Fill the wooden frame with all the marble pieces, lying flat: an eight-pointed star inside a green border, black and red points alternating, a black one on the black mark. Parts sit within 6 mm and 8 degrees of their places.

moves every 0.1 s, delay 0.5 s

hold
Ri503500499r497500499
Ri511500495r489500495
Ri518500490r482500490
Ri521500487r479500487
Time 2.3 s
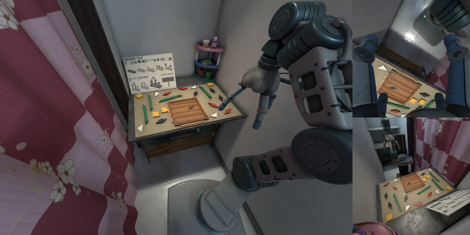C548 R572577332500600500400500496160t500407658i593500658m500593658r407500658e578549270

hold
Ri513500491r487500491
Ri508500494r492500494
Ri507500494r493500494
Rt500501500i504500496m500499500r496500496
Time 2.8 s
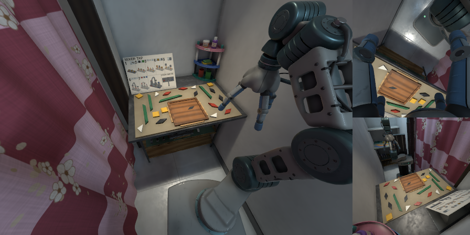C548 R572577332500600500400500496160t500407658i605500652m500593658r395500652e578549270

R496501501t500512500m500488500
R489503504
R480506506t500511499m500489499
R472509507t500510499m500490499
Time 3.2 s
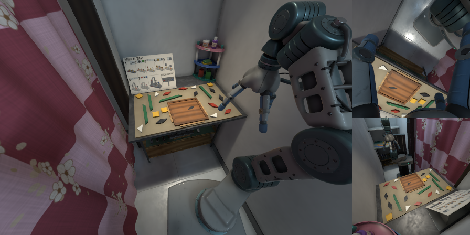C548 R572577332500600500400500496160t500407658i621500641m500593658r379500641e578549270

R463512507t500511500m500489500
R455514508t500513500m500488500
R449515508t500513500m500488500
R447516508t500512500m500488500
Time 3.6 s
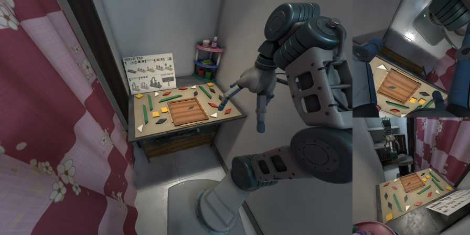C548 R569578333500600500400500496146t500418658i624500638m500583658r376500638e578549271

R447516509t500512500m500488500
R447516509t500512500m500488500
R447516508500499501500t500512500m500488500
R446517508t500512500m500488500
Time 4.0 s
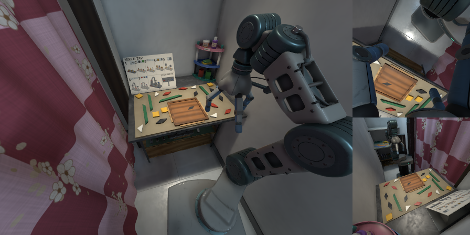C548 R553583336501600500400501496120t500431657i624500638m500571658r376500638e577549275

R446517508t500512500m500488500
R446517508t500512500m500488500
R447516507t500512500m500488500
R447516507t500512500m500487500
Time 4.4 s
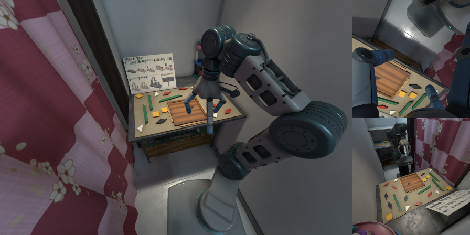C548 R528590340501600500400501496088t500448657i624500638m500555658r376500638e570548286

R447516507t500512500m500487500
R447517508t500505500m500487500
R447517507t500505500m500494500
R448516506t500503500m500494500
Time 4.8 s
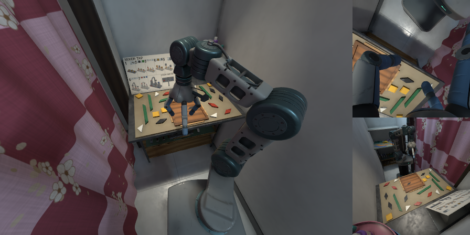C548 R506597343501600500400501495059t500463657i624500638m500541658r376500638e558547296

R453514505t500504499m500496498
R460512504t500506497i498500502m500491496r502500502
R470509503t500502499i499500500m500496498r501500500
R479507501t500504499i498500502m500493498r502500502
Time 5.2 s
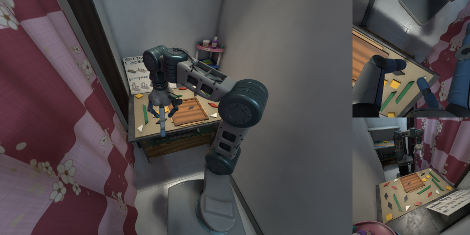C548 R487603346501600499400501495037t500473658i624500638m500528658r376500638e546548303

R488504500t500506498i495500504m500490496r505500504
Rt500507497i493500506m500489496r507500506
Rt500495502i502500498m500506503r498500498
hold
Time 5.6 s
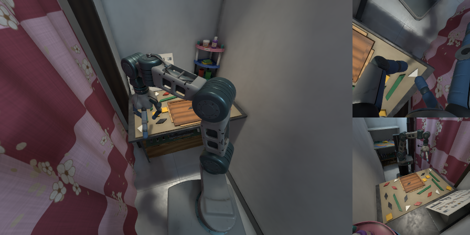C548 R467610348501600500400501495023t500479656i623500639m500521655r377500639e528551310

hold
B501500499
B509500493
Ri501500499r499500499 B522500481
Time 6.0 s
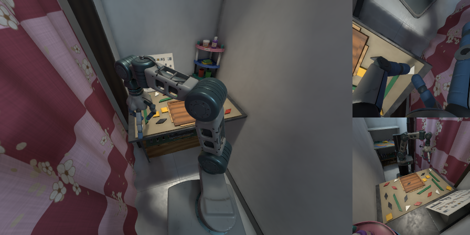C548 R464611348500600500400500495011t500484654i618500643m500513653r382500643e525551311

B537499468
R501501503 B548498458
B555498453
R501500501 B558497452
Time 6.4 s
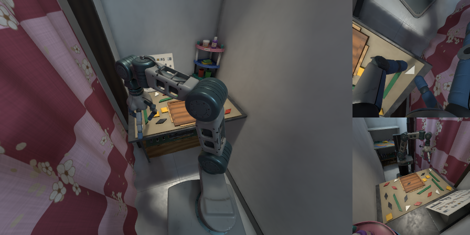C548 R464610348500600500400500495028t500476657i623500638m500523657r377500639e526551312

B558497453
B552498458
B543499467
B530499475
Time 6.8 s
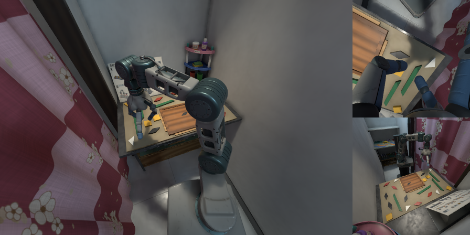C548 R464611348500600500400500495028t500476657i624500638m500523657r376500638e524551307

B516499486
R499499497 B506500501
R499499497 B505500517
B510500532
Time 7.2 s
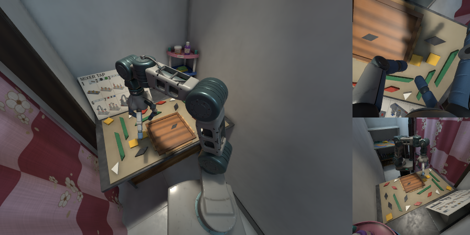C548 R464611348500600500400500495028t500476657i624500638m500523657r376500638e525551308

R499501501500499500500 B516500546
B521501557
B524501566
B525501571
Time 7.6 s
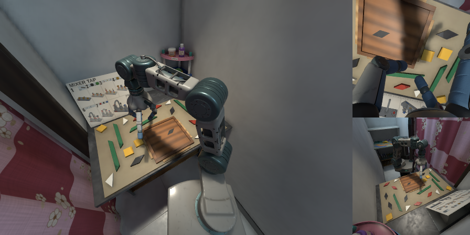C548 R464610348500600500400500495028t500476657i624500638m500523657r376500638e525551311

R500500499 B526502573
B526502573
B524501566
B520501556
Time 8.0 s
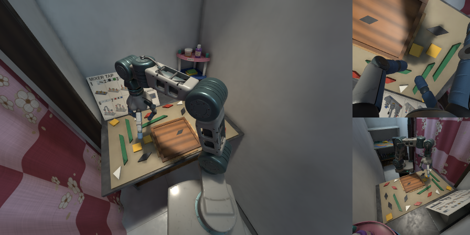C548 R463611348500600500400500494028t500476657i624500638m500523657r376500638e527551310

R501499500 B516501546
B512501534
R501499501 B507500517
hold
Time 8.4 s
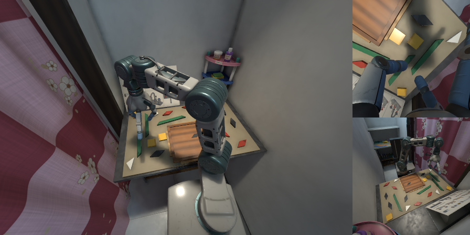C548 R463611347500600500400500494028t500476657i624500638m500523657r376500638e525551310

R502500501
R501500500
hold
hold
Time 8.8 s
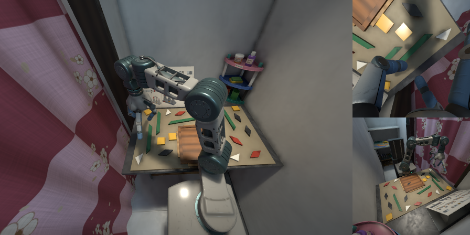C548 R463611347500600500400500494028t500476657i624500638m500523657r376500638e526551310

hold
R500505500
R500512500
R500520500
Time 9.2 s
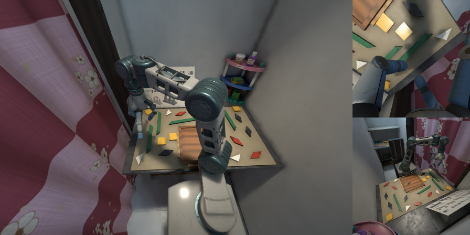C548 R464611348500600500400500494028t500476657i624500638m500523657r376500638e526551311

R500527499
R499535499
R499541499
R500543500
R500541499
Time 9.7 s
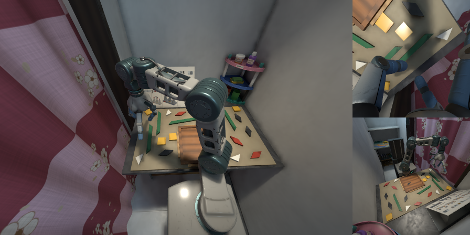C548 R464613348500600500400500494028t500476657i624500638m500523657r376500638e526551311

R500534500
R499527499
R499518500
R500511500
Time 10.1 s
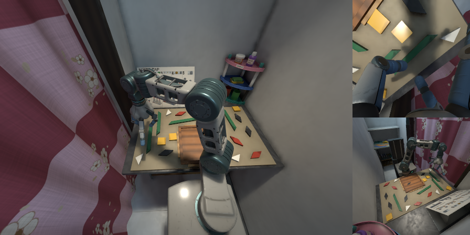C548 R463629347500600500400500494028t500476657i624500638m500523657r376500638e525552312

R500505500
hold
hold
hold
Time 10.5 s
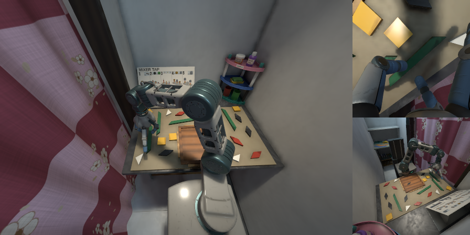C548 R463643347500600500400500494028t500476657i624500638m500523657r376500638e522554314

R500509501t500505500m500496500
R500518501
R500519501t500505500m500496500
R500512500500499500500t500505500m500495500
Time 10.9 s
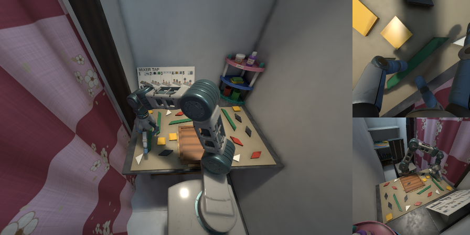C548 R463645347500600500400500494028t500476657i624500638m500523657r376500638e522554314

R500506500t500505500
Rt500505500m500495500
Rt500501500m500495500
Rt500504498i499500501m500494497r501500501
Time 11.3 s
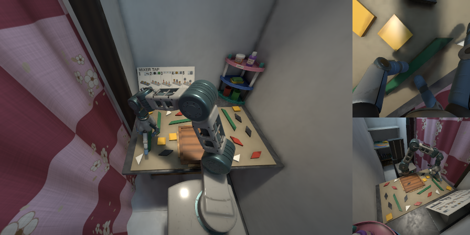C548 R463649347500600500400500494021t500480657i624500638m500520657r376500638e521555315

Rt500505497i496500504m500492496r504500504
Rt500507497i495500505m500491495r505500505
Ri494500505r506500505
Ri497500502m500494497r503500502
Rt500505498i498500501m500492496r502500501
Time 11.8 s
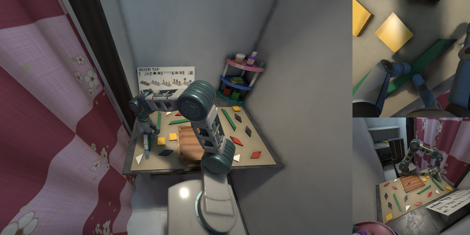C548 R463652347500600500400500493013t500485658i624500638m500517658r376500638e520556315

Ri496500503m500491496r504500503
Rt500506497i495500504m500490495r505500504
Rt500507496i495500504m500489494r505500504
Rt500508496i495500504m500488493r505500504
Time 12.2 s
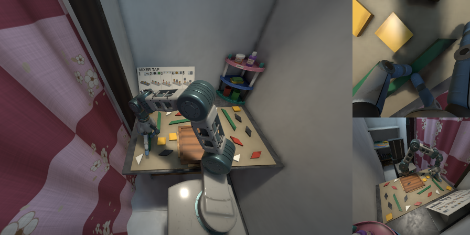C548 R463651347500600500400500493004t500489656i619500643m500512656r381500643e520556315

Ri495500503m500486492r505500503
Rt500509495m500485492
R500500500t500510495i497500502m500484491r503500502
R500498500t500511494i497500502m500483490r503500502
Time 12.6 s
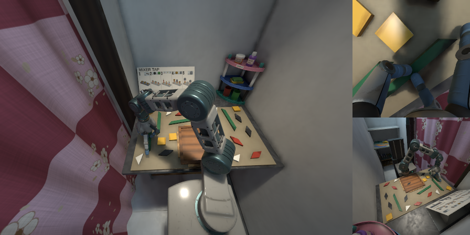C548 R463651347500600500400500493004t500489656i615500646m500512656r385500646e520556315

R500494500i497500502m500482489r503500502
R500488500t500512493i496500502m500481488r504500502
R505485499t500513492i496500502m500480487r504500502
R513485497t500514492i496500502m500479487r504500502
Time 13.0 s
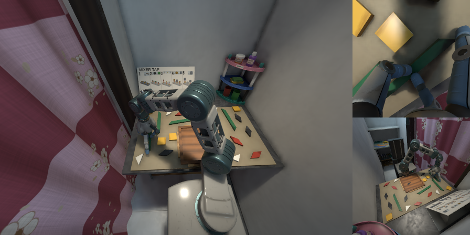C548 R463651347500600500400500493004t500489656i609500649m500512656r391500649e520556315

R525487495500501500500t500514491i497500502m500478485r503500502
R536490493t500515491i497500502m500477485r503500502
R544492491i497500502m500476484r503500502
R550494490t500516490i497500502m500474483r503500502
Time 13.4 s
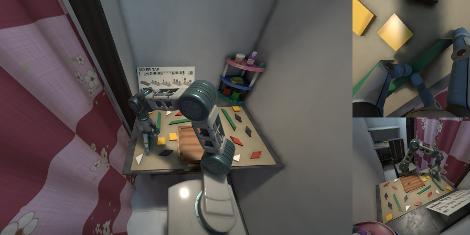C548 R463648347500600500400500493004t500489656i606500652m500512656r394500652e521555315

R554496490500501500500
R555498490
R554499490499501499500
R550501490499501499500
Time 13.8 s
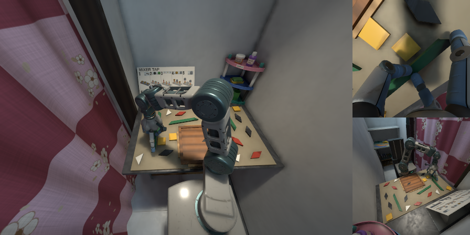C548 R474644345500600500400500494004t500489656i602500654m500512656r398500654e530552311

R544502491
R536503493
R526504495
R516504497
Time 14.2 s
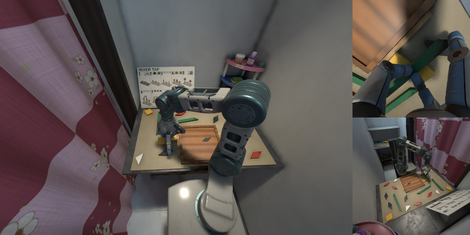C548 R496642341499600501400499495004t500489656i600500655m500512656r400500655e548548303

R508503499
hold
hold
hold
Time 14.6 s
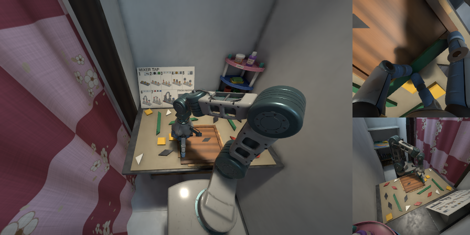C548 R515644337500600500400500496004t500489656i600500655m500512656r400500655e564547294

hold
R500500500
R500502500
R500504500
R499505500
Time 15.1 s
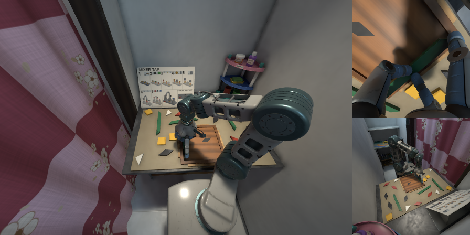C548 R517645337500600500400500496004t500489656i600500655m500512656r400500655e565547294

R500505500
R500505500
R499504500
R498504499
R499504499
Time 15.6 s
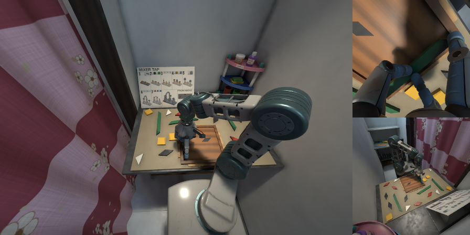C548 R517646337500600500400500496004t500489656i600500655m500512656r400500655e564547294

R500503500
hold
hold
R500500500
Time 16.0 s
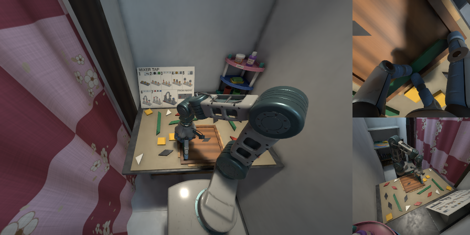C548 R516648337500600500400500496004t500489656i600500655m500512656r400500655e563547295

hold
Rm500474482
Rt500510493i506500497m500481487r494500497
R500499500t500498499i516500490m500497496r484500490
R500498500t500488501i518500488m500509500r482500488
R500496500t500487502i514500490m500513502r486500490
R500493500i510500492r490500492
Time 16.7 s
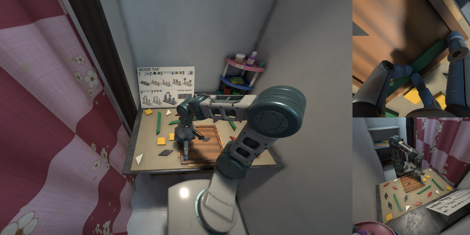C548 R516649337500600500400500496004t500489656i600500655m500512656r400500655e562547295

R499490501t500496501i508500493m500507502r492500493
R493487506
R485487514
R476489524
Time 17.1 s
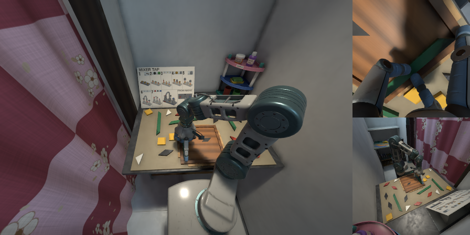C548 R516648337500600500400500496018t500480656i616500645m500517656r384500645e563547295

R469491531
R462494537
R459496540
R458499541
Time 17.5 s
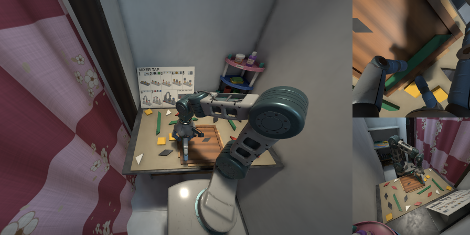C548 R513644340500600500400500496029t500476657i623500639m500524657r377500639e561547296

R458500541e462515534
R460502539
R463504537
R468506531
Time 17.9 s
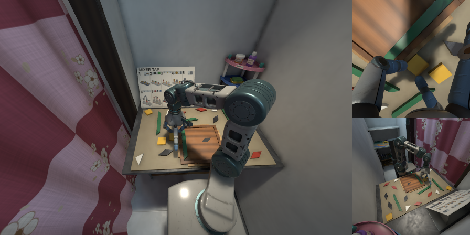C548 R501641352500600499400500496029t500476657i624500638m500524657r376500638e551548304

R475507524
R485507515
R491507509
R496505504
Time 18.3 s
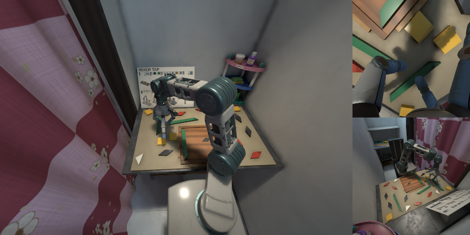C548 R484641369501600499400501496029t500476657i624500638m500524657r376500638e534554319

hold
hold
hold
R500509500t500504500m500495500
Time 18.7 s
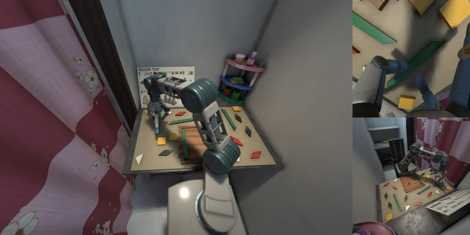C548 R475644378501600499400500496029t500476657i624500638m500524657r376500638e523561328

R500517501t500505500
R500518501m500495500
R500512500t500505500m500495500
R500506499t500505500m500495500
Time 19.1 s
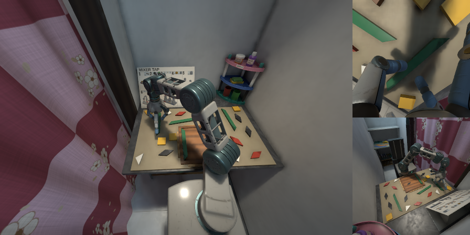C548 R474645378500600500400500496029t500476657i624500638m500524657r376500638e522561328

R500502500t500505500m500495500
Rt500505500m500495500
Rt500503498m500494497
Rt500504497i497500503m500492495r503500503
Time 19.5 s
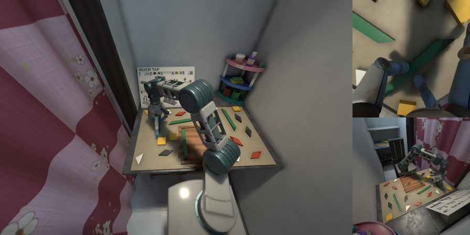C548 R474651378500600500400500496018t500481657i624500638m500519658r376500638e521562329

Rt500506497i495500505m500490495r505500505
Ri494500505m500492497r506500505
Rt500505499i497500503m500492497r503500503
Rt500506498i498500502m500491496r502500502
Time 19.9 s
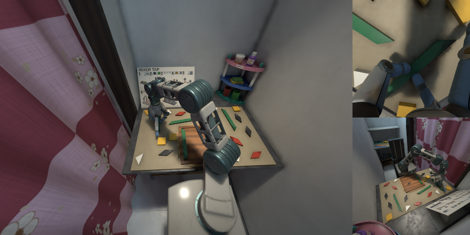C548 R474652378500600500400500496011t500485658i624500638m500516658r376500638e521562329

Rt500507497i497500503m500489495r503500503
Rt500507496i498500502m500488494r502500502
Rt500508496m500487493
Rt500509495m500486492
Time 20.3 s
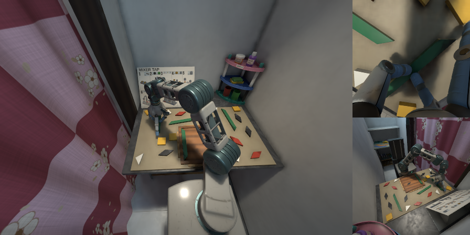C548 R474651378500600500400500496004t500488656i619500643m500511656r381500643e521562329

Ri499500501m500485491r501500501
Rt500510494m500484490
R500501500t500511494i498500501m500483490r502500501
R500499500t500512493i498500501m500482489r502500501
R500494500t500513493i498500502m500480488r502500502
R500488500t500513492i494500504m500479487r506500504
R503486499500503500500t500514492i493500505m500478486r507500505
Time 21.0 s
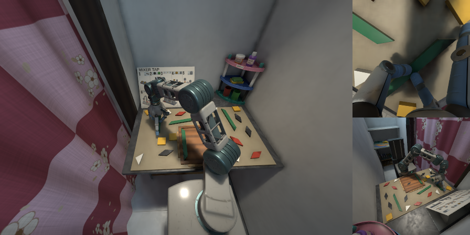C548 R474651378500600500400500496004t500488657i616500645m500511657r384500645e521562329

R508487498500506500500t500515491i496500503m500477485r504500503
R515489497500510500500i496500502m500476484r504500502
R520492495500513500500t500516490i498500501m500475483r502500501
R524494494500516500500t500517490i499500500m500474482r501500500
R527495493500518500500t500517489i496500502m500473481r504500502
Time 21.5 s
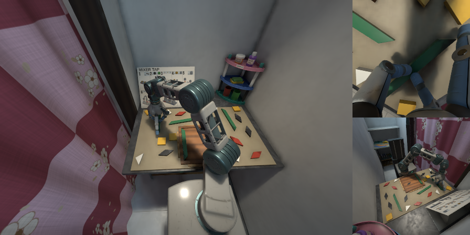C548 R474649378500600500400500496004t500488656i613500647m500511657r387500647e522562329

R529496493500520500500i495500503r505500503
R529497492500520500500i494500503r506500503
R529497492500520500500i495500503r505500503
R529497493499520500500
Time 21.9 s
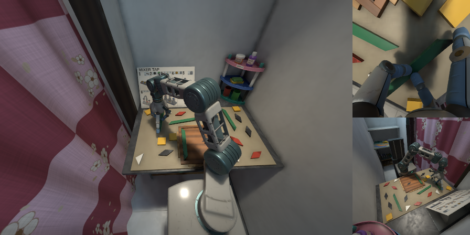C548 R480645377500600500400500509004t500489656i607500651m500511657r393500651e526559326

R529498493499520500500i496500502r504500502
R530499493500520500500i498500500r502500501
R529498492500519500500
R529498493500519500500i499500500r501500500
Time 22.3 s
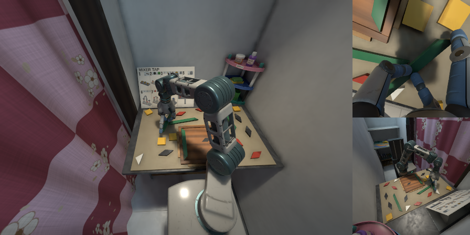C548 R491643374500600500407500536004t500489656i603500653m500511657r397500653e535555321

R529499493499520499500
R529499493499520499500
R530500493500520500500
R530500493500520500500
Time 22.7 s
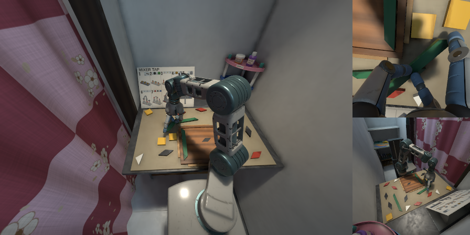C548 R503643371500600500421500562004t500489656i598500656m500511657r401500656e544552316

R529500493500519500500
R528500492500519500500
R528501492500519500500
R527502493499518500500
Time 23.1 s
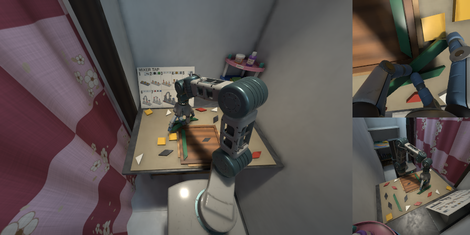C548 R515642368500600500442500581004t500489656i598500656m500511657r402500656e551550311

R524502495499516499500
R519503496500513499500
R514503497500510500500
R509503497500506500500
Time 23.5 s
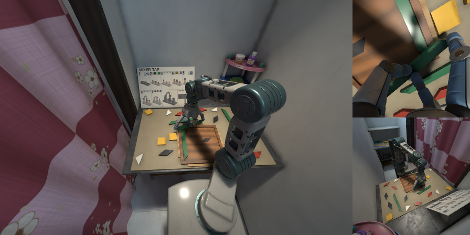C548 R529643364500600501470499596004t500489656i597500656m500511657r402500656e559548304

R505502499500503500500
hold
hold
hold
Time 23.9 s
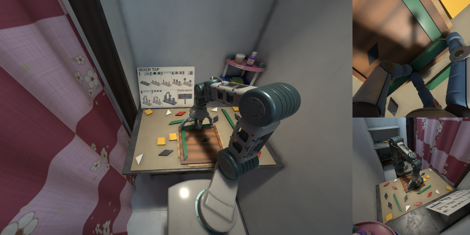C548 R537644362500600500490500599004t500489656i597500656m500511657r402500656e561548302

R499500500
R499502502
R499504502
R499505502
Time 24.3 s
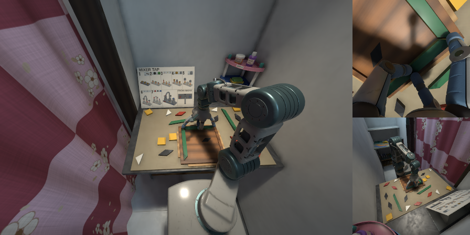C548 R540645362500600500496500600004t500489656i597500656m500511657r402500656e562548301

R499505500
R500505500
R500504501
R500504501
R499504501
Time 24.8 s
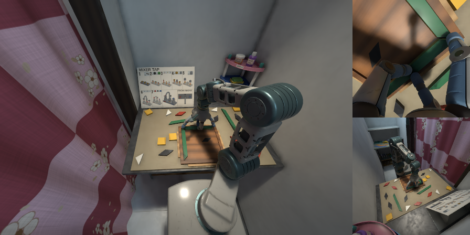C548 R540646362500600500496500600004t500489656i597500656m500511657r402500656e562548302

hold
R500500500
hold
hold
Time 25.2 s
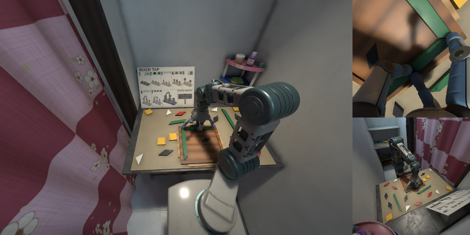C548 R539648363500600500496500600004t500489656i597500656m500511657r402500656e561548304

Rt500515491i502500499m500475483r498500499
R500498500t500506495i511500494m500488491r489500494
Rt500493500i517500491m500505499r480500488e504501499
R500496500t500488502i521500487m500512501r481500488
R500493500t500487502i516500488m500515502r486500490
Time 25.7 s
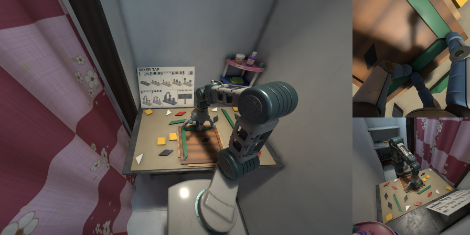C548 R539649363500600500496500600004t500489656i597500656m500511657r402500656e561548304

R501490500500501500500t500492502m500511502r489500491
R506489502500504500500i506500494m500504501r493500494
R513489504500508500500t500501500
R518491508500513500500t500501500
R522493509500516500500
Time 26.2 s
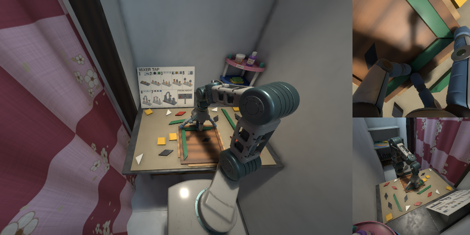C548 R539648363500600500496500600012t500483656i613500648m500514655r387500647e562548304

R526495510500518500500
R528496511500520500500
R529497512500520500500
R529497512500520500500
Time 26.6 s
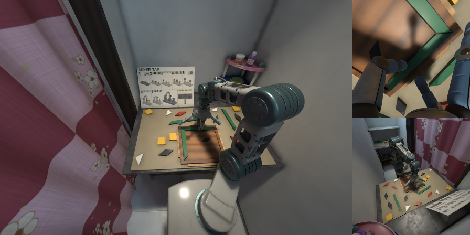C548 R542644364500600500502500600030t500475658i623500639m500524658r377500639e563548302

R529498511500520500500
R529498511500520499500
R529499511500520499500
R529500512500520500500
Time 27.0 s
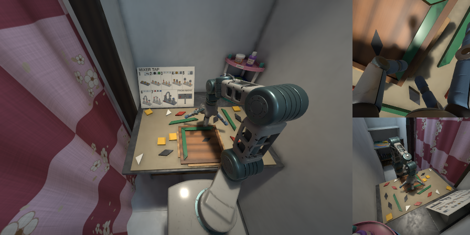C548 R552641368500600500527500596029t500476658i624500638m500524658r376500638e565548303

R529500512501520500500
R529500511500520500500
R528500511500520499500
R528501512500520499500
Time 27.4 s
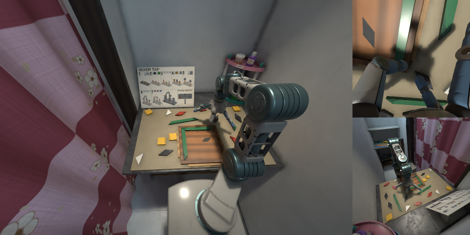C548 R564640372500600500553500585029t500476658i624500638m500524658r376500638e568549306

R528502512501520500500
R529502511501520500500
R528503511500519500500
R525504510500518499500
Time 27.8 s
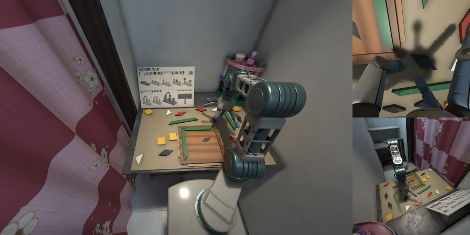C548 R578640378500600500578501563029t500476658i624500638m500524658r376500638e572551311

R520505509500515499500
R516505506501511499500
R511506504501507500500
R507505503500505500500
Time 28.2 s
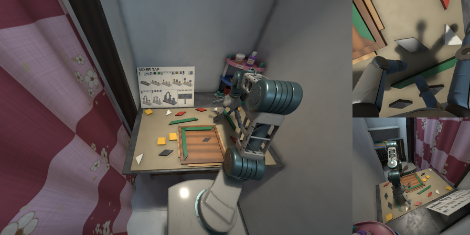C548 R588641382500600500591500541029t500476658i624500638m500524658r376500638e574552315

R503504501
hold
hold
R500499500
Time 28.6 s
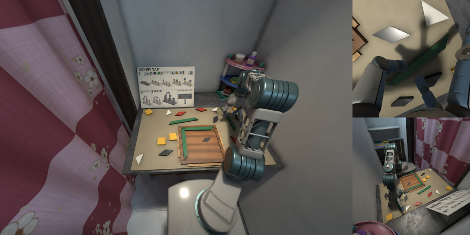C548 R598643386500600500598500519029t500476658i624500638m500524658r376500638e578555321

hold
R500505501t500506500m500494500
R500514502
R500518502t500506500m500494500e505505504
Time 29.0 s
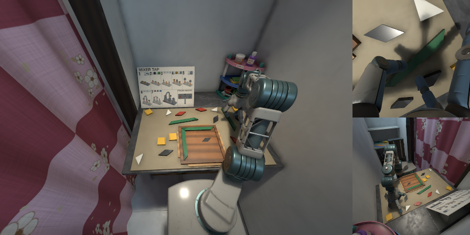C548 R599645386500600500599500515029t500476658i624500638m500524658r376500638e578556322

R500515501t500506500m500494500
R501509499t500506500m500494500
Rt500506500m500494500
Rt500506500m500494500
R500501500t500506499m500499499
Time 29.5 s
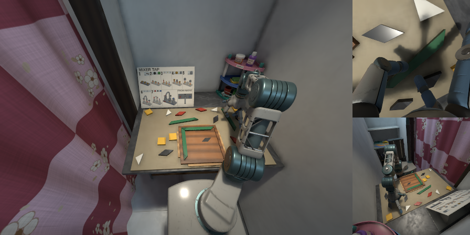C548 R599648387500600500599500516019t500481658i624500638m500519658r376500638e579557323

Rm500497499
Rt500509495i499500501m500485493r502500502
Rt500515491i496500504m500475486r506500506
Rt500520487i493500506m500468479
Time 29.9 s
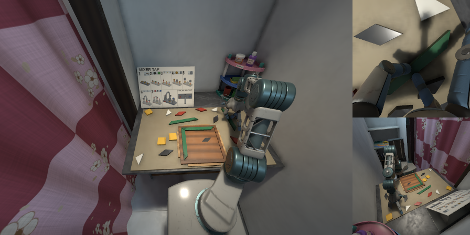C548 R599651387500600500599500516009t500487658i624500638m500515659r376500638e580557324

Ri493500506r507500506
Ri493500506r507500506
Ri493500505r507500506
Ri493500505r506500504
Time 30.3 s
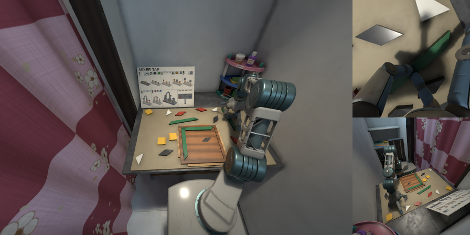C548 R599651387500600500599500516003t500490658i623500639m500512658r377500639e580557324

R500500500
R500498500i493500504r503500502
R500492500i494500504r506500503
R500487499501499500500i494500503r506500504
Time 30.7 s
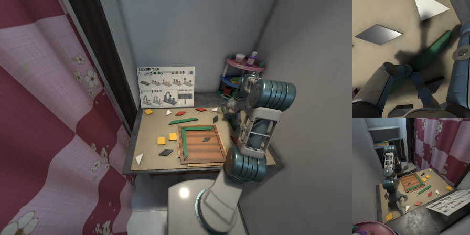C548 R599651387500600500599500516003t500490658i616500646m500512658r385500646e580557324

R495486494501496500500i495500503
R489488486500492500500r505500503
R483490479499488500500i496500502r502500501
R480492473499485500500
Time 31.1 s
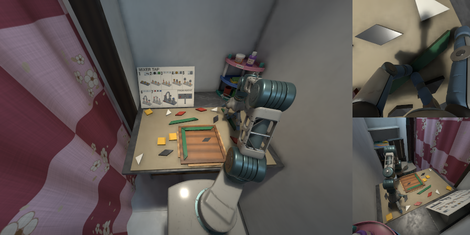C548 R599650387500600500599500516003t500490658i608500651m500512658r390500650e580557323

R476494468500482500500
R473495465500480500500i498500501r501500500
R472496464500480500500
R472497464499480501500i498500501r502500501
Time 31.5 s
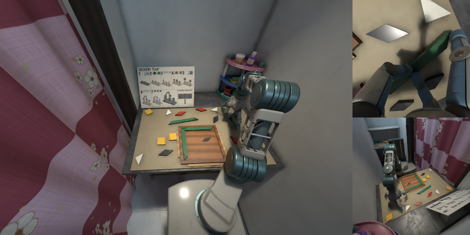C548 R597646384500600500598500521003t500491658i603500654m500512659r396500653e578555319

R472498464499480501500r504500502
R472498464499480500500
R472498464499480500500
R472498465499480500500
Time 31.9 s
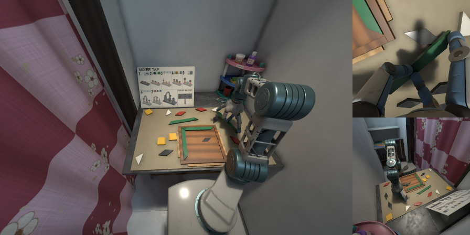C548 R586643370501600501588499548003t500491658i600500655m500512659r398500654e573549302

R473499465499479501500e507502467
R472499464499479501500e514503469
R473500464499480501500e520504472
R472500464499480500500e524504478
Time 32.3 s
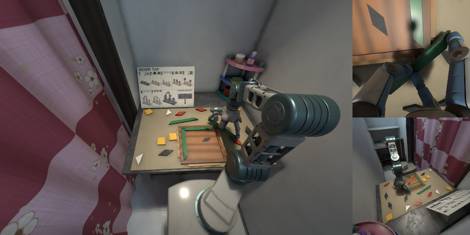C548 R576642357501600501573499569003t500491658i598500656m500512659r401500655e572547291

R472500464499480500500e526503484
R472500464499480501500e525501489
R473501466499481501500e522500495
R475502469499482501500e517500499
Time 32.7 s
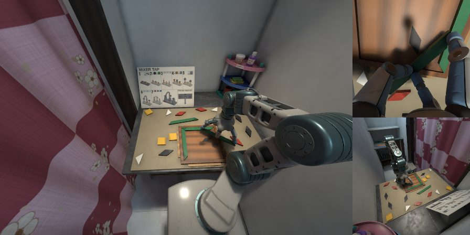C548 R564642342500600501549499587003t500491658i598500656m500512659r402500656e574548276

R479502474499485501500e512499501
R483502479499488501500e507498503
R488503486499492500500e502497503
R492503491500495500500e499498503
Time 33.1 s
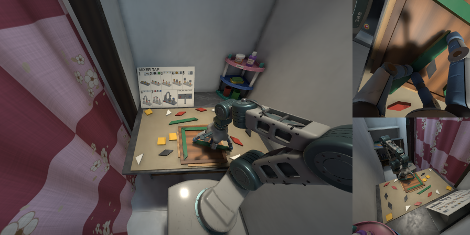C548 R551643325501600500519499598003t500491658i598500656m500512659r402500656e587550268

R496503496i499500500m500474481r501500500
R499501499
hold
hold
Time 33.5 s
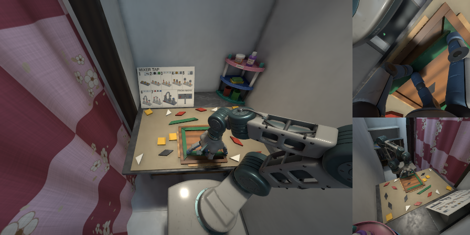C548 R543644315500600500499500600000t500495655i598500656m500508656r402500656e591550269

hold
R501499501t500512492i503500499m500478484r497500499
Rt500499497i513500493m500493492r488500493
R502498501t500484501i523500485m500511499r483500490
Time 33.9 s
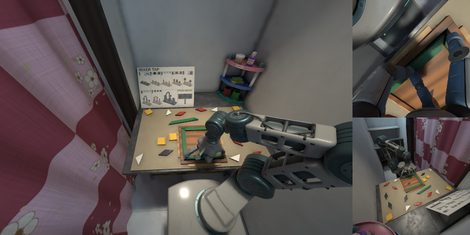C548 R542645313500600501496499600000t500495655i597500656m500508656r403500656e591549269

R503497502t500481503m500519502r481500487e497498495
R504497502t500483503i516500488r482500487e496497494
R504498501i508500494m500511503
R503499501t500498501i505500496r494500495
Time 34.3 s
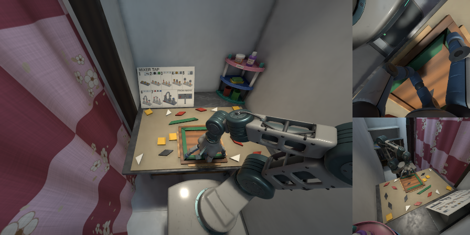C548 R542645314500600500496500600000t500494655i601500654m500508656r400500654e591549269

R502499501r498500498
Rt500501500
Rm500499500
hold
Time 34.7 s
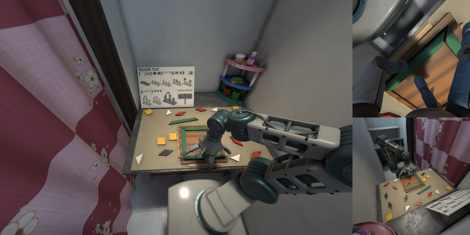C548 R544644314500600500496500600031t500475657i622500640m500525657r378500640e590549267

Rt500501500
hold
R500501501499501500500m500496499
R499504501498501499500t500505498i498500502m500491496r503500503
R499506502497500498500t500502499i499500500m500496498r500500501
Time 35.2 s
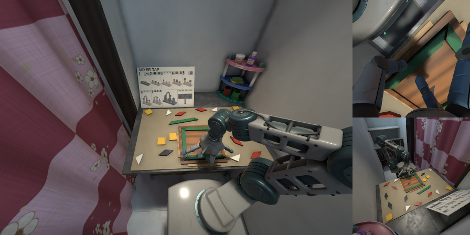C548 R544643314500600500496500600030t500476657i624500638m500524658r376500638e590549267

R499506502497500497500t500505498i498500502m500493497r503500503
R499507502t500499501i501500499m500501501r499500499
R499508500t500503499i497500502m500496499r501500501
R500507500t500506497i493500506m500491496r504500504e493499500
R501506500t500498501i501500499m500504502r498500498
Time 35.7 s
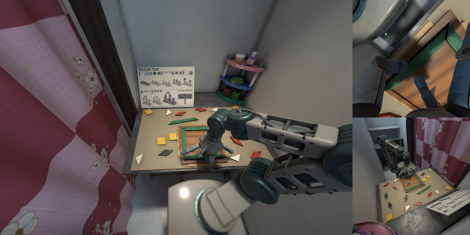C548 R544645315502600498497502600021t500479656i623500639m500519655r377500639e588548269

R501505499m500507503
hold
Rt500498501
hold
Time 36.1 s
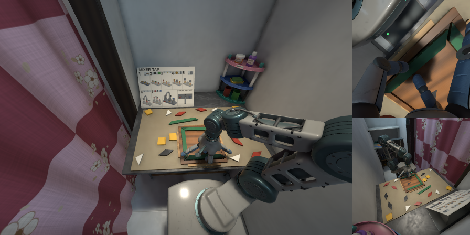C548 R544648315503600496497504600014t500482655i621500641m500515654r378500640e585548271

hold
Rt500505500m500496500
hold
Rt500505500m500495500
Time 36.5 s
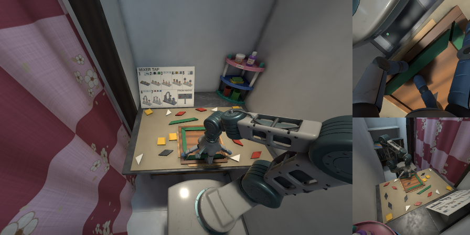C548 R544649315503600496497504600024t500478657i623500639m500521657r376500638e584547272

Rt500505500m500495500
Rt500505500m500495500
Rt500499500m500495500
Rt500504498m500494497
Rt500506497i497500503m500492496r502500502
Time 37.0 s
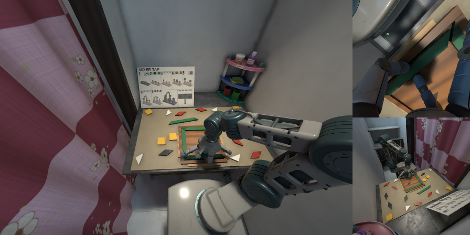C548 R544649315503600496497504600017t500483657i624500638m500518657r376500638e584547271

Rt500508497i495500504m500492496r503500503
Ri495500504m500493497r504500503
Rt500504498i496500503m500494497r504500503
Rt500505498i495500504m500492496r504500503
Rt500506497i495500504m500491495r507500505
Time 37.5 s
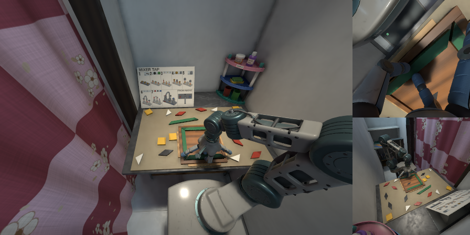C548 R544649315503600496497504600010t500485657i624500638m500514657r376500638e584547271

Ri495500504m500490495
Rt500507496i495500503m500489494r505500504
Rt500508496i496500503m500488493r504500503
Rt500509495i496500503m500487492r504500503
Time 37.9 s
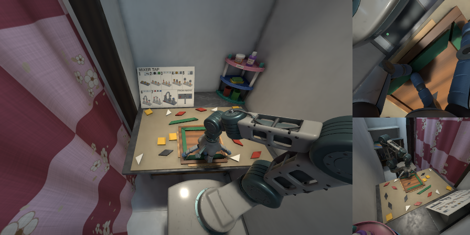C548 R544649315503600496497504600004t500488656i618500643m500511656r380500642e584547271

Ri497500502m500485492r505500503
R500500500t500510494i497500502m500484490r505500503
R500497500
R500494500t500512494i497500502m500482489r504500502
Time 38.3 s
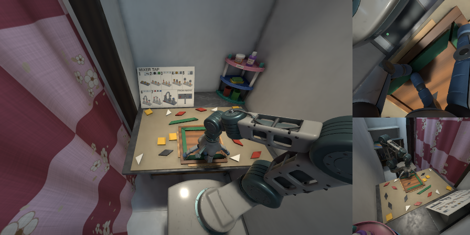C548 R544649315503600496497504600004t500488656i612500647m500511656r386500646e584547271

R500492500t500512493i497500502m500481488r503500502
R500490500501500501500t500513492i497500502m500480487r503500502
R500486500503500502500t500514492i497500501m500479486r503500502
R499489498503500503500t500514491i498500501m500478485r503500502
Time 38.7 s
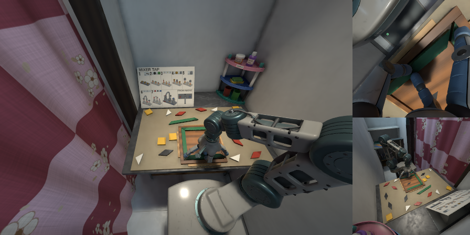C548 R544648315503600496497504600004t500488656i609500650m500511656r391500649e584547271

R496497496502500502500t500515491i497500501m500477484r504500502
R494504496t500516490i496500502m500476483r504500502
R495505497500499500500i495500502m500475483r504500502
R498503498
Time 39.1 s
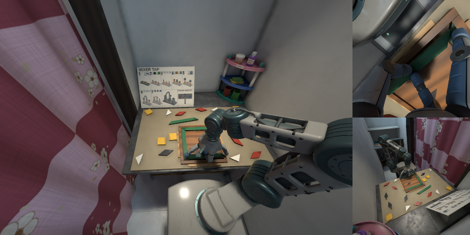C548 R544646315503600497497503600004t500488656i606500652m500512656r395500652e586548270

R499501499
Rt500517490i498500501r502500501
hold
hold
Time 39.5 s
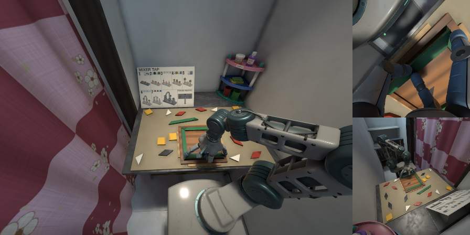C548 R542644314500600500497500600004t500489656i602500654m500512656r399500654e588548267

R500500500
R499502501
R499504501
R499505501
R500505500
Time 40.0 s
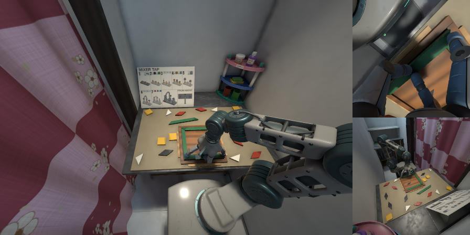C548 R542645313500600500496500600004t500489656i598500655m500512656r402500655e588548268

R500505500
R499504500
R499504500
R500504500
hold
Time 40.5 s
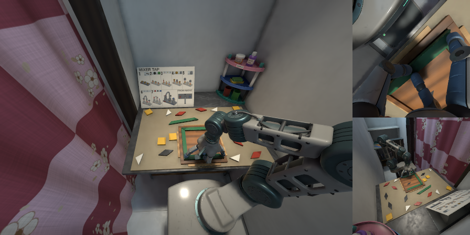C548 R542646314500600500496500600004t500489656i598500655m500512656r402500655e587548269

hold
hold
Rt500515491i502500499m500477484r499500499
R500499500t500505496i510500495m500489492r489500494
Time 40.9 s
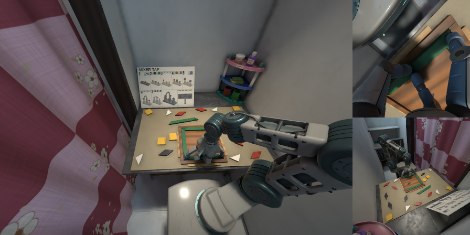C548 R541649314500600500496500600004t500489656i598500655m500512656r402500655e586548270

R500498500t500493500i517500490m500505499r482500489
R500496500t500488502i521500487m500512502r480500487
R500493500t500487502i517500488m500515503r483500488
R499490501t500492502i511500491m500510503r489500491
R497488508500499500500t500498500i506500494m500504501
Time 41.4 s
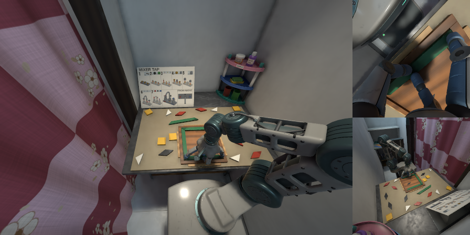C548 R541649314500600500496500600004t500489656i598500655m500512656r402500655e586548270

R494488518i503500497
R490490529500498500500
R486493537500497500500
R484495543500497500500
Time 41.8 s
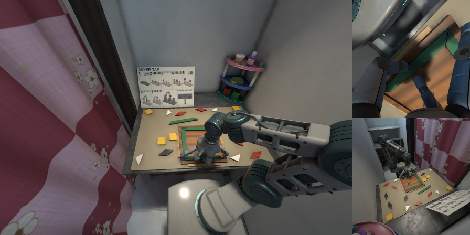C548 R541646314500600500496500600029t500476657i621500641m500523657r378500640e587548269

R483496546500497500500
R483497547501497500500
R483498548501496500500
R483499548501496500500
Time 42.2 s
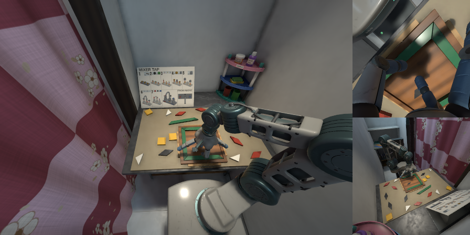C548 R538642323500600500494500600029t500476657i624500638m500524658r376500638e584547273

R482500548501497500500
R482501548501497500500
R482502548501496500500
R483503546501496500500e479516536
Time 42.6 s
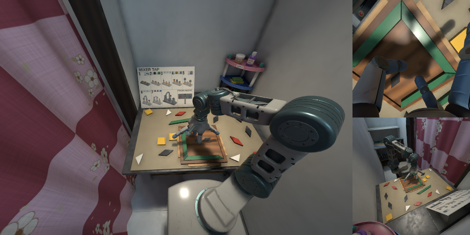C548 R531640344500600499488501599029t500476657i624500638m500524658r376500638e571548291

R485504541501497500500
R488506534501498500500
R490507527
R493507517501499500500
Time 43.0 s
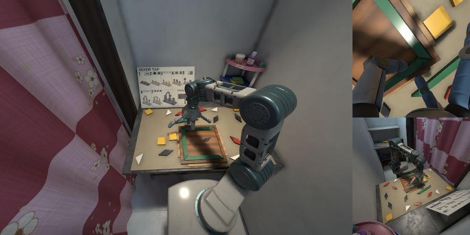C548 R524641362500600499484501599029t500476657i624500638m500524658r376500638e563551303

R497505509
R499503504
hold
hold
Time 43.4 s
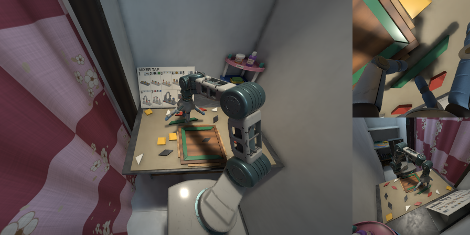C548 R518643379500600499480501598029t500476657i624500638m500524658r376500638e554558320

R500500499
hold
R500505500t500504500m500495500
R499514500
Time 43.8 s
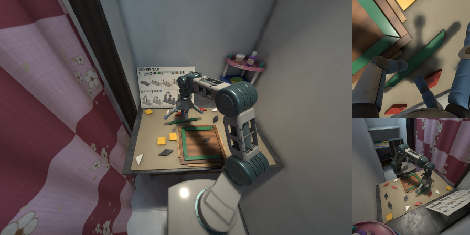C548 R517645381500600500479501598029t500476657i624500638m500524658r376500638e552559322

R499518500500499500500t500504500m500495500
R499516500t500505500m500494500
R500509500m500495500
R500504500t500505500m500494500
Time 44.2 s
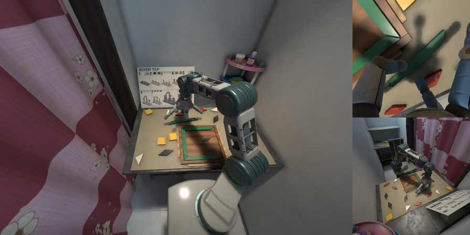C548 R517645381500600500480500598027t500477657i624500638m500523658r376500638e552560322

Rt500505500m500497500
Rt500501500
Rt500504497i498500502m500491495r501500501
Ri496500504r503500502
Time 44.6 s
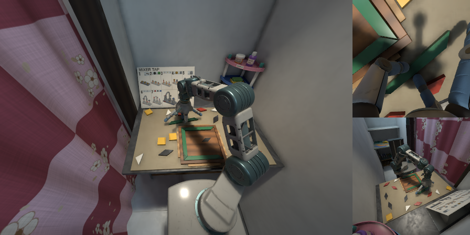C548 R517651381500600500479500598015t500483657i624500638m500516658r376500638e551561323

Rt500505498i495500504m500490496r503500503
Rt500504499i494500505m500493497r504500503
Rt500505498m500492496r507500505
Rt500506497i495500504m500491495r506500505
Ri495500504m500489494r506500504
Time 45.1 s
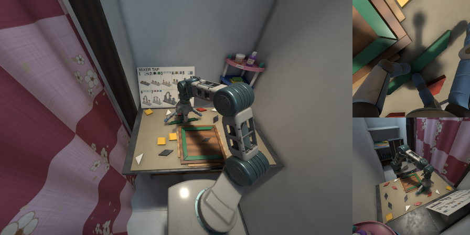C548 R517651381500600500479500598007t500486656i623500639m500512657r376500638e551561323

Rt500507497i495500504m500488494r504500503
Rt500508496i496500503m500487493r505500503
Rt500509496m500486492r504500503
Rt500509495m500485491r504500503
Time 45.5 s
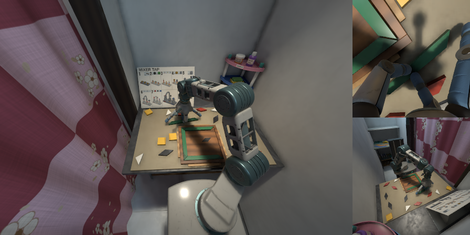C548 R517651381500600500479500598004t500487656i617500644m500511656r382500643e551561323

Rt500510494i499500501m500484490r504500503
R500500500t500511494i498500501m500482489
R500497500t500512494m500481489r503500502
R500491500t500512493i500500499m500480488r503500502
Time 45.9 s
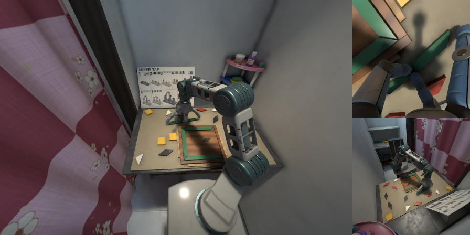C548 R517651382500600500479500598004t500487656i612500648m500510656r387500647e551561323

R501486500t500513493i497500502m500479487r504500502
R505486496500497500500t500514492i494500503m500478486
R509488492500493500500i493500504m500477485r503500502
R514491488500488500500t500515491m500476484r503500502
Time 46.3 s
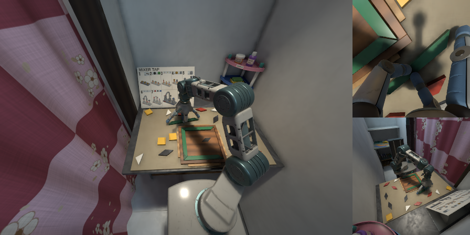C548 R517651381500600500479500598004t500487656i610500649m500510656r392500650e551561323

R517493485500485500500t500516491i496500502m500475483r503500502
R521494482500483500500t500517490i496500502m500474482
R523495480500482500500
R524496479500481500500i496500502m500473481r502500501
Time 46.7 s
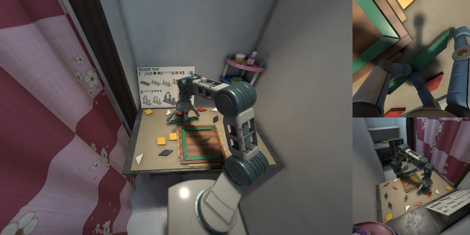C548 R518646380500600500476500597004t500488656i606500651m500510657r396500652e553559320

R523497479499480500500
R523497479499480500500
R523498479500481499500
R524498479500481499500
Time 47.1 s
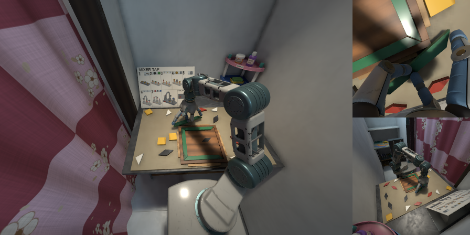C548 R525644375500600500458500591004t500488656i602500653m500510657r398500654e558556315

R524498479500481500500
R524499479499480500500
R524499479499480500500
R523499480499481500500
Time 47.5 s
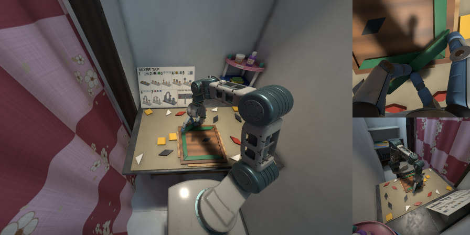C548 R535643365500600500432500573004t500488656i598500655m500510657r400500655e567552303

R523500480500481500500
R523500479500481499500
R523501479500481499500
R522501480500481500500
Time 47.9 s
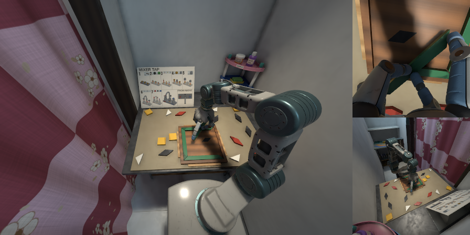C548 R545642356500600500414500551004t500488656i598500655m500510657r400500655e573550294

R521502482499483500500
R518502485499486500500
R513503489500489499500
R509503492500493499500
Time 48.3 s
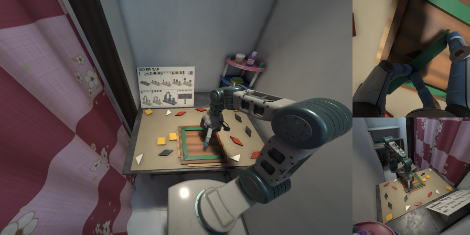C548 R554642349500600500404500528004t500488656i598500655m500510657r400500655e577549286

R505503495500496500500
R503501498500498500500
hold
hold
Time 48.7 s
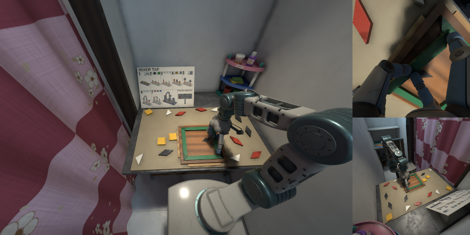C548 R562643341500600500400500504004t500488656i598500655m500510657r400500655e581548278

hold
R499501500
R498503500
R497504500500499500500
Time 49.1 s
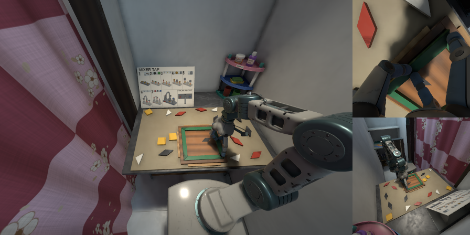C548 R565645339500600500400500496004t500488656i598500655m500510657r400500655e582548276

R498505500
R500505500
R500506500
R500506500
R500505500
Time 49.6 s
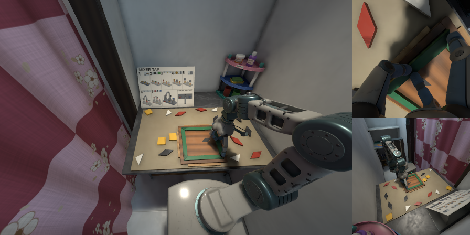C548 R565645339500600500400500496004t500488656i598500655m500510657r400500655e582548276

R501503500
hold
hold
hold
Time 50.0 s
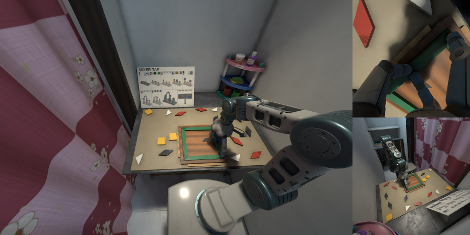C548 R564648339500600500400500495004t500488656i598500655m500510657r400500655e581548278

R500499500t500514491i501500500m500477484r500500499
R500498500t500499497i511500494m500495493r490500494
R500497500t500485500i518500489m500520500r485500491
R500496500t500472502i519500488m500526501r485500490
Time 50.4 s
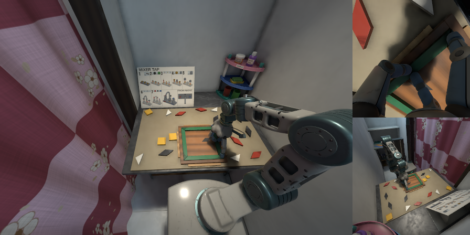C548 R565649339500600500400500495004t500488656i598500655m500510657r400500655e581548278

R500493500t500474503i517500488m500531504r486500490
R498490501500501500500i511500491m500519502r488500490
R490489505500503500500t500495500
R480490511500505500500m500503500
R469492518500507500500
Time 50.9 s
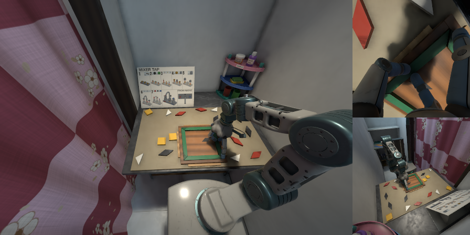C548 R565648339500600500400500495029t500474656i613500647m500522656r388500648e581548278

R461494522500509500500
R455495526500511500500
R452496528500512500500
R450497528500513501500e476508535
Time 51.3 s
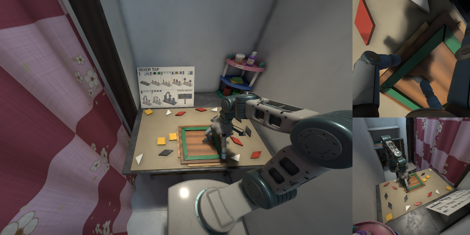C548 R561644341500600500400500499063t500459658i624500639m500541658r377500639e580548279

R450498528500513501500e474512535
R451498528500512501500e471511535
R450498529500512500500e469509533
R449499529501513500500e466511533
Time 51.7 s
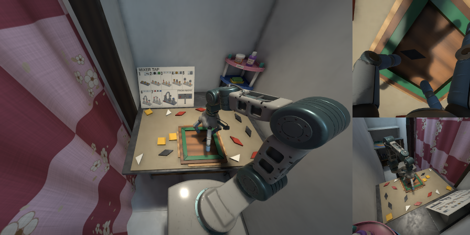C548 R546642350501600500401501512063t500459658i624500638m500541658r376500638e575548288

R450499528501513500500
R451499528501512501500
R450500529501512501500
R450501528501512501500
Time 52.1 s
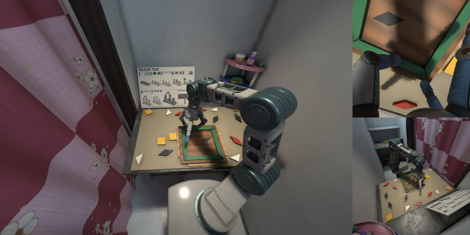C548 R525641362500600499405500530063t500459658i624500638m500541658r376500638e564552303

R450501528500513500500
R451501528501513500500
R450502529501512500500
R450502528501512501500
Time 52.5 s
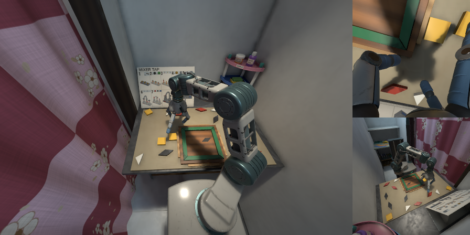C548 R501640375500600500413500549063t500459658i624500638m500541658r376500638e545559320

R451503528501512501500
R453503527501512500500
R456504525501511500500
R463505521501509500500
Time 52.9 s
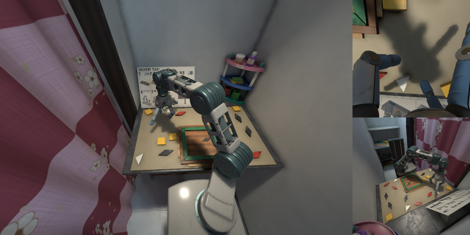C548 R481641387501600499424501565063t500459658i624500638m500541658r376500638e527567333

R472505516501507501500
R482505510501504501500
R490506506501503501500
R496503503e493501500
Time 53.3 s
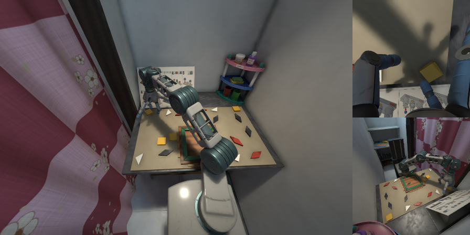C548 R463642397501600499435501576063t500459658i624500638m500541658r376500638e512576341

Re497497499
R499500500
hold
hold
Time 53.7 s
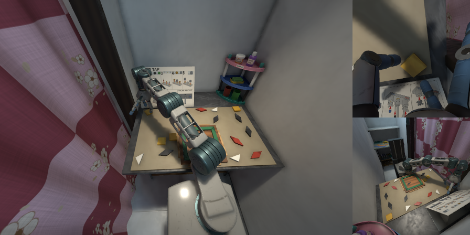C548 R453644403500600500442501581063t500459658i624500638m500541658r376500638e498587346

R500509501t500512500m500488500e501498501
R500517502500499500500e501496501
R500518502t500512500m500487500
R499512500m500494500
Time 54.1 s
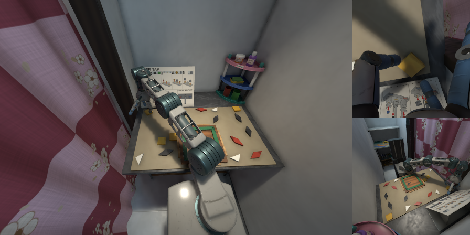C548 R452644403500600500442500582063t500459658i624500638m500541658r376500638e496588346

R500506500t500504499i499500501m500494498r501500502
R500502500t500505500i500500499m500495500r499500500
Rt500501499m500498499
Rt500504498i499500501m500493497r502500502
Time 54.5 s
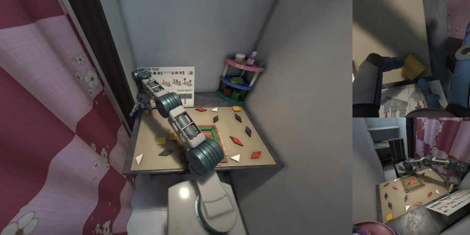C548 R452649404500600500442500581043t500469658i624500638m500532658r376500638e496588346

Rt500509496i496500504m500486494r505500505
Rt500510496i494500505m500485493r507500506
Ri493500506r507500506
R500500500i493500505m500486494r507500505
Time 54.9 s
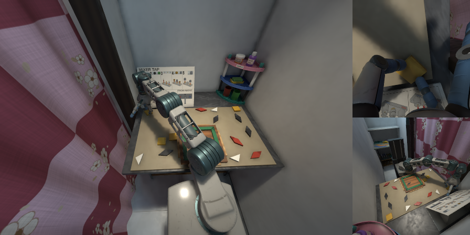C548 R452651404500600500442500581033t500474658i623500638m500526658r376500638e496588347

R500498500i493500505r507500505
R500494500i493500505r507500505
R500488500i493500505r507500505
R504485497500501500500i493500505r507500505
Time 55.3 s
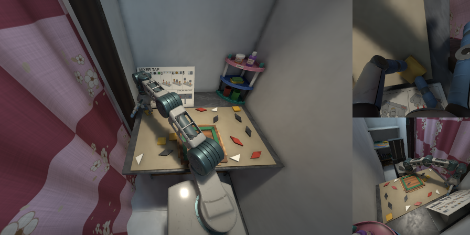C548 R452651404500600500442500581029t500476656i619500642m500524656r381500642e496588347

R512486492500503500500i493500504r507500504
R522489486500505500500i493500504r504500502
R531491480500507500500
R537493474499508500500i494500503r503500501
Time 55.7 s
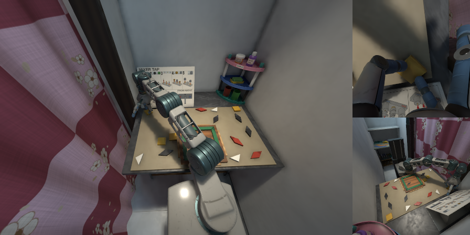C548 R452650404500600500442500581029t500476656i612500648m500524656r389500648e496587346

R543494470499509500500r504500502
R545495468499510500500r505500502
R546496467499510500500i497500501r505500502
R546498467499510500500
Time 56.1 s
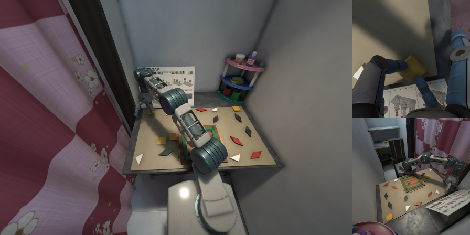C548 R460645398500600501447499585029t500476656i603500653m500524656r396500653e505577342

R546498468499510500500e543480473
R546498468499511499500
R546499468499511499500
R545500468499510500500
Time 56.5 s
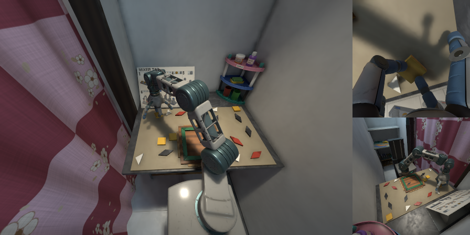C548 R475643387500600501458499591029t500476656i599500655m500524656r400500655e519565334

R546500468499510500500
R545500469499510500500
R542501471499509499500
R536503474499508499500
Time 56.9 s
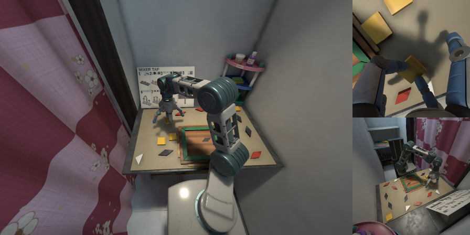C548 R497642372500600501474499597029t500476656i597500656m500524656r403500656e541554319

R530503479499507500500
R522503485499505500500
R514503491
R507503495499502499500
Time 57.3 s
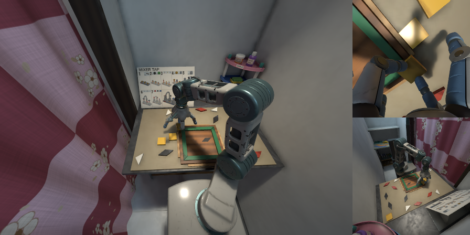C548 R513642361499600501486499599029t500476656i597500656m500524656r403500656e552550309

hold
hold
hold
R500500501
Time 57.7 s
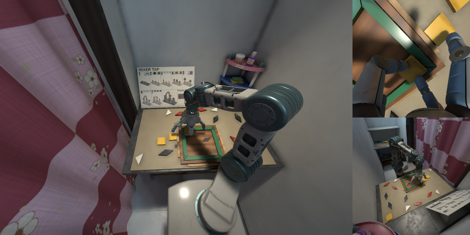C548 R525644352500600500495500600029t500476656i597500656m500524656r403500656e563548299

R500502501500499500500
R499504502
R499506501
R500506501
R500505501
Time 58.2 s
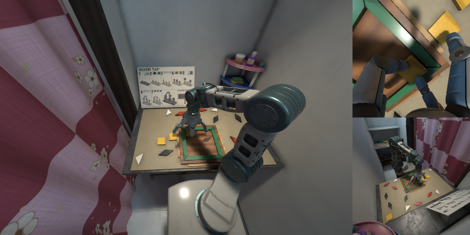C548 R526644352500600500496500600029t500476656i597500656m500524656r403500656e563548299

R499504502
R497503502
R498502502
R499502501
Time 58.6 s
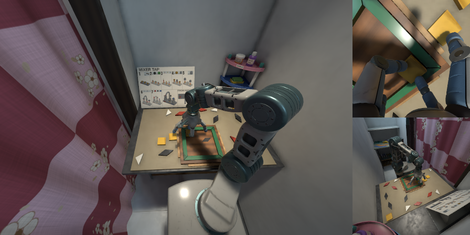C548 R525646352500600500496500600029t500476656i597500656m500524656r403500656e562548300

hold
R500500500
hold
hold
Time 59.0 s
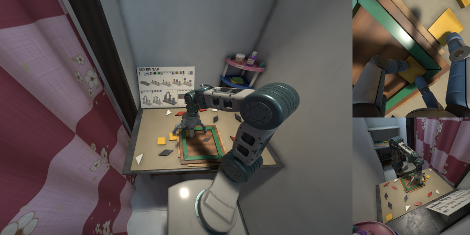C548 R525648353500600500496500600029t500476656i597500656m500524656r403500656e561548301

R500499500
Rt500505498i505500498m500491496r495500498
R500498500t500494500i517500491m500504499r487500493
R500496500t500485501i525500484m500515501r480500488
R500493500t500483501m500518501r482500488
R499490500t500488501i513500489r486500490
R493487498i506500494r490500492
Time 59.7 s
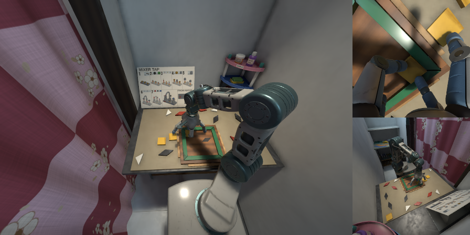C548 R525648353500600500496500600029t500476656i597500656m500524656r403500656e561548302

R485486497500499500500t500499500i503500497m500502500
R474489495
R465493493500498500500
R460498492500498500500
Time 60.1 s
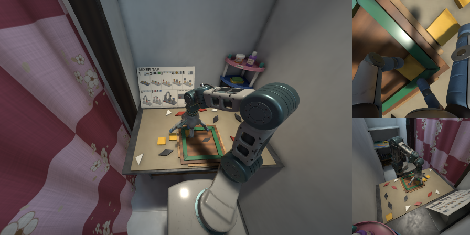C548 R525646353500600500496500600057t500461657i620500642m500537657r384500645e562548301

R461502492500498500500
R467505493
R475507495500499501500
R485508497500499501500
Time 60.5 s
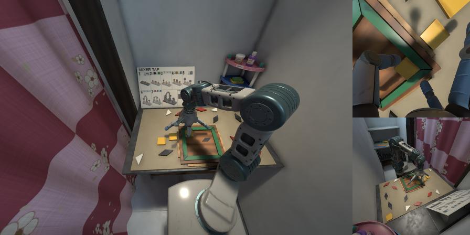C548 R517641352500600500495500600063t500459657i624500638m500541657r376500639e558548301

R493507499
R498504499
hold
R500500500
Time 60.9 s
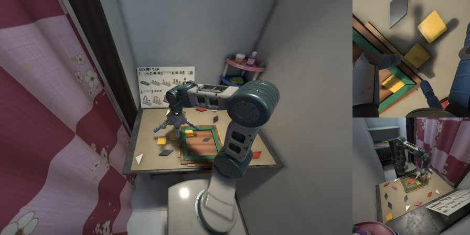C548 R503642349501600500492500600063t500459657i624500638m500541657r376500638e552548304

hold
hold
R500509501t500512500m500489500
R499518501500499500500
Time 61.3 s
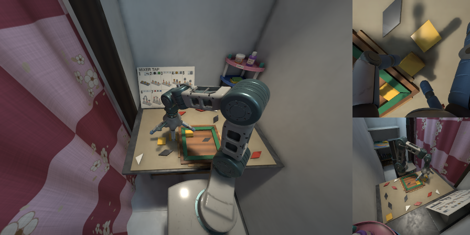C548 R499644348500600500491500600063t500459657i624500638m500541657r376500638e549549306

R499519501t500512500m500489500
R499513500t500511500m500489500
R500506500t500505500m500494500
Rt500505500m500496500
Rt500501500m500499500
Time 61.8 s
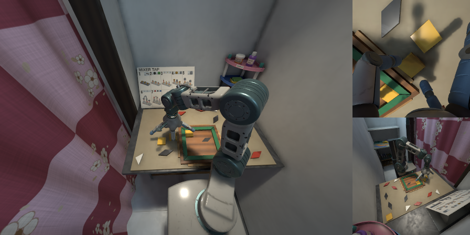C548 R499648348500600500491500600048t500467658i624500638m500534657r376500638e547549307

Rt500506498i498500502m500493498r501500501
Rt500509496i495500505m500487495r504500504
Rt500512495i493500506m500484493r507500506
Ri493500506r507500506
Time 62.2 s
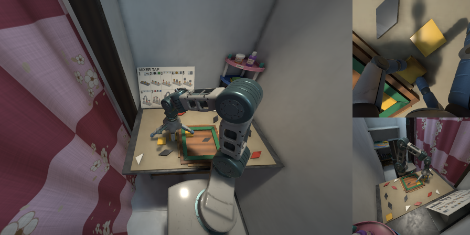C548 R499651349500600500490500600033t500475658i624500638m500527658r376500638e546550308

R501501500i493500505r507500506
R501499500i493500505r507500505
R500495500i493500505r507500505
R500489500i493500505r506500504
R503485498i493500505r507500504
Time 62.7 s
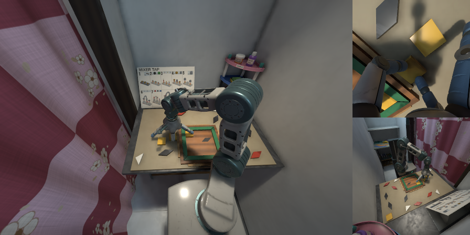C548 R499651349500600500490500600029t500477657i619500642m500524657r381500642e546550308

R508484493i493500504r506500504
R516487485500501500500i495500503r506500504
R523489478500502500500r505500503
R530492473i496500502r502500501
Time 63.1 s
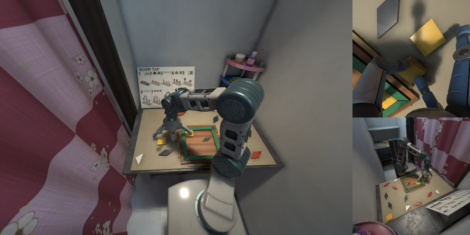C548 R499650348500600500490500600029t500477657i611500648m500524657r389500648e547550308

R534494469500502499500
R535497468
R534499468499502500500i498500501r501500500
R530502472499502500500
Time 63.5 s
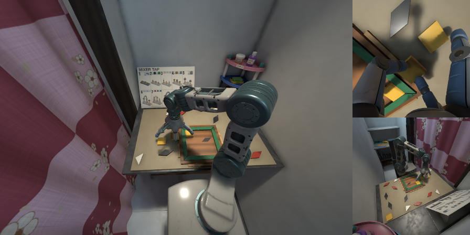C548 R505644343500600500492500600029t500477657i604500653m500525657r396500653e555548301

R524503477i498500501r502500501
R517504484r504500502e516499490
R510505491e507497495
R505504495499501500500e501497497
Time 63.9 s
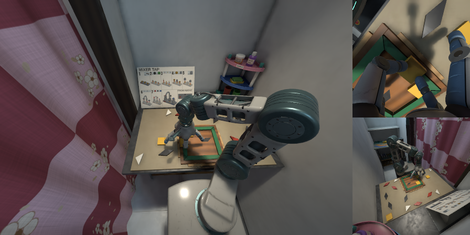C548 R519642330500600501494499600029t500477657i601500655m500525657r397500654e571548289

hold
hold
hold
hold
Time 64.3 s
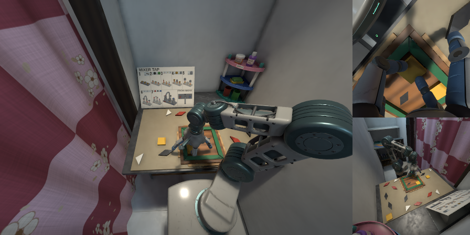C548 R526645323500600501496499600029t500477657i599500655m500525657r400500655e579549284

hold
R499502501
R499504502500499500500
R499505501
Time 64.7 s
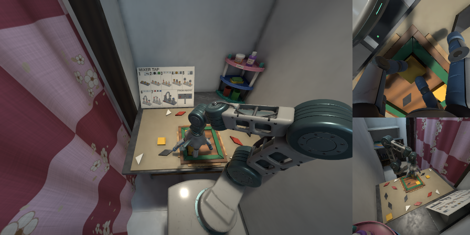C548 R527644322500600500496500600029t500477657i599500655m500525657r401500656e579548283

R500505500
R499505500
R498505499
R498504499
R499503499
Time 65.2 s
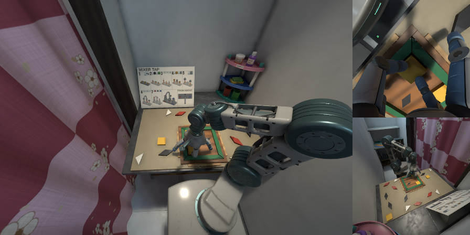C548 R527645323500600500496500600029t500477657i599500655m500525657r401500656e578548284

hold
hold
hold
Rt500508496i501500499m500487494r499500499
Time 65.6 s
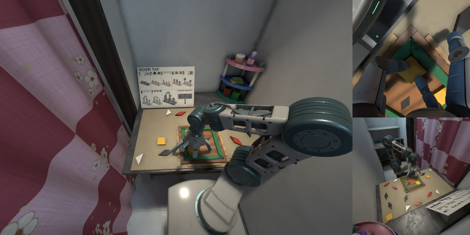C548 R526647323500600500496500600029t500477657i599500655m500525657r401500656e577548285

R500499500t500499498i510500494m500498497r490500494
R500498500t500487500i517500490m500511500r485500491
R500496500t500483501i519500488m500516501r480500487
R500493500t500484502i516500489m500516502r482500487
R499490500t500492501
R493488503i506500494
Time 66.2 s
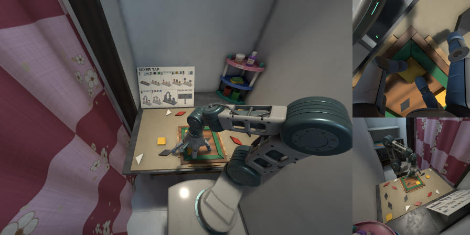C548 R526648322500600500495500600029t500477657i599500655m500525657r401500655e576548285

R484487506
R474489511
R466492514500501500500r499500499
R460495517
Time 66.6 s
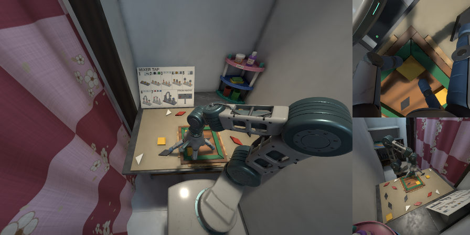C548 R526647322500600500495500600056t500462658i618500644m500537657r383500644e577548284

R457497518
R456499518
R456501518
R458503517501501500500e464508521
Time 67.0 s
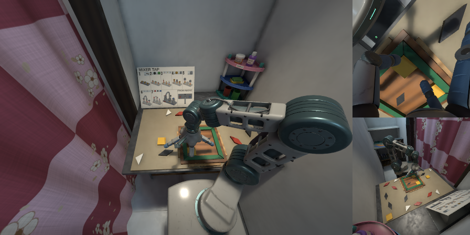C548 R520642325500600500496500600063t500459658i623500639m500541658r377500639e574548287

R461505516e467509518
R469506513e472509515
R476507510
R485508506
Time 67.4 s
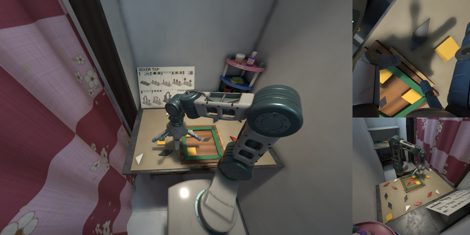C548 R500640333500600499497501600063t500459658i624500639m500541658r376500638e555548300

R492507503
hold
hold
hold
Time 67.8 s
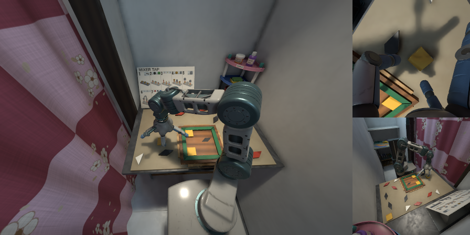C548 R486642339501600500497500600063t500459658i624500639m500541658r376500638e543552306

R500509500t500507500m500494500
R499518500500501500500t500513500m500488500
R499519500t500513500m500488500
R500513500t500513500m500487500
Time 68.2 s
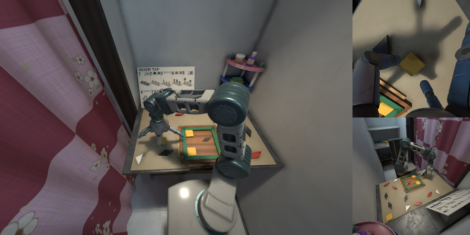C548 R482645340500600500497500600063t500459658i624500639m500541658r376500638e540552307

Rt500506500m500494500
Rt500505500m500494500
Rt500505498m500495498
Rt500509496i498500502m500489495r504500503
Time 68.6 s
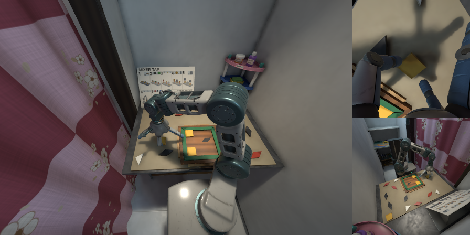C548 R482649340501600500498500600047t500468658i624500639m500534658r376500638e538553308

Rt500512495i494500505m500483493r507500506
R500502501t500511495i493500506m500484493
Ri493500506r507500505
R500501501i493500505r507500505
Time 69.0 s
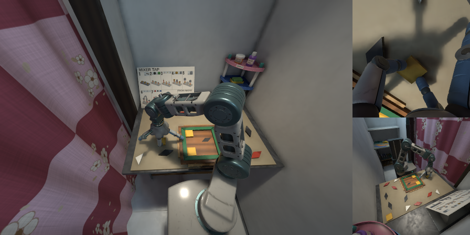C548 R482651340500600500498500600034t500474659i624500639m500527658r376500638e538554309

R500499501i493500505r507500505
R500495500i493500505r507500505
R500489500i493500505r507500505
R505485499i493500505r507500504
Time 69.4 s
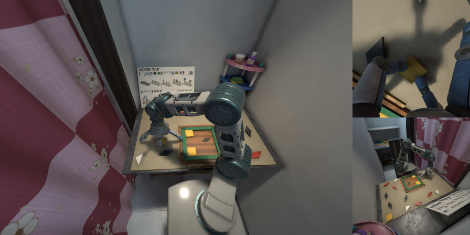C548 R482651340500600500498500600029t500477657i618500643m500525657r382500643e538554309

R513486497i495500503r507500504
R524489494i499500500r508500504
R535491492i502500499r507500504
R543493491i499500500r506500503
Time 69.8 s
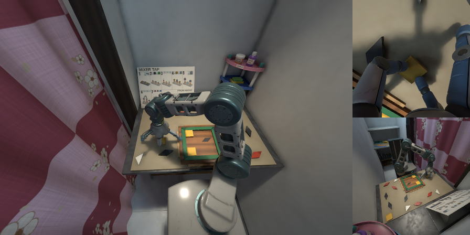C548 R482651340500600500498500600029t500477657i611500648m500525657r389500648e538553308

R549494489499499500500i497500502
R552496488i499500501
R553497488i498500501
R553498488i500500499
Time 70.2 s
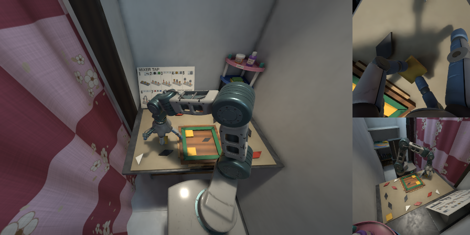C548 R487645339500600500498500600029t500478657i605500653m500525657r397500653e544551306

R552498488i502500499
R552499488500499499500i499500500
R553500488i496500502
R551500489i499500501
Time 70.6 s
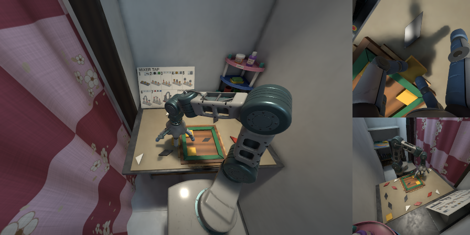C548 R506643335500600500497500600029t500478657i604500653m500525657r403500656e561548297

R548501489i497500501
R542502490
R535503492i501500499
R525504495i498500501e502498485
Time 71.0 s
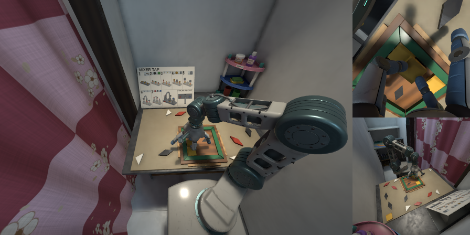C548 R531642329500600500496500600029t500478657i604500653m500525657r403500656e579548280

R515504497i496500502e499496492
R508503498i496500502
hold
hold
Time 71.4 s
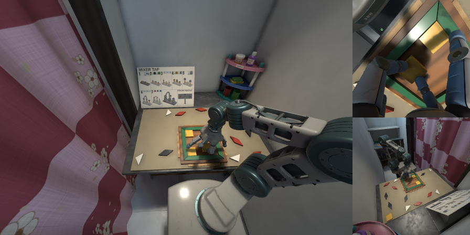C548 R550643325500600500496500600029t500478657i601500654m500525657r403500656e586549268

hold
hold
R500501499
R499503499
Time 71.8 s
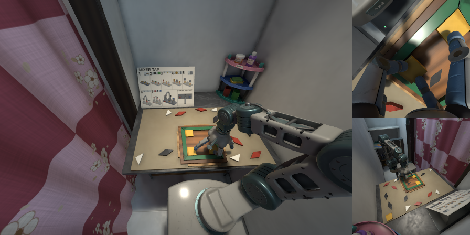C548 R556644324500600500496500600029t500478657i598500656m500525657r403500656e586548266

R499505499
R500506500
R501505500
R502504499
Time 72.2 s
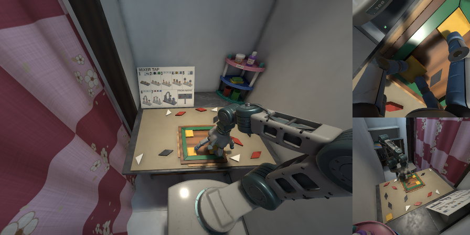C548 R556644324500600500496500600029t500478657i598500656m500525657r403500656e586548266

R502504499
R501503499
R500502500
hold
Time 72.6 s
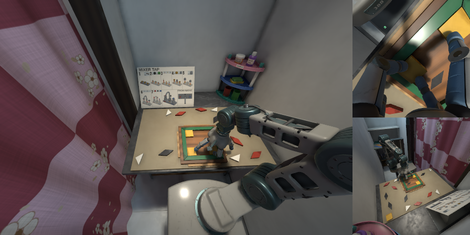C548 R556647323500600500496500600029t500478657i598500656m500525657r403500656e585548267

hold
hold
R500499500t500509496i501500499m500486494r498500499
R500498500t500499498i511500494m500497497r488500494
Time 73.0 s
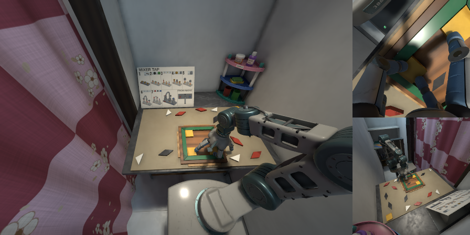C548 R557648323500600500496500600029t500478657i598500656m500525657r403500656e585548267

R500498500t500487500i515500491m500510499r482500489
R500497500t500482501i519500488m500516500r478500485
R500493500t500483501i515500489m500517501
R501490501t500492500i513500490m500510501r489500491
R506488510500503500500r495500496
R511489520500506500500r497500497
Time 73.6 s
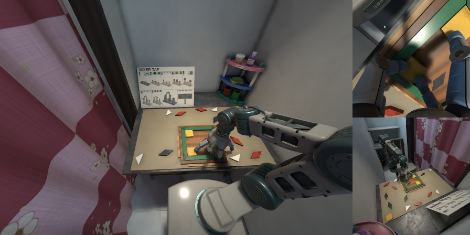C548 R556648323500600500496500600031t500475656i606500652m500525656r394500651e585548267

R517492531500509500500
R522494539500512500500
R525495546500515500500
R527496549500516500500r500500501
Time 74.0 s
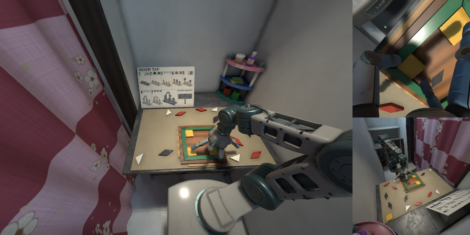C548 R557645323500600500497500600062t500459657i621500641m500541657r378500640e586548266

R528497551501516499500
R528498551501516499500r499500500e501509541
R528499551501516499500e503511542
R529499550501516500500
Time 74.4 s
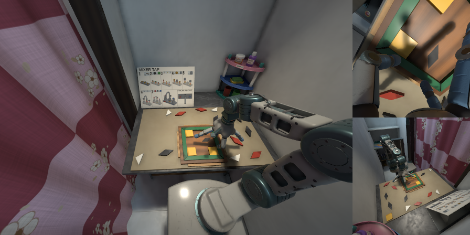C548 R566641340500600499514501599063t500459657i624500638m500541657r376500638e582547276

R528500552501516500500
R528500552501516499500
R528501551501516499500
R527502552501516499500
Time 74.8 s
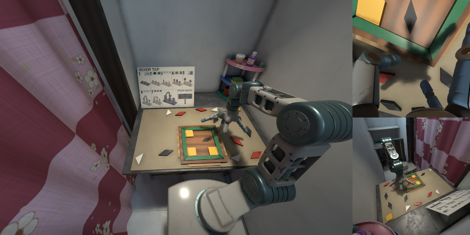C548 R578640361500600499537501593063t500459657i624500638m500541657r376500638e581551293

R527502552501516499500
R527503551501516499500
R526504549501515500500
R524505546501514500500
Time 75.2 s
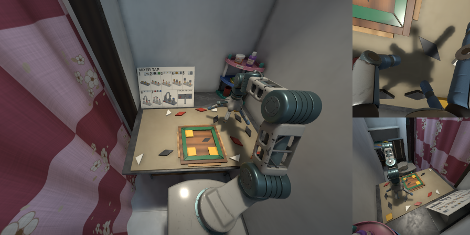C548 R590640381500600499557501582063t500459657i624500638m500541657r375500638e584557312

R519506538501512499500
R514506530501509499500
R509506520501506499500
R505506512
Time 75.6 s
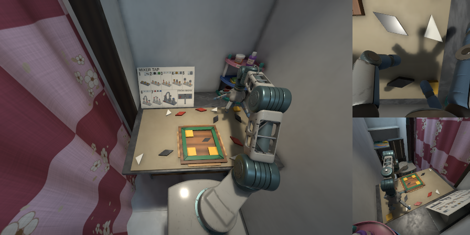C548 R602641402499600499574501567063t500459657i624500638m500541657r375500638e586569333

R501503505501501499500
hold
hold
R500500500500500500500
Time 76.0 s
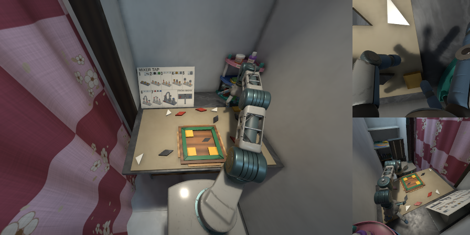C548 R608643414500600499582501557063t500459657i624500638m500541657r375500638e587580344

hold
hold
R498508500
R498515500
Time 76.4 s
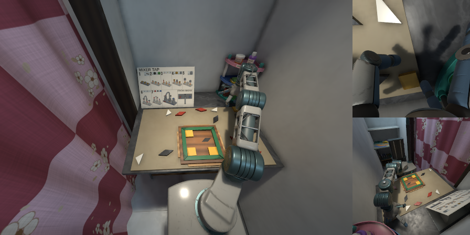C548 R609645416500600500583500556063t500459657i624500638m500541657r375500638e586584348

R498519500e504505497
R499517499e504504497
R500511497
R499505496
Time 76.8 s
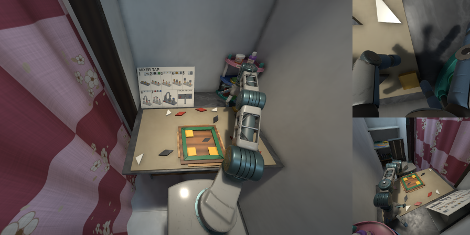C548 R609646416500600500583500555063t500459657i624500638m500541657r375500638e586584347

R498501493
R499500489
R499499487
R498500487
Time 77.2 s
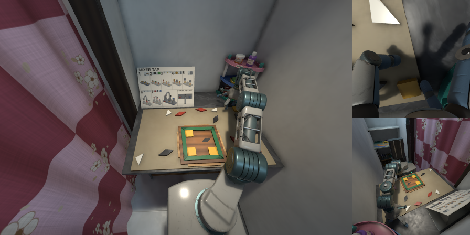C548 R608652416500600500583500556063t500459657i624500638m500541657r375500638e587585347

R497500487
R498500488
R499498492m500499500
R499496497
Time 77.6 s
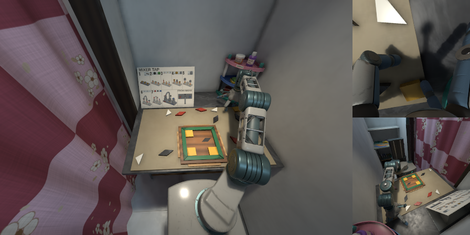C548 R608653412501600500583500556063t500459657i624500638m500541657r375500638e588580342

R500491500
R501488501
R505488501500501500500
R510491500500502500500
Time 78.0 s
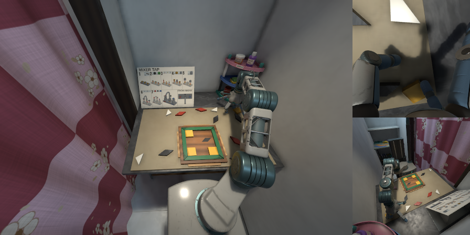C548 R607653407501600500583500556063t500459657i624500638m500541657r375500638e588577339

R519492499500503500500
R525493498500504500500
R527494499500504500500
R524496499500504500500
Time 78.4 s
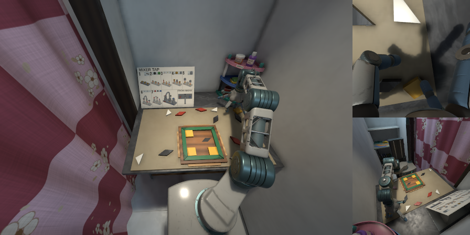C548 R607648407500600500583500555062t500459657i624500638m500541657r375500638e589575338

R517497499500503500500
R511498499
hold
hold
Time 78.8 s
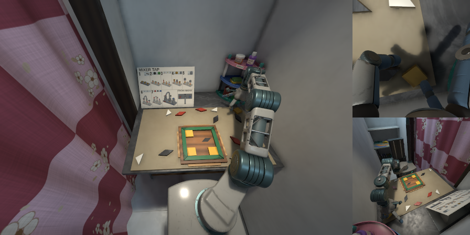C548 R615646407500600500586500551062t500459657i624500638m500541657r375500638e591576338

hold
R500500500
hold
R501505501500501500500t500511500m500488500
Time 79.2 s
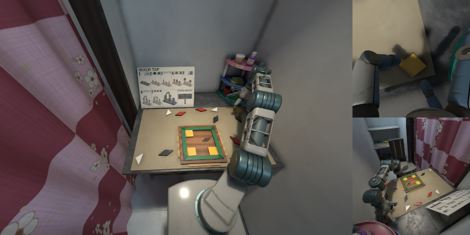C548 R622644406500600500587500549062t500459657i624500638m500541657r375500638e594579339

R501514502500503500500
R501519503500504500500t500511500m500488500
R500516502t500511500m500489500
R500510501t500503499i499500500m500495498r501500501
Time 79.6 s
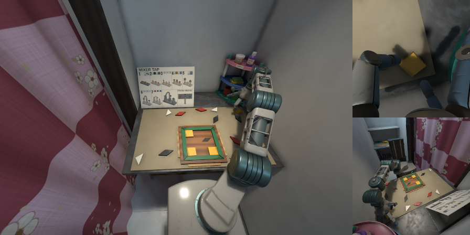C548 R622645406500600500587500549062t500459657i624500638m500541657r375500638e595579339

Rt500503500i500500499m500496500
R500502500t500502500i499500500m500496499
Rt500506498i498500502m500491497r502500502
Rt500510496i496500504m500486494r506500505
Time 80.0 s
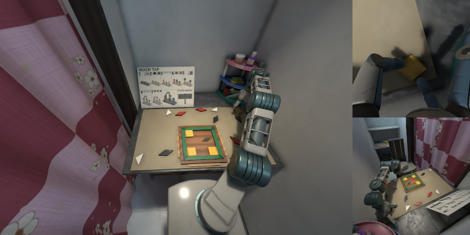C548 R622650407500600500589500545039t500471657i624500638m500529657r375500638e595581340

Rt500509496i494500505m500485493r507500506
Ri493500505r507500506
Ri493500505r507500505
R500500500i493500505r507500505
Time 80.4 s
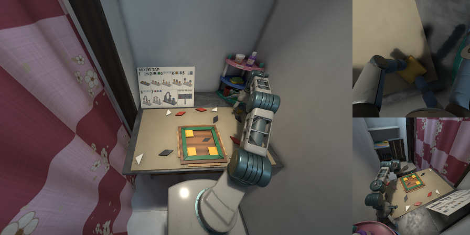C548 R622651407500600500589500545029t500476657i623500638m500524657r376500639e595581341

R500498500i493500505r507500505
R500492500i493500504r507500505
R499486499i493500504r507500505e501500498
R493485494500501500500i494500504e499492492
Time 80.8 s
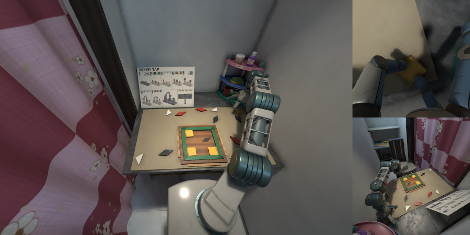C548 R622651407500600500589500545029t500476657i617500644m500524657r383500644e595581341

R486488488500503500500r502500501
R476490481500504500500i496500502r498500498
R469492476500506500500i495500503r497500498
R464493470500507500500i495500503r501500501
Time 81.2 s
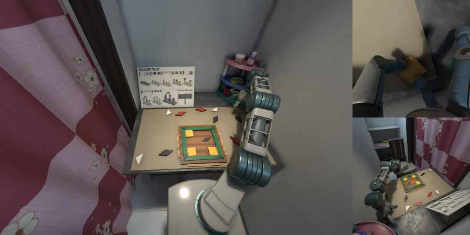C548 R622649407500600500589500545029t500476657i609500649m500524657r391500650e595581340

R460494468500507501500r505500503
R458496466499507501500i496500502r502500501
R458497466499507501500r499500499
R458498466499508501500r500500499
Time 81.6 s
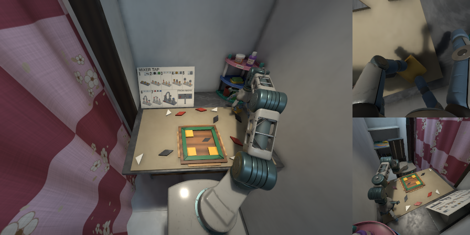C548 R613645400501600500592499540029t500476657i603500653m500524657r393500651e591571332

R458498466500508501500r502500501
R458499467499508500500r504500502
R458499467499507500500r505500503
R458499467499507501500
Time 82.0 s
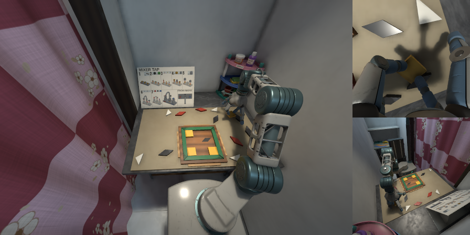C548 R596643387501600500595499530029t500476657i598500655m500524657r395500653e585559317

R459500467499507501500
R461501468499507501500
R463502471499506500500
R469502476500505500500
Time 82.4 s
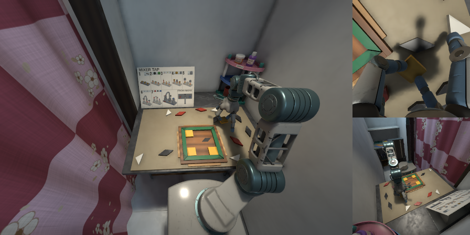C548 R579642373501600501598499519029t500476657i597500656m500524657r398500654e579552305

R476503481500504501500
R484504488499503501500
R491503493
R496502497
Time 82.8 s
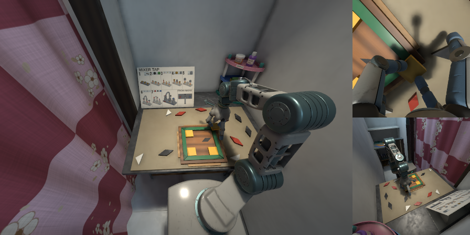C548 R563643360501600500600499509029t500476657i597500656m500524657r401500656e575549295

hold
hold
R500500500
hold
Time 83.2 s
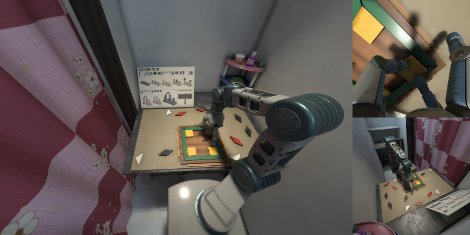C548 R555644354500600500600500504029t500476657i597500656m500524657r401500656e574548292

R500501500500501500500
R500503501
R500504501
R500505501
R500505501
R502505501
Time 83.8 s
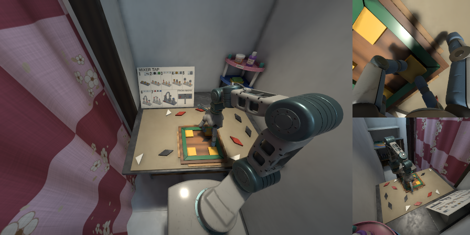C548 R555645353500600500600500504029t500476657i597500656m500524657r401500656e574548292

R503504502
R502503502
R501502501
R500501500
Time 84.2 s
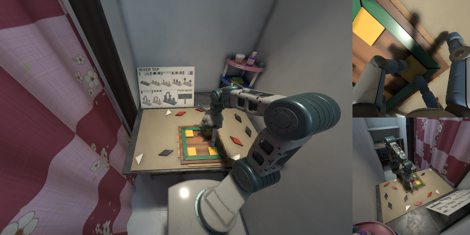C548 R555647354500600500600500504029t500476657i597500656m500524657r401500656e574548293

hold
hold
R500499500t500508497i501500500m500487494r498500499
R500498500t500503498i510500495m500494497r490500494
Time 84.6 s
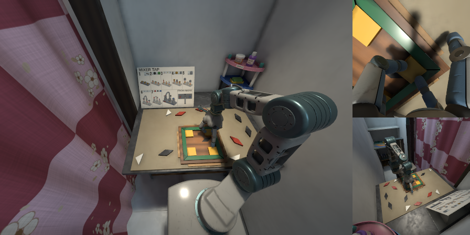C548 R556648354500600500600500503029t500476657i597500656m500524657r401500656e574548294

R500498500t500496500i518500490m500503500r486500491
R500497500t500492501i519500488m500508501r480500486
R500493500t500492501i515500489m500510501r483500487
R499489500t500495501i509500493m500507501
R492488503500496500500i507500494r494500495e502502499
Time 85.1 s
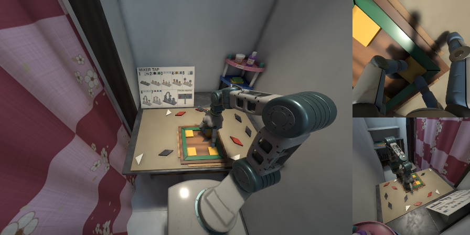C548 R556648354500600500600500504029t500476657i598500656m500524657r400500655e574548294

R484489507500492500500i505500495
R477492510500487500500
R471494513500484500500
R467495515500482500500
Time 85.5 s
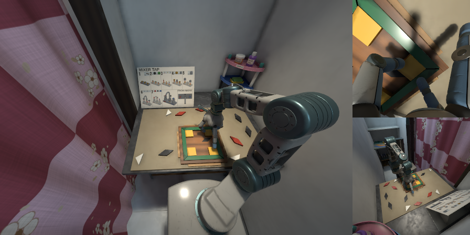C548 R556646354500600500600500504043t500468657i618500644m500531657r380500642e574548293

R465496516500481500500
R463497516500480500500
R463498517500480500500
R464498516500480500500
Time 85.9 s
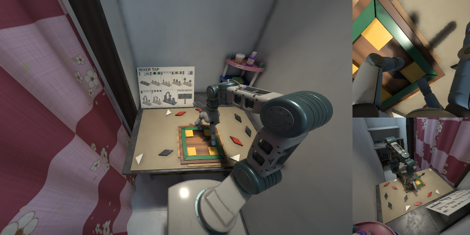C548 R547642358500600500598500520045t500468658i623500638m500532658r376500638e572549296

R464499516500480501500
R463500516501480501500
R463501516501480500500
R463501516501480500500
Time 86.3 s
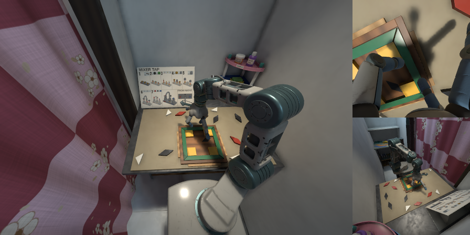C548 R534640364500600500590500544045t500468658i624500638m500532658r376500638e566550303

R464501517500480500500
R464502516500480500500
R464503516500480500500
R465504515501481500500
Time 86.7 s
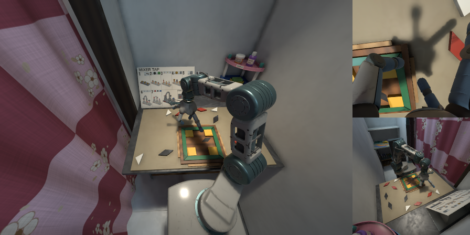C548 R518640371500600500573500568045t500468658i624500638m500532658r376500638e557553312

R468504515501482501500
R473505512500485501500
R480506509500489500500
R486506506501493500500
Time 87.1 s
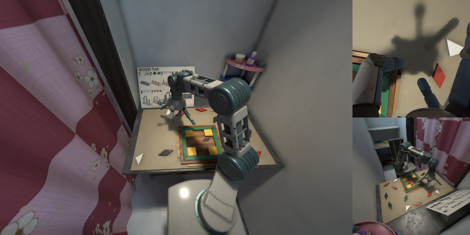C548 R503641378501600499551500586046t500468658i624500638m500532658r376500638e546556321

R491506504501496500500
hold
hold
hold
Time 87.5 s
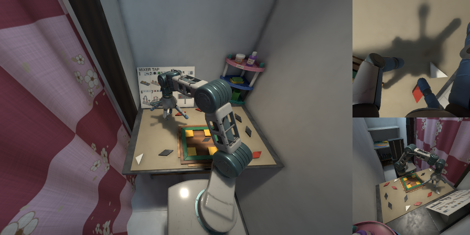C548 R490643384500600499527501596046t500468658i624500638m500532658r376500638e534562329

R500507499
R499515499e501508502
R499519499e500509503
R500517500e499504502
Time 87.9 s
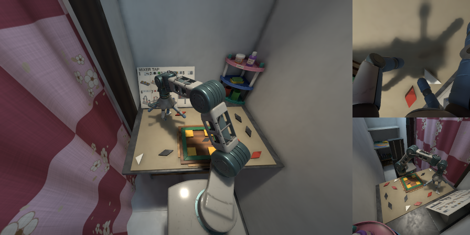C548 R488645385501600500524500597046t500468658i624500638m500532658r376500638e532563330

R498511501e497503503
R496505503
R494501507
R490500510
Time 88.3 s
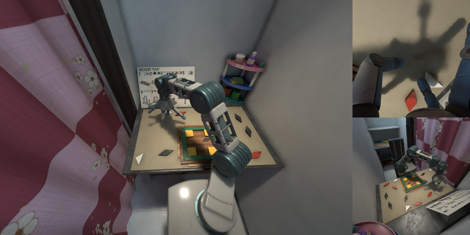C548 R488649385501600500524500597046t500468658i624500638m500532658r376500638e532564330

R487500511500499500500
R487500511
R487499511
R487500511
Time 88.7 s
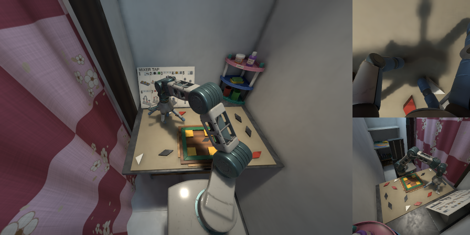C548 R487653385501600500524500597045t500468658i624500638m500532658r376500638e531566332

R487500511
R488500510
R492498507
R498497502
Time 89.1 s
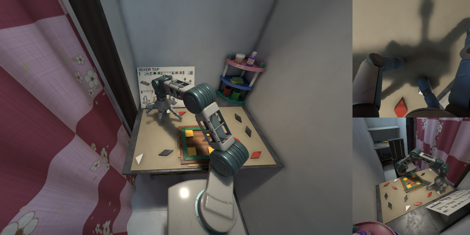C548 R481652390501600500523500597045t500468658i624500638m500532658r376500638e525570336

R501491500
R502487499
R502489500500498501500
R503493502500495500500
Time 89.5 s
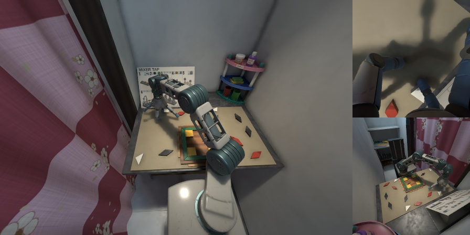C548 R476652394501600500523500597045t500468658i624500638m500532658r376500638e521573339

R505495505500492500500
R506496506500489500500
R508496507500486500500
R509497508500484500500
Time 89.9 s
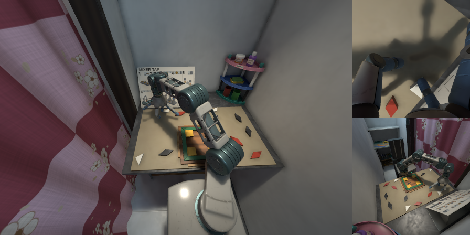C548 R477648394500600500522500598046t500468658i624500638m500532658r376500638e521572339

R509498509500482500500
R510498510500482500500
R510497510500482500500
R510498509500482500500
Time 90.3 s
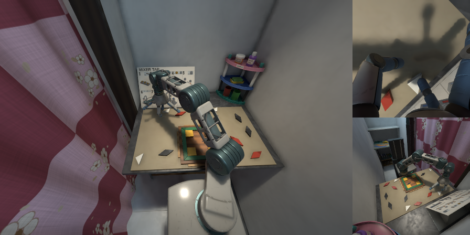C548 R479646397500600500507500600046t500468658i624500638m500532658r376500638e522572339

R509498508500483500500
R509499508500484500500
R507499507500487500500
R505499506500490500500
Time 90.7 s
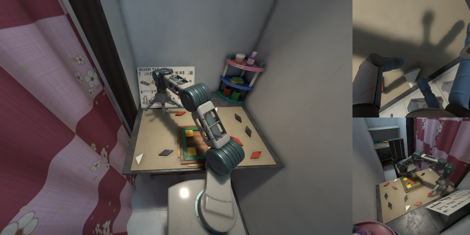C548 R483645401500600500481500598046t500468658i624500638m500532658r376500638e524573341

R503499504500493499500
R502500502500496499500
R501500500500498500500
R501500500
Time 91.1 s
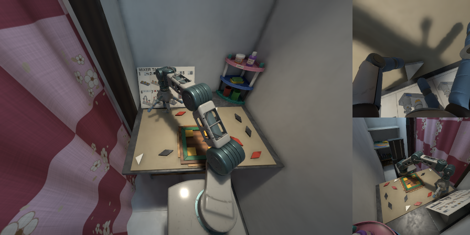C548 R486645404500600500461500592046t500468658i624500638m500532658r376500638e525574343

hold
hold
R499509500500498500500t500506500m500494500
R498517500500495500500t500512500m500488500
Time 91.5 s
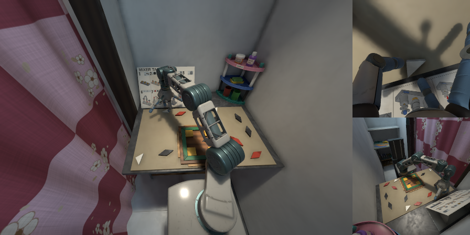C548 R488645405500600500452500588046t500468658i624500638m500532658r376500638e525574344

R498518500t500512500m500488500
R499513500t500513500m500487500
Rt500503499i499500501m500495498
R501502500t500506497i498500502m500491496r503500503
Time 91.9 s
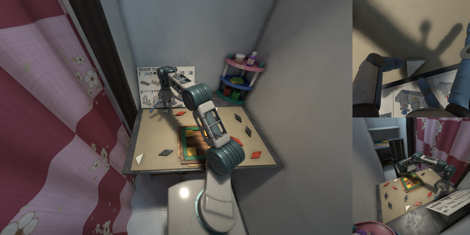C548 R488645405500600500452500588045t500468658i624500638m500532658r376500638e526574344

Rt500510495i495500505m500486493r507500506
Ri493500505
Rt500508497i493500505r507500505
Ri493500505r507500505
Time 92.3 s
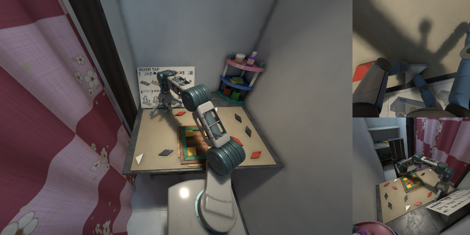C548 R487651405500600500448500586018t500482658i624500638m500519658r376500638e525576345

Ri493500505r507500505
R500500500i493500505r507500505
R500499501i493500505r507500505
R500494501i493500504r507500504
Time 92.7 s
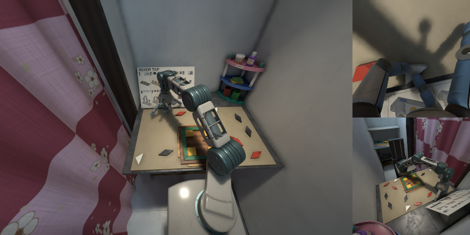C548 R487651405500600500448500586015t500483657i617500643m500517657r383500644e525576345

R500488500t500506498i493500504m500492497r507500504e501499499
R503485496t500503499i494500504m500495498r504500502e505495495
R510487491500502500500i498500501r501500500e511490491
R518489484500505500500i502500499r498500499e519485485
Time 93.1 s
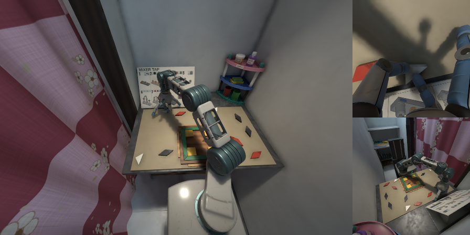C548 R487651405500600500448500586015t500483657i611500648m500517657r390500649e525576345

R525491477500507500500i504500498r496500498
R531493471500508500500
R535494467500509500500t500504498m500493497
R537495465499510500500t500505498i499500501m500492496r501500501
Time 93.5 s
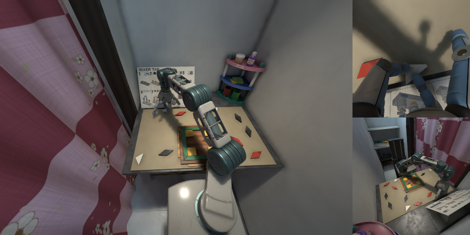C548 R488647404500600500449500586015t500484657i603500653m500517657r397500653e526575344

R537496464499510500500i496500502m500490496r503500502
R537498464499510500500t500506497m500489495r504500502
R538498464499511500500t500507496i496500502m500488494
R538499464499511500500t500508496i495500502m500488494r503500501
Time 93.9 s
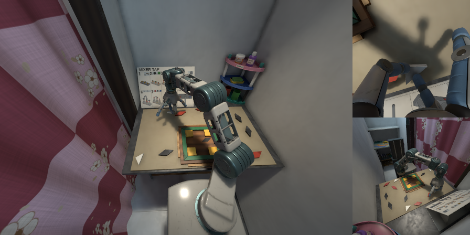C548 R499643394500600501458499591015t500484657i607500651m500517657r393500651e536567335

R538500464499510500500i495500503r504500502
R537501465499510500500r505500502
R535501468499510500500
R530502472499508499500
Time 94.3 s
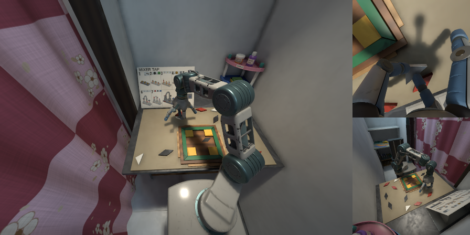C548 R514642379500600501472499596014t500484657i603500653m500517657r396500653e550558322

R524503477500506499500t500506497m500489495r502500501
R518504483500505500500m500491495
R512504489499503500500t500505498i500500499m500492496
R506503495499502500500t500503499i503500498m500494498r496500498
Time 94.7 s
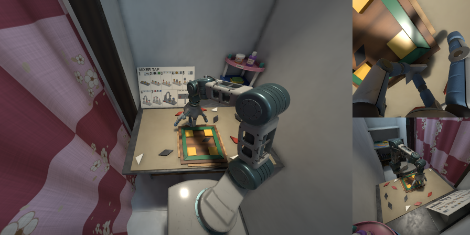C548 R530642364500600500487500599014t500484657i599500656m500517657r400500655e562552307

Ri506500496r493500497
Ri508500496r491500496
Ri507500496m500495497r493500496
R500500500
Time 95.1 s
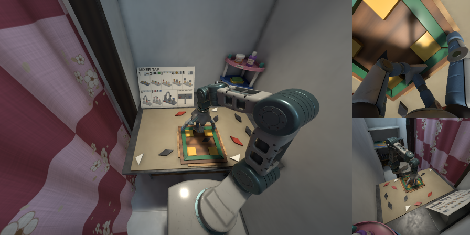C548 R539644356500600501495499600014t500484657i598500656m500517657r403500656e569550297

hold
R499501500i502500499r498500499
R498503501500501500500
R499505501
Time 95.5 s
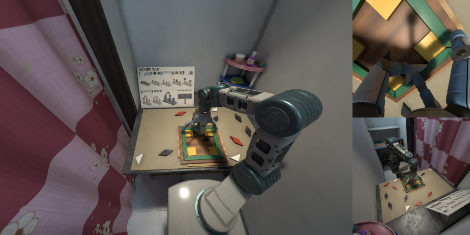C548 R540644355500600500496500600014t500484657i605500652m500517658r395500652e570549296

R500505500
R500505500
R500505502
R499504503
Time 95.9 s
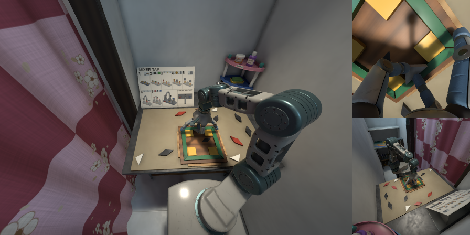C548 R540645355500600500497500600014t500483657i608500650m500517657r392500650e570549297

R500503502
R500502500
hold
hold
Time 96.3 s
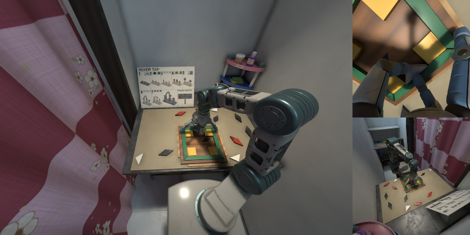C548 R540647355500600500497500600014t500483657i608500650m500517657r392500650e569550298

hold
R500499500t500502498i501500499m500496498r498500499
Rt500496499i507500495m500503499r493500495
R500498500t500488500i512500491m500511500r487500490
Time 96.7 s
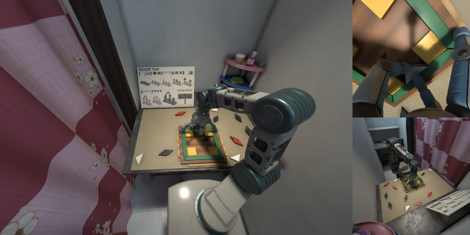C548 R540648356500600500497500600014t500483657i608500650m500517657r392500650e569550299

R500497500t500486501i512500491m500515501r487500490
R500493500i509500493r490500492
R501489501i506500495
R506487508500498500500
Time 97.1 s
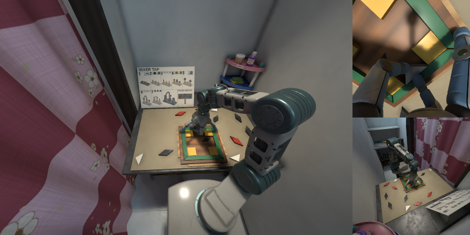C548 R540648356500600500497500600015t500483657i610500649m500517657r390500649e569550298

R512488516500495500500
R520490527500493500500
R525493534500491500500
R530495539500490499500
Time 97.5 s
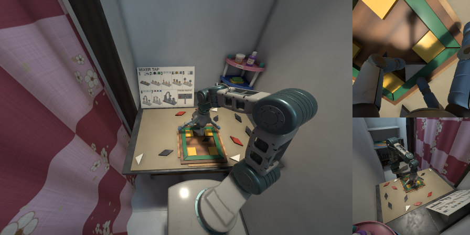C548 R540645356500600500497500600043t500469658i622500640m500531658r377500639e570550297

R532497542500489499500e504513528
R533498544500488500500
R535499544501488500500
R533501545501489500500
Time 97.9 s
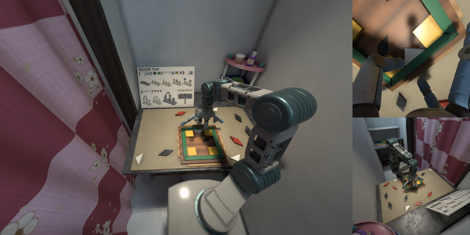C548 R547641366499600500488500599044t500469658i624500638m500532658r376500638e570551302

R532502544501489499500
R531504541501489499500
R529505538501490499500
R524506532501492500500
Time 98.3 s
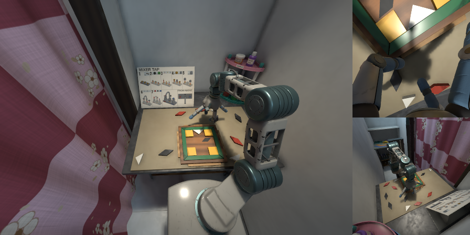C548 R561640383499600499471501596044t500469658i624500638m500532658r376500638e572556315

R518507525501494500500
R511507516501496499500
R505506509501498499500
R501504504
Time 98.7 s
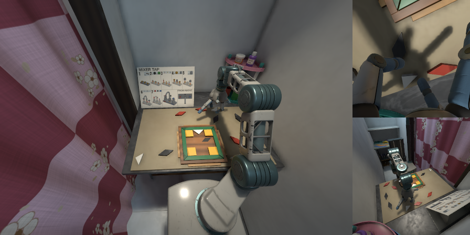C548 R573641399500600499458501591044t500469658i624500638m500532658r376500638e574562326

hold
hold
hold
R499509499500499500500t500512500m500487500
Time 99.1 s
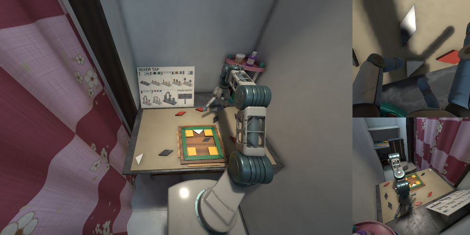C548 R580644408500600500450500587044t500469658i624500638m500532658r376500638e576570337

R499518498
R499519499500499500500t500513500m500487500
R499513499t500503499m500496499
R500507500t500506498i497500502m500492497r502500501
Rt500502499i501500500m500497499r500500499
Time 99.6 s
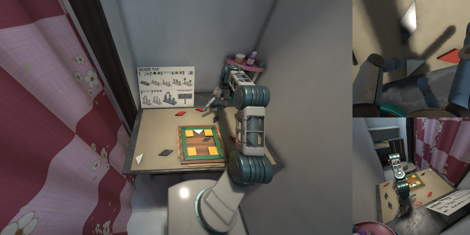C548 R580644408500600500451500587044t500469658i624500638m500532658r376500638e576570337

Rt500505499i498500502m500493498r502500501
R500502500t500506497i496500504m500490495r504500504
Rt500508496i493500506m500488494r505500504
Ri493500505r507500505
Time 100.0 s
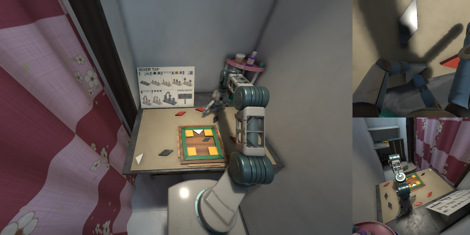C548 R580651408500600500449500586018t500482658i624500638m500519658r376500638e576571337

Ri493500505r507500505
R500501500i493500505r507500505
R500499500i493500505r507500505
R500495500i493500505r507500505
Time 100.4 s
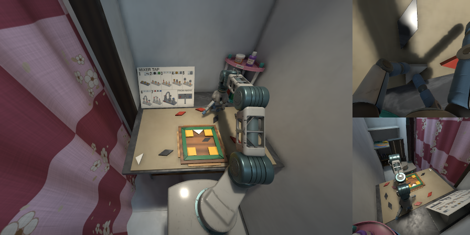C548 R580651408500600500449500586015t500483657i622500640m500517657r378500639e576571337

R500489500i493500505r507500504
R497485496500498500500i493500504r507500504
R491486489500495500500r507500504
R484489479500491500500
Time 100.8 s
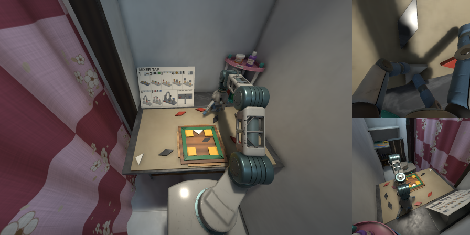C548 R580651408500600500449500586015t500483657i613500647m500517657r386500646e576571337

R478492471500487500500i497500501r504500503e497484474
R473493464499485500500i496500502r505500503e496483469
R469494460499483500500e495482466
R466496457499481500500
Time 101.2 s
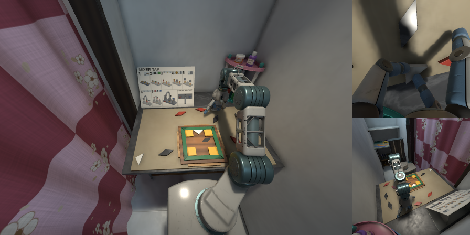C548 R579647407500600500448500585015t500483657i604500653m500517657r395500651e576569335

R466497456500480501500
R466497456499481501500
R466498456499481500500
R465499457499481500500
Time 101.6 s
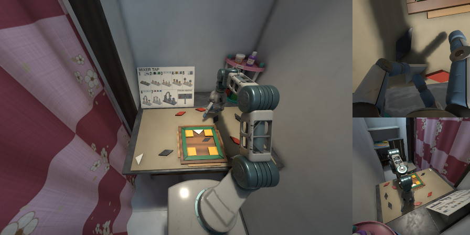C548 R571644396500600500435500576015t500483657i601500654m500517657r399500654e574563326

R466499457499481500500
R467499457499481501500
R466500456499481501500
R467501458499481500500
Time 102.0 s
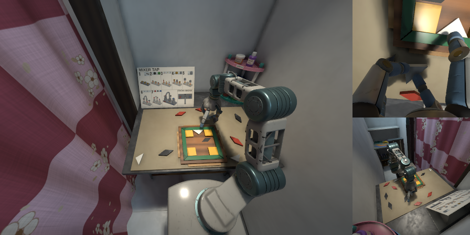C548 R557643379500600501417500556015t500483657i599500656m500517657r402500656e572556311

R468502460499482500500
R472502466499485500500
R478502471499488500500
R484503479499491500500
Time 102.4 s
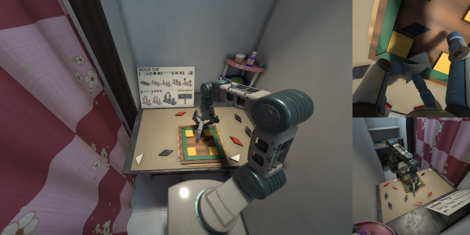C548 R541642358500600501404500528015t500483657i599500656m500517657r402500656e570550296

R490504487499494501500
R494503494500497501500
R498501498
hold
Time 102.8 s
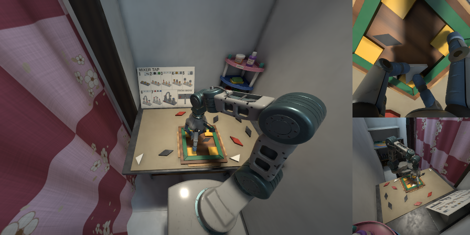C548 R528643343501600501400501504015t500483657i599500656m500517657r402500656e570549291

R500500500
hold
hold
R500502500500499500500
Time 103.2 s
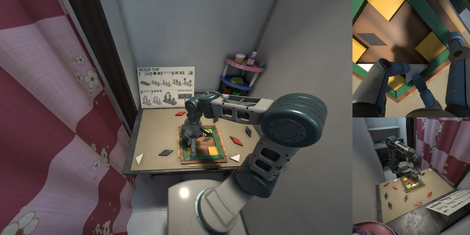C548 R525645338500600500400500496015t500483657i599500656m500517657r402500656e569549290

R499504499
R499506499
R500506500
R499506500
R498505500
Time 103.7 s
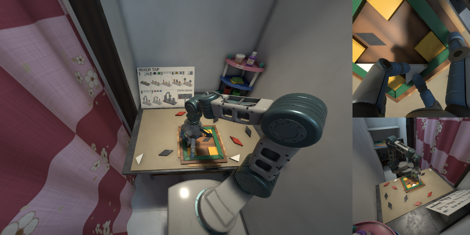C548 R524645338500600500400500496015t500483657i599500656m500517657r402500656e569549290

R497504500
hold
R500501500
hold
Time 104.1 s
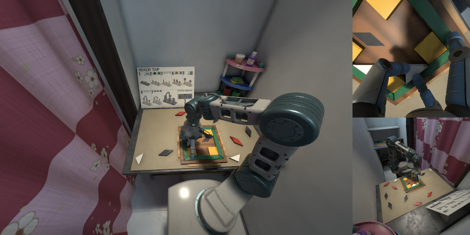C548 R524647337500600500400500496015t500483657i599500656m500517657r402500656e568549291

hold
R500500500
hold
Rt500507497i499500500
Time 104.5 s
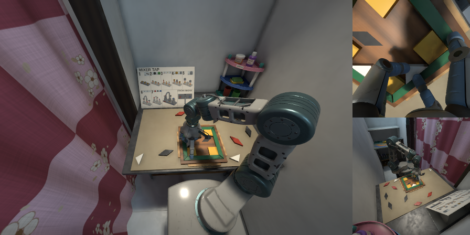C548 R523649337500600500400500496015t500483657i599500656m500517657r402500656e568549292

R500499500t500503498i505500497m500494496r495500497
Rt500493500i515500491m500505499r485500491
R500498500t500486501i520500488m500513501r480500488
R500497500t500486501m500515502r481500487
R500493500i513500490r485500489
R499490500i508500493
R492488497m500502500
R482488494500501500500i503500497
R471490490499503500500
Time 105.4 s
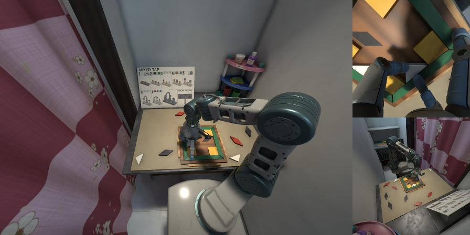C548 R524648337500600500400500496030t500474657i613500647m500523657r387500647e568549291

R462493488500504500500
R455495485500504500500e478505509
R451496483500505500500
R451497482499505500500
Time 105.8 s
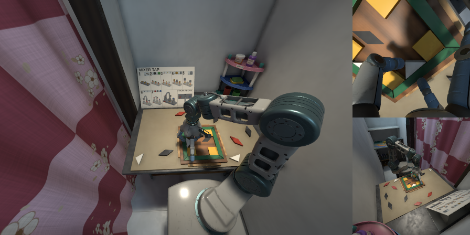C548 R522645337500600500400500496044t500469657i623500640m500531658r377500639e569549291

R449499483500505500500
R449500483500505500500
R450500483500505501500
R451501484500505501500
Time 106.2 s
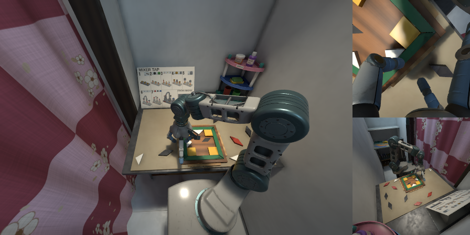C548 R505641331500600500400500502044t500469657i624500638m500531658r376500638e560550294

R451502483500504501500
R452503484500504501500
R455504485500504501500
R463506488500504501500e469513502
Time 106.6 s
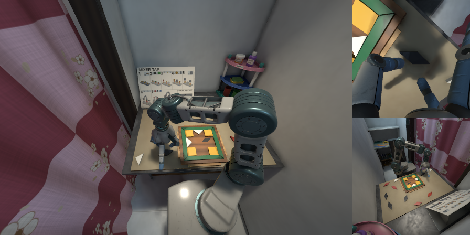C548 R487640325501600500400501508044t500469657i624500638m500531658r376500638e549552298

R471507490500503501500
R482507493
R490506496
R496504499
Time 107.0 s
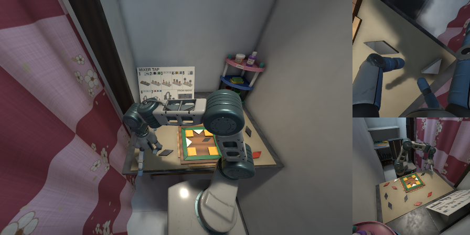C548 R464641317501600500401501516044t500469657i624500638m500531658r376500638e529556302

hold
hold
R501500500500501500500
hold
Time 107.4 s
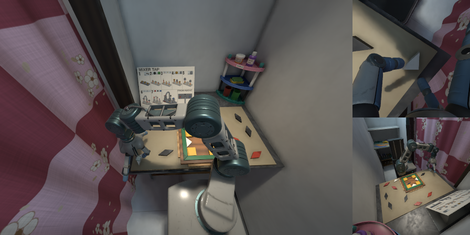C548 R454643314500600500402500520044t500469657i624500638m500531658r376500638e522559302

R500500500500500500500
R500504500t500511500m500489500
R500513500t500512500m500487500
R500518500t500512500m500487500
R499516500t500502499m500496498
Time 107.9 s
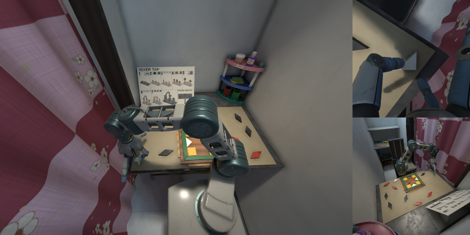C548 R453645313500600500402500520044t500469657i624500638m500531658r376500638e521560302

R500510500t500505498i498500501m500492497r502500501
R500504500t500501500i500500499m500498500r500500499
Rt500504499i499500501m500494498r501500501
Rt500506498i496500503m500491496r504500503
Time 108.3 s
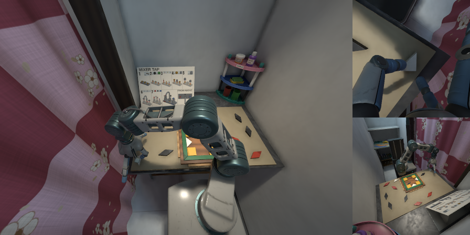C548 R453648313500600500402500520025t500478658i624500638m500522658r376500638e520561303

Rt500507497i494500505m500489495r506500505
Ri493500505m500489495r507500506
Ri493500505r507500505
Ri493500505r507500505
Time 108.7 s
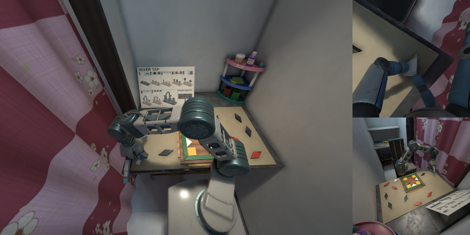C548 R452651313500600500402500520016t500482657i623500639m500517657r377500639e519562303

R501500500i493500505r507500505
R500497500i493500504r507500505
R500492500i493500504r507500505
R501487500i494500504r507500504
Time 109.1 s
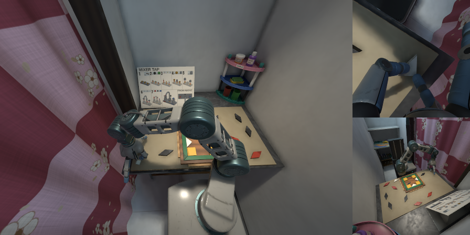C548 R452651313500600500402500520015t500483657i618500643m500516657r382500643e519562303

R508486501500503500500r508500504
R516488502500507500500i496500502r507500504
R525491502500511500500i495500503r507500503
R532493502500514500500i495500503
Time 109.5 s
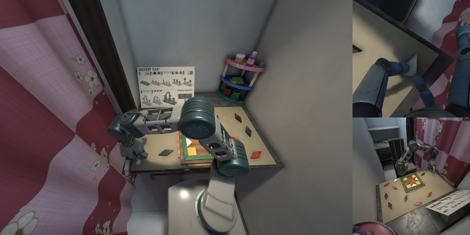C548 R452650313500600500402500520015t500483657i609500649m500516657r391500649e520561303

R538495503500516500500
R542495504500518499500i496500502
R543496504499518499500
R543497504499518500500
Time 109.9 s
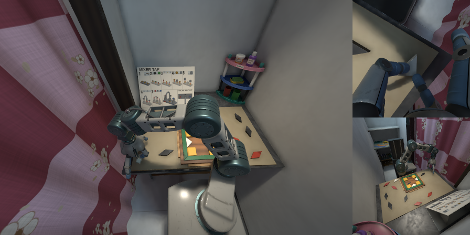C548 R456646314500600500403500524015t500483657i604500652m500516657r398500654e524559302

R544498504500519500500
R544498503500519499500e535494485
R543498504500518499500
R544498504500518499500
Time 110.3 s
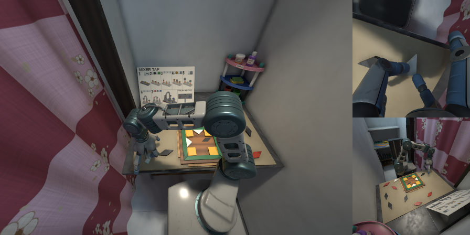C548 R473643315500600501413500548015t500483657i599500655m500516657r403500656e541553299

R543499504499519500500
R543500504499519500500
R544500504500518499500
R544500504500518499500
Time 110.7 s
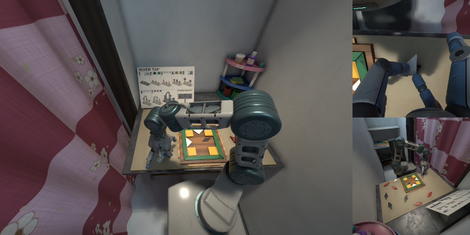C548 R489643316500600500426499568015t500483657i598500655m500516657r403500656e552551295

R543500504500519499500
R543501504500519499500
R541501503500518499500
R539502503500516500500
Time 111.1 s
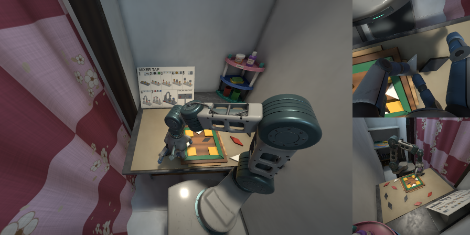C548 R507642318499600500447500585015t500483657i598500655m500516657r403500656e566549288

R533503503500514500500
R526503503500511499500
R517503502500508499500
R511503501
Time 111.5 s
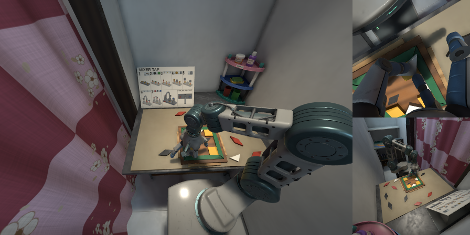C548 R525642320500600500472500596015t500483657i598500655m500516657r403500656e577548279

R505502500500502500500
hold
hold
hold
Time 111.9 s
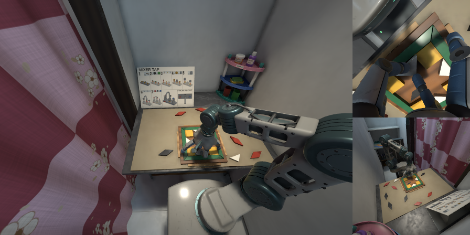C548 R539644321500600500492500600015t500483657i598500655m500516657r403500656e582547272

R499502502
R499504503
R499505503
R500505501
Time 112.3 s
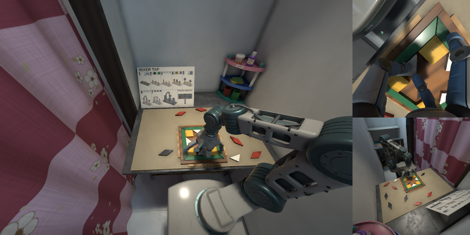C548 R542644321500600500496500600015t500483657i598500655m500516657r403500656e583547271

R500505500
R500505499
R500504498
R500503499
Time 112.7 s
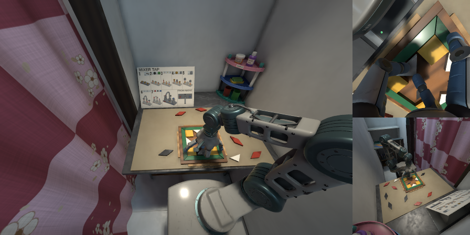C548 R541645322500600500496500600015t500483657i598500655m500516657r403500656e582547272

R500502500
hold
hold
hold
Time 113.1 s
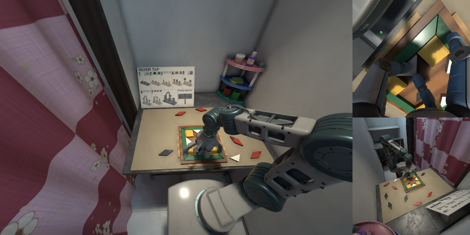C548 R541648322500600500496500600015t500483657i598500655m500516657r403500656e582547273

R500499500t500505497i502500499m500492495r497500499
Rt500497499i511500494m500501498r487500493
R500498500t500489500i520500488m500512500r478500487
R500497500t500487501i519500488m500515501r480500487
R500493500t500489501i514500490m500514502r486500490
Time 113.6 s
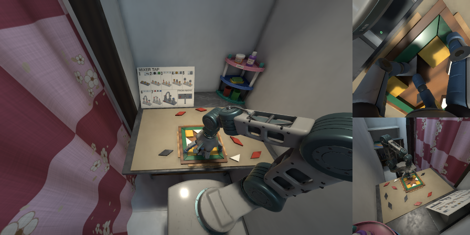C548 R541648321500600500496500600015t500483657i598500655m500516657r403500656e581547273

R501490501t500495501i510500492r491500492
R505488508500499500500i507500494r494500495
R512488515500498500500
R525489516500496500500
R538491510500494500500
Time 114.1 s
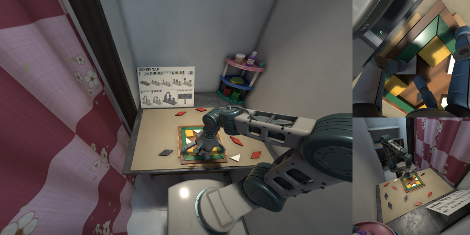C548 R541647321500600500496500600036t500472657i616500645m500526657r383500644e582547273

R547494503500492500500
R551497496500491499500
R552499491500491499500
R552501486500491499500
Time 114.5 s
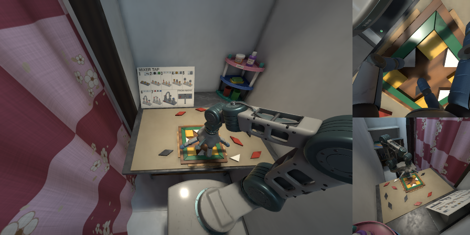C548 R545642325500600500494500600044t500469658i624500638m500531657r376500638e583547271

R548504482500492499500
R541506479500493499500
R531507479500495499500
R521508480500496499500
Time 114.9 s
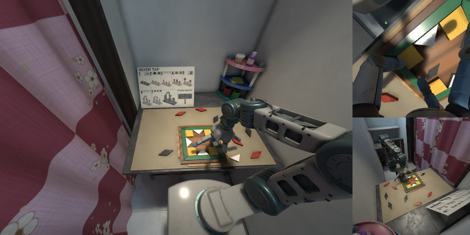C548 R561640326499600500484500599044t500469658i624500638m500531657r376500638e585547264

R511507484
R505505489
R501502495
hold
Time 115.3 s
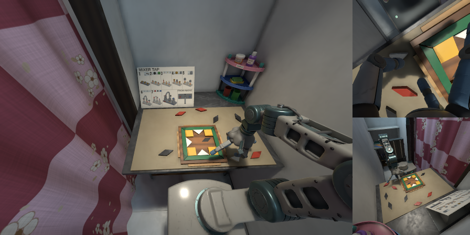C548 R583642318499600500471500596044t500469658i624500638m500531657r376500638e585548251

R500500500
hold
hold
R499509500t500512500m500488500
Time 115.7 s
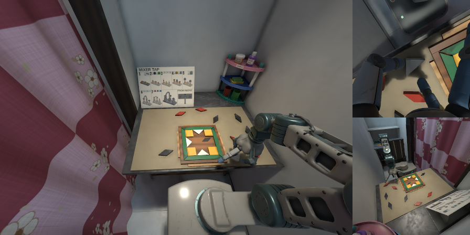C548 R587644313500600500469500595044t500469658i624500638m500531657r376500638e585548248

R499518501
R499519501t500513500m500488500
R500513501t500502499m500498499
R500507500t500505498i497500502m500493497r503500502
Rt500504500i501500500m500495500r501500500
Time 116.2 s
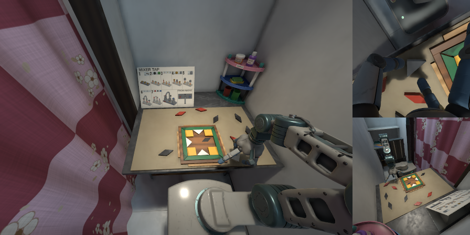C548 R587646312500600500469500595040t500471658i624500638m500530657r376500638e585548248

Rt500503501m500497501
Rt500503501m500498501r498500499
Rt500502499i499500500m500499499
Rt500506497i498500502m500493497r501500501
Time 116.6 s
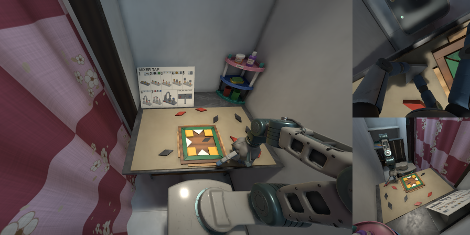C548 R587651313500600500469500595019t500482657i624500638m500520657r376500638e585548252

Rt500509495i493500506m500488494r507500506
R500502500t500509496m500487494
R500500500i493500506r507500505
R500495500i493500505r507500505
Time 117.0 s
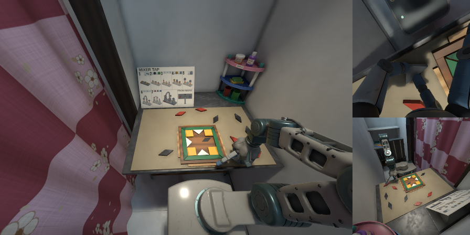C548 R587651313500600500469500595015t500483658i624500638m500517657r376500638e585548252

R500489500i493500505r507500505
R499486501500502500500i493500505r507500505
R497488503500506500500i493500505r507500505
R494491506500510500500i493500505r507500505
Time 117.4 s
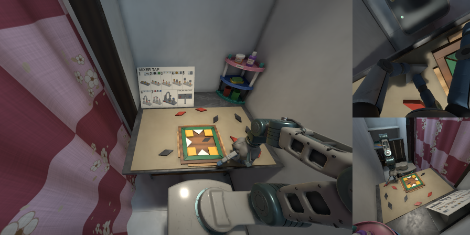C548 R587651312500600500469500595014t500484657i619500643m500517657r381500643e585548251

R492493507500513500500i493500504r507500504
R491495508500516500500r508500504
R490496509500518500500
R489497510500519501500i496500502r506500503
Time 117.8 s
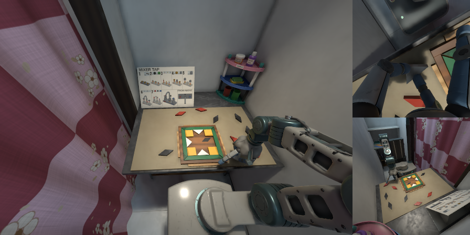C548 R587646313500600500473500596014t500485657i610500649m500518658r390500649e585548249

R488497510500519501500
R489497510500520500500i496500502
R489497510500520500500
R489498510500520500500
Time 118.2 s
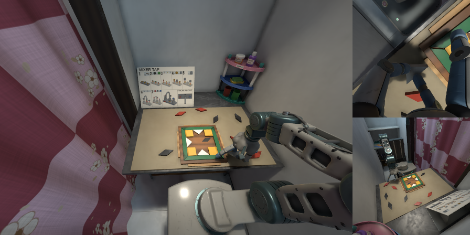C548 R583644316501600500494500600014t500485657i603500653m500518658r399500654e585548251

R489499509500519500500i498500501
R489499509501519500500
R489499510501520501500
R488499510500520501500
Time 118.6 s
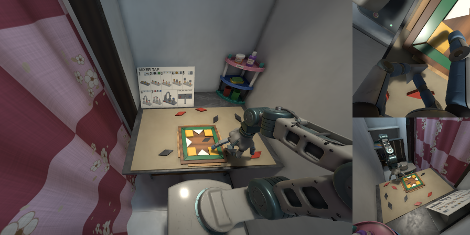C548 R579643320500600500519500598014t500485657i600500655m500518658r402500656e586548254

R489499510500520500500
R489499509500519500500
R489499509500519500500
R489500510500520500500
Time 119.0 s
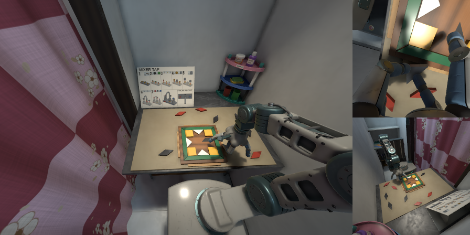C548 R574643324500600500546500589014t500485657i598500656m500518658r403500656e586548258

R489500510500520500500
R489500510500520500500
R489500510501520500500
R489501510501520500500
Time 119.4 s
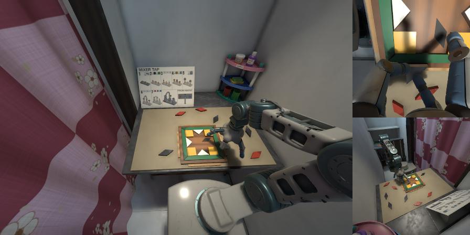C548 R570642328500600500569500572014t500485657i598500656m500518658r403500656e585548263

R489501509500519501500
R489501509500519501500e493502510
R490502509500518500500e493503510
R490503509500516500500e494503509
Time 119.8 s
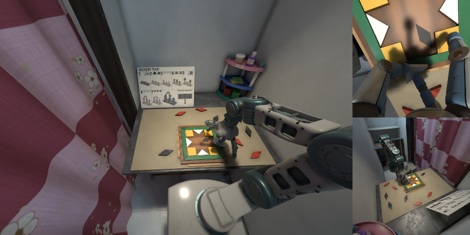C548 R565642332500600500587500549014t500485657i598500656m500518658r403500656e584547268

R493502506500513500500e499498511
R495502504500509500500e499499508
R496503502501506500500e500500506
R497503502501503500500
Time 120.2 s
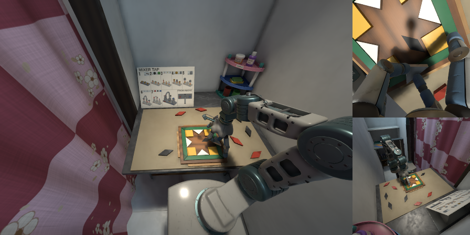C548 R560643336499600500597500523014t500485657i598500656m500518658r403500656e582547273

Re497504499
R500500501500500500500
R500500501
hold
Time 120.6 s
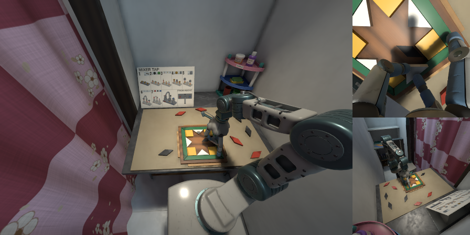C548 R558644338500600500600500505014t500485657i598500656m500518658r403500656e581547277

hold
hold
R499501500
R499503500
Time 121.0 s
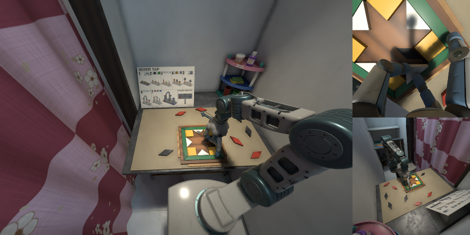C548 R557644339500600500600500504014t500485657i598500656m500518658r403500656e580548278

R499505500
R499505500
R500505500
R501505500
R503505500
R503504500
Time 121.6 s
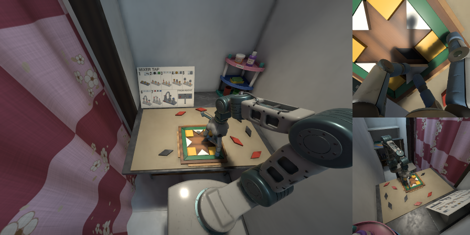C548 R557645339500600500600500504014t500485657i598500656m500518658r403500656e580548278

R501502500
R500501500
hold
hold
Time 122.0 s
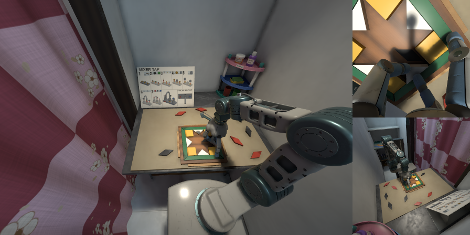C548 R557647339500600500600500504014t500485657i598500656m500518658r403500656e580548279

hold
R500499500t500506496i501500499m500488494r498500499
R500498500t500498498i511500494m500498497r488500494
R500498500t500488500i518500490m500509499r481500489
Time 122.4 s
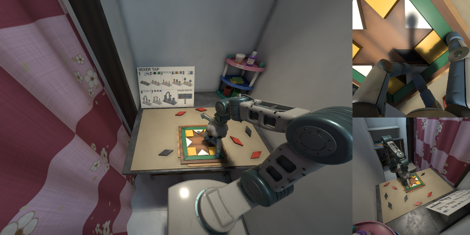C548 R558648339500600500600500504014t500485657i598500656m500518658r403500656e580548280

R500497500t500485501i519500488m500514500r485500490
R500493500t500486502i514500490r487500490
R501489502500501500500t500493501i509500493r490500492
R503488508t500498500i506500494r491500493
R506488517500502500500i505500495r494500495
R510489528500504500500
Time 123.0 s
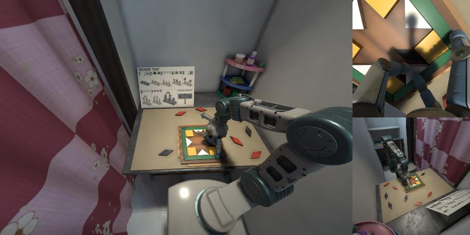C548 R558648339500600500600500504023t500478656i610500649m500520656r390500649e580548279

R513492536500505500500
R516495542500506500500
R517497546500506500500
R518499548500506500500
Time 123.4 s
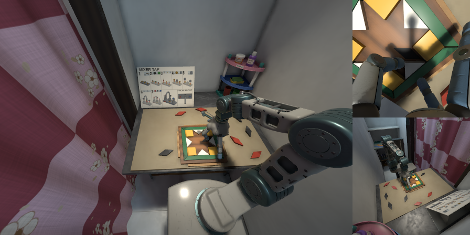C548 R559643341500600500600500503044t500468658i621500641m500531657r378500640e580548280

R518501548500506499500
R517503545501506499500
R515504541501505499500
R513506534501505500500
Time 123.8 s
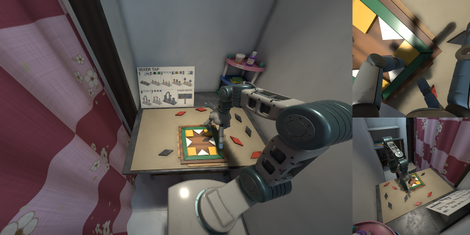C548 R564640356500600500600500495044t500469657i624500638m500531657r376500638e578549292

R510508527501504500500
R506508517
R502507509
hold
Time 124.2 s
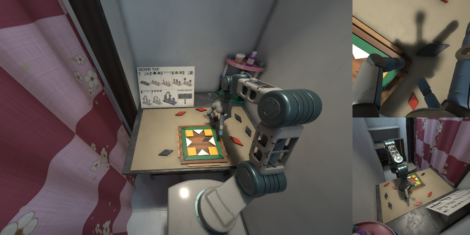C548 R572641375500600499599500487044t500469657i624500638m500531657r376500638e577554309

hold
hold
R500509500500501500500t500506500m500495500e502504501
R500518500t500512500m500489500e503507504
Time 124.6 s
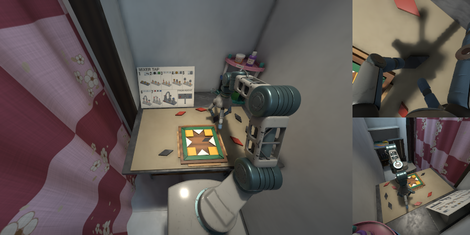C548 R575644385500600499598500483044t500469657i624500638m500531657r376500638e577557317

R501519500t500512500m500489500
R500513500t500512500m500488500
R500507500t500505500m500495500
Rt500504500m500495500
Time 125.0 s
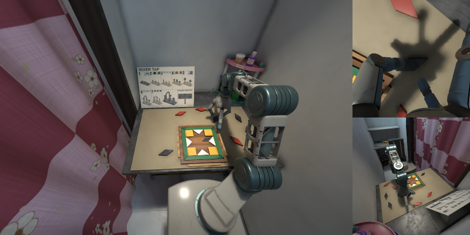C548 R575644386500600500599500483044t500469657i624500638m500531657r376500638e577557317

Rt500503499m500497499
Rt500506497i498500501m500492496r502500501
Rt500509496i495500505m500487494r505500505
Rt500509495i493500506m500486493r507500506
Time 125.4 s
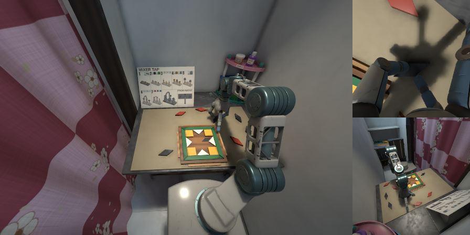C548 R575651386500600500598500482020t500481658i624500638m500521657r376500638e578560319

Ri493500505r507500505
R501502499i493500505r507500505
R501500499i493500505r507500505
R501495500i493500505r507500505
R501489500i493500505r507500505
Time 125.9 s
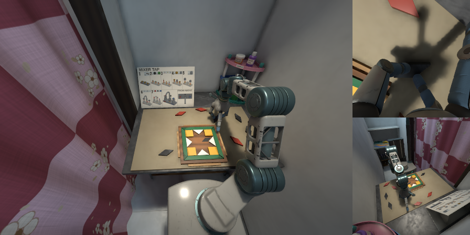C548 R575651386500600500598500482015t500484657i622500640m500518657r378500640e578560319

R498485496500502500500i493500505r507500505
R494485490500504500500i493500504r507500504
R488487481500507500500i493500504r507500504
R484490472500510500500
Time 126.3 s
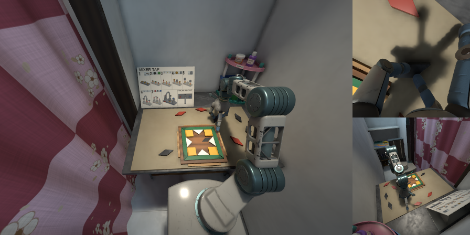C548 R575651386500600500598500482015t500484657i613500647m500518657r387500647e578560318

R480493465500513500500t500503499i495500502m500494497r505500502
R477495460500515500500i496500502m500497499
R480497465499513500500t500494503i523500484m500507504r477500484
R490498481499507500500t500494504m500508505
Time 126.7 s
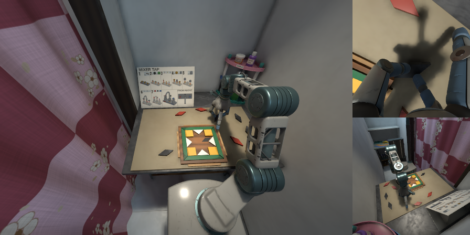C548 R574646384500600500598500479015t500484657i606500652m500518657r394500652e577558316

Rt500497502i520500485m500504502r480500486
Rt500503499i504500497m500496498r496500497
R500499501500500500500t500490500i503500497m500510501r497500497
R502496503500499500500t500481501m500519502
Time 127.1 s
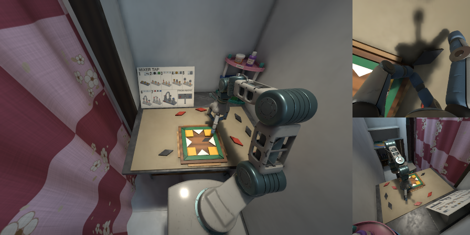C548 R565643368500600501592500460000t500491654i600500655m500508653r400500655e576551300

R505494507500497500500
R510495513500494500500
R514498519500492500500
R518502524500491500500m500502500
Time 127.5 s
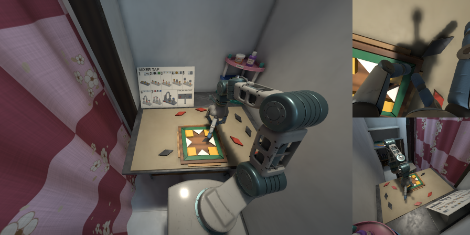C548 R564642366500600500590500457004t500488656i622500640m500511655r379500640e576551299

R519505526500490500500
R516508522500491500500
R512509517500493500500
R507508510
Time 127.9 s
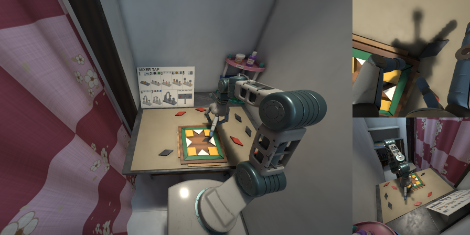C548 R567640369500600500592500462042t500469657i624500638m500530658r376500638e576552303

R503506504
R500502501501499500500
R500500500
hold
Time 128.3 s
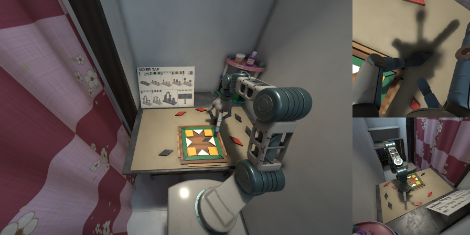C548 R574643379500600499597500474044t500469657i624500638m500531658r376500638e577555311

hold
R500509500t500502500m500497500
R499518500500501500500t500512500m500488500
R499519500t500512500m500488500
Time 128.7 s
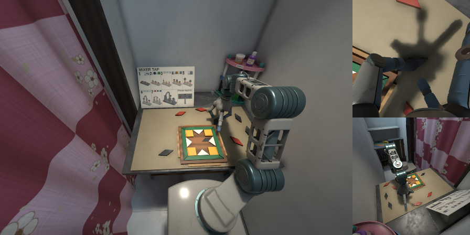C548 R575645381500600500597500477044t500469657i624500638m500531658r376500638e578556313

R499513500t500512500m500487500
R500506500t500503499m500496498
Rt500506497i498500502m500491496r502500502
Rt500509496i494500505m500486494r506500505
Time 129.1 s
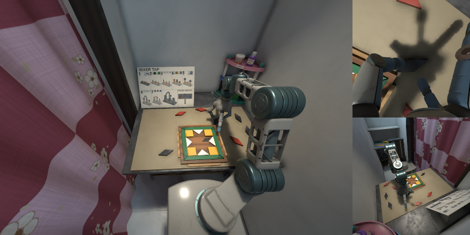C548 R575648381500600500597500477038t500472658i624500638m500528658r376500638e578557314

Rt500509496i493500506m500486494r507500506
Ri493500506r507500506
Ri493500505r507500505
Ri493500505r507500505
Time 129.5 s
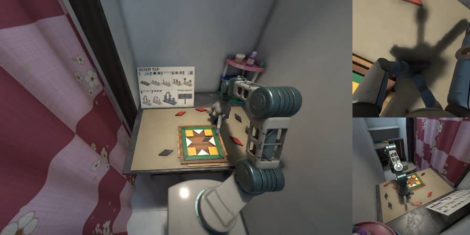C548 R575651381500600500597500476018t500481657i624500638m500519657r376500638e578557315

R500501500i493500505r507500505
R500499500i493500505r507500505
R500495500i493500505r507500505
R500489500
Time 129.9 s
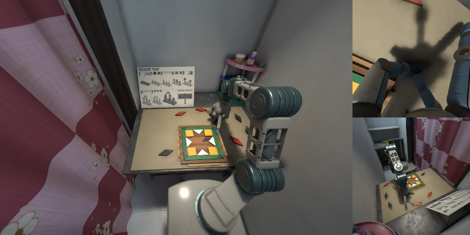C548 R575651381500600500597500476015t500483657i617500644m500517657r383500644e578557315

R497485495500502500500i498500501r502500501
R493484488500504500500i502500499r498500499
R486486478500508500500
R480489469500512500500i500500499r500500499
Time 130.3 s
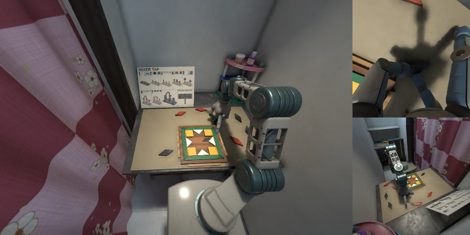C548 R575651381500600500597500476015t500483656i608500651m500517657r392500651e577557314

R475492461500515500500i501500499r499500499
R471495455499517500500
R471497453499518500500i496500502r504500502
R471499455499517500500
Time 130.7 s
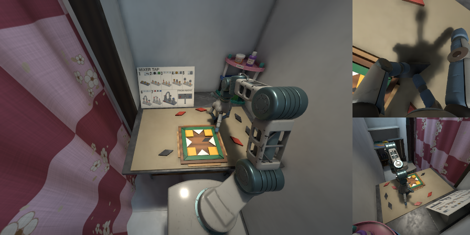C548 R572645376500600500595500470015t500483656i607500651m500517657r393500651e577554309

R474501460499515500500
R479503468499512501500i495500502r505500502
R485505477499509501500
R491505486499506500500i495500502r505500502
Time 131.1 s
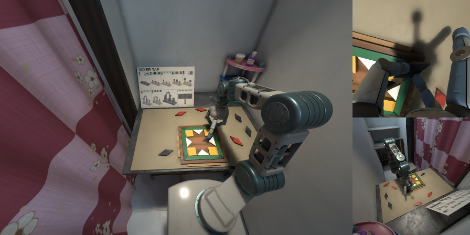C548 R561642359500600501586500449015t500483656i607500651m500517657r393500651e576549294

R495504493
R498502497
hold
R500500500500500501500
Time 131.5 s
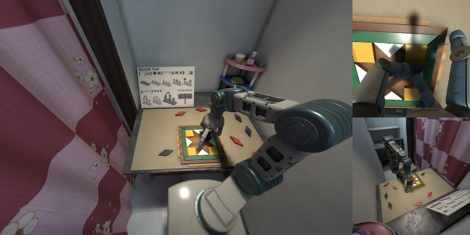C548 R553643346500600501576500435015t500483656i601500654m500517657r399500654e577548285

hold
hold
hold
R500501501
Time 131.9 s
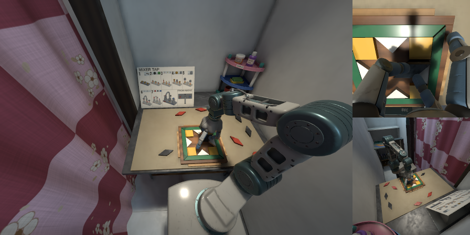C548 R551644343501600500573500432015t500483656i598500655m500517657r402500655e577547284

R500503501
R499505500
R500506500
R501505500
R503504500
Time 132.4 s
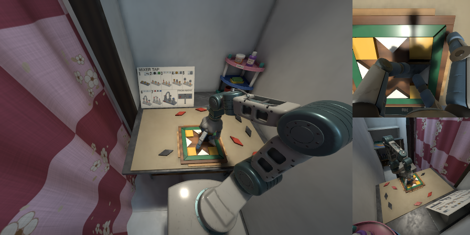C548 R551645343500600500573500432015t500483656i598500655m500517657r402500655e577547284

R503504499
R502503499
R500502500
hold
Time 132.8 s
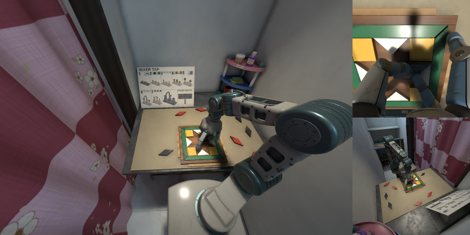C548 R551647343500600500573500432015t500483656i598500655m500517657r402500655e576547285

R500500500
hold
hold
R500499500
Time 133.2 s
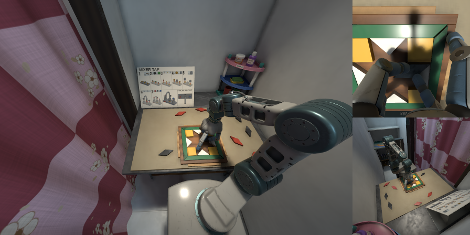C548 R552648343500600500573500432015t500483656i598500655m500517657r402500655e576548285

R500498500t500503498i506500498m500493496r494500498
R500498500t500494500i514500492m500505499r486500492
R500497500t500486501i518500489m500513501r482500489
R500493500t500485501i515500490m500516501r485500490
R501489499t500490501i513500490m500512502r487500490
R510488496t500497500i510500492r490500492
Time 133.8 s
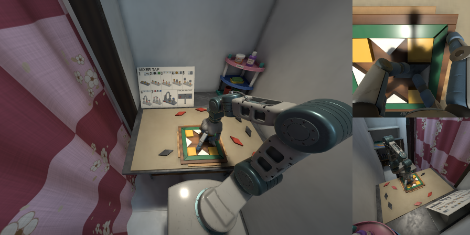C548 R552648343500600500573500432015t500483656i599500655m500517657r401500655e576547285

R520488492i507500494r493500494
R533490488500499500500
R542492484
R549495481500499499500
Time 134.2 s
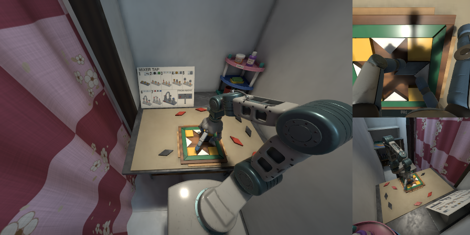C548 R552646343500600500573500432040t500470657i615500645m500528657r385500645e577547284

R552496480500499499500e510500472
R553498480499499500500
R554499479499499500500
R554501480500498499500
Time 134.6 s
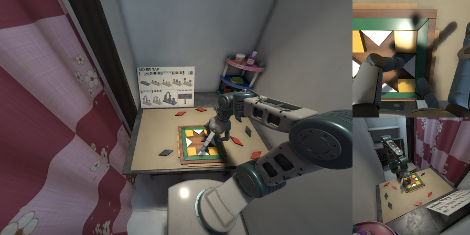C548 R564641338500600500574501433044t500468657i624500638m500532658r376500638e581547274

R553502480
R551503480
R547505483500499500500
R539506486
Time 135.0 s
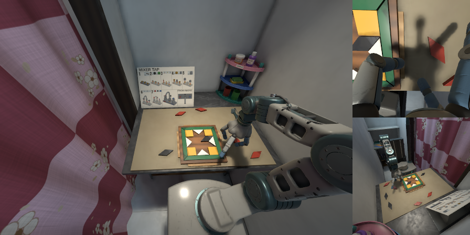C548 R583640331499600500575500434044t500468657i624500638m500532658r376500638e584547266

R531507489
R519507493
R510507496
R504504498
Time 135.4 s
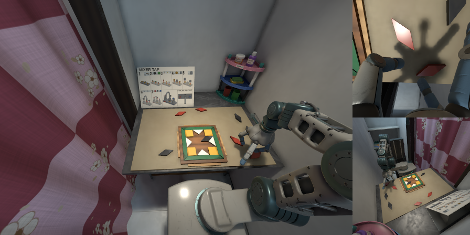C548 R607641322499600500576501436044t500468657i624500638m500532658r376500638e585547260

hold
hold
hold
R499509501t500511500m500487499
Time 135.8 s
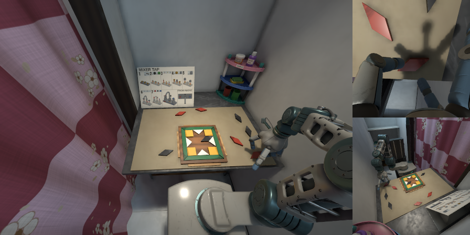C548 R616644318499600500577501436044t500468657i624500638m500532658r376500638e587547261

R499518501500499500500
R500518501t500512500m500487500
R500513500t500501499m500498499
Rt500504498i498500502m500494497r502500502
R500502500t500504500i501500500m500496500r499500500
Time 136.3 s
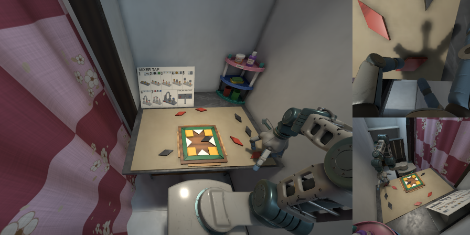C548 R617645318500600500577500436044t500468657i624500638m500532658r376500638e587547261

Rt500502501m500498501
Rt500502501m500498501
Rt500501500m500499500
Rt500504498i498500502m500494497r502500502
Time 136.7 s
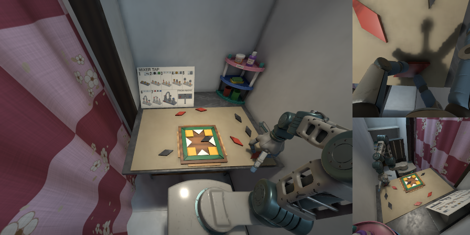C548 R617651318500600500577500436020t500480657i624500638m500519657r376500638e588548264

Rt500508496i495500505m500489494r505500505
R500501500t500508496i493500506m500487494r507500506
R500499500i493500506r507500506
R500495500i493500506r507500506
R500489500i493500505r507500505
R495485502500498500500i493500505r507500505
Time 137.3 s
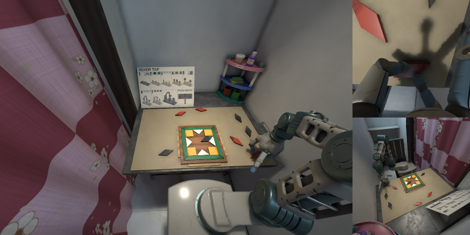C548 R617651318500600500577500436016t500482657i624500638m500517657r376500638e588548264

R487486506500496500500
R476489510500493500500i493500505r507500504
R467492514500491500500
R458493517499488500500r506500504
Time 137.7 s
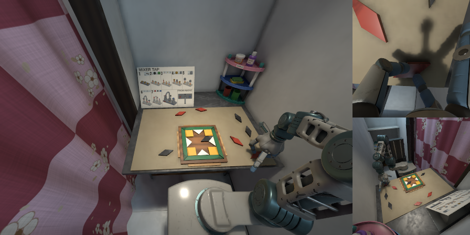C548 R617650318500600500577500436015t500483657i616500645m500517657r384500645e588548263

R453495521499486500500i501500499r506500504
R450496522500485500500
R449497522500485500500i503500498r501500500
R448498521500485501500
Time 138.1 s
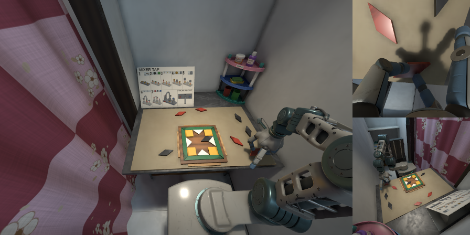C548 R612645321500600500581500441015t500483657i610500650m500517657r390500650e586547261

R448499522500485501500
R449499522500486501500r502500501
R449500522500486500500r504500502
R450501521500486500500
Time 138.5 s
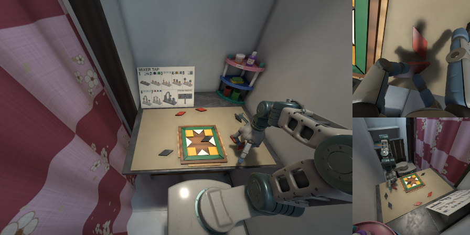C548 R590643330501600500591499459015t500483657i607500651m500517657r398500655e583547265

R453502520500486501500
R459502517501488501500r502500501
R467503514501490501500
R476503510500493501500e493504517
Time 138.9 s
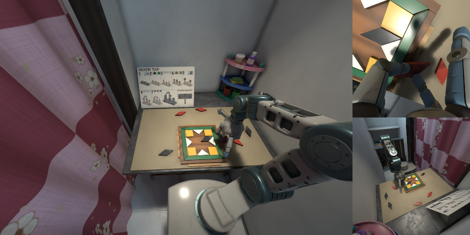C548 R572642338500600500597499477015t500483657i609500651m500517657r397500653e582547273

R485504507500495500500
R493503502
hold
R500500501500500501500
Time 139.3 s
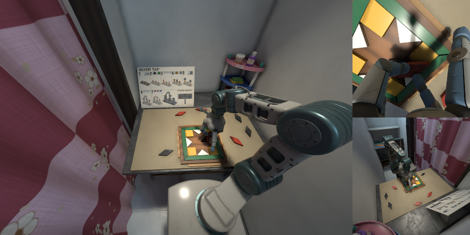C548 R552643346501600500600499496015t500483657i609500651m500517657r401500655e576547285

R501500500
hold
hold
R501502500500501500500
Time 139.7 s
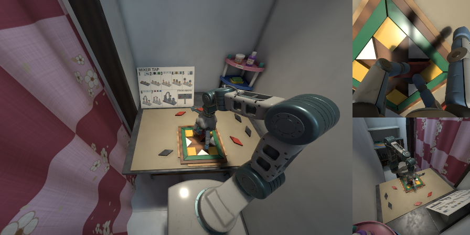C548 R545644349501600500600499504015t500483657i609500651m500517657r402500656e573549291

R501504501
R501505501500501500500
R500505500
R501505500
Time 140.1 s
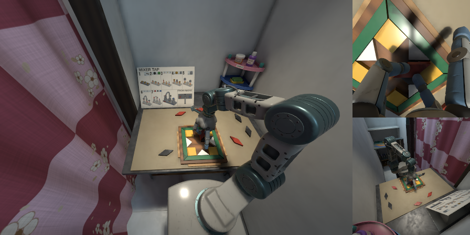C548 R545645349500600500600500504015t500483657i609500651m500517657r402500656e574549291

R501505500
R502504500
R501503500
hold
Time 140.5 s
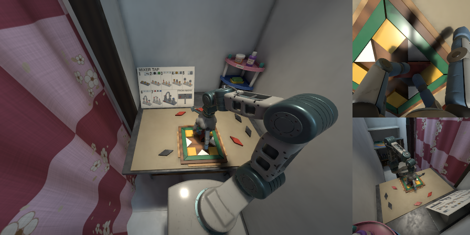C548 R545646349500600500600500503015t500483657i609500651m500517657r402500656e573549291

hold
R500500500
hold
hold
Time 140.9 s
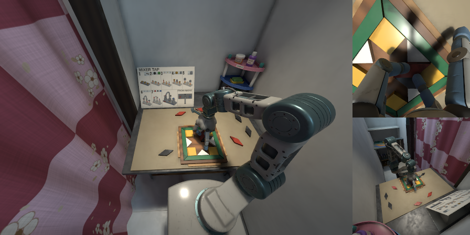C548 R545648349500600500600500503015t500483657i609500651m500517657r402500656e573549292

R500499500t500506497i502500499m500490494r499500499
R500498500t500499499i506500496m500499497r489500494
R500498500t500489501i513500490m500510500r485500491
R500497500t500486501m500515501r481500488
R500493500t500487501i509500493r484500489
R501489501t500494500i505500495r487500490
R509488505500501500500i504500496
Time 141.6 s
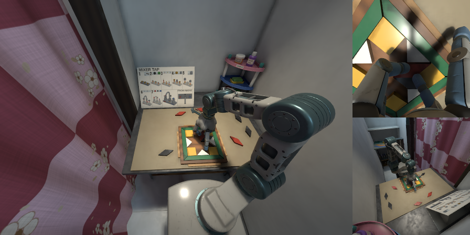C548 R545648349500600500600500503015t500483657i610500650m500517656r400500655e573549292

R519489510500502500500
R531491516500503500500
R539493521500503500500
R545495525500504500500
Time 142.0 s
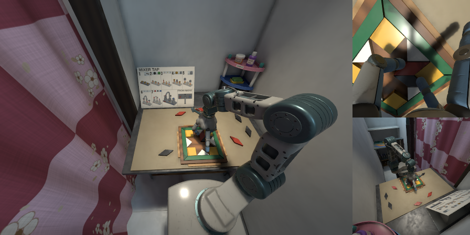C548 R545646349500600500600500503042t500469657i621500641m500530657r382500643e573549292

R548496527500504499500
R550497528500504499500
R550498528500505499500
R550500528501505500500
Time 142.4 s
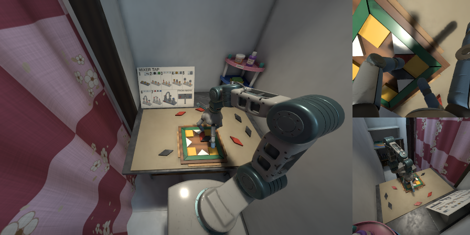C548 R557642356500600500600500499044t500469657i624500638m500532657r376500638e576549292

R550501528501505500500
R550501527500504499500
R549502528500504499500
R546504527501504499500e518518526
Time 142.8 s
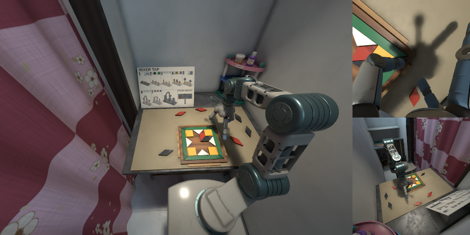C548 R577640367500600499600500493044t500469657i624500638m500532657r376500638e580551299

R544505524501504499500
R537506519501503499500
R527507516501503499500
R517507511
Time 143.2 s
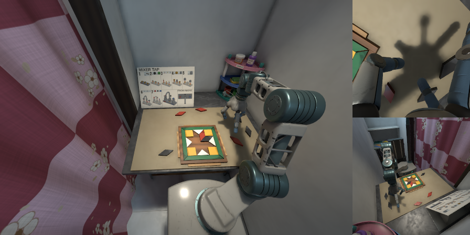C548 R596640377499600499599500488044t500469657i624500638m500532657r376500638e584555307

R510506506
hold
R500501501500500500500
hold
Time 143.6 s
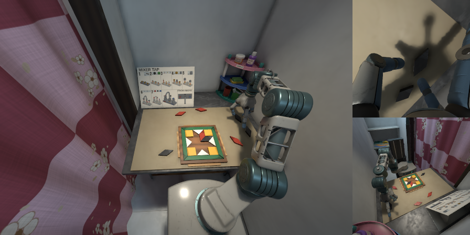C548 R613643386500600499598500482044t500469657i624500638m500532657r376500638e592562318

R500500500
hold
R500505500t500512500m500488500
R500514501
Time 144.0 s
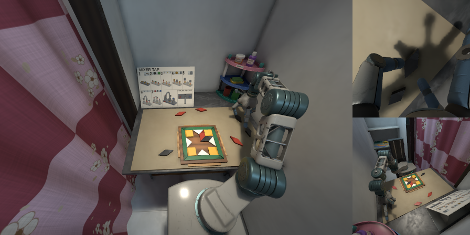C548 R616645388500600500598500481044t500469657i624500638m500532657r376500638e594565321

R500518501t500512500m500488500
R500515500t500502499m500497499
R500509500t500504498i498500501m500493497r501500501
R500504500t500501500i499500500m500498500r500500499
Rt500504499i498500501m500494498r501500501
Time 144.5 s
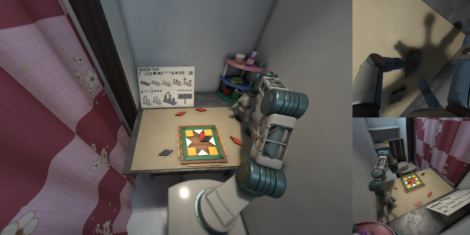C548 R616646389500600500598500481034t500474658i624500638m500527658r376500638e594566322

R500501500t500507498i496500504m500491496r505500504
Rt500508496i495500504m500489494r507500506
Rt500507497i493500505
Ri493500505r507500505
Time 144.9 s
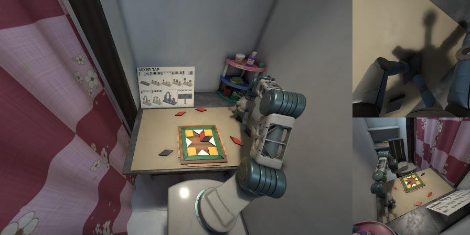C548 R616651389500600500598500481020t500481657i624500638m500519657r376500638e594567323

Ri493500505m500489495r507500505
R500500500i493500505r507500505
R500497500i493500505r507500505
R500492500i493500504r507500505
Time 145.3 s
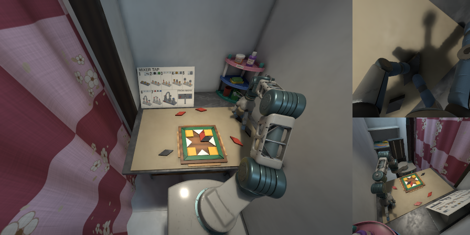C548 R616651389500600500598500481015t500483656i619500642m500517656r381500643e594567323

R499486499i493500504r507500504
R492486496i493500504r507500504
R482488491500499500500
R471490486500498500500i496500503r505500503
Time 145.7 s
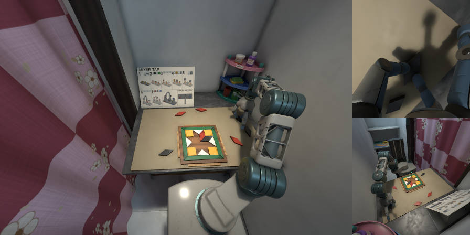C548 R616651389500600500598500481015t500483656i612500647m500517656r388500647e594567323

R464492482500497500500i495500503r504500502
R457494478500496500500e484485476
R452495476500496500500e484486474
R450496475499496501500
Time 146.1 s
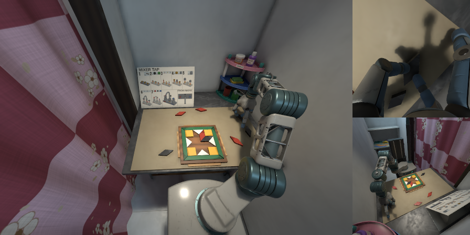C548 R615647388500600500598500481015t500483656i604500652m500517657r396500653e593565321

R450497475499496501500r501500500
R450498475499496501500
R450498475500496500500
R450499475499496500500
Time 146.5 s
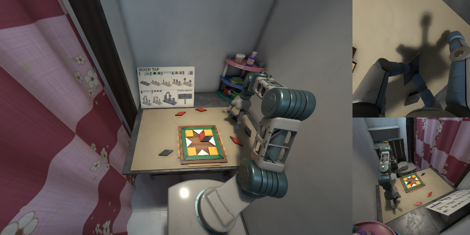C548 R601644381501600500599500485015t500483656i599500655m500517657r401500655e587558313

R450500476499496501500
R450500476499496501500
R450500475500496501500
R453501477500496500500
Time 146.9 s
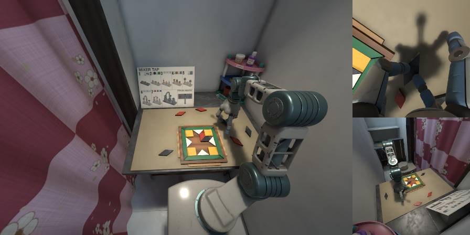C548 R578642369500600500600500491015t500483656i598500656m500517657r402500656e579552300

R457502479499497500500
R464503482499497501500
R471503485
R481503490
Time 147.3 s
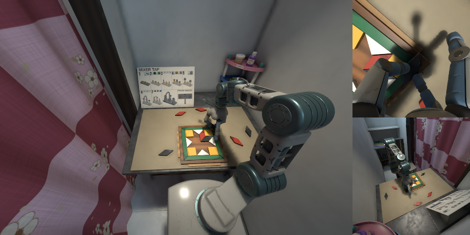C548 R557642359500600500600500497015t500483656i598500656m500517657r402500656e574549294

R489504495500499500500
R495502498
hold
hold
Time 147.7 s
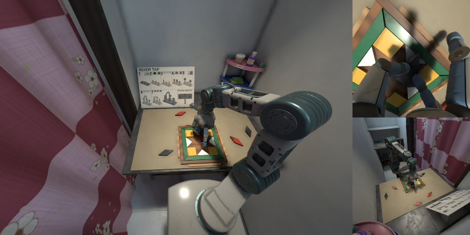C548 R540643351500600500600500502015t500483656i598500656m500517657r402500656e571548293

hold
R501501500
R501503500500499500500
R501505500
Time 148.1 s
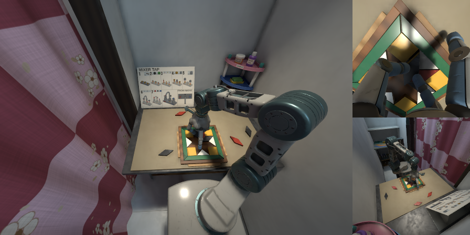C548 R536645349500600500600500503015t500483656i598500656m500517657r402500656e570548293

R500506500
R500506500
R500505501
R501504501
R500503501
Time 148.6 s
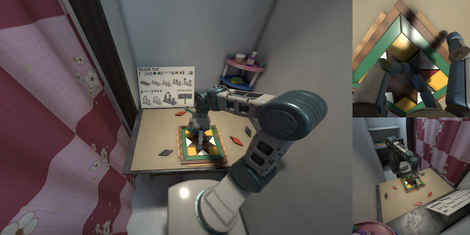C548 R536645349500600500600500503015t500483656i598500656m500517657r402500656e570548293

R500502500
hold
hold
hold
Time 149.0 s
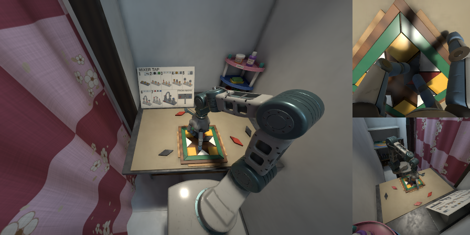C548 R536648349500600500600500504015t500483656i598500656m500517657r402500656e569549295

R500499500t500505497i501500499m500491495r498500499
R500498500t500498499i511500494m500499498r489500494
R500498500t500489500i521500487m500510500r480500488
R500497500t500486501m500515501r481500488
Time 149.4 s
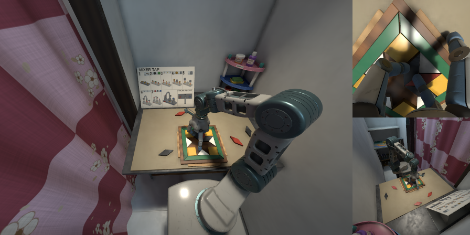C548 R536649349500600500600500504015t500483656i598500656m500517657r402500656e569549295

R500493500i514500490r486500490
R501489500t500494501i510500492r489500491
R509488499500499500500r493500494
R519488498500497500500
R530490496500496500500
R538492495500495500500
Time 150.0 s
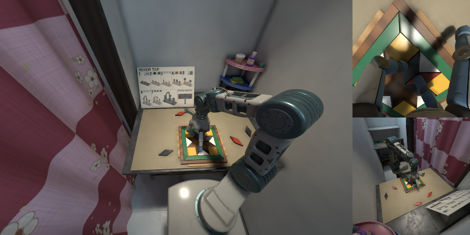C548 R536648349500600500600500504030t500474656i614500646m500523656r386500647e569549295

R545495494499495500500
R549496493499494500500
R551498493500494499500
R551499493500494499500
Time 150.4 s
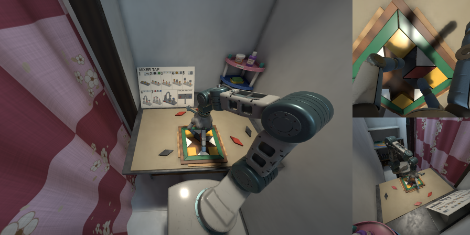C548 R540643349500600500600500506044t500469657i623500639m500532657r377500639e572548291

R551501493500494499500
R550502493500494500500e511502489
R547503493500494500500
R544504494500495499500
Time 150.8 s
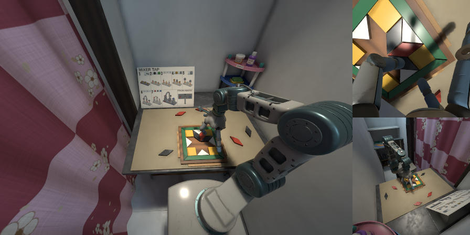C548 R560640346499600500599501515044t500469657i624500638m500532657r376500638e579547281

R536506496500496499500
R528507497500497499500
R518507497500498500500
R509507499
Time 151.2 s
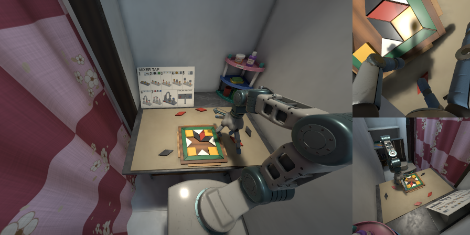C548 R579641343500600500598500522044t500469657i624500638m500532657r376500638e583548276

R503504500
hold
hold
hold
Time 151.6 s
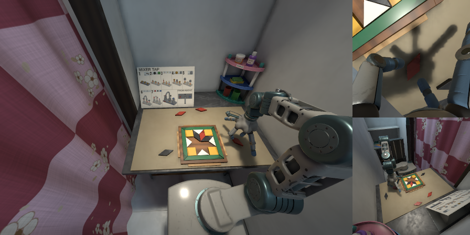C548 R595643341500600500596500529044t500469657i624500638m500532657r376500638e586548276

R499509500t500506500m500495500
R499518500t500512500m500489500
R500519501t500512500m500489500
R500513501t500512500m500489500
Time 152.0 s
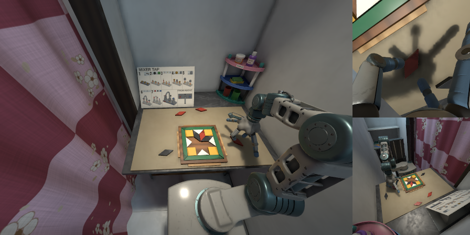C548 R597645341500600500596500529044t500469657i624500638m500532657r376500638e586548277

R500506500t500505500m500495500
Rt500504500m500495500
Rt500501500m500497500
Rt500505498m500494497r501500501
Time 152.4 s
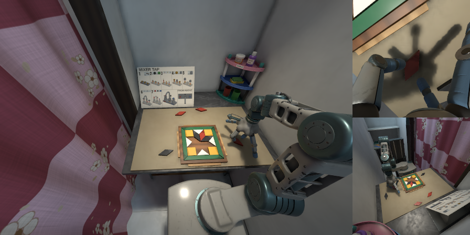C548 R597648341500600500596500529035t500474658i624500638m500528657r376500638e586549278

Rt500509496i496500503m500489495r506500505
Rt500511495i493500506m500486493r507500506
Rr507500506
Ri493500505r507500505
R500500500i493500505r507500505
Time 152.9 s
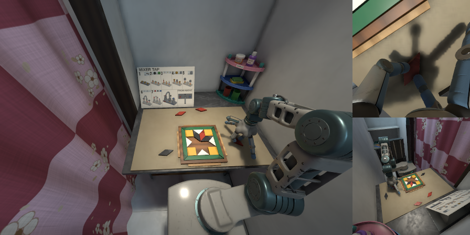C548 R597651341500600500596500529017t500483658i624500638m500519658r376500638e587549280

R500495500i493500505r507500505
R500489500i493500505r507500505
R495485499500498499500i493500505r507500505
R486485498500495500500i493500504r507500504
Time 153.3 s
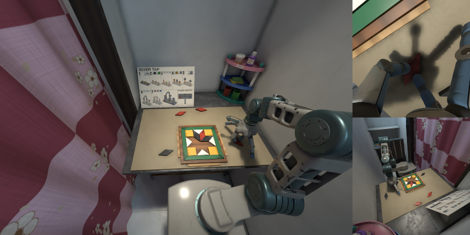C548 R597651341500600500596500529015t500484657i617500644m500518657r384500645e587549280

R474487496500492500500i493500504r507500504
R463489494500488500500
R453492492500484500500i494500503r505500503
R446495491500482500500
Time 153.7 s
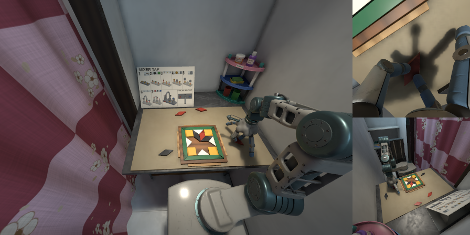C548 R596648341500600500596500529015t500485657i610500649m500518657r391500650e586549279

R444497491500481500500
R446499492499482501500i497500501r501500500
R452502493499484501500
R461503494500487501500
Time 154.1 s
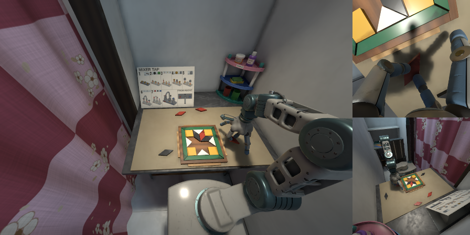C548 R584643339500600500591500542015t500485657i603500653m500518657r398500654e584548274

R472504495500491501500r502500500
R483505497500494501500
R492504499
R497502500500499500500
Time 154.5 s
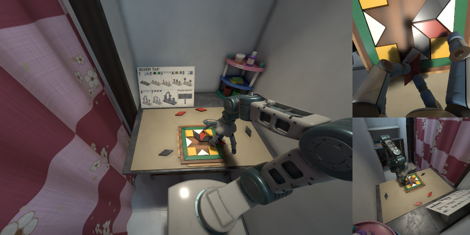C548 R562642335500600500577500564015t500485657i598500655m500518657r401500656e582547272

hold
R500500500
hold
hold
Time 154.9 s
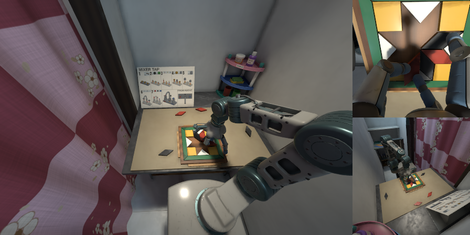C548 R551644334500600500568500573015t500485657i597500656m500518657r403500656e581547276

R500501500
R500503500
R500505500
R500506500
R500505500
R502504501
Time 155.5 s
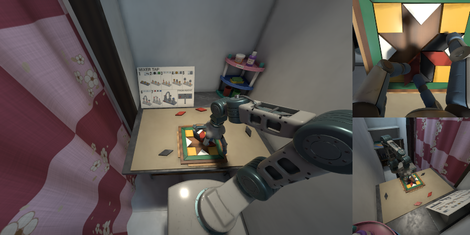C548 R551644334500600500568500573015t500485657i597500656m500518657r403500655e581547276

R502504501
R502503501
R501502500
R500501500
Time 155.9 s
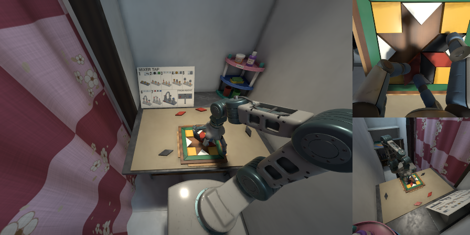C548 R551646334500600500568500573015t500485657i597500656m500518657r403500655e581547277

hold
hold
R500499500t500507496i502500499m500488494r498500499
R500498500t500498498i511500494m500497497r488500494
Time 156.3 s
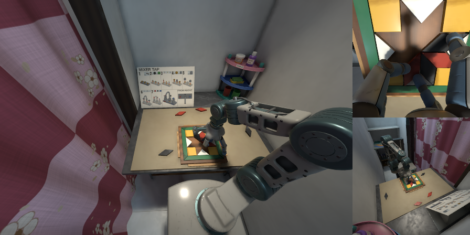C548 R552648334500600500568500573015t500485657i597500656m500518657r403500655e580547278

R500497500t500488500i517500490m500509500r478500487
R500497500t500484500i521500487m500514500
R500494500t500486501i518500487r486500490
R502490500t500493501i512500490r490500492
R509488503500502500500
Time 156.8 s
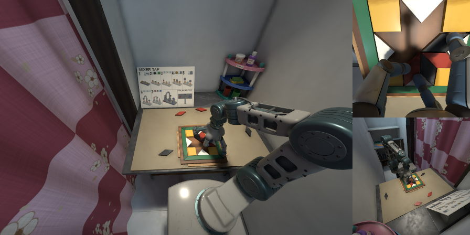C548 R552648334500600500568500573015t500485657i598500655m500518657r402500655e580547278

R519488507499504500500
R530490511500507500500i501500499
R538493514500509500500i500500501
R545495516500510500500
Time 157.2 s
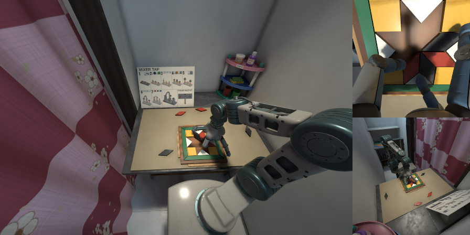C548 R552647334500600500568500573039t500470657i618500644m500529657r383500644e580547277

R549496517500511499500i501500500
R550498517500511499500e506502510
R550499517500511499500
R551500517500511500500
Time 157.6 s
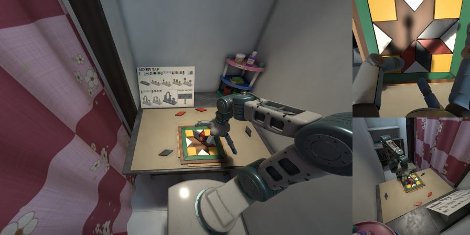C548 R559642336500600500572500570045t500468658i624500638m500532657r376500638e582547274

R550500519501511500500
R550501519501512499500
R550502518501511499500
R547504517500511499500
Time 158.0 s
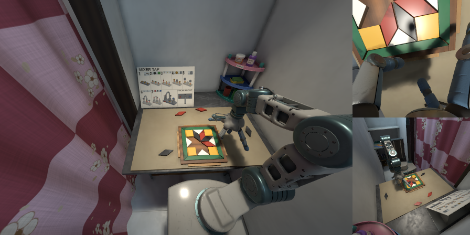C548 R578640343500600500581500558045t500468658i624500638m500532657r376500638e583548277

R543505515500510499500
R535506513500508499500
R528507511501506499500
R518507507501504499500
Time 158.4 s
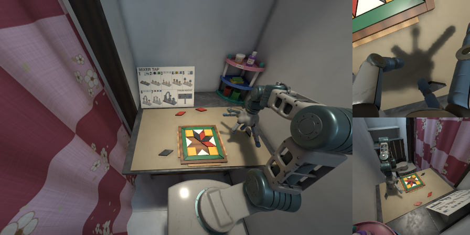C548 R599640351499600500590501544045t500468658i625500638m500532657r376500638e587549285

R509506504
R503503502
hold
R500500500500501500500
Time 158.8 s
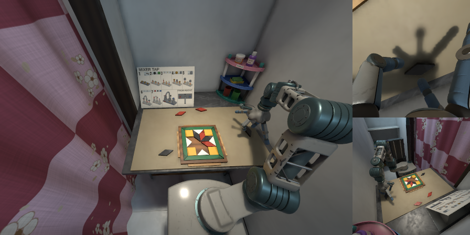C548 R617642357499600499595501531045t500468658i625500638m500532657r376500638e593553294

hold
R500500500500500500500
R499505500t500513499m500489500
R499514500e504504502
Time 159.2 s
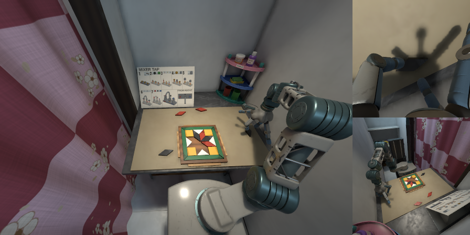C548 R623645359500600500596500528045t500468658i625500638m500532657r376500638e596555297

R499518500t500513500m500489500e505506503
R500515500t500505500m500489500
R500510500t500504500m500495500
Rt500503500m500495500
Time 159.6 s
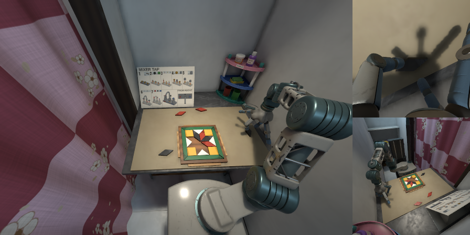C548 R623645359500600500596500527045t500468658i625500638m500532657r376500638e596555297

Rt500503499i499500501m500496498r501500501
Rt500507497i497500503m500491495r504500503
Rt500510495i493500506m500487493r507500506
Ri493500506
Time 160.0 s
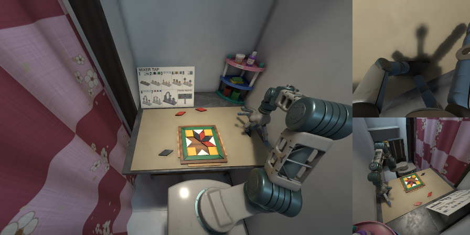C548 R623651359500600500596500527019t500482658i625500638m500520657r376500638e597556298

Ri493500506r507500505
Ri493500505r507500505
R500501500i493500505r507500505
R500498500i493500505r507500505
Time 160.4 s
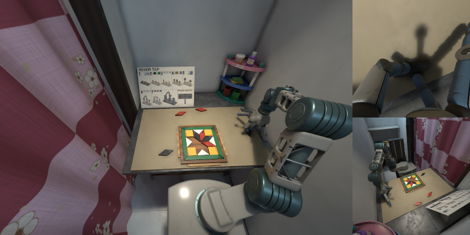C548 R623651359500600500596500527015t500484657i622500640m500517657r379500641e597556298

R500493500t500509496i493500505r507500505
R499487500i493500505r507500504
R491485496500498500500i495500503r507500504
R481487492500496500500i499500501r507500504
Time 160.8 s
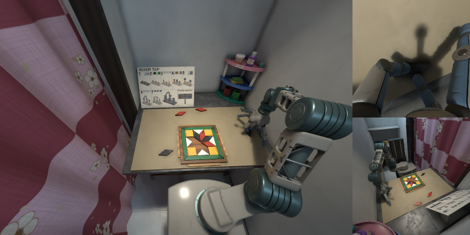C548 R623651359500600500596500527015t500484657i613500647m500517657r387500647e597556298

R469490487500494500500i501500499r507500504
R460492483500492500500i500500499
R452494480499490500500i502500499r503500501
R448495478499489500500
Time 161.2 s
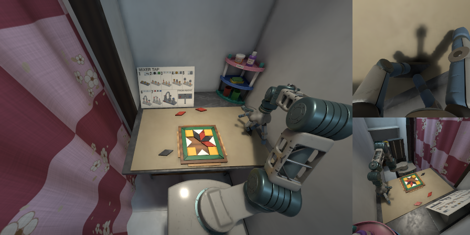C548 R621647358500600500596500528015t500484657i606500652m500518657r395500652e596555296

R446496478500489501500i497500501r501500500
R445497477500489501500i499500500
R445498477499488501500
R445499478499488500500i496500502
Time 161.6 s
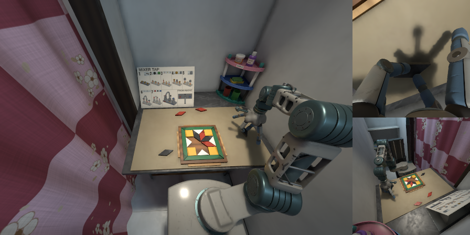C548 R608644353500600500593499536015t500484657i606500652m500518657r401500656e591552290

R445500477499489501500
R445500477499489501500i494500503
R447501478499489501500
R451502481500490501500i496500502
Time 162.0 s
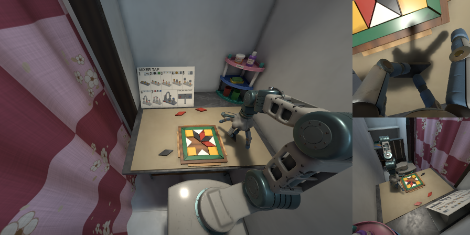C548 R583642343501600500585499553015t500484657i606500652m500518657r403500656e583548276

R459503484500492501500
R468503487499493501500
R479504491499495501500
R487504495
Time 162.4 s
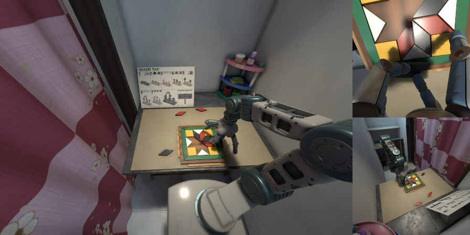C548 R561642333501600500575499566015t500484657i600500655m500518657r403500656e583547271

R494502498
hold
hold
hold
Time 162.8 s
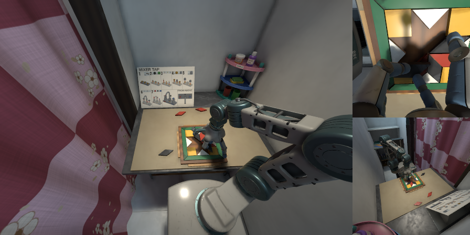C548 R547644328500600500568500573015t500484657i598500656m500518657r403500656e583548273

R500501500500499500500
R500502500500498500500
R500504501500498500500
R500505501
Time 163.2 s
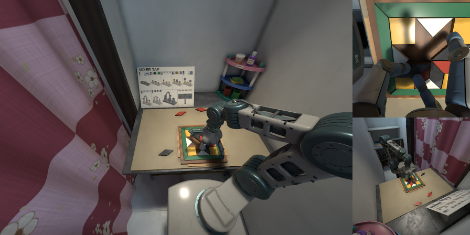C548 R546644327500600500568500573015t500484657i598500656m500518657r403500656e583548274

R500506500
R500505500
R501504501
R501503501
R500503500
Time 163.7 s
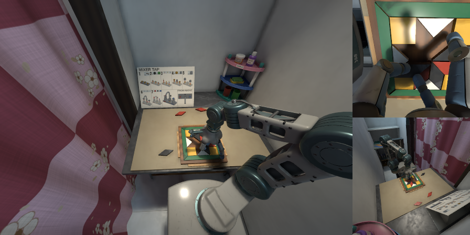C548 R546646327500600500567500575015t500484657i598500656m500518657r403500656e582548275

hold
hold
R500500500
hold
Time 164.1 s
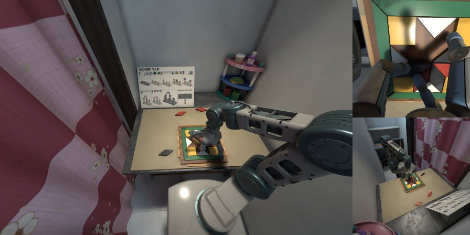C548 R546648328500600500567500575015t500484657i598500656m500518657r403500656e582547276

hold
R500499500t500507496i501500499m500488494r498500499
R500498500t500499498i511500494m500497497r488500494
R500497500t500489500i518500490m500509500r480500488
R500497500t500485501i519500488m500514501r476500483
R500494500t500486501i514500490m500515501r484500488
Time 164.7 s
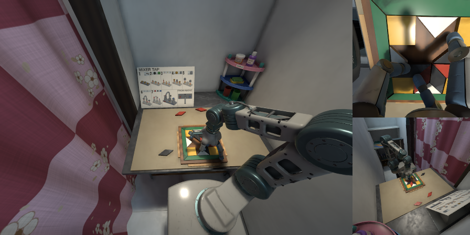C548 R546648328500600500567500575015t500484657i598500656m500518657r403500656e581547276

R500490502i509500493m500509501r490500492
R501488509500497500500t500498500i506500494
R502489519500493500500i505500495m500501500
R502491531500489500500
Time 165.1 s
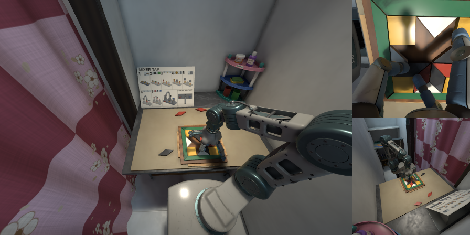C548 R546648328500600500567500575022t500479657i610500650m500520656r389500649e582547276

R503493540500486499500
R504495546500484499500
R504496549500483500500
R504498550501482500500e488507537
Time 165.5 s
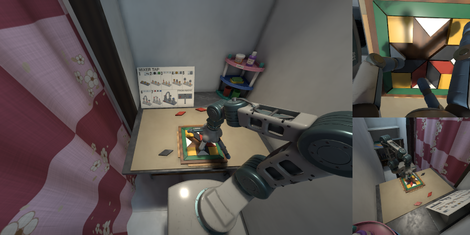C548 R546643331500600500563500578044t500468657i622500640m500532658r376500638e581547276

R503499550501482500500
R504499550501482500500
R503499551501483500500
R503501551501483500500
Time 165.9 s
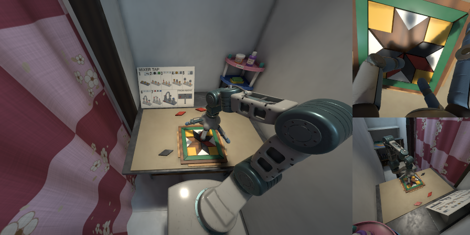C548 R548641347500600499547501588044t500469657i624500638m500532657r376500638e576547285

R504501550501482500500
R504502551501482500500
R503503551501482500500
R503504548501483500500
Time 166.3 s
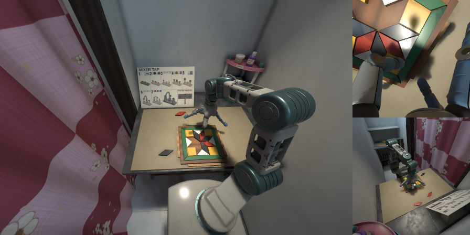C548 R549640370500600499520501598044t500469657i624500638m500532657r376500638e570552305

R503505544501485499500
R503506537502488499500
R501506529502490500500
R501506519501493500500
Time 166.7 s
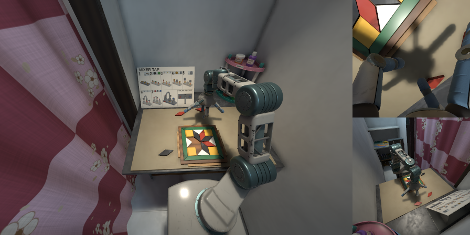C548 R551641389500600499497501600044t500469657i624500638m500532657r376500638e567557319

R500506511
hold
hold
hold
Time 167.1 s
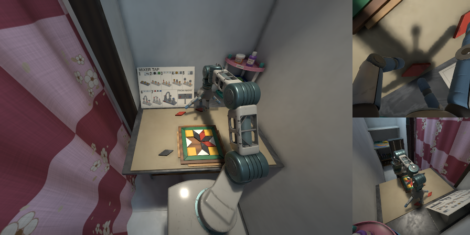C548 R552643407500600499475500597044t500469657i624500638m500532657r376500638e563567337

hold
hold
R500509501500499500500t500512500m500488500e502506501
R501518501
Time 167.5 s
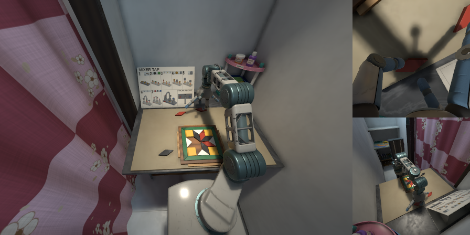C548 R552645410500600500472500596044t500469657i624500638m500532657r376500638e562569339

R501519501t500512500m500488500
R500513500t500502499m500497499
Rt500505498i499500501m500493497r502500501
Rt500501500i500500499m500498500r501500500
R500501500t500504499i499500501m500494498r502500501
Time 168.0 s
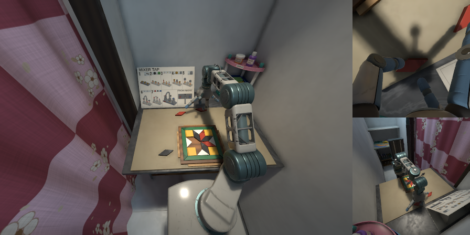C548 R552647410500600500472500596034t500474658i624500638m500527658r376500638e563571340

Rt500506498i495500504m500491496r504500504
Rt500508496i493500506m500488494r505500504
Rt500507497m500489495r507500505
Ri493500505r507500505
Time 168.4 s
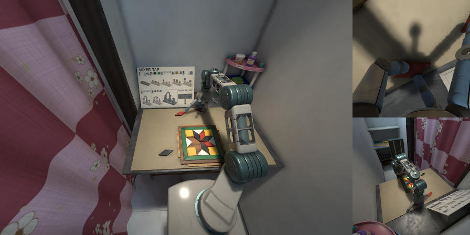C548 R553651410500600500472500596018t500482656i624500639m500519656r377500639e563572340

R500501500i493500505r507500505
R500499500i493500505r507500505
R500495500i493500505r507500505
R500489500i493500505r507500504
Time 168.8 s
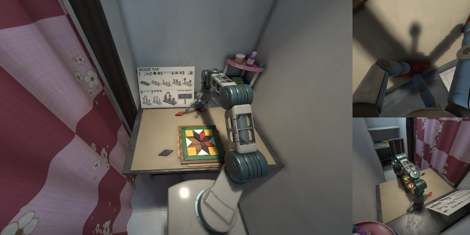C548 R553651410500600500472500596015t500483656i620500642m500517656r380500641e563572340

R498485496500501500500i493500504r507500504
R496486488i493500504r507500504
R493489478500502500500
R490491468500503500500i494500503r505500503
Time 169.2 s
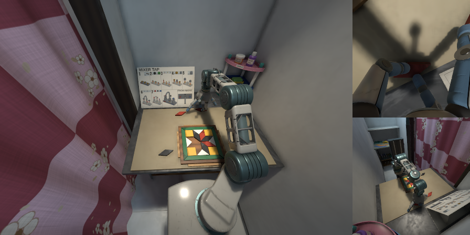C548 R553651410500600500472500596015t500483657i611500648m500517657r389500648e563571340

R487493461500504500500r505500503
R485494455500505500500
R484495452499505500500
R484496451499505500500
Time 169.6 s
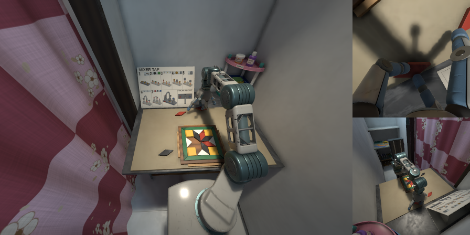C548 R552646407500600500473500596015t500483657i603500653m500517657r397500652e563567335

R484498452499505500500
R484498451499505501500
R484499451499505501500
R484500452499505500500
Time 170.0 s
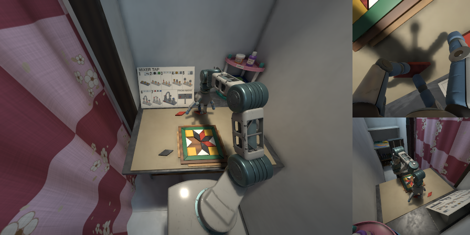C548 R546643390500600501479499598015t500483657i599500655m500517657r402500656e564558321

R484501453499505500500
R485501455499504500500
R487502461499504500500
R489503469499503500500
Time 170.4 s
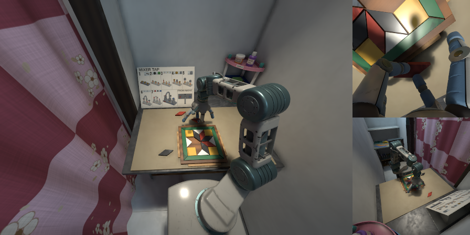C548 R540642372500600501485499599015t500483657i599500655m500517657r402500656e566553309

R492504478499502501500
R495504486
R498503492
hold
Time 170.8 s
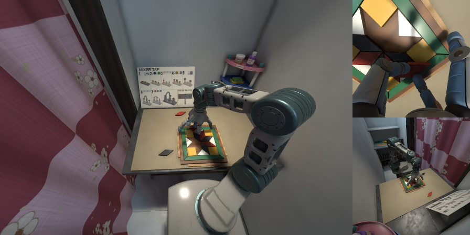C548 R534643353500600501492499600015t500483657i599500655m500517657r403500656e568549296

hold
hold
hold
R499501501
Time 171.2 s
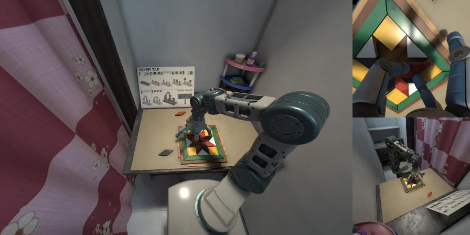C548 R530644342500600500496500600015t500483657i599500655m500517657r403500656e570548291

R499503502500501500500
R500505501
R500506500
R500505500
R499505501
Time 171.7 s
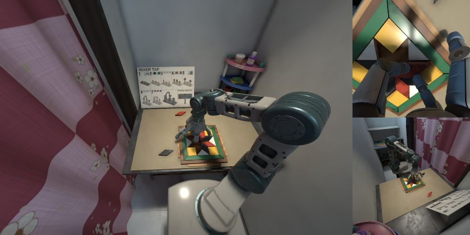C548 R530645342500600500496500600015t500483657i599500655m500517657r403500656e570548291

R499504502
hold
R500501501
R500501500
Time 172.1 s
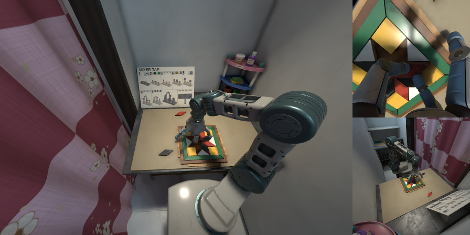C548 R530647342500600500497500600015t500483657i599500655m500517657r403500656e569548292

hold
hold
hold
R500499500t500505497i501500500m500491495r498500499
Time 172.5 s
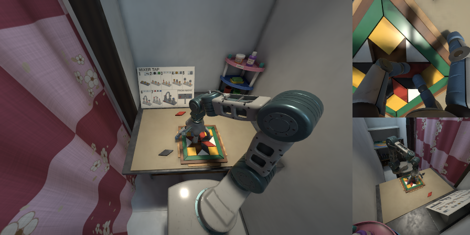C548 R530648343500600500497500600015t500483657i599500655m500517657r403500656e569548293

R500498500t500498499i510500494m500499498r489500494
R500497500t500489500i515500491m500510500r479500487
R500497500t500486501i521500486m500515501r480500487
R500494500t500488502i514500490r486500490
R500490501t500494501i512500490r490500492
R498487508
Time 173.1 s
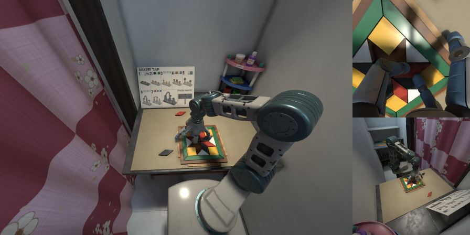C548 R530648343500600500497500600015t500483656i599500655m500517657r402500656e569548293

R495488517
R491490528
R489493536e484508526
R487495543e481511532
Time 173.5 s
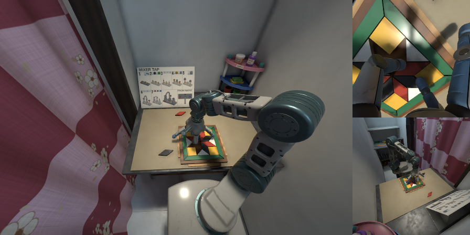C548 R530646343500600500497500600041t500470657i619500643m500530657r381500643e570548292

R487497546e480513535
R485498547
R485500547501501500500
R485501547
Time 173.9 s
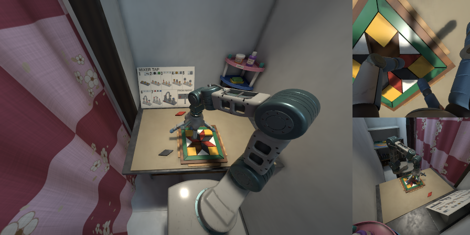C548 R528642349500600500497500600044t500469658i624500638m500532657r376500638e567549296

R486502547
R487503545
R487505541
R489507534
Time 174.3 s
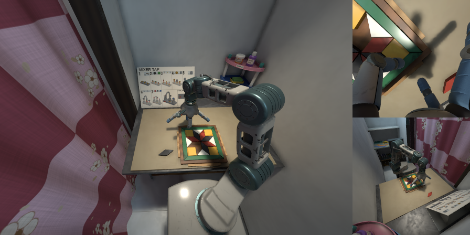C548 R521640370500600499497501600044t500469658i624500638m500532657r376500638e557555314

R492507526
R495507516
R497506508
R499503503
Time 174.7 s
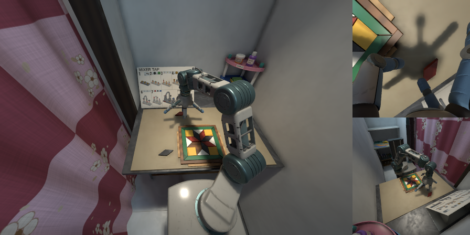C548 R517641387500600499497501600044t500469658i624500638m500532657r376500638e550560326

R500501501
hold
hold
R500509500500501500500t500512500m500489500
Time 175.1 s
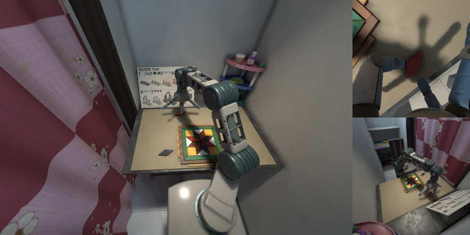C548 R513644398500600499497501600044t500469658i624500638m500532657r376500638e545566335

R500518501
R499519501t500513500m500488500
R499512500t500506500m500489500
R500506499t500505500m500495500
Rm500495500
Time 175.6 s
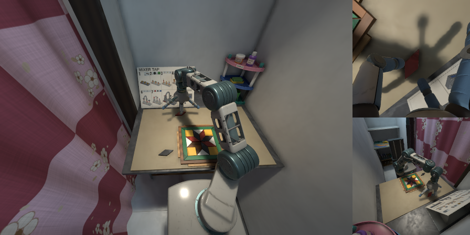C548 R513645399500600500497500600044t500469658i624500638m500532657r376500638e544567336

Rt500505498i500500501m500495497
Rt500508496i498500502m500490495r503500503
Rt500510495i494500505m500486493r507500506
Ri493500506r507500506
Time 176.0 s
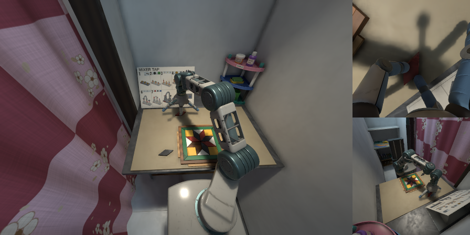C548 R512651400500600500498500600018t500482658i624500638m500519657r376500638e544568337

Ri493500505r507500506
R500502501i493500505r507500505
R500500501i493500505r507500505
R500496501i493500505r507500505
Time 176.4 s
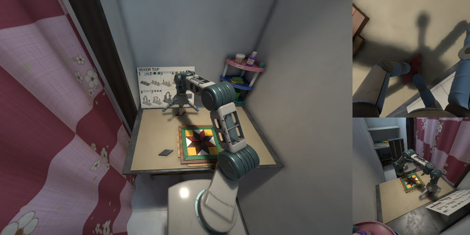C548 R512651400500600500498500600015t500484657i623500639m500518657r377500639e544568337

R501490500i493500505r507500505
R502485495500499500500i493500504r507500505
R504486487500496500500i493500504r504500502e508493488
R508489476500493500500i492500504r499500500e513488480
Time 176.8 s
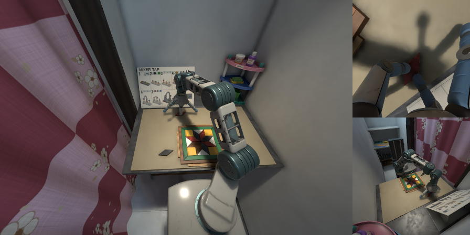C548 R512651400500600500498500600015t500484657i615500645m500517658r386500647e544568337

R512491466500490500500r496500498e517484473
R514492458500487500500i495500503e521481466
R516494453499484500500i496500502
R518495450499483500500
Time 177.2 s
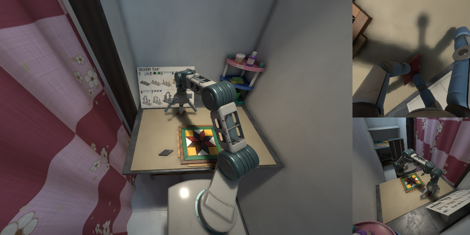C548 R513648399500600500498500600014t500485657i608500650m500518658r393500651e544567336

R518497449499484500500
R517498448499484500500
R517498448499483500500
R518499448499483499500
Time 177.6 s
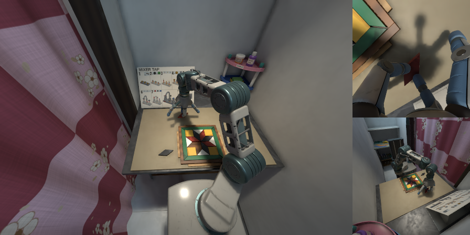C548 R518644384500600501481499598014t500485657i600500654m500518658r391500651e553559320

R518500448499484499500
R517501450499484500500
R516501453499485500500
R514502458499487500500
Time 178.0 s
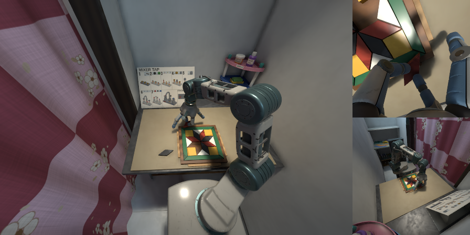C548 R524643365500600501461499592014t500485657i598500655m500518658r391500650e561553307

R511503466499489500500
R508503476499492500500
R505504485499495500500
R502503493
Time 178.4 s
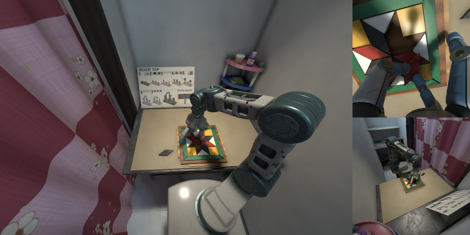C548 R532643341500600501438499579014t500485657i597500655m500518658r391500650e574548287

R501502497499499499500
hold
hold
hold
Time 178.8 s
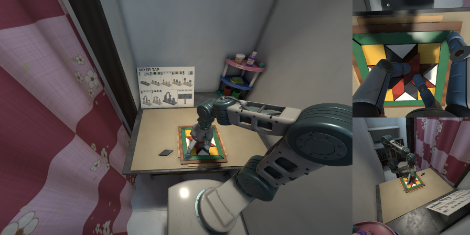C548 R536644329500600501428499570014t500485657i597500655m500518658r391500650e579547279

R499500501
R499502501500499500500
R499503501
R499505501
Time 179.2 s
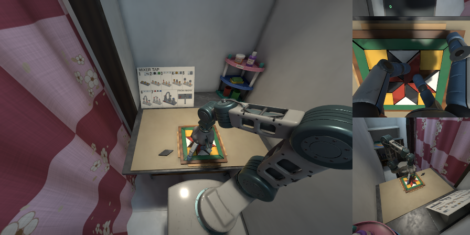C548 R537645327501600500427500568014t500485657i597500655m500518658r391500650e579547279

R499505500
R500505499
R500504499
R500504499
R500503499
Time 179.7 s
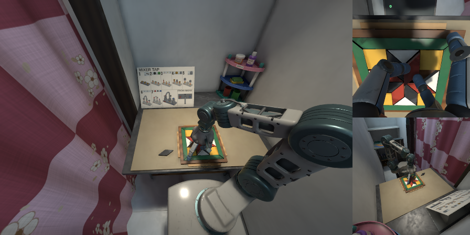C548 R537646327501600500426501567014t500485657i597500655m500518658r391500650e579547279

hold
R500500500
hold
hold
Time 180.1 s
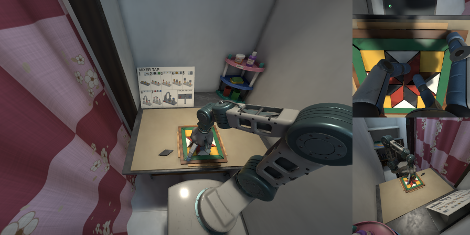C548 R536648327500600500426500567014t500485657i597500655m500518658r391500650e578547280

Rt500507496i502500499m500487493r499500499
R500499500t500499498i510500495m500497496r494500496
R500498500t500488500i520500488m500509499r491500493
R500496500t500484501i519500488m500514500
R500493500t500486501i514500490r494500495
R499490500i510500492r495500495
R492488499t500498500i507500494r495500495
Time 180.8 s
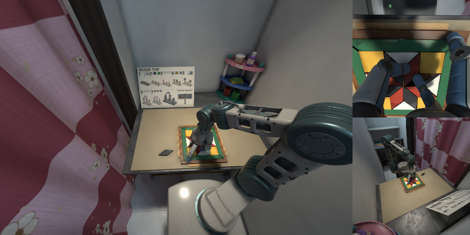C548 R536648327501600500426501567014t500485657i598500655m500518658r391500650e578547280

R483487498500501500500r495500495
R472489497500502500500i503500498
R464492496500503500500
R457495495500503500500
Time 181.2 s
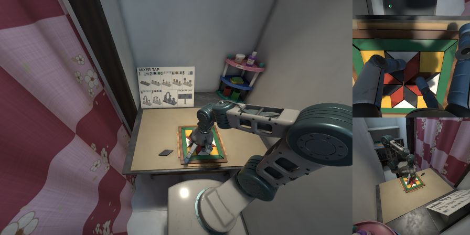C548 R536647327501600500426501567039t500470658i617500644m500528657r382500644e578547280

R453497495500503501500e475503517
R452499494500503501500
R454501494500503501500
R455503495500503500500
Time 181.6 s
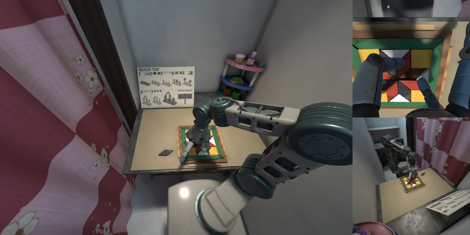C548 R528641326500600500427500569044t500468658i624500638m500532657r377500638e576547283

R458505495500503500500
R466507496500502501500
R474508497500502501500
R484507498
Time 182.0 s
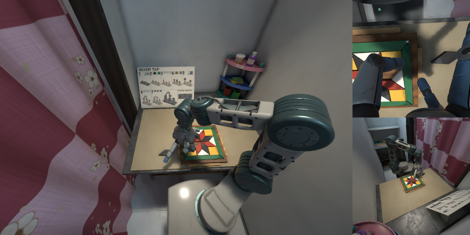C548 R511640324500600500430500572044t500468658i624500638m500532657r376500638e568548289

R492507499
R497504500
hold
hold
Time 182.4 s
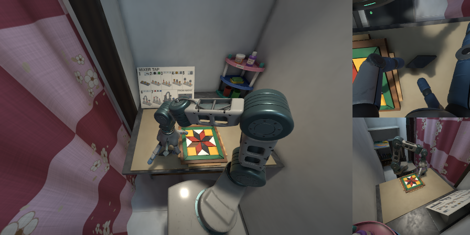C548 R493643322501600500433500575044t500468658i624500638m500532657r376500638e553550296

hold
hold
R501509501t500512500m500488500
R501517501500499500500
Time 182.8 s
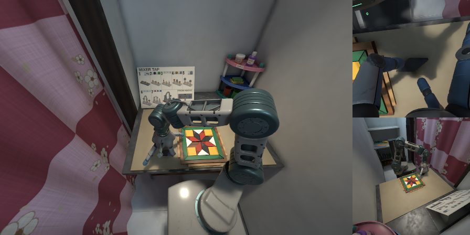C548 R490645322501600500434500575044t500468658i624500638m500532657r376500638e551551297

R501518501t500513500m500488500
R500513500t500502499m500497499
R500507500t500505498i498500501m500493497r501500501
Rt500501499i499500500m500498499r499500500
Rt500504499i498500501m500494498r501500501
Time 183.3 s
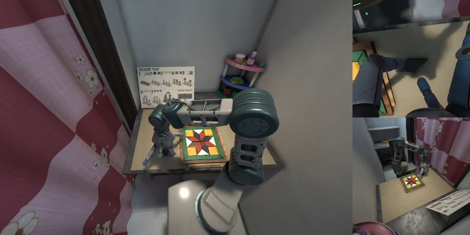C548 R490647322500600500434500575034t500474658i624500638m500527658r376500638e550551298

Rt500507497i496500504m500490496r505500504
Rt500509497i495500504m500488495r507500506
Ri493500505r507500505
Ri493500505r507500505
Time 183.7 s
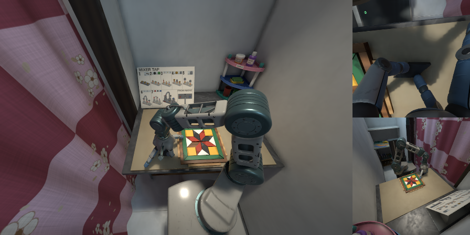C548 R490651322500600500433500575018t500482656i623500639m500519656r377500638e548552298

R500501500i493500505r507500505
R500499500i493500505r507500505
R500495500i493500505r507500505
R500489500i493500504r507500505
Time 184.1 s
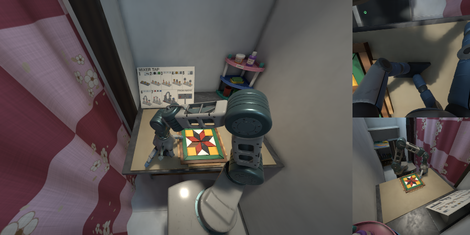C548 R490651322500600500433500575015t500483656i619500642m500517656r381500642e548552298

R504485501i493500504r507500504
R512484504500499500500i493500504r508500504
R523486507500498500500r508500504
R534489509500497500500i495500503
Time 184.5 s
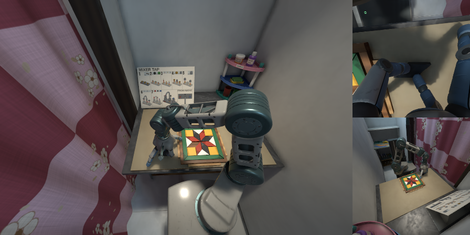C548 R490651322500600500433500575015t500484657i612500647m500518657r388500647e549552298

R543493511500497500500i495500503r504500502
R549495513500497500500
R551497514500496500500
R549499513500496499500
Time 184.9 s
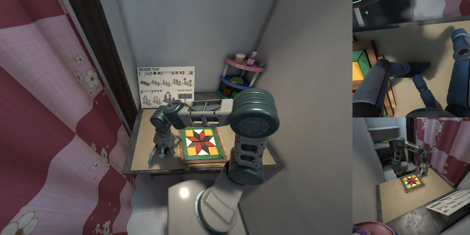C548 R492646322500600500433500574015t500484657i604500652m500518657r396500652e552551297

R542502511500497499500
R534503510500498499500
R525504507
R515505504500499500500
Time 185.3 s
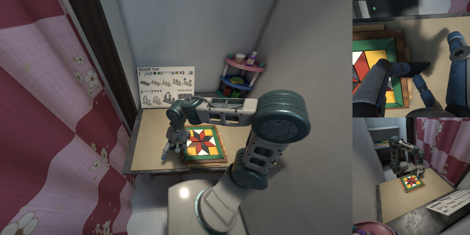C548 R511642328499600500429499571015t500484657i598500656m500518657r402500655e568548290

R508504502
R503502501
R500500500500500499500
R499500500
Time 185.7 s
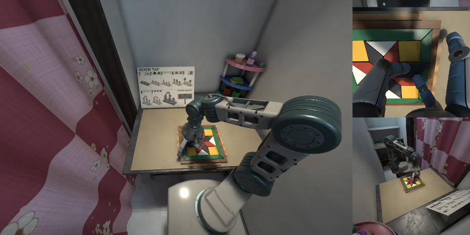C548 R526643332500600500426500568015t500484657i598500656m500518657r402500655e573548286

hold
hold
R500501501
R499503501
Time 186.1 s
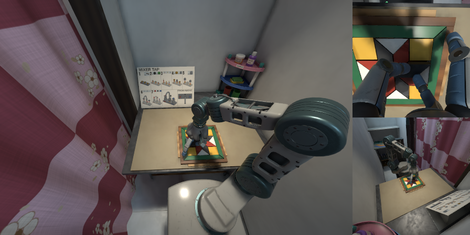C548 R531645333500600500426500567015t500484657i598500656m500518657r402500655e575548285

R499505501
R500506500
R500506500
R500505500
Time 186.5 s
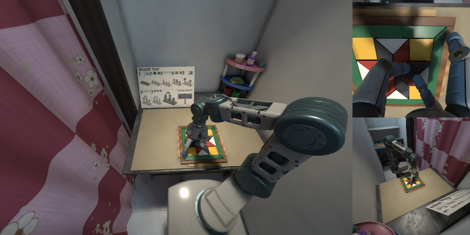C548 R531645333500600500426500567015t500484657i598500656m500518657r402500655e574548285

R499504501
R500503501
hold
hold
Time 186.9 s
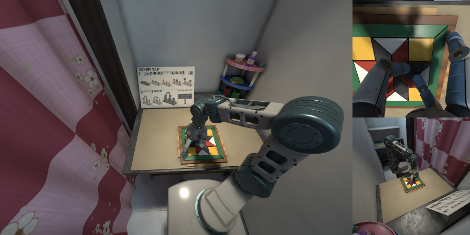C548 R530647333500600500426500567015t500484657i598500656m500518657r402500655e573548286

hold
Rt500504497i502500499m500491495r499500500
R500499500t500490500i511500494m500506499r490500495
R500498500t500476501i522500486m500524501r483500490
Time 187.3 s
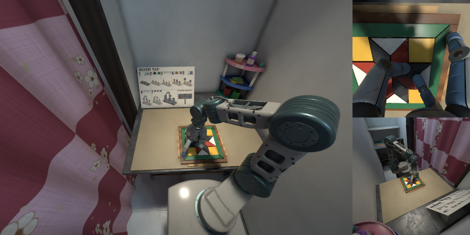C548 R530648334500600500426500567015t500484657i598500656m500518657r402500655e572548287

R499496500t500471502m500532502r480500487
R500493500t500476501i514500490r483500488
R500489499i510500492m500515500r488500490
R502482498r493500494
R504475497
R509467495
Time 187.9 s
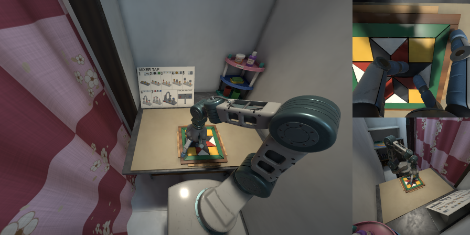C548 R530648334500600500426500567041t500469657i611500648m500529657r391500650e573548287

R512461493
R515456492
R516456491
R515460491
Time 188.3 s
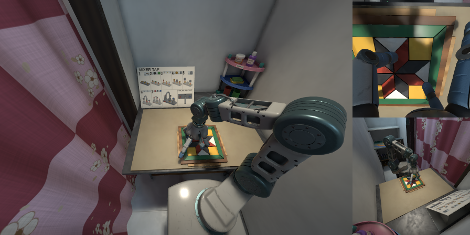C548 R530643333500600500426500567078t500451658i623500639m500549658r377500639e575548285

R513467492
R509476494
R506484496
R503492498
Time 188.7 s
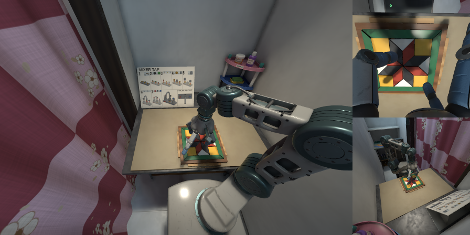C548 R535628331500600500426500567080t500451658i624500638m500550658r376500638e581547277

hold
hold
hold
hold
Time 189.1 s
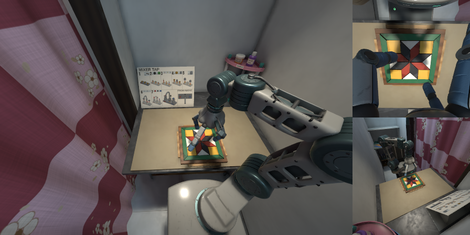C548 R541613327500600500426500567080t500451658i624500638m500550658r376500638e586548271

hold
hold
hold
hold
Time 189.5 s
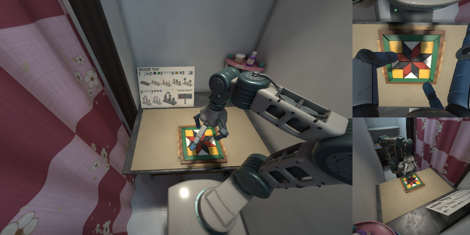C548 R541611327500600500426500567080t500451658i624500638m500550658r376500638e586548271

hold
hold
hold
hold
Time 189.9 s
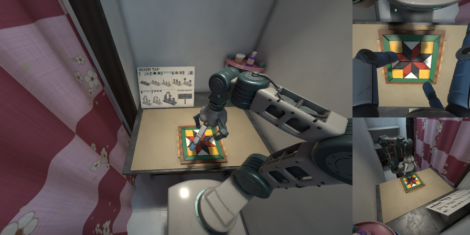C548 R541612327500600500426500567080t500451658i624500638m500550658r376500638e586548271

hold
hold
hold
hold
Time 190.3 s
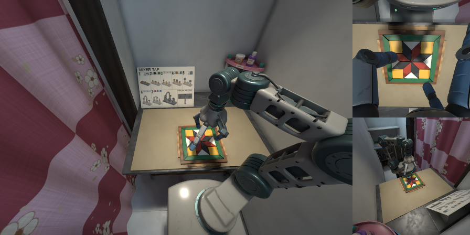C548 R541612327500600500426500567080t500451658i624500638m500550658r376500638e586548271

done
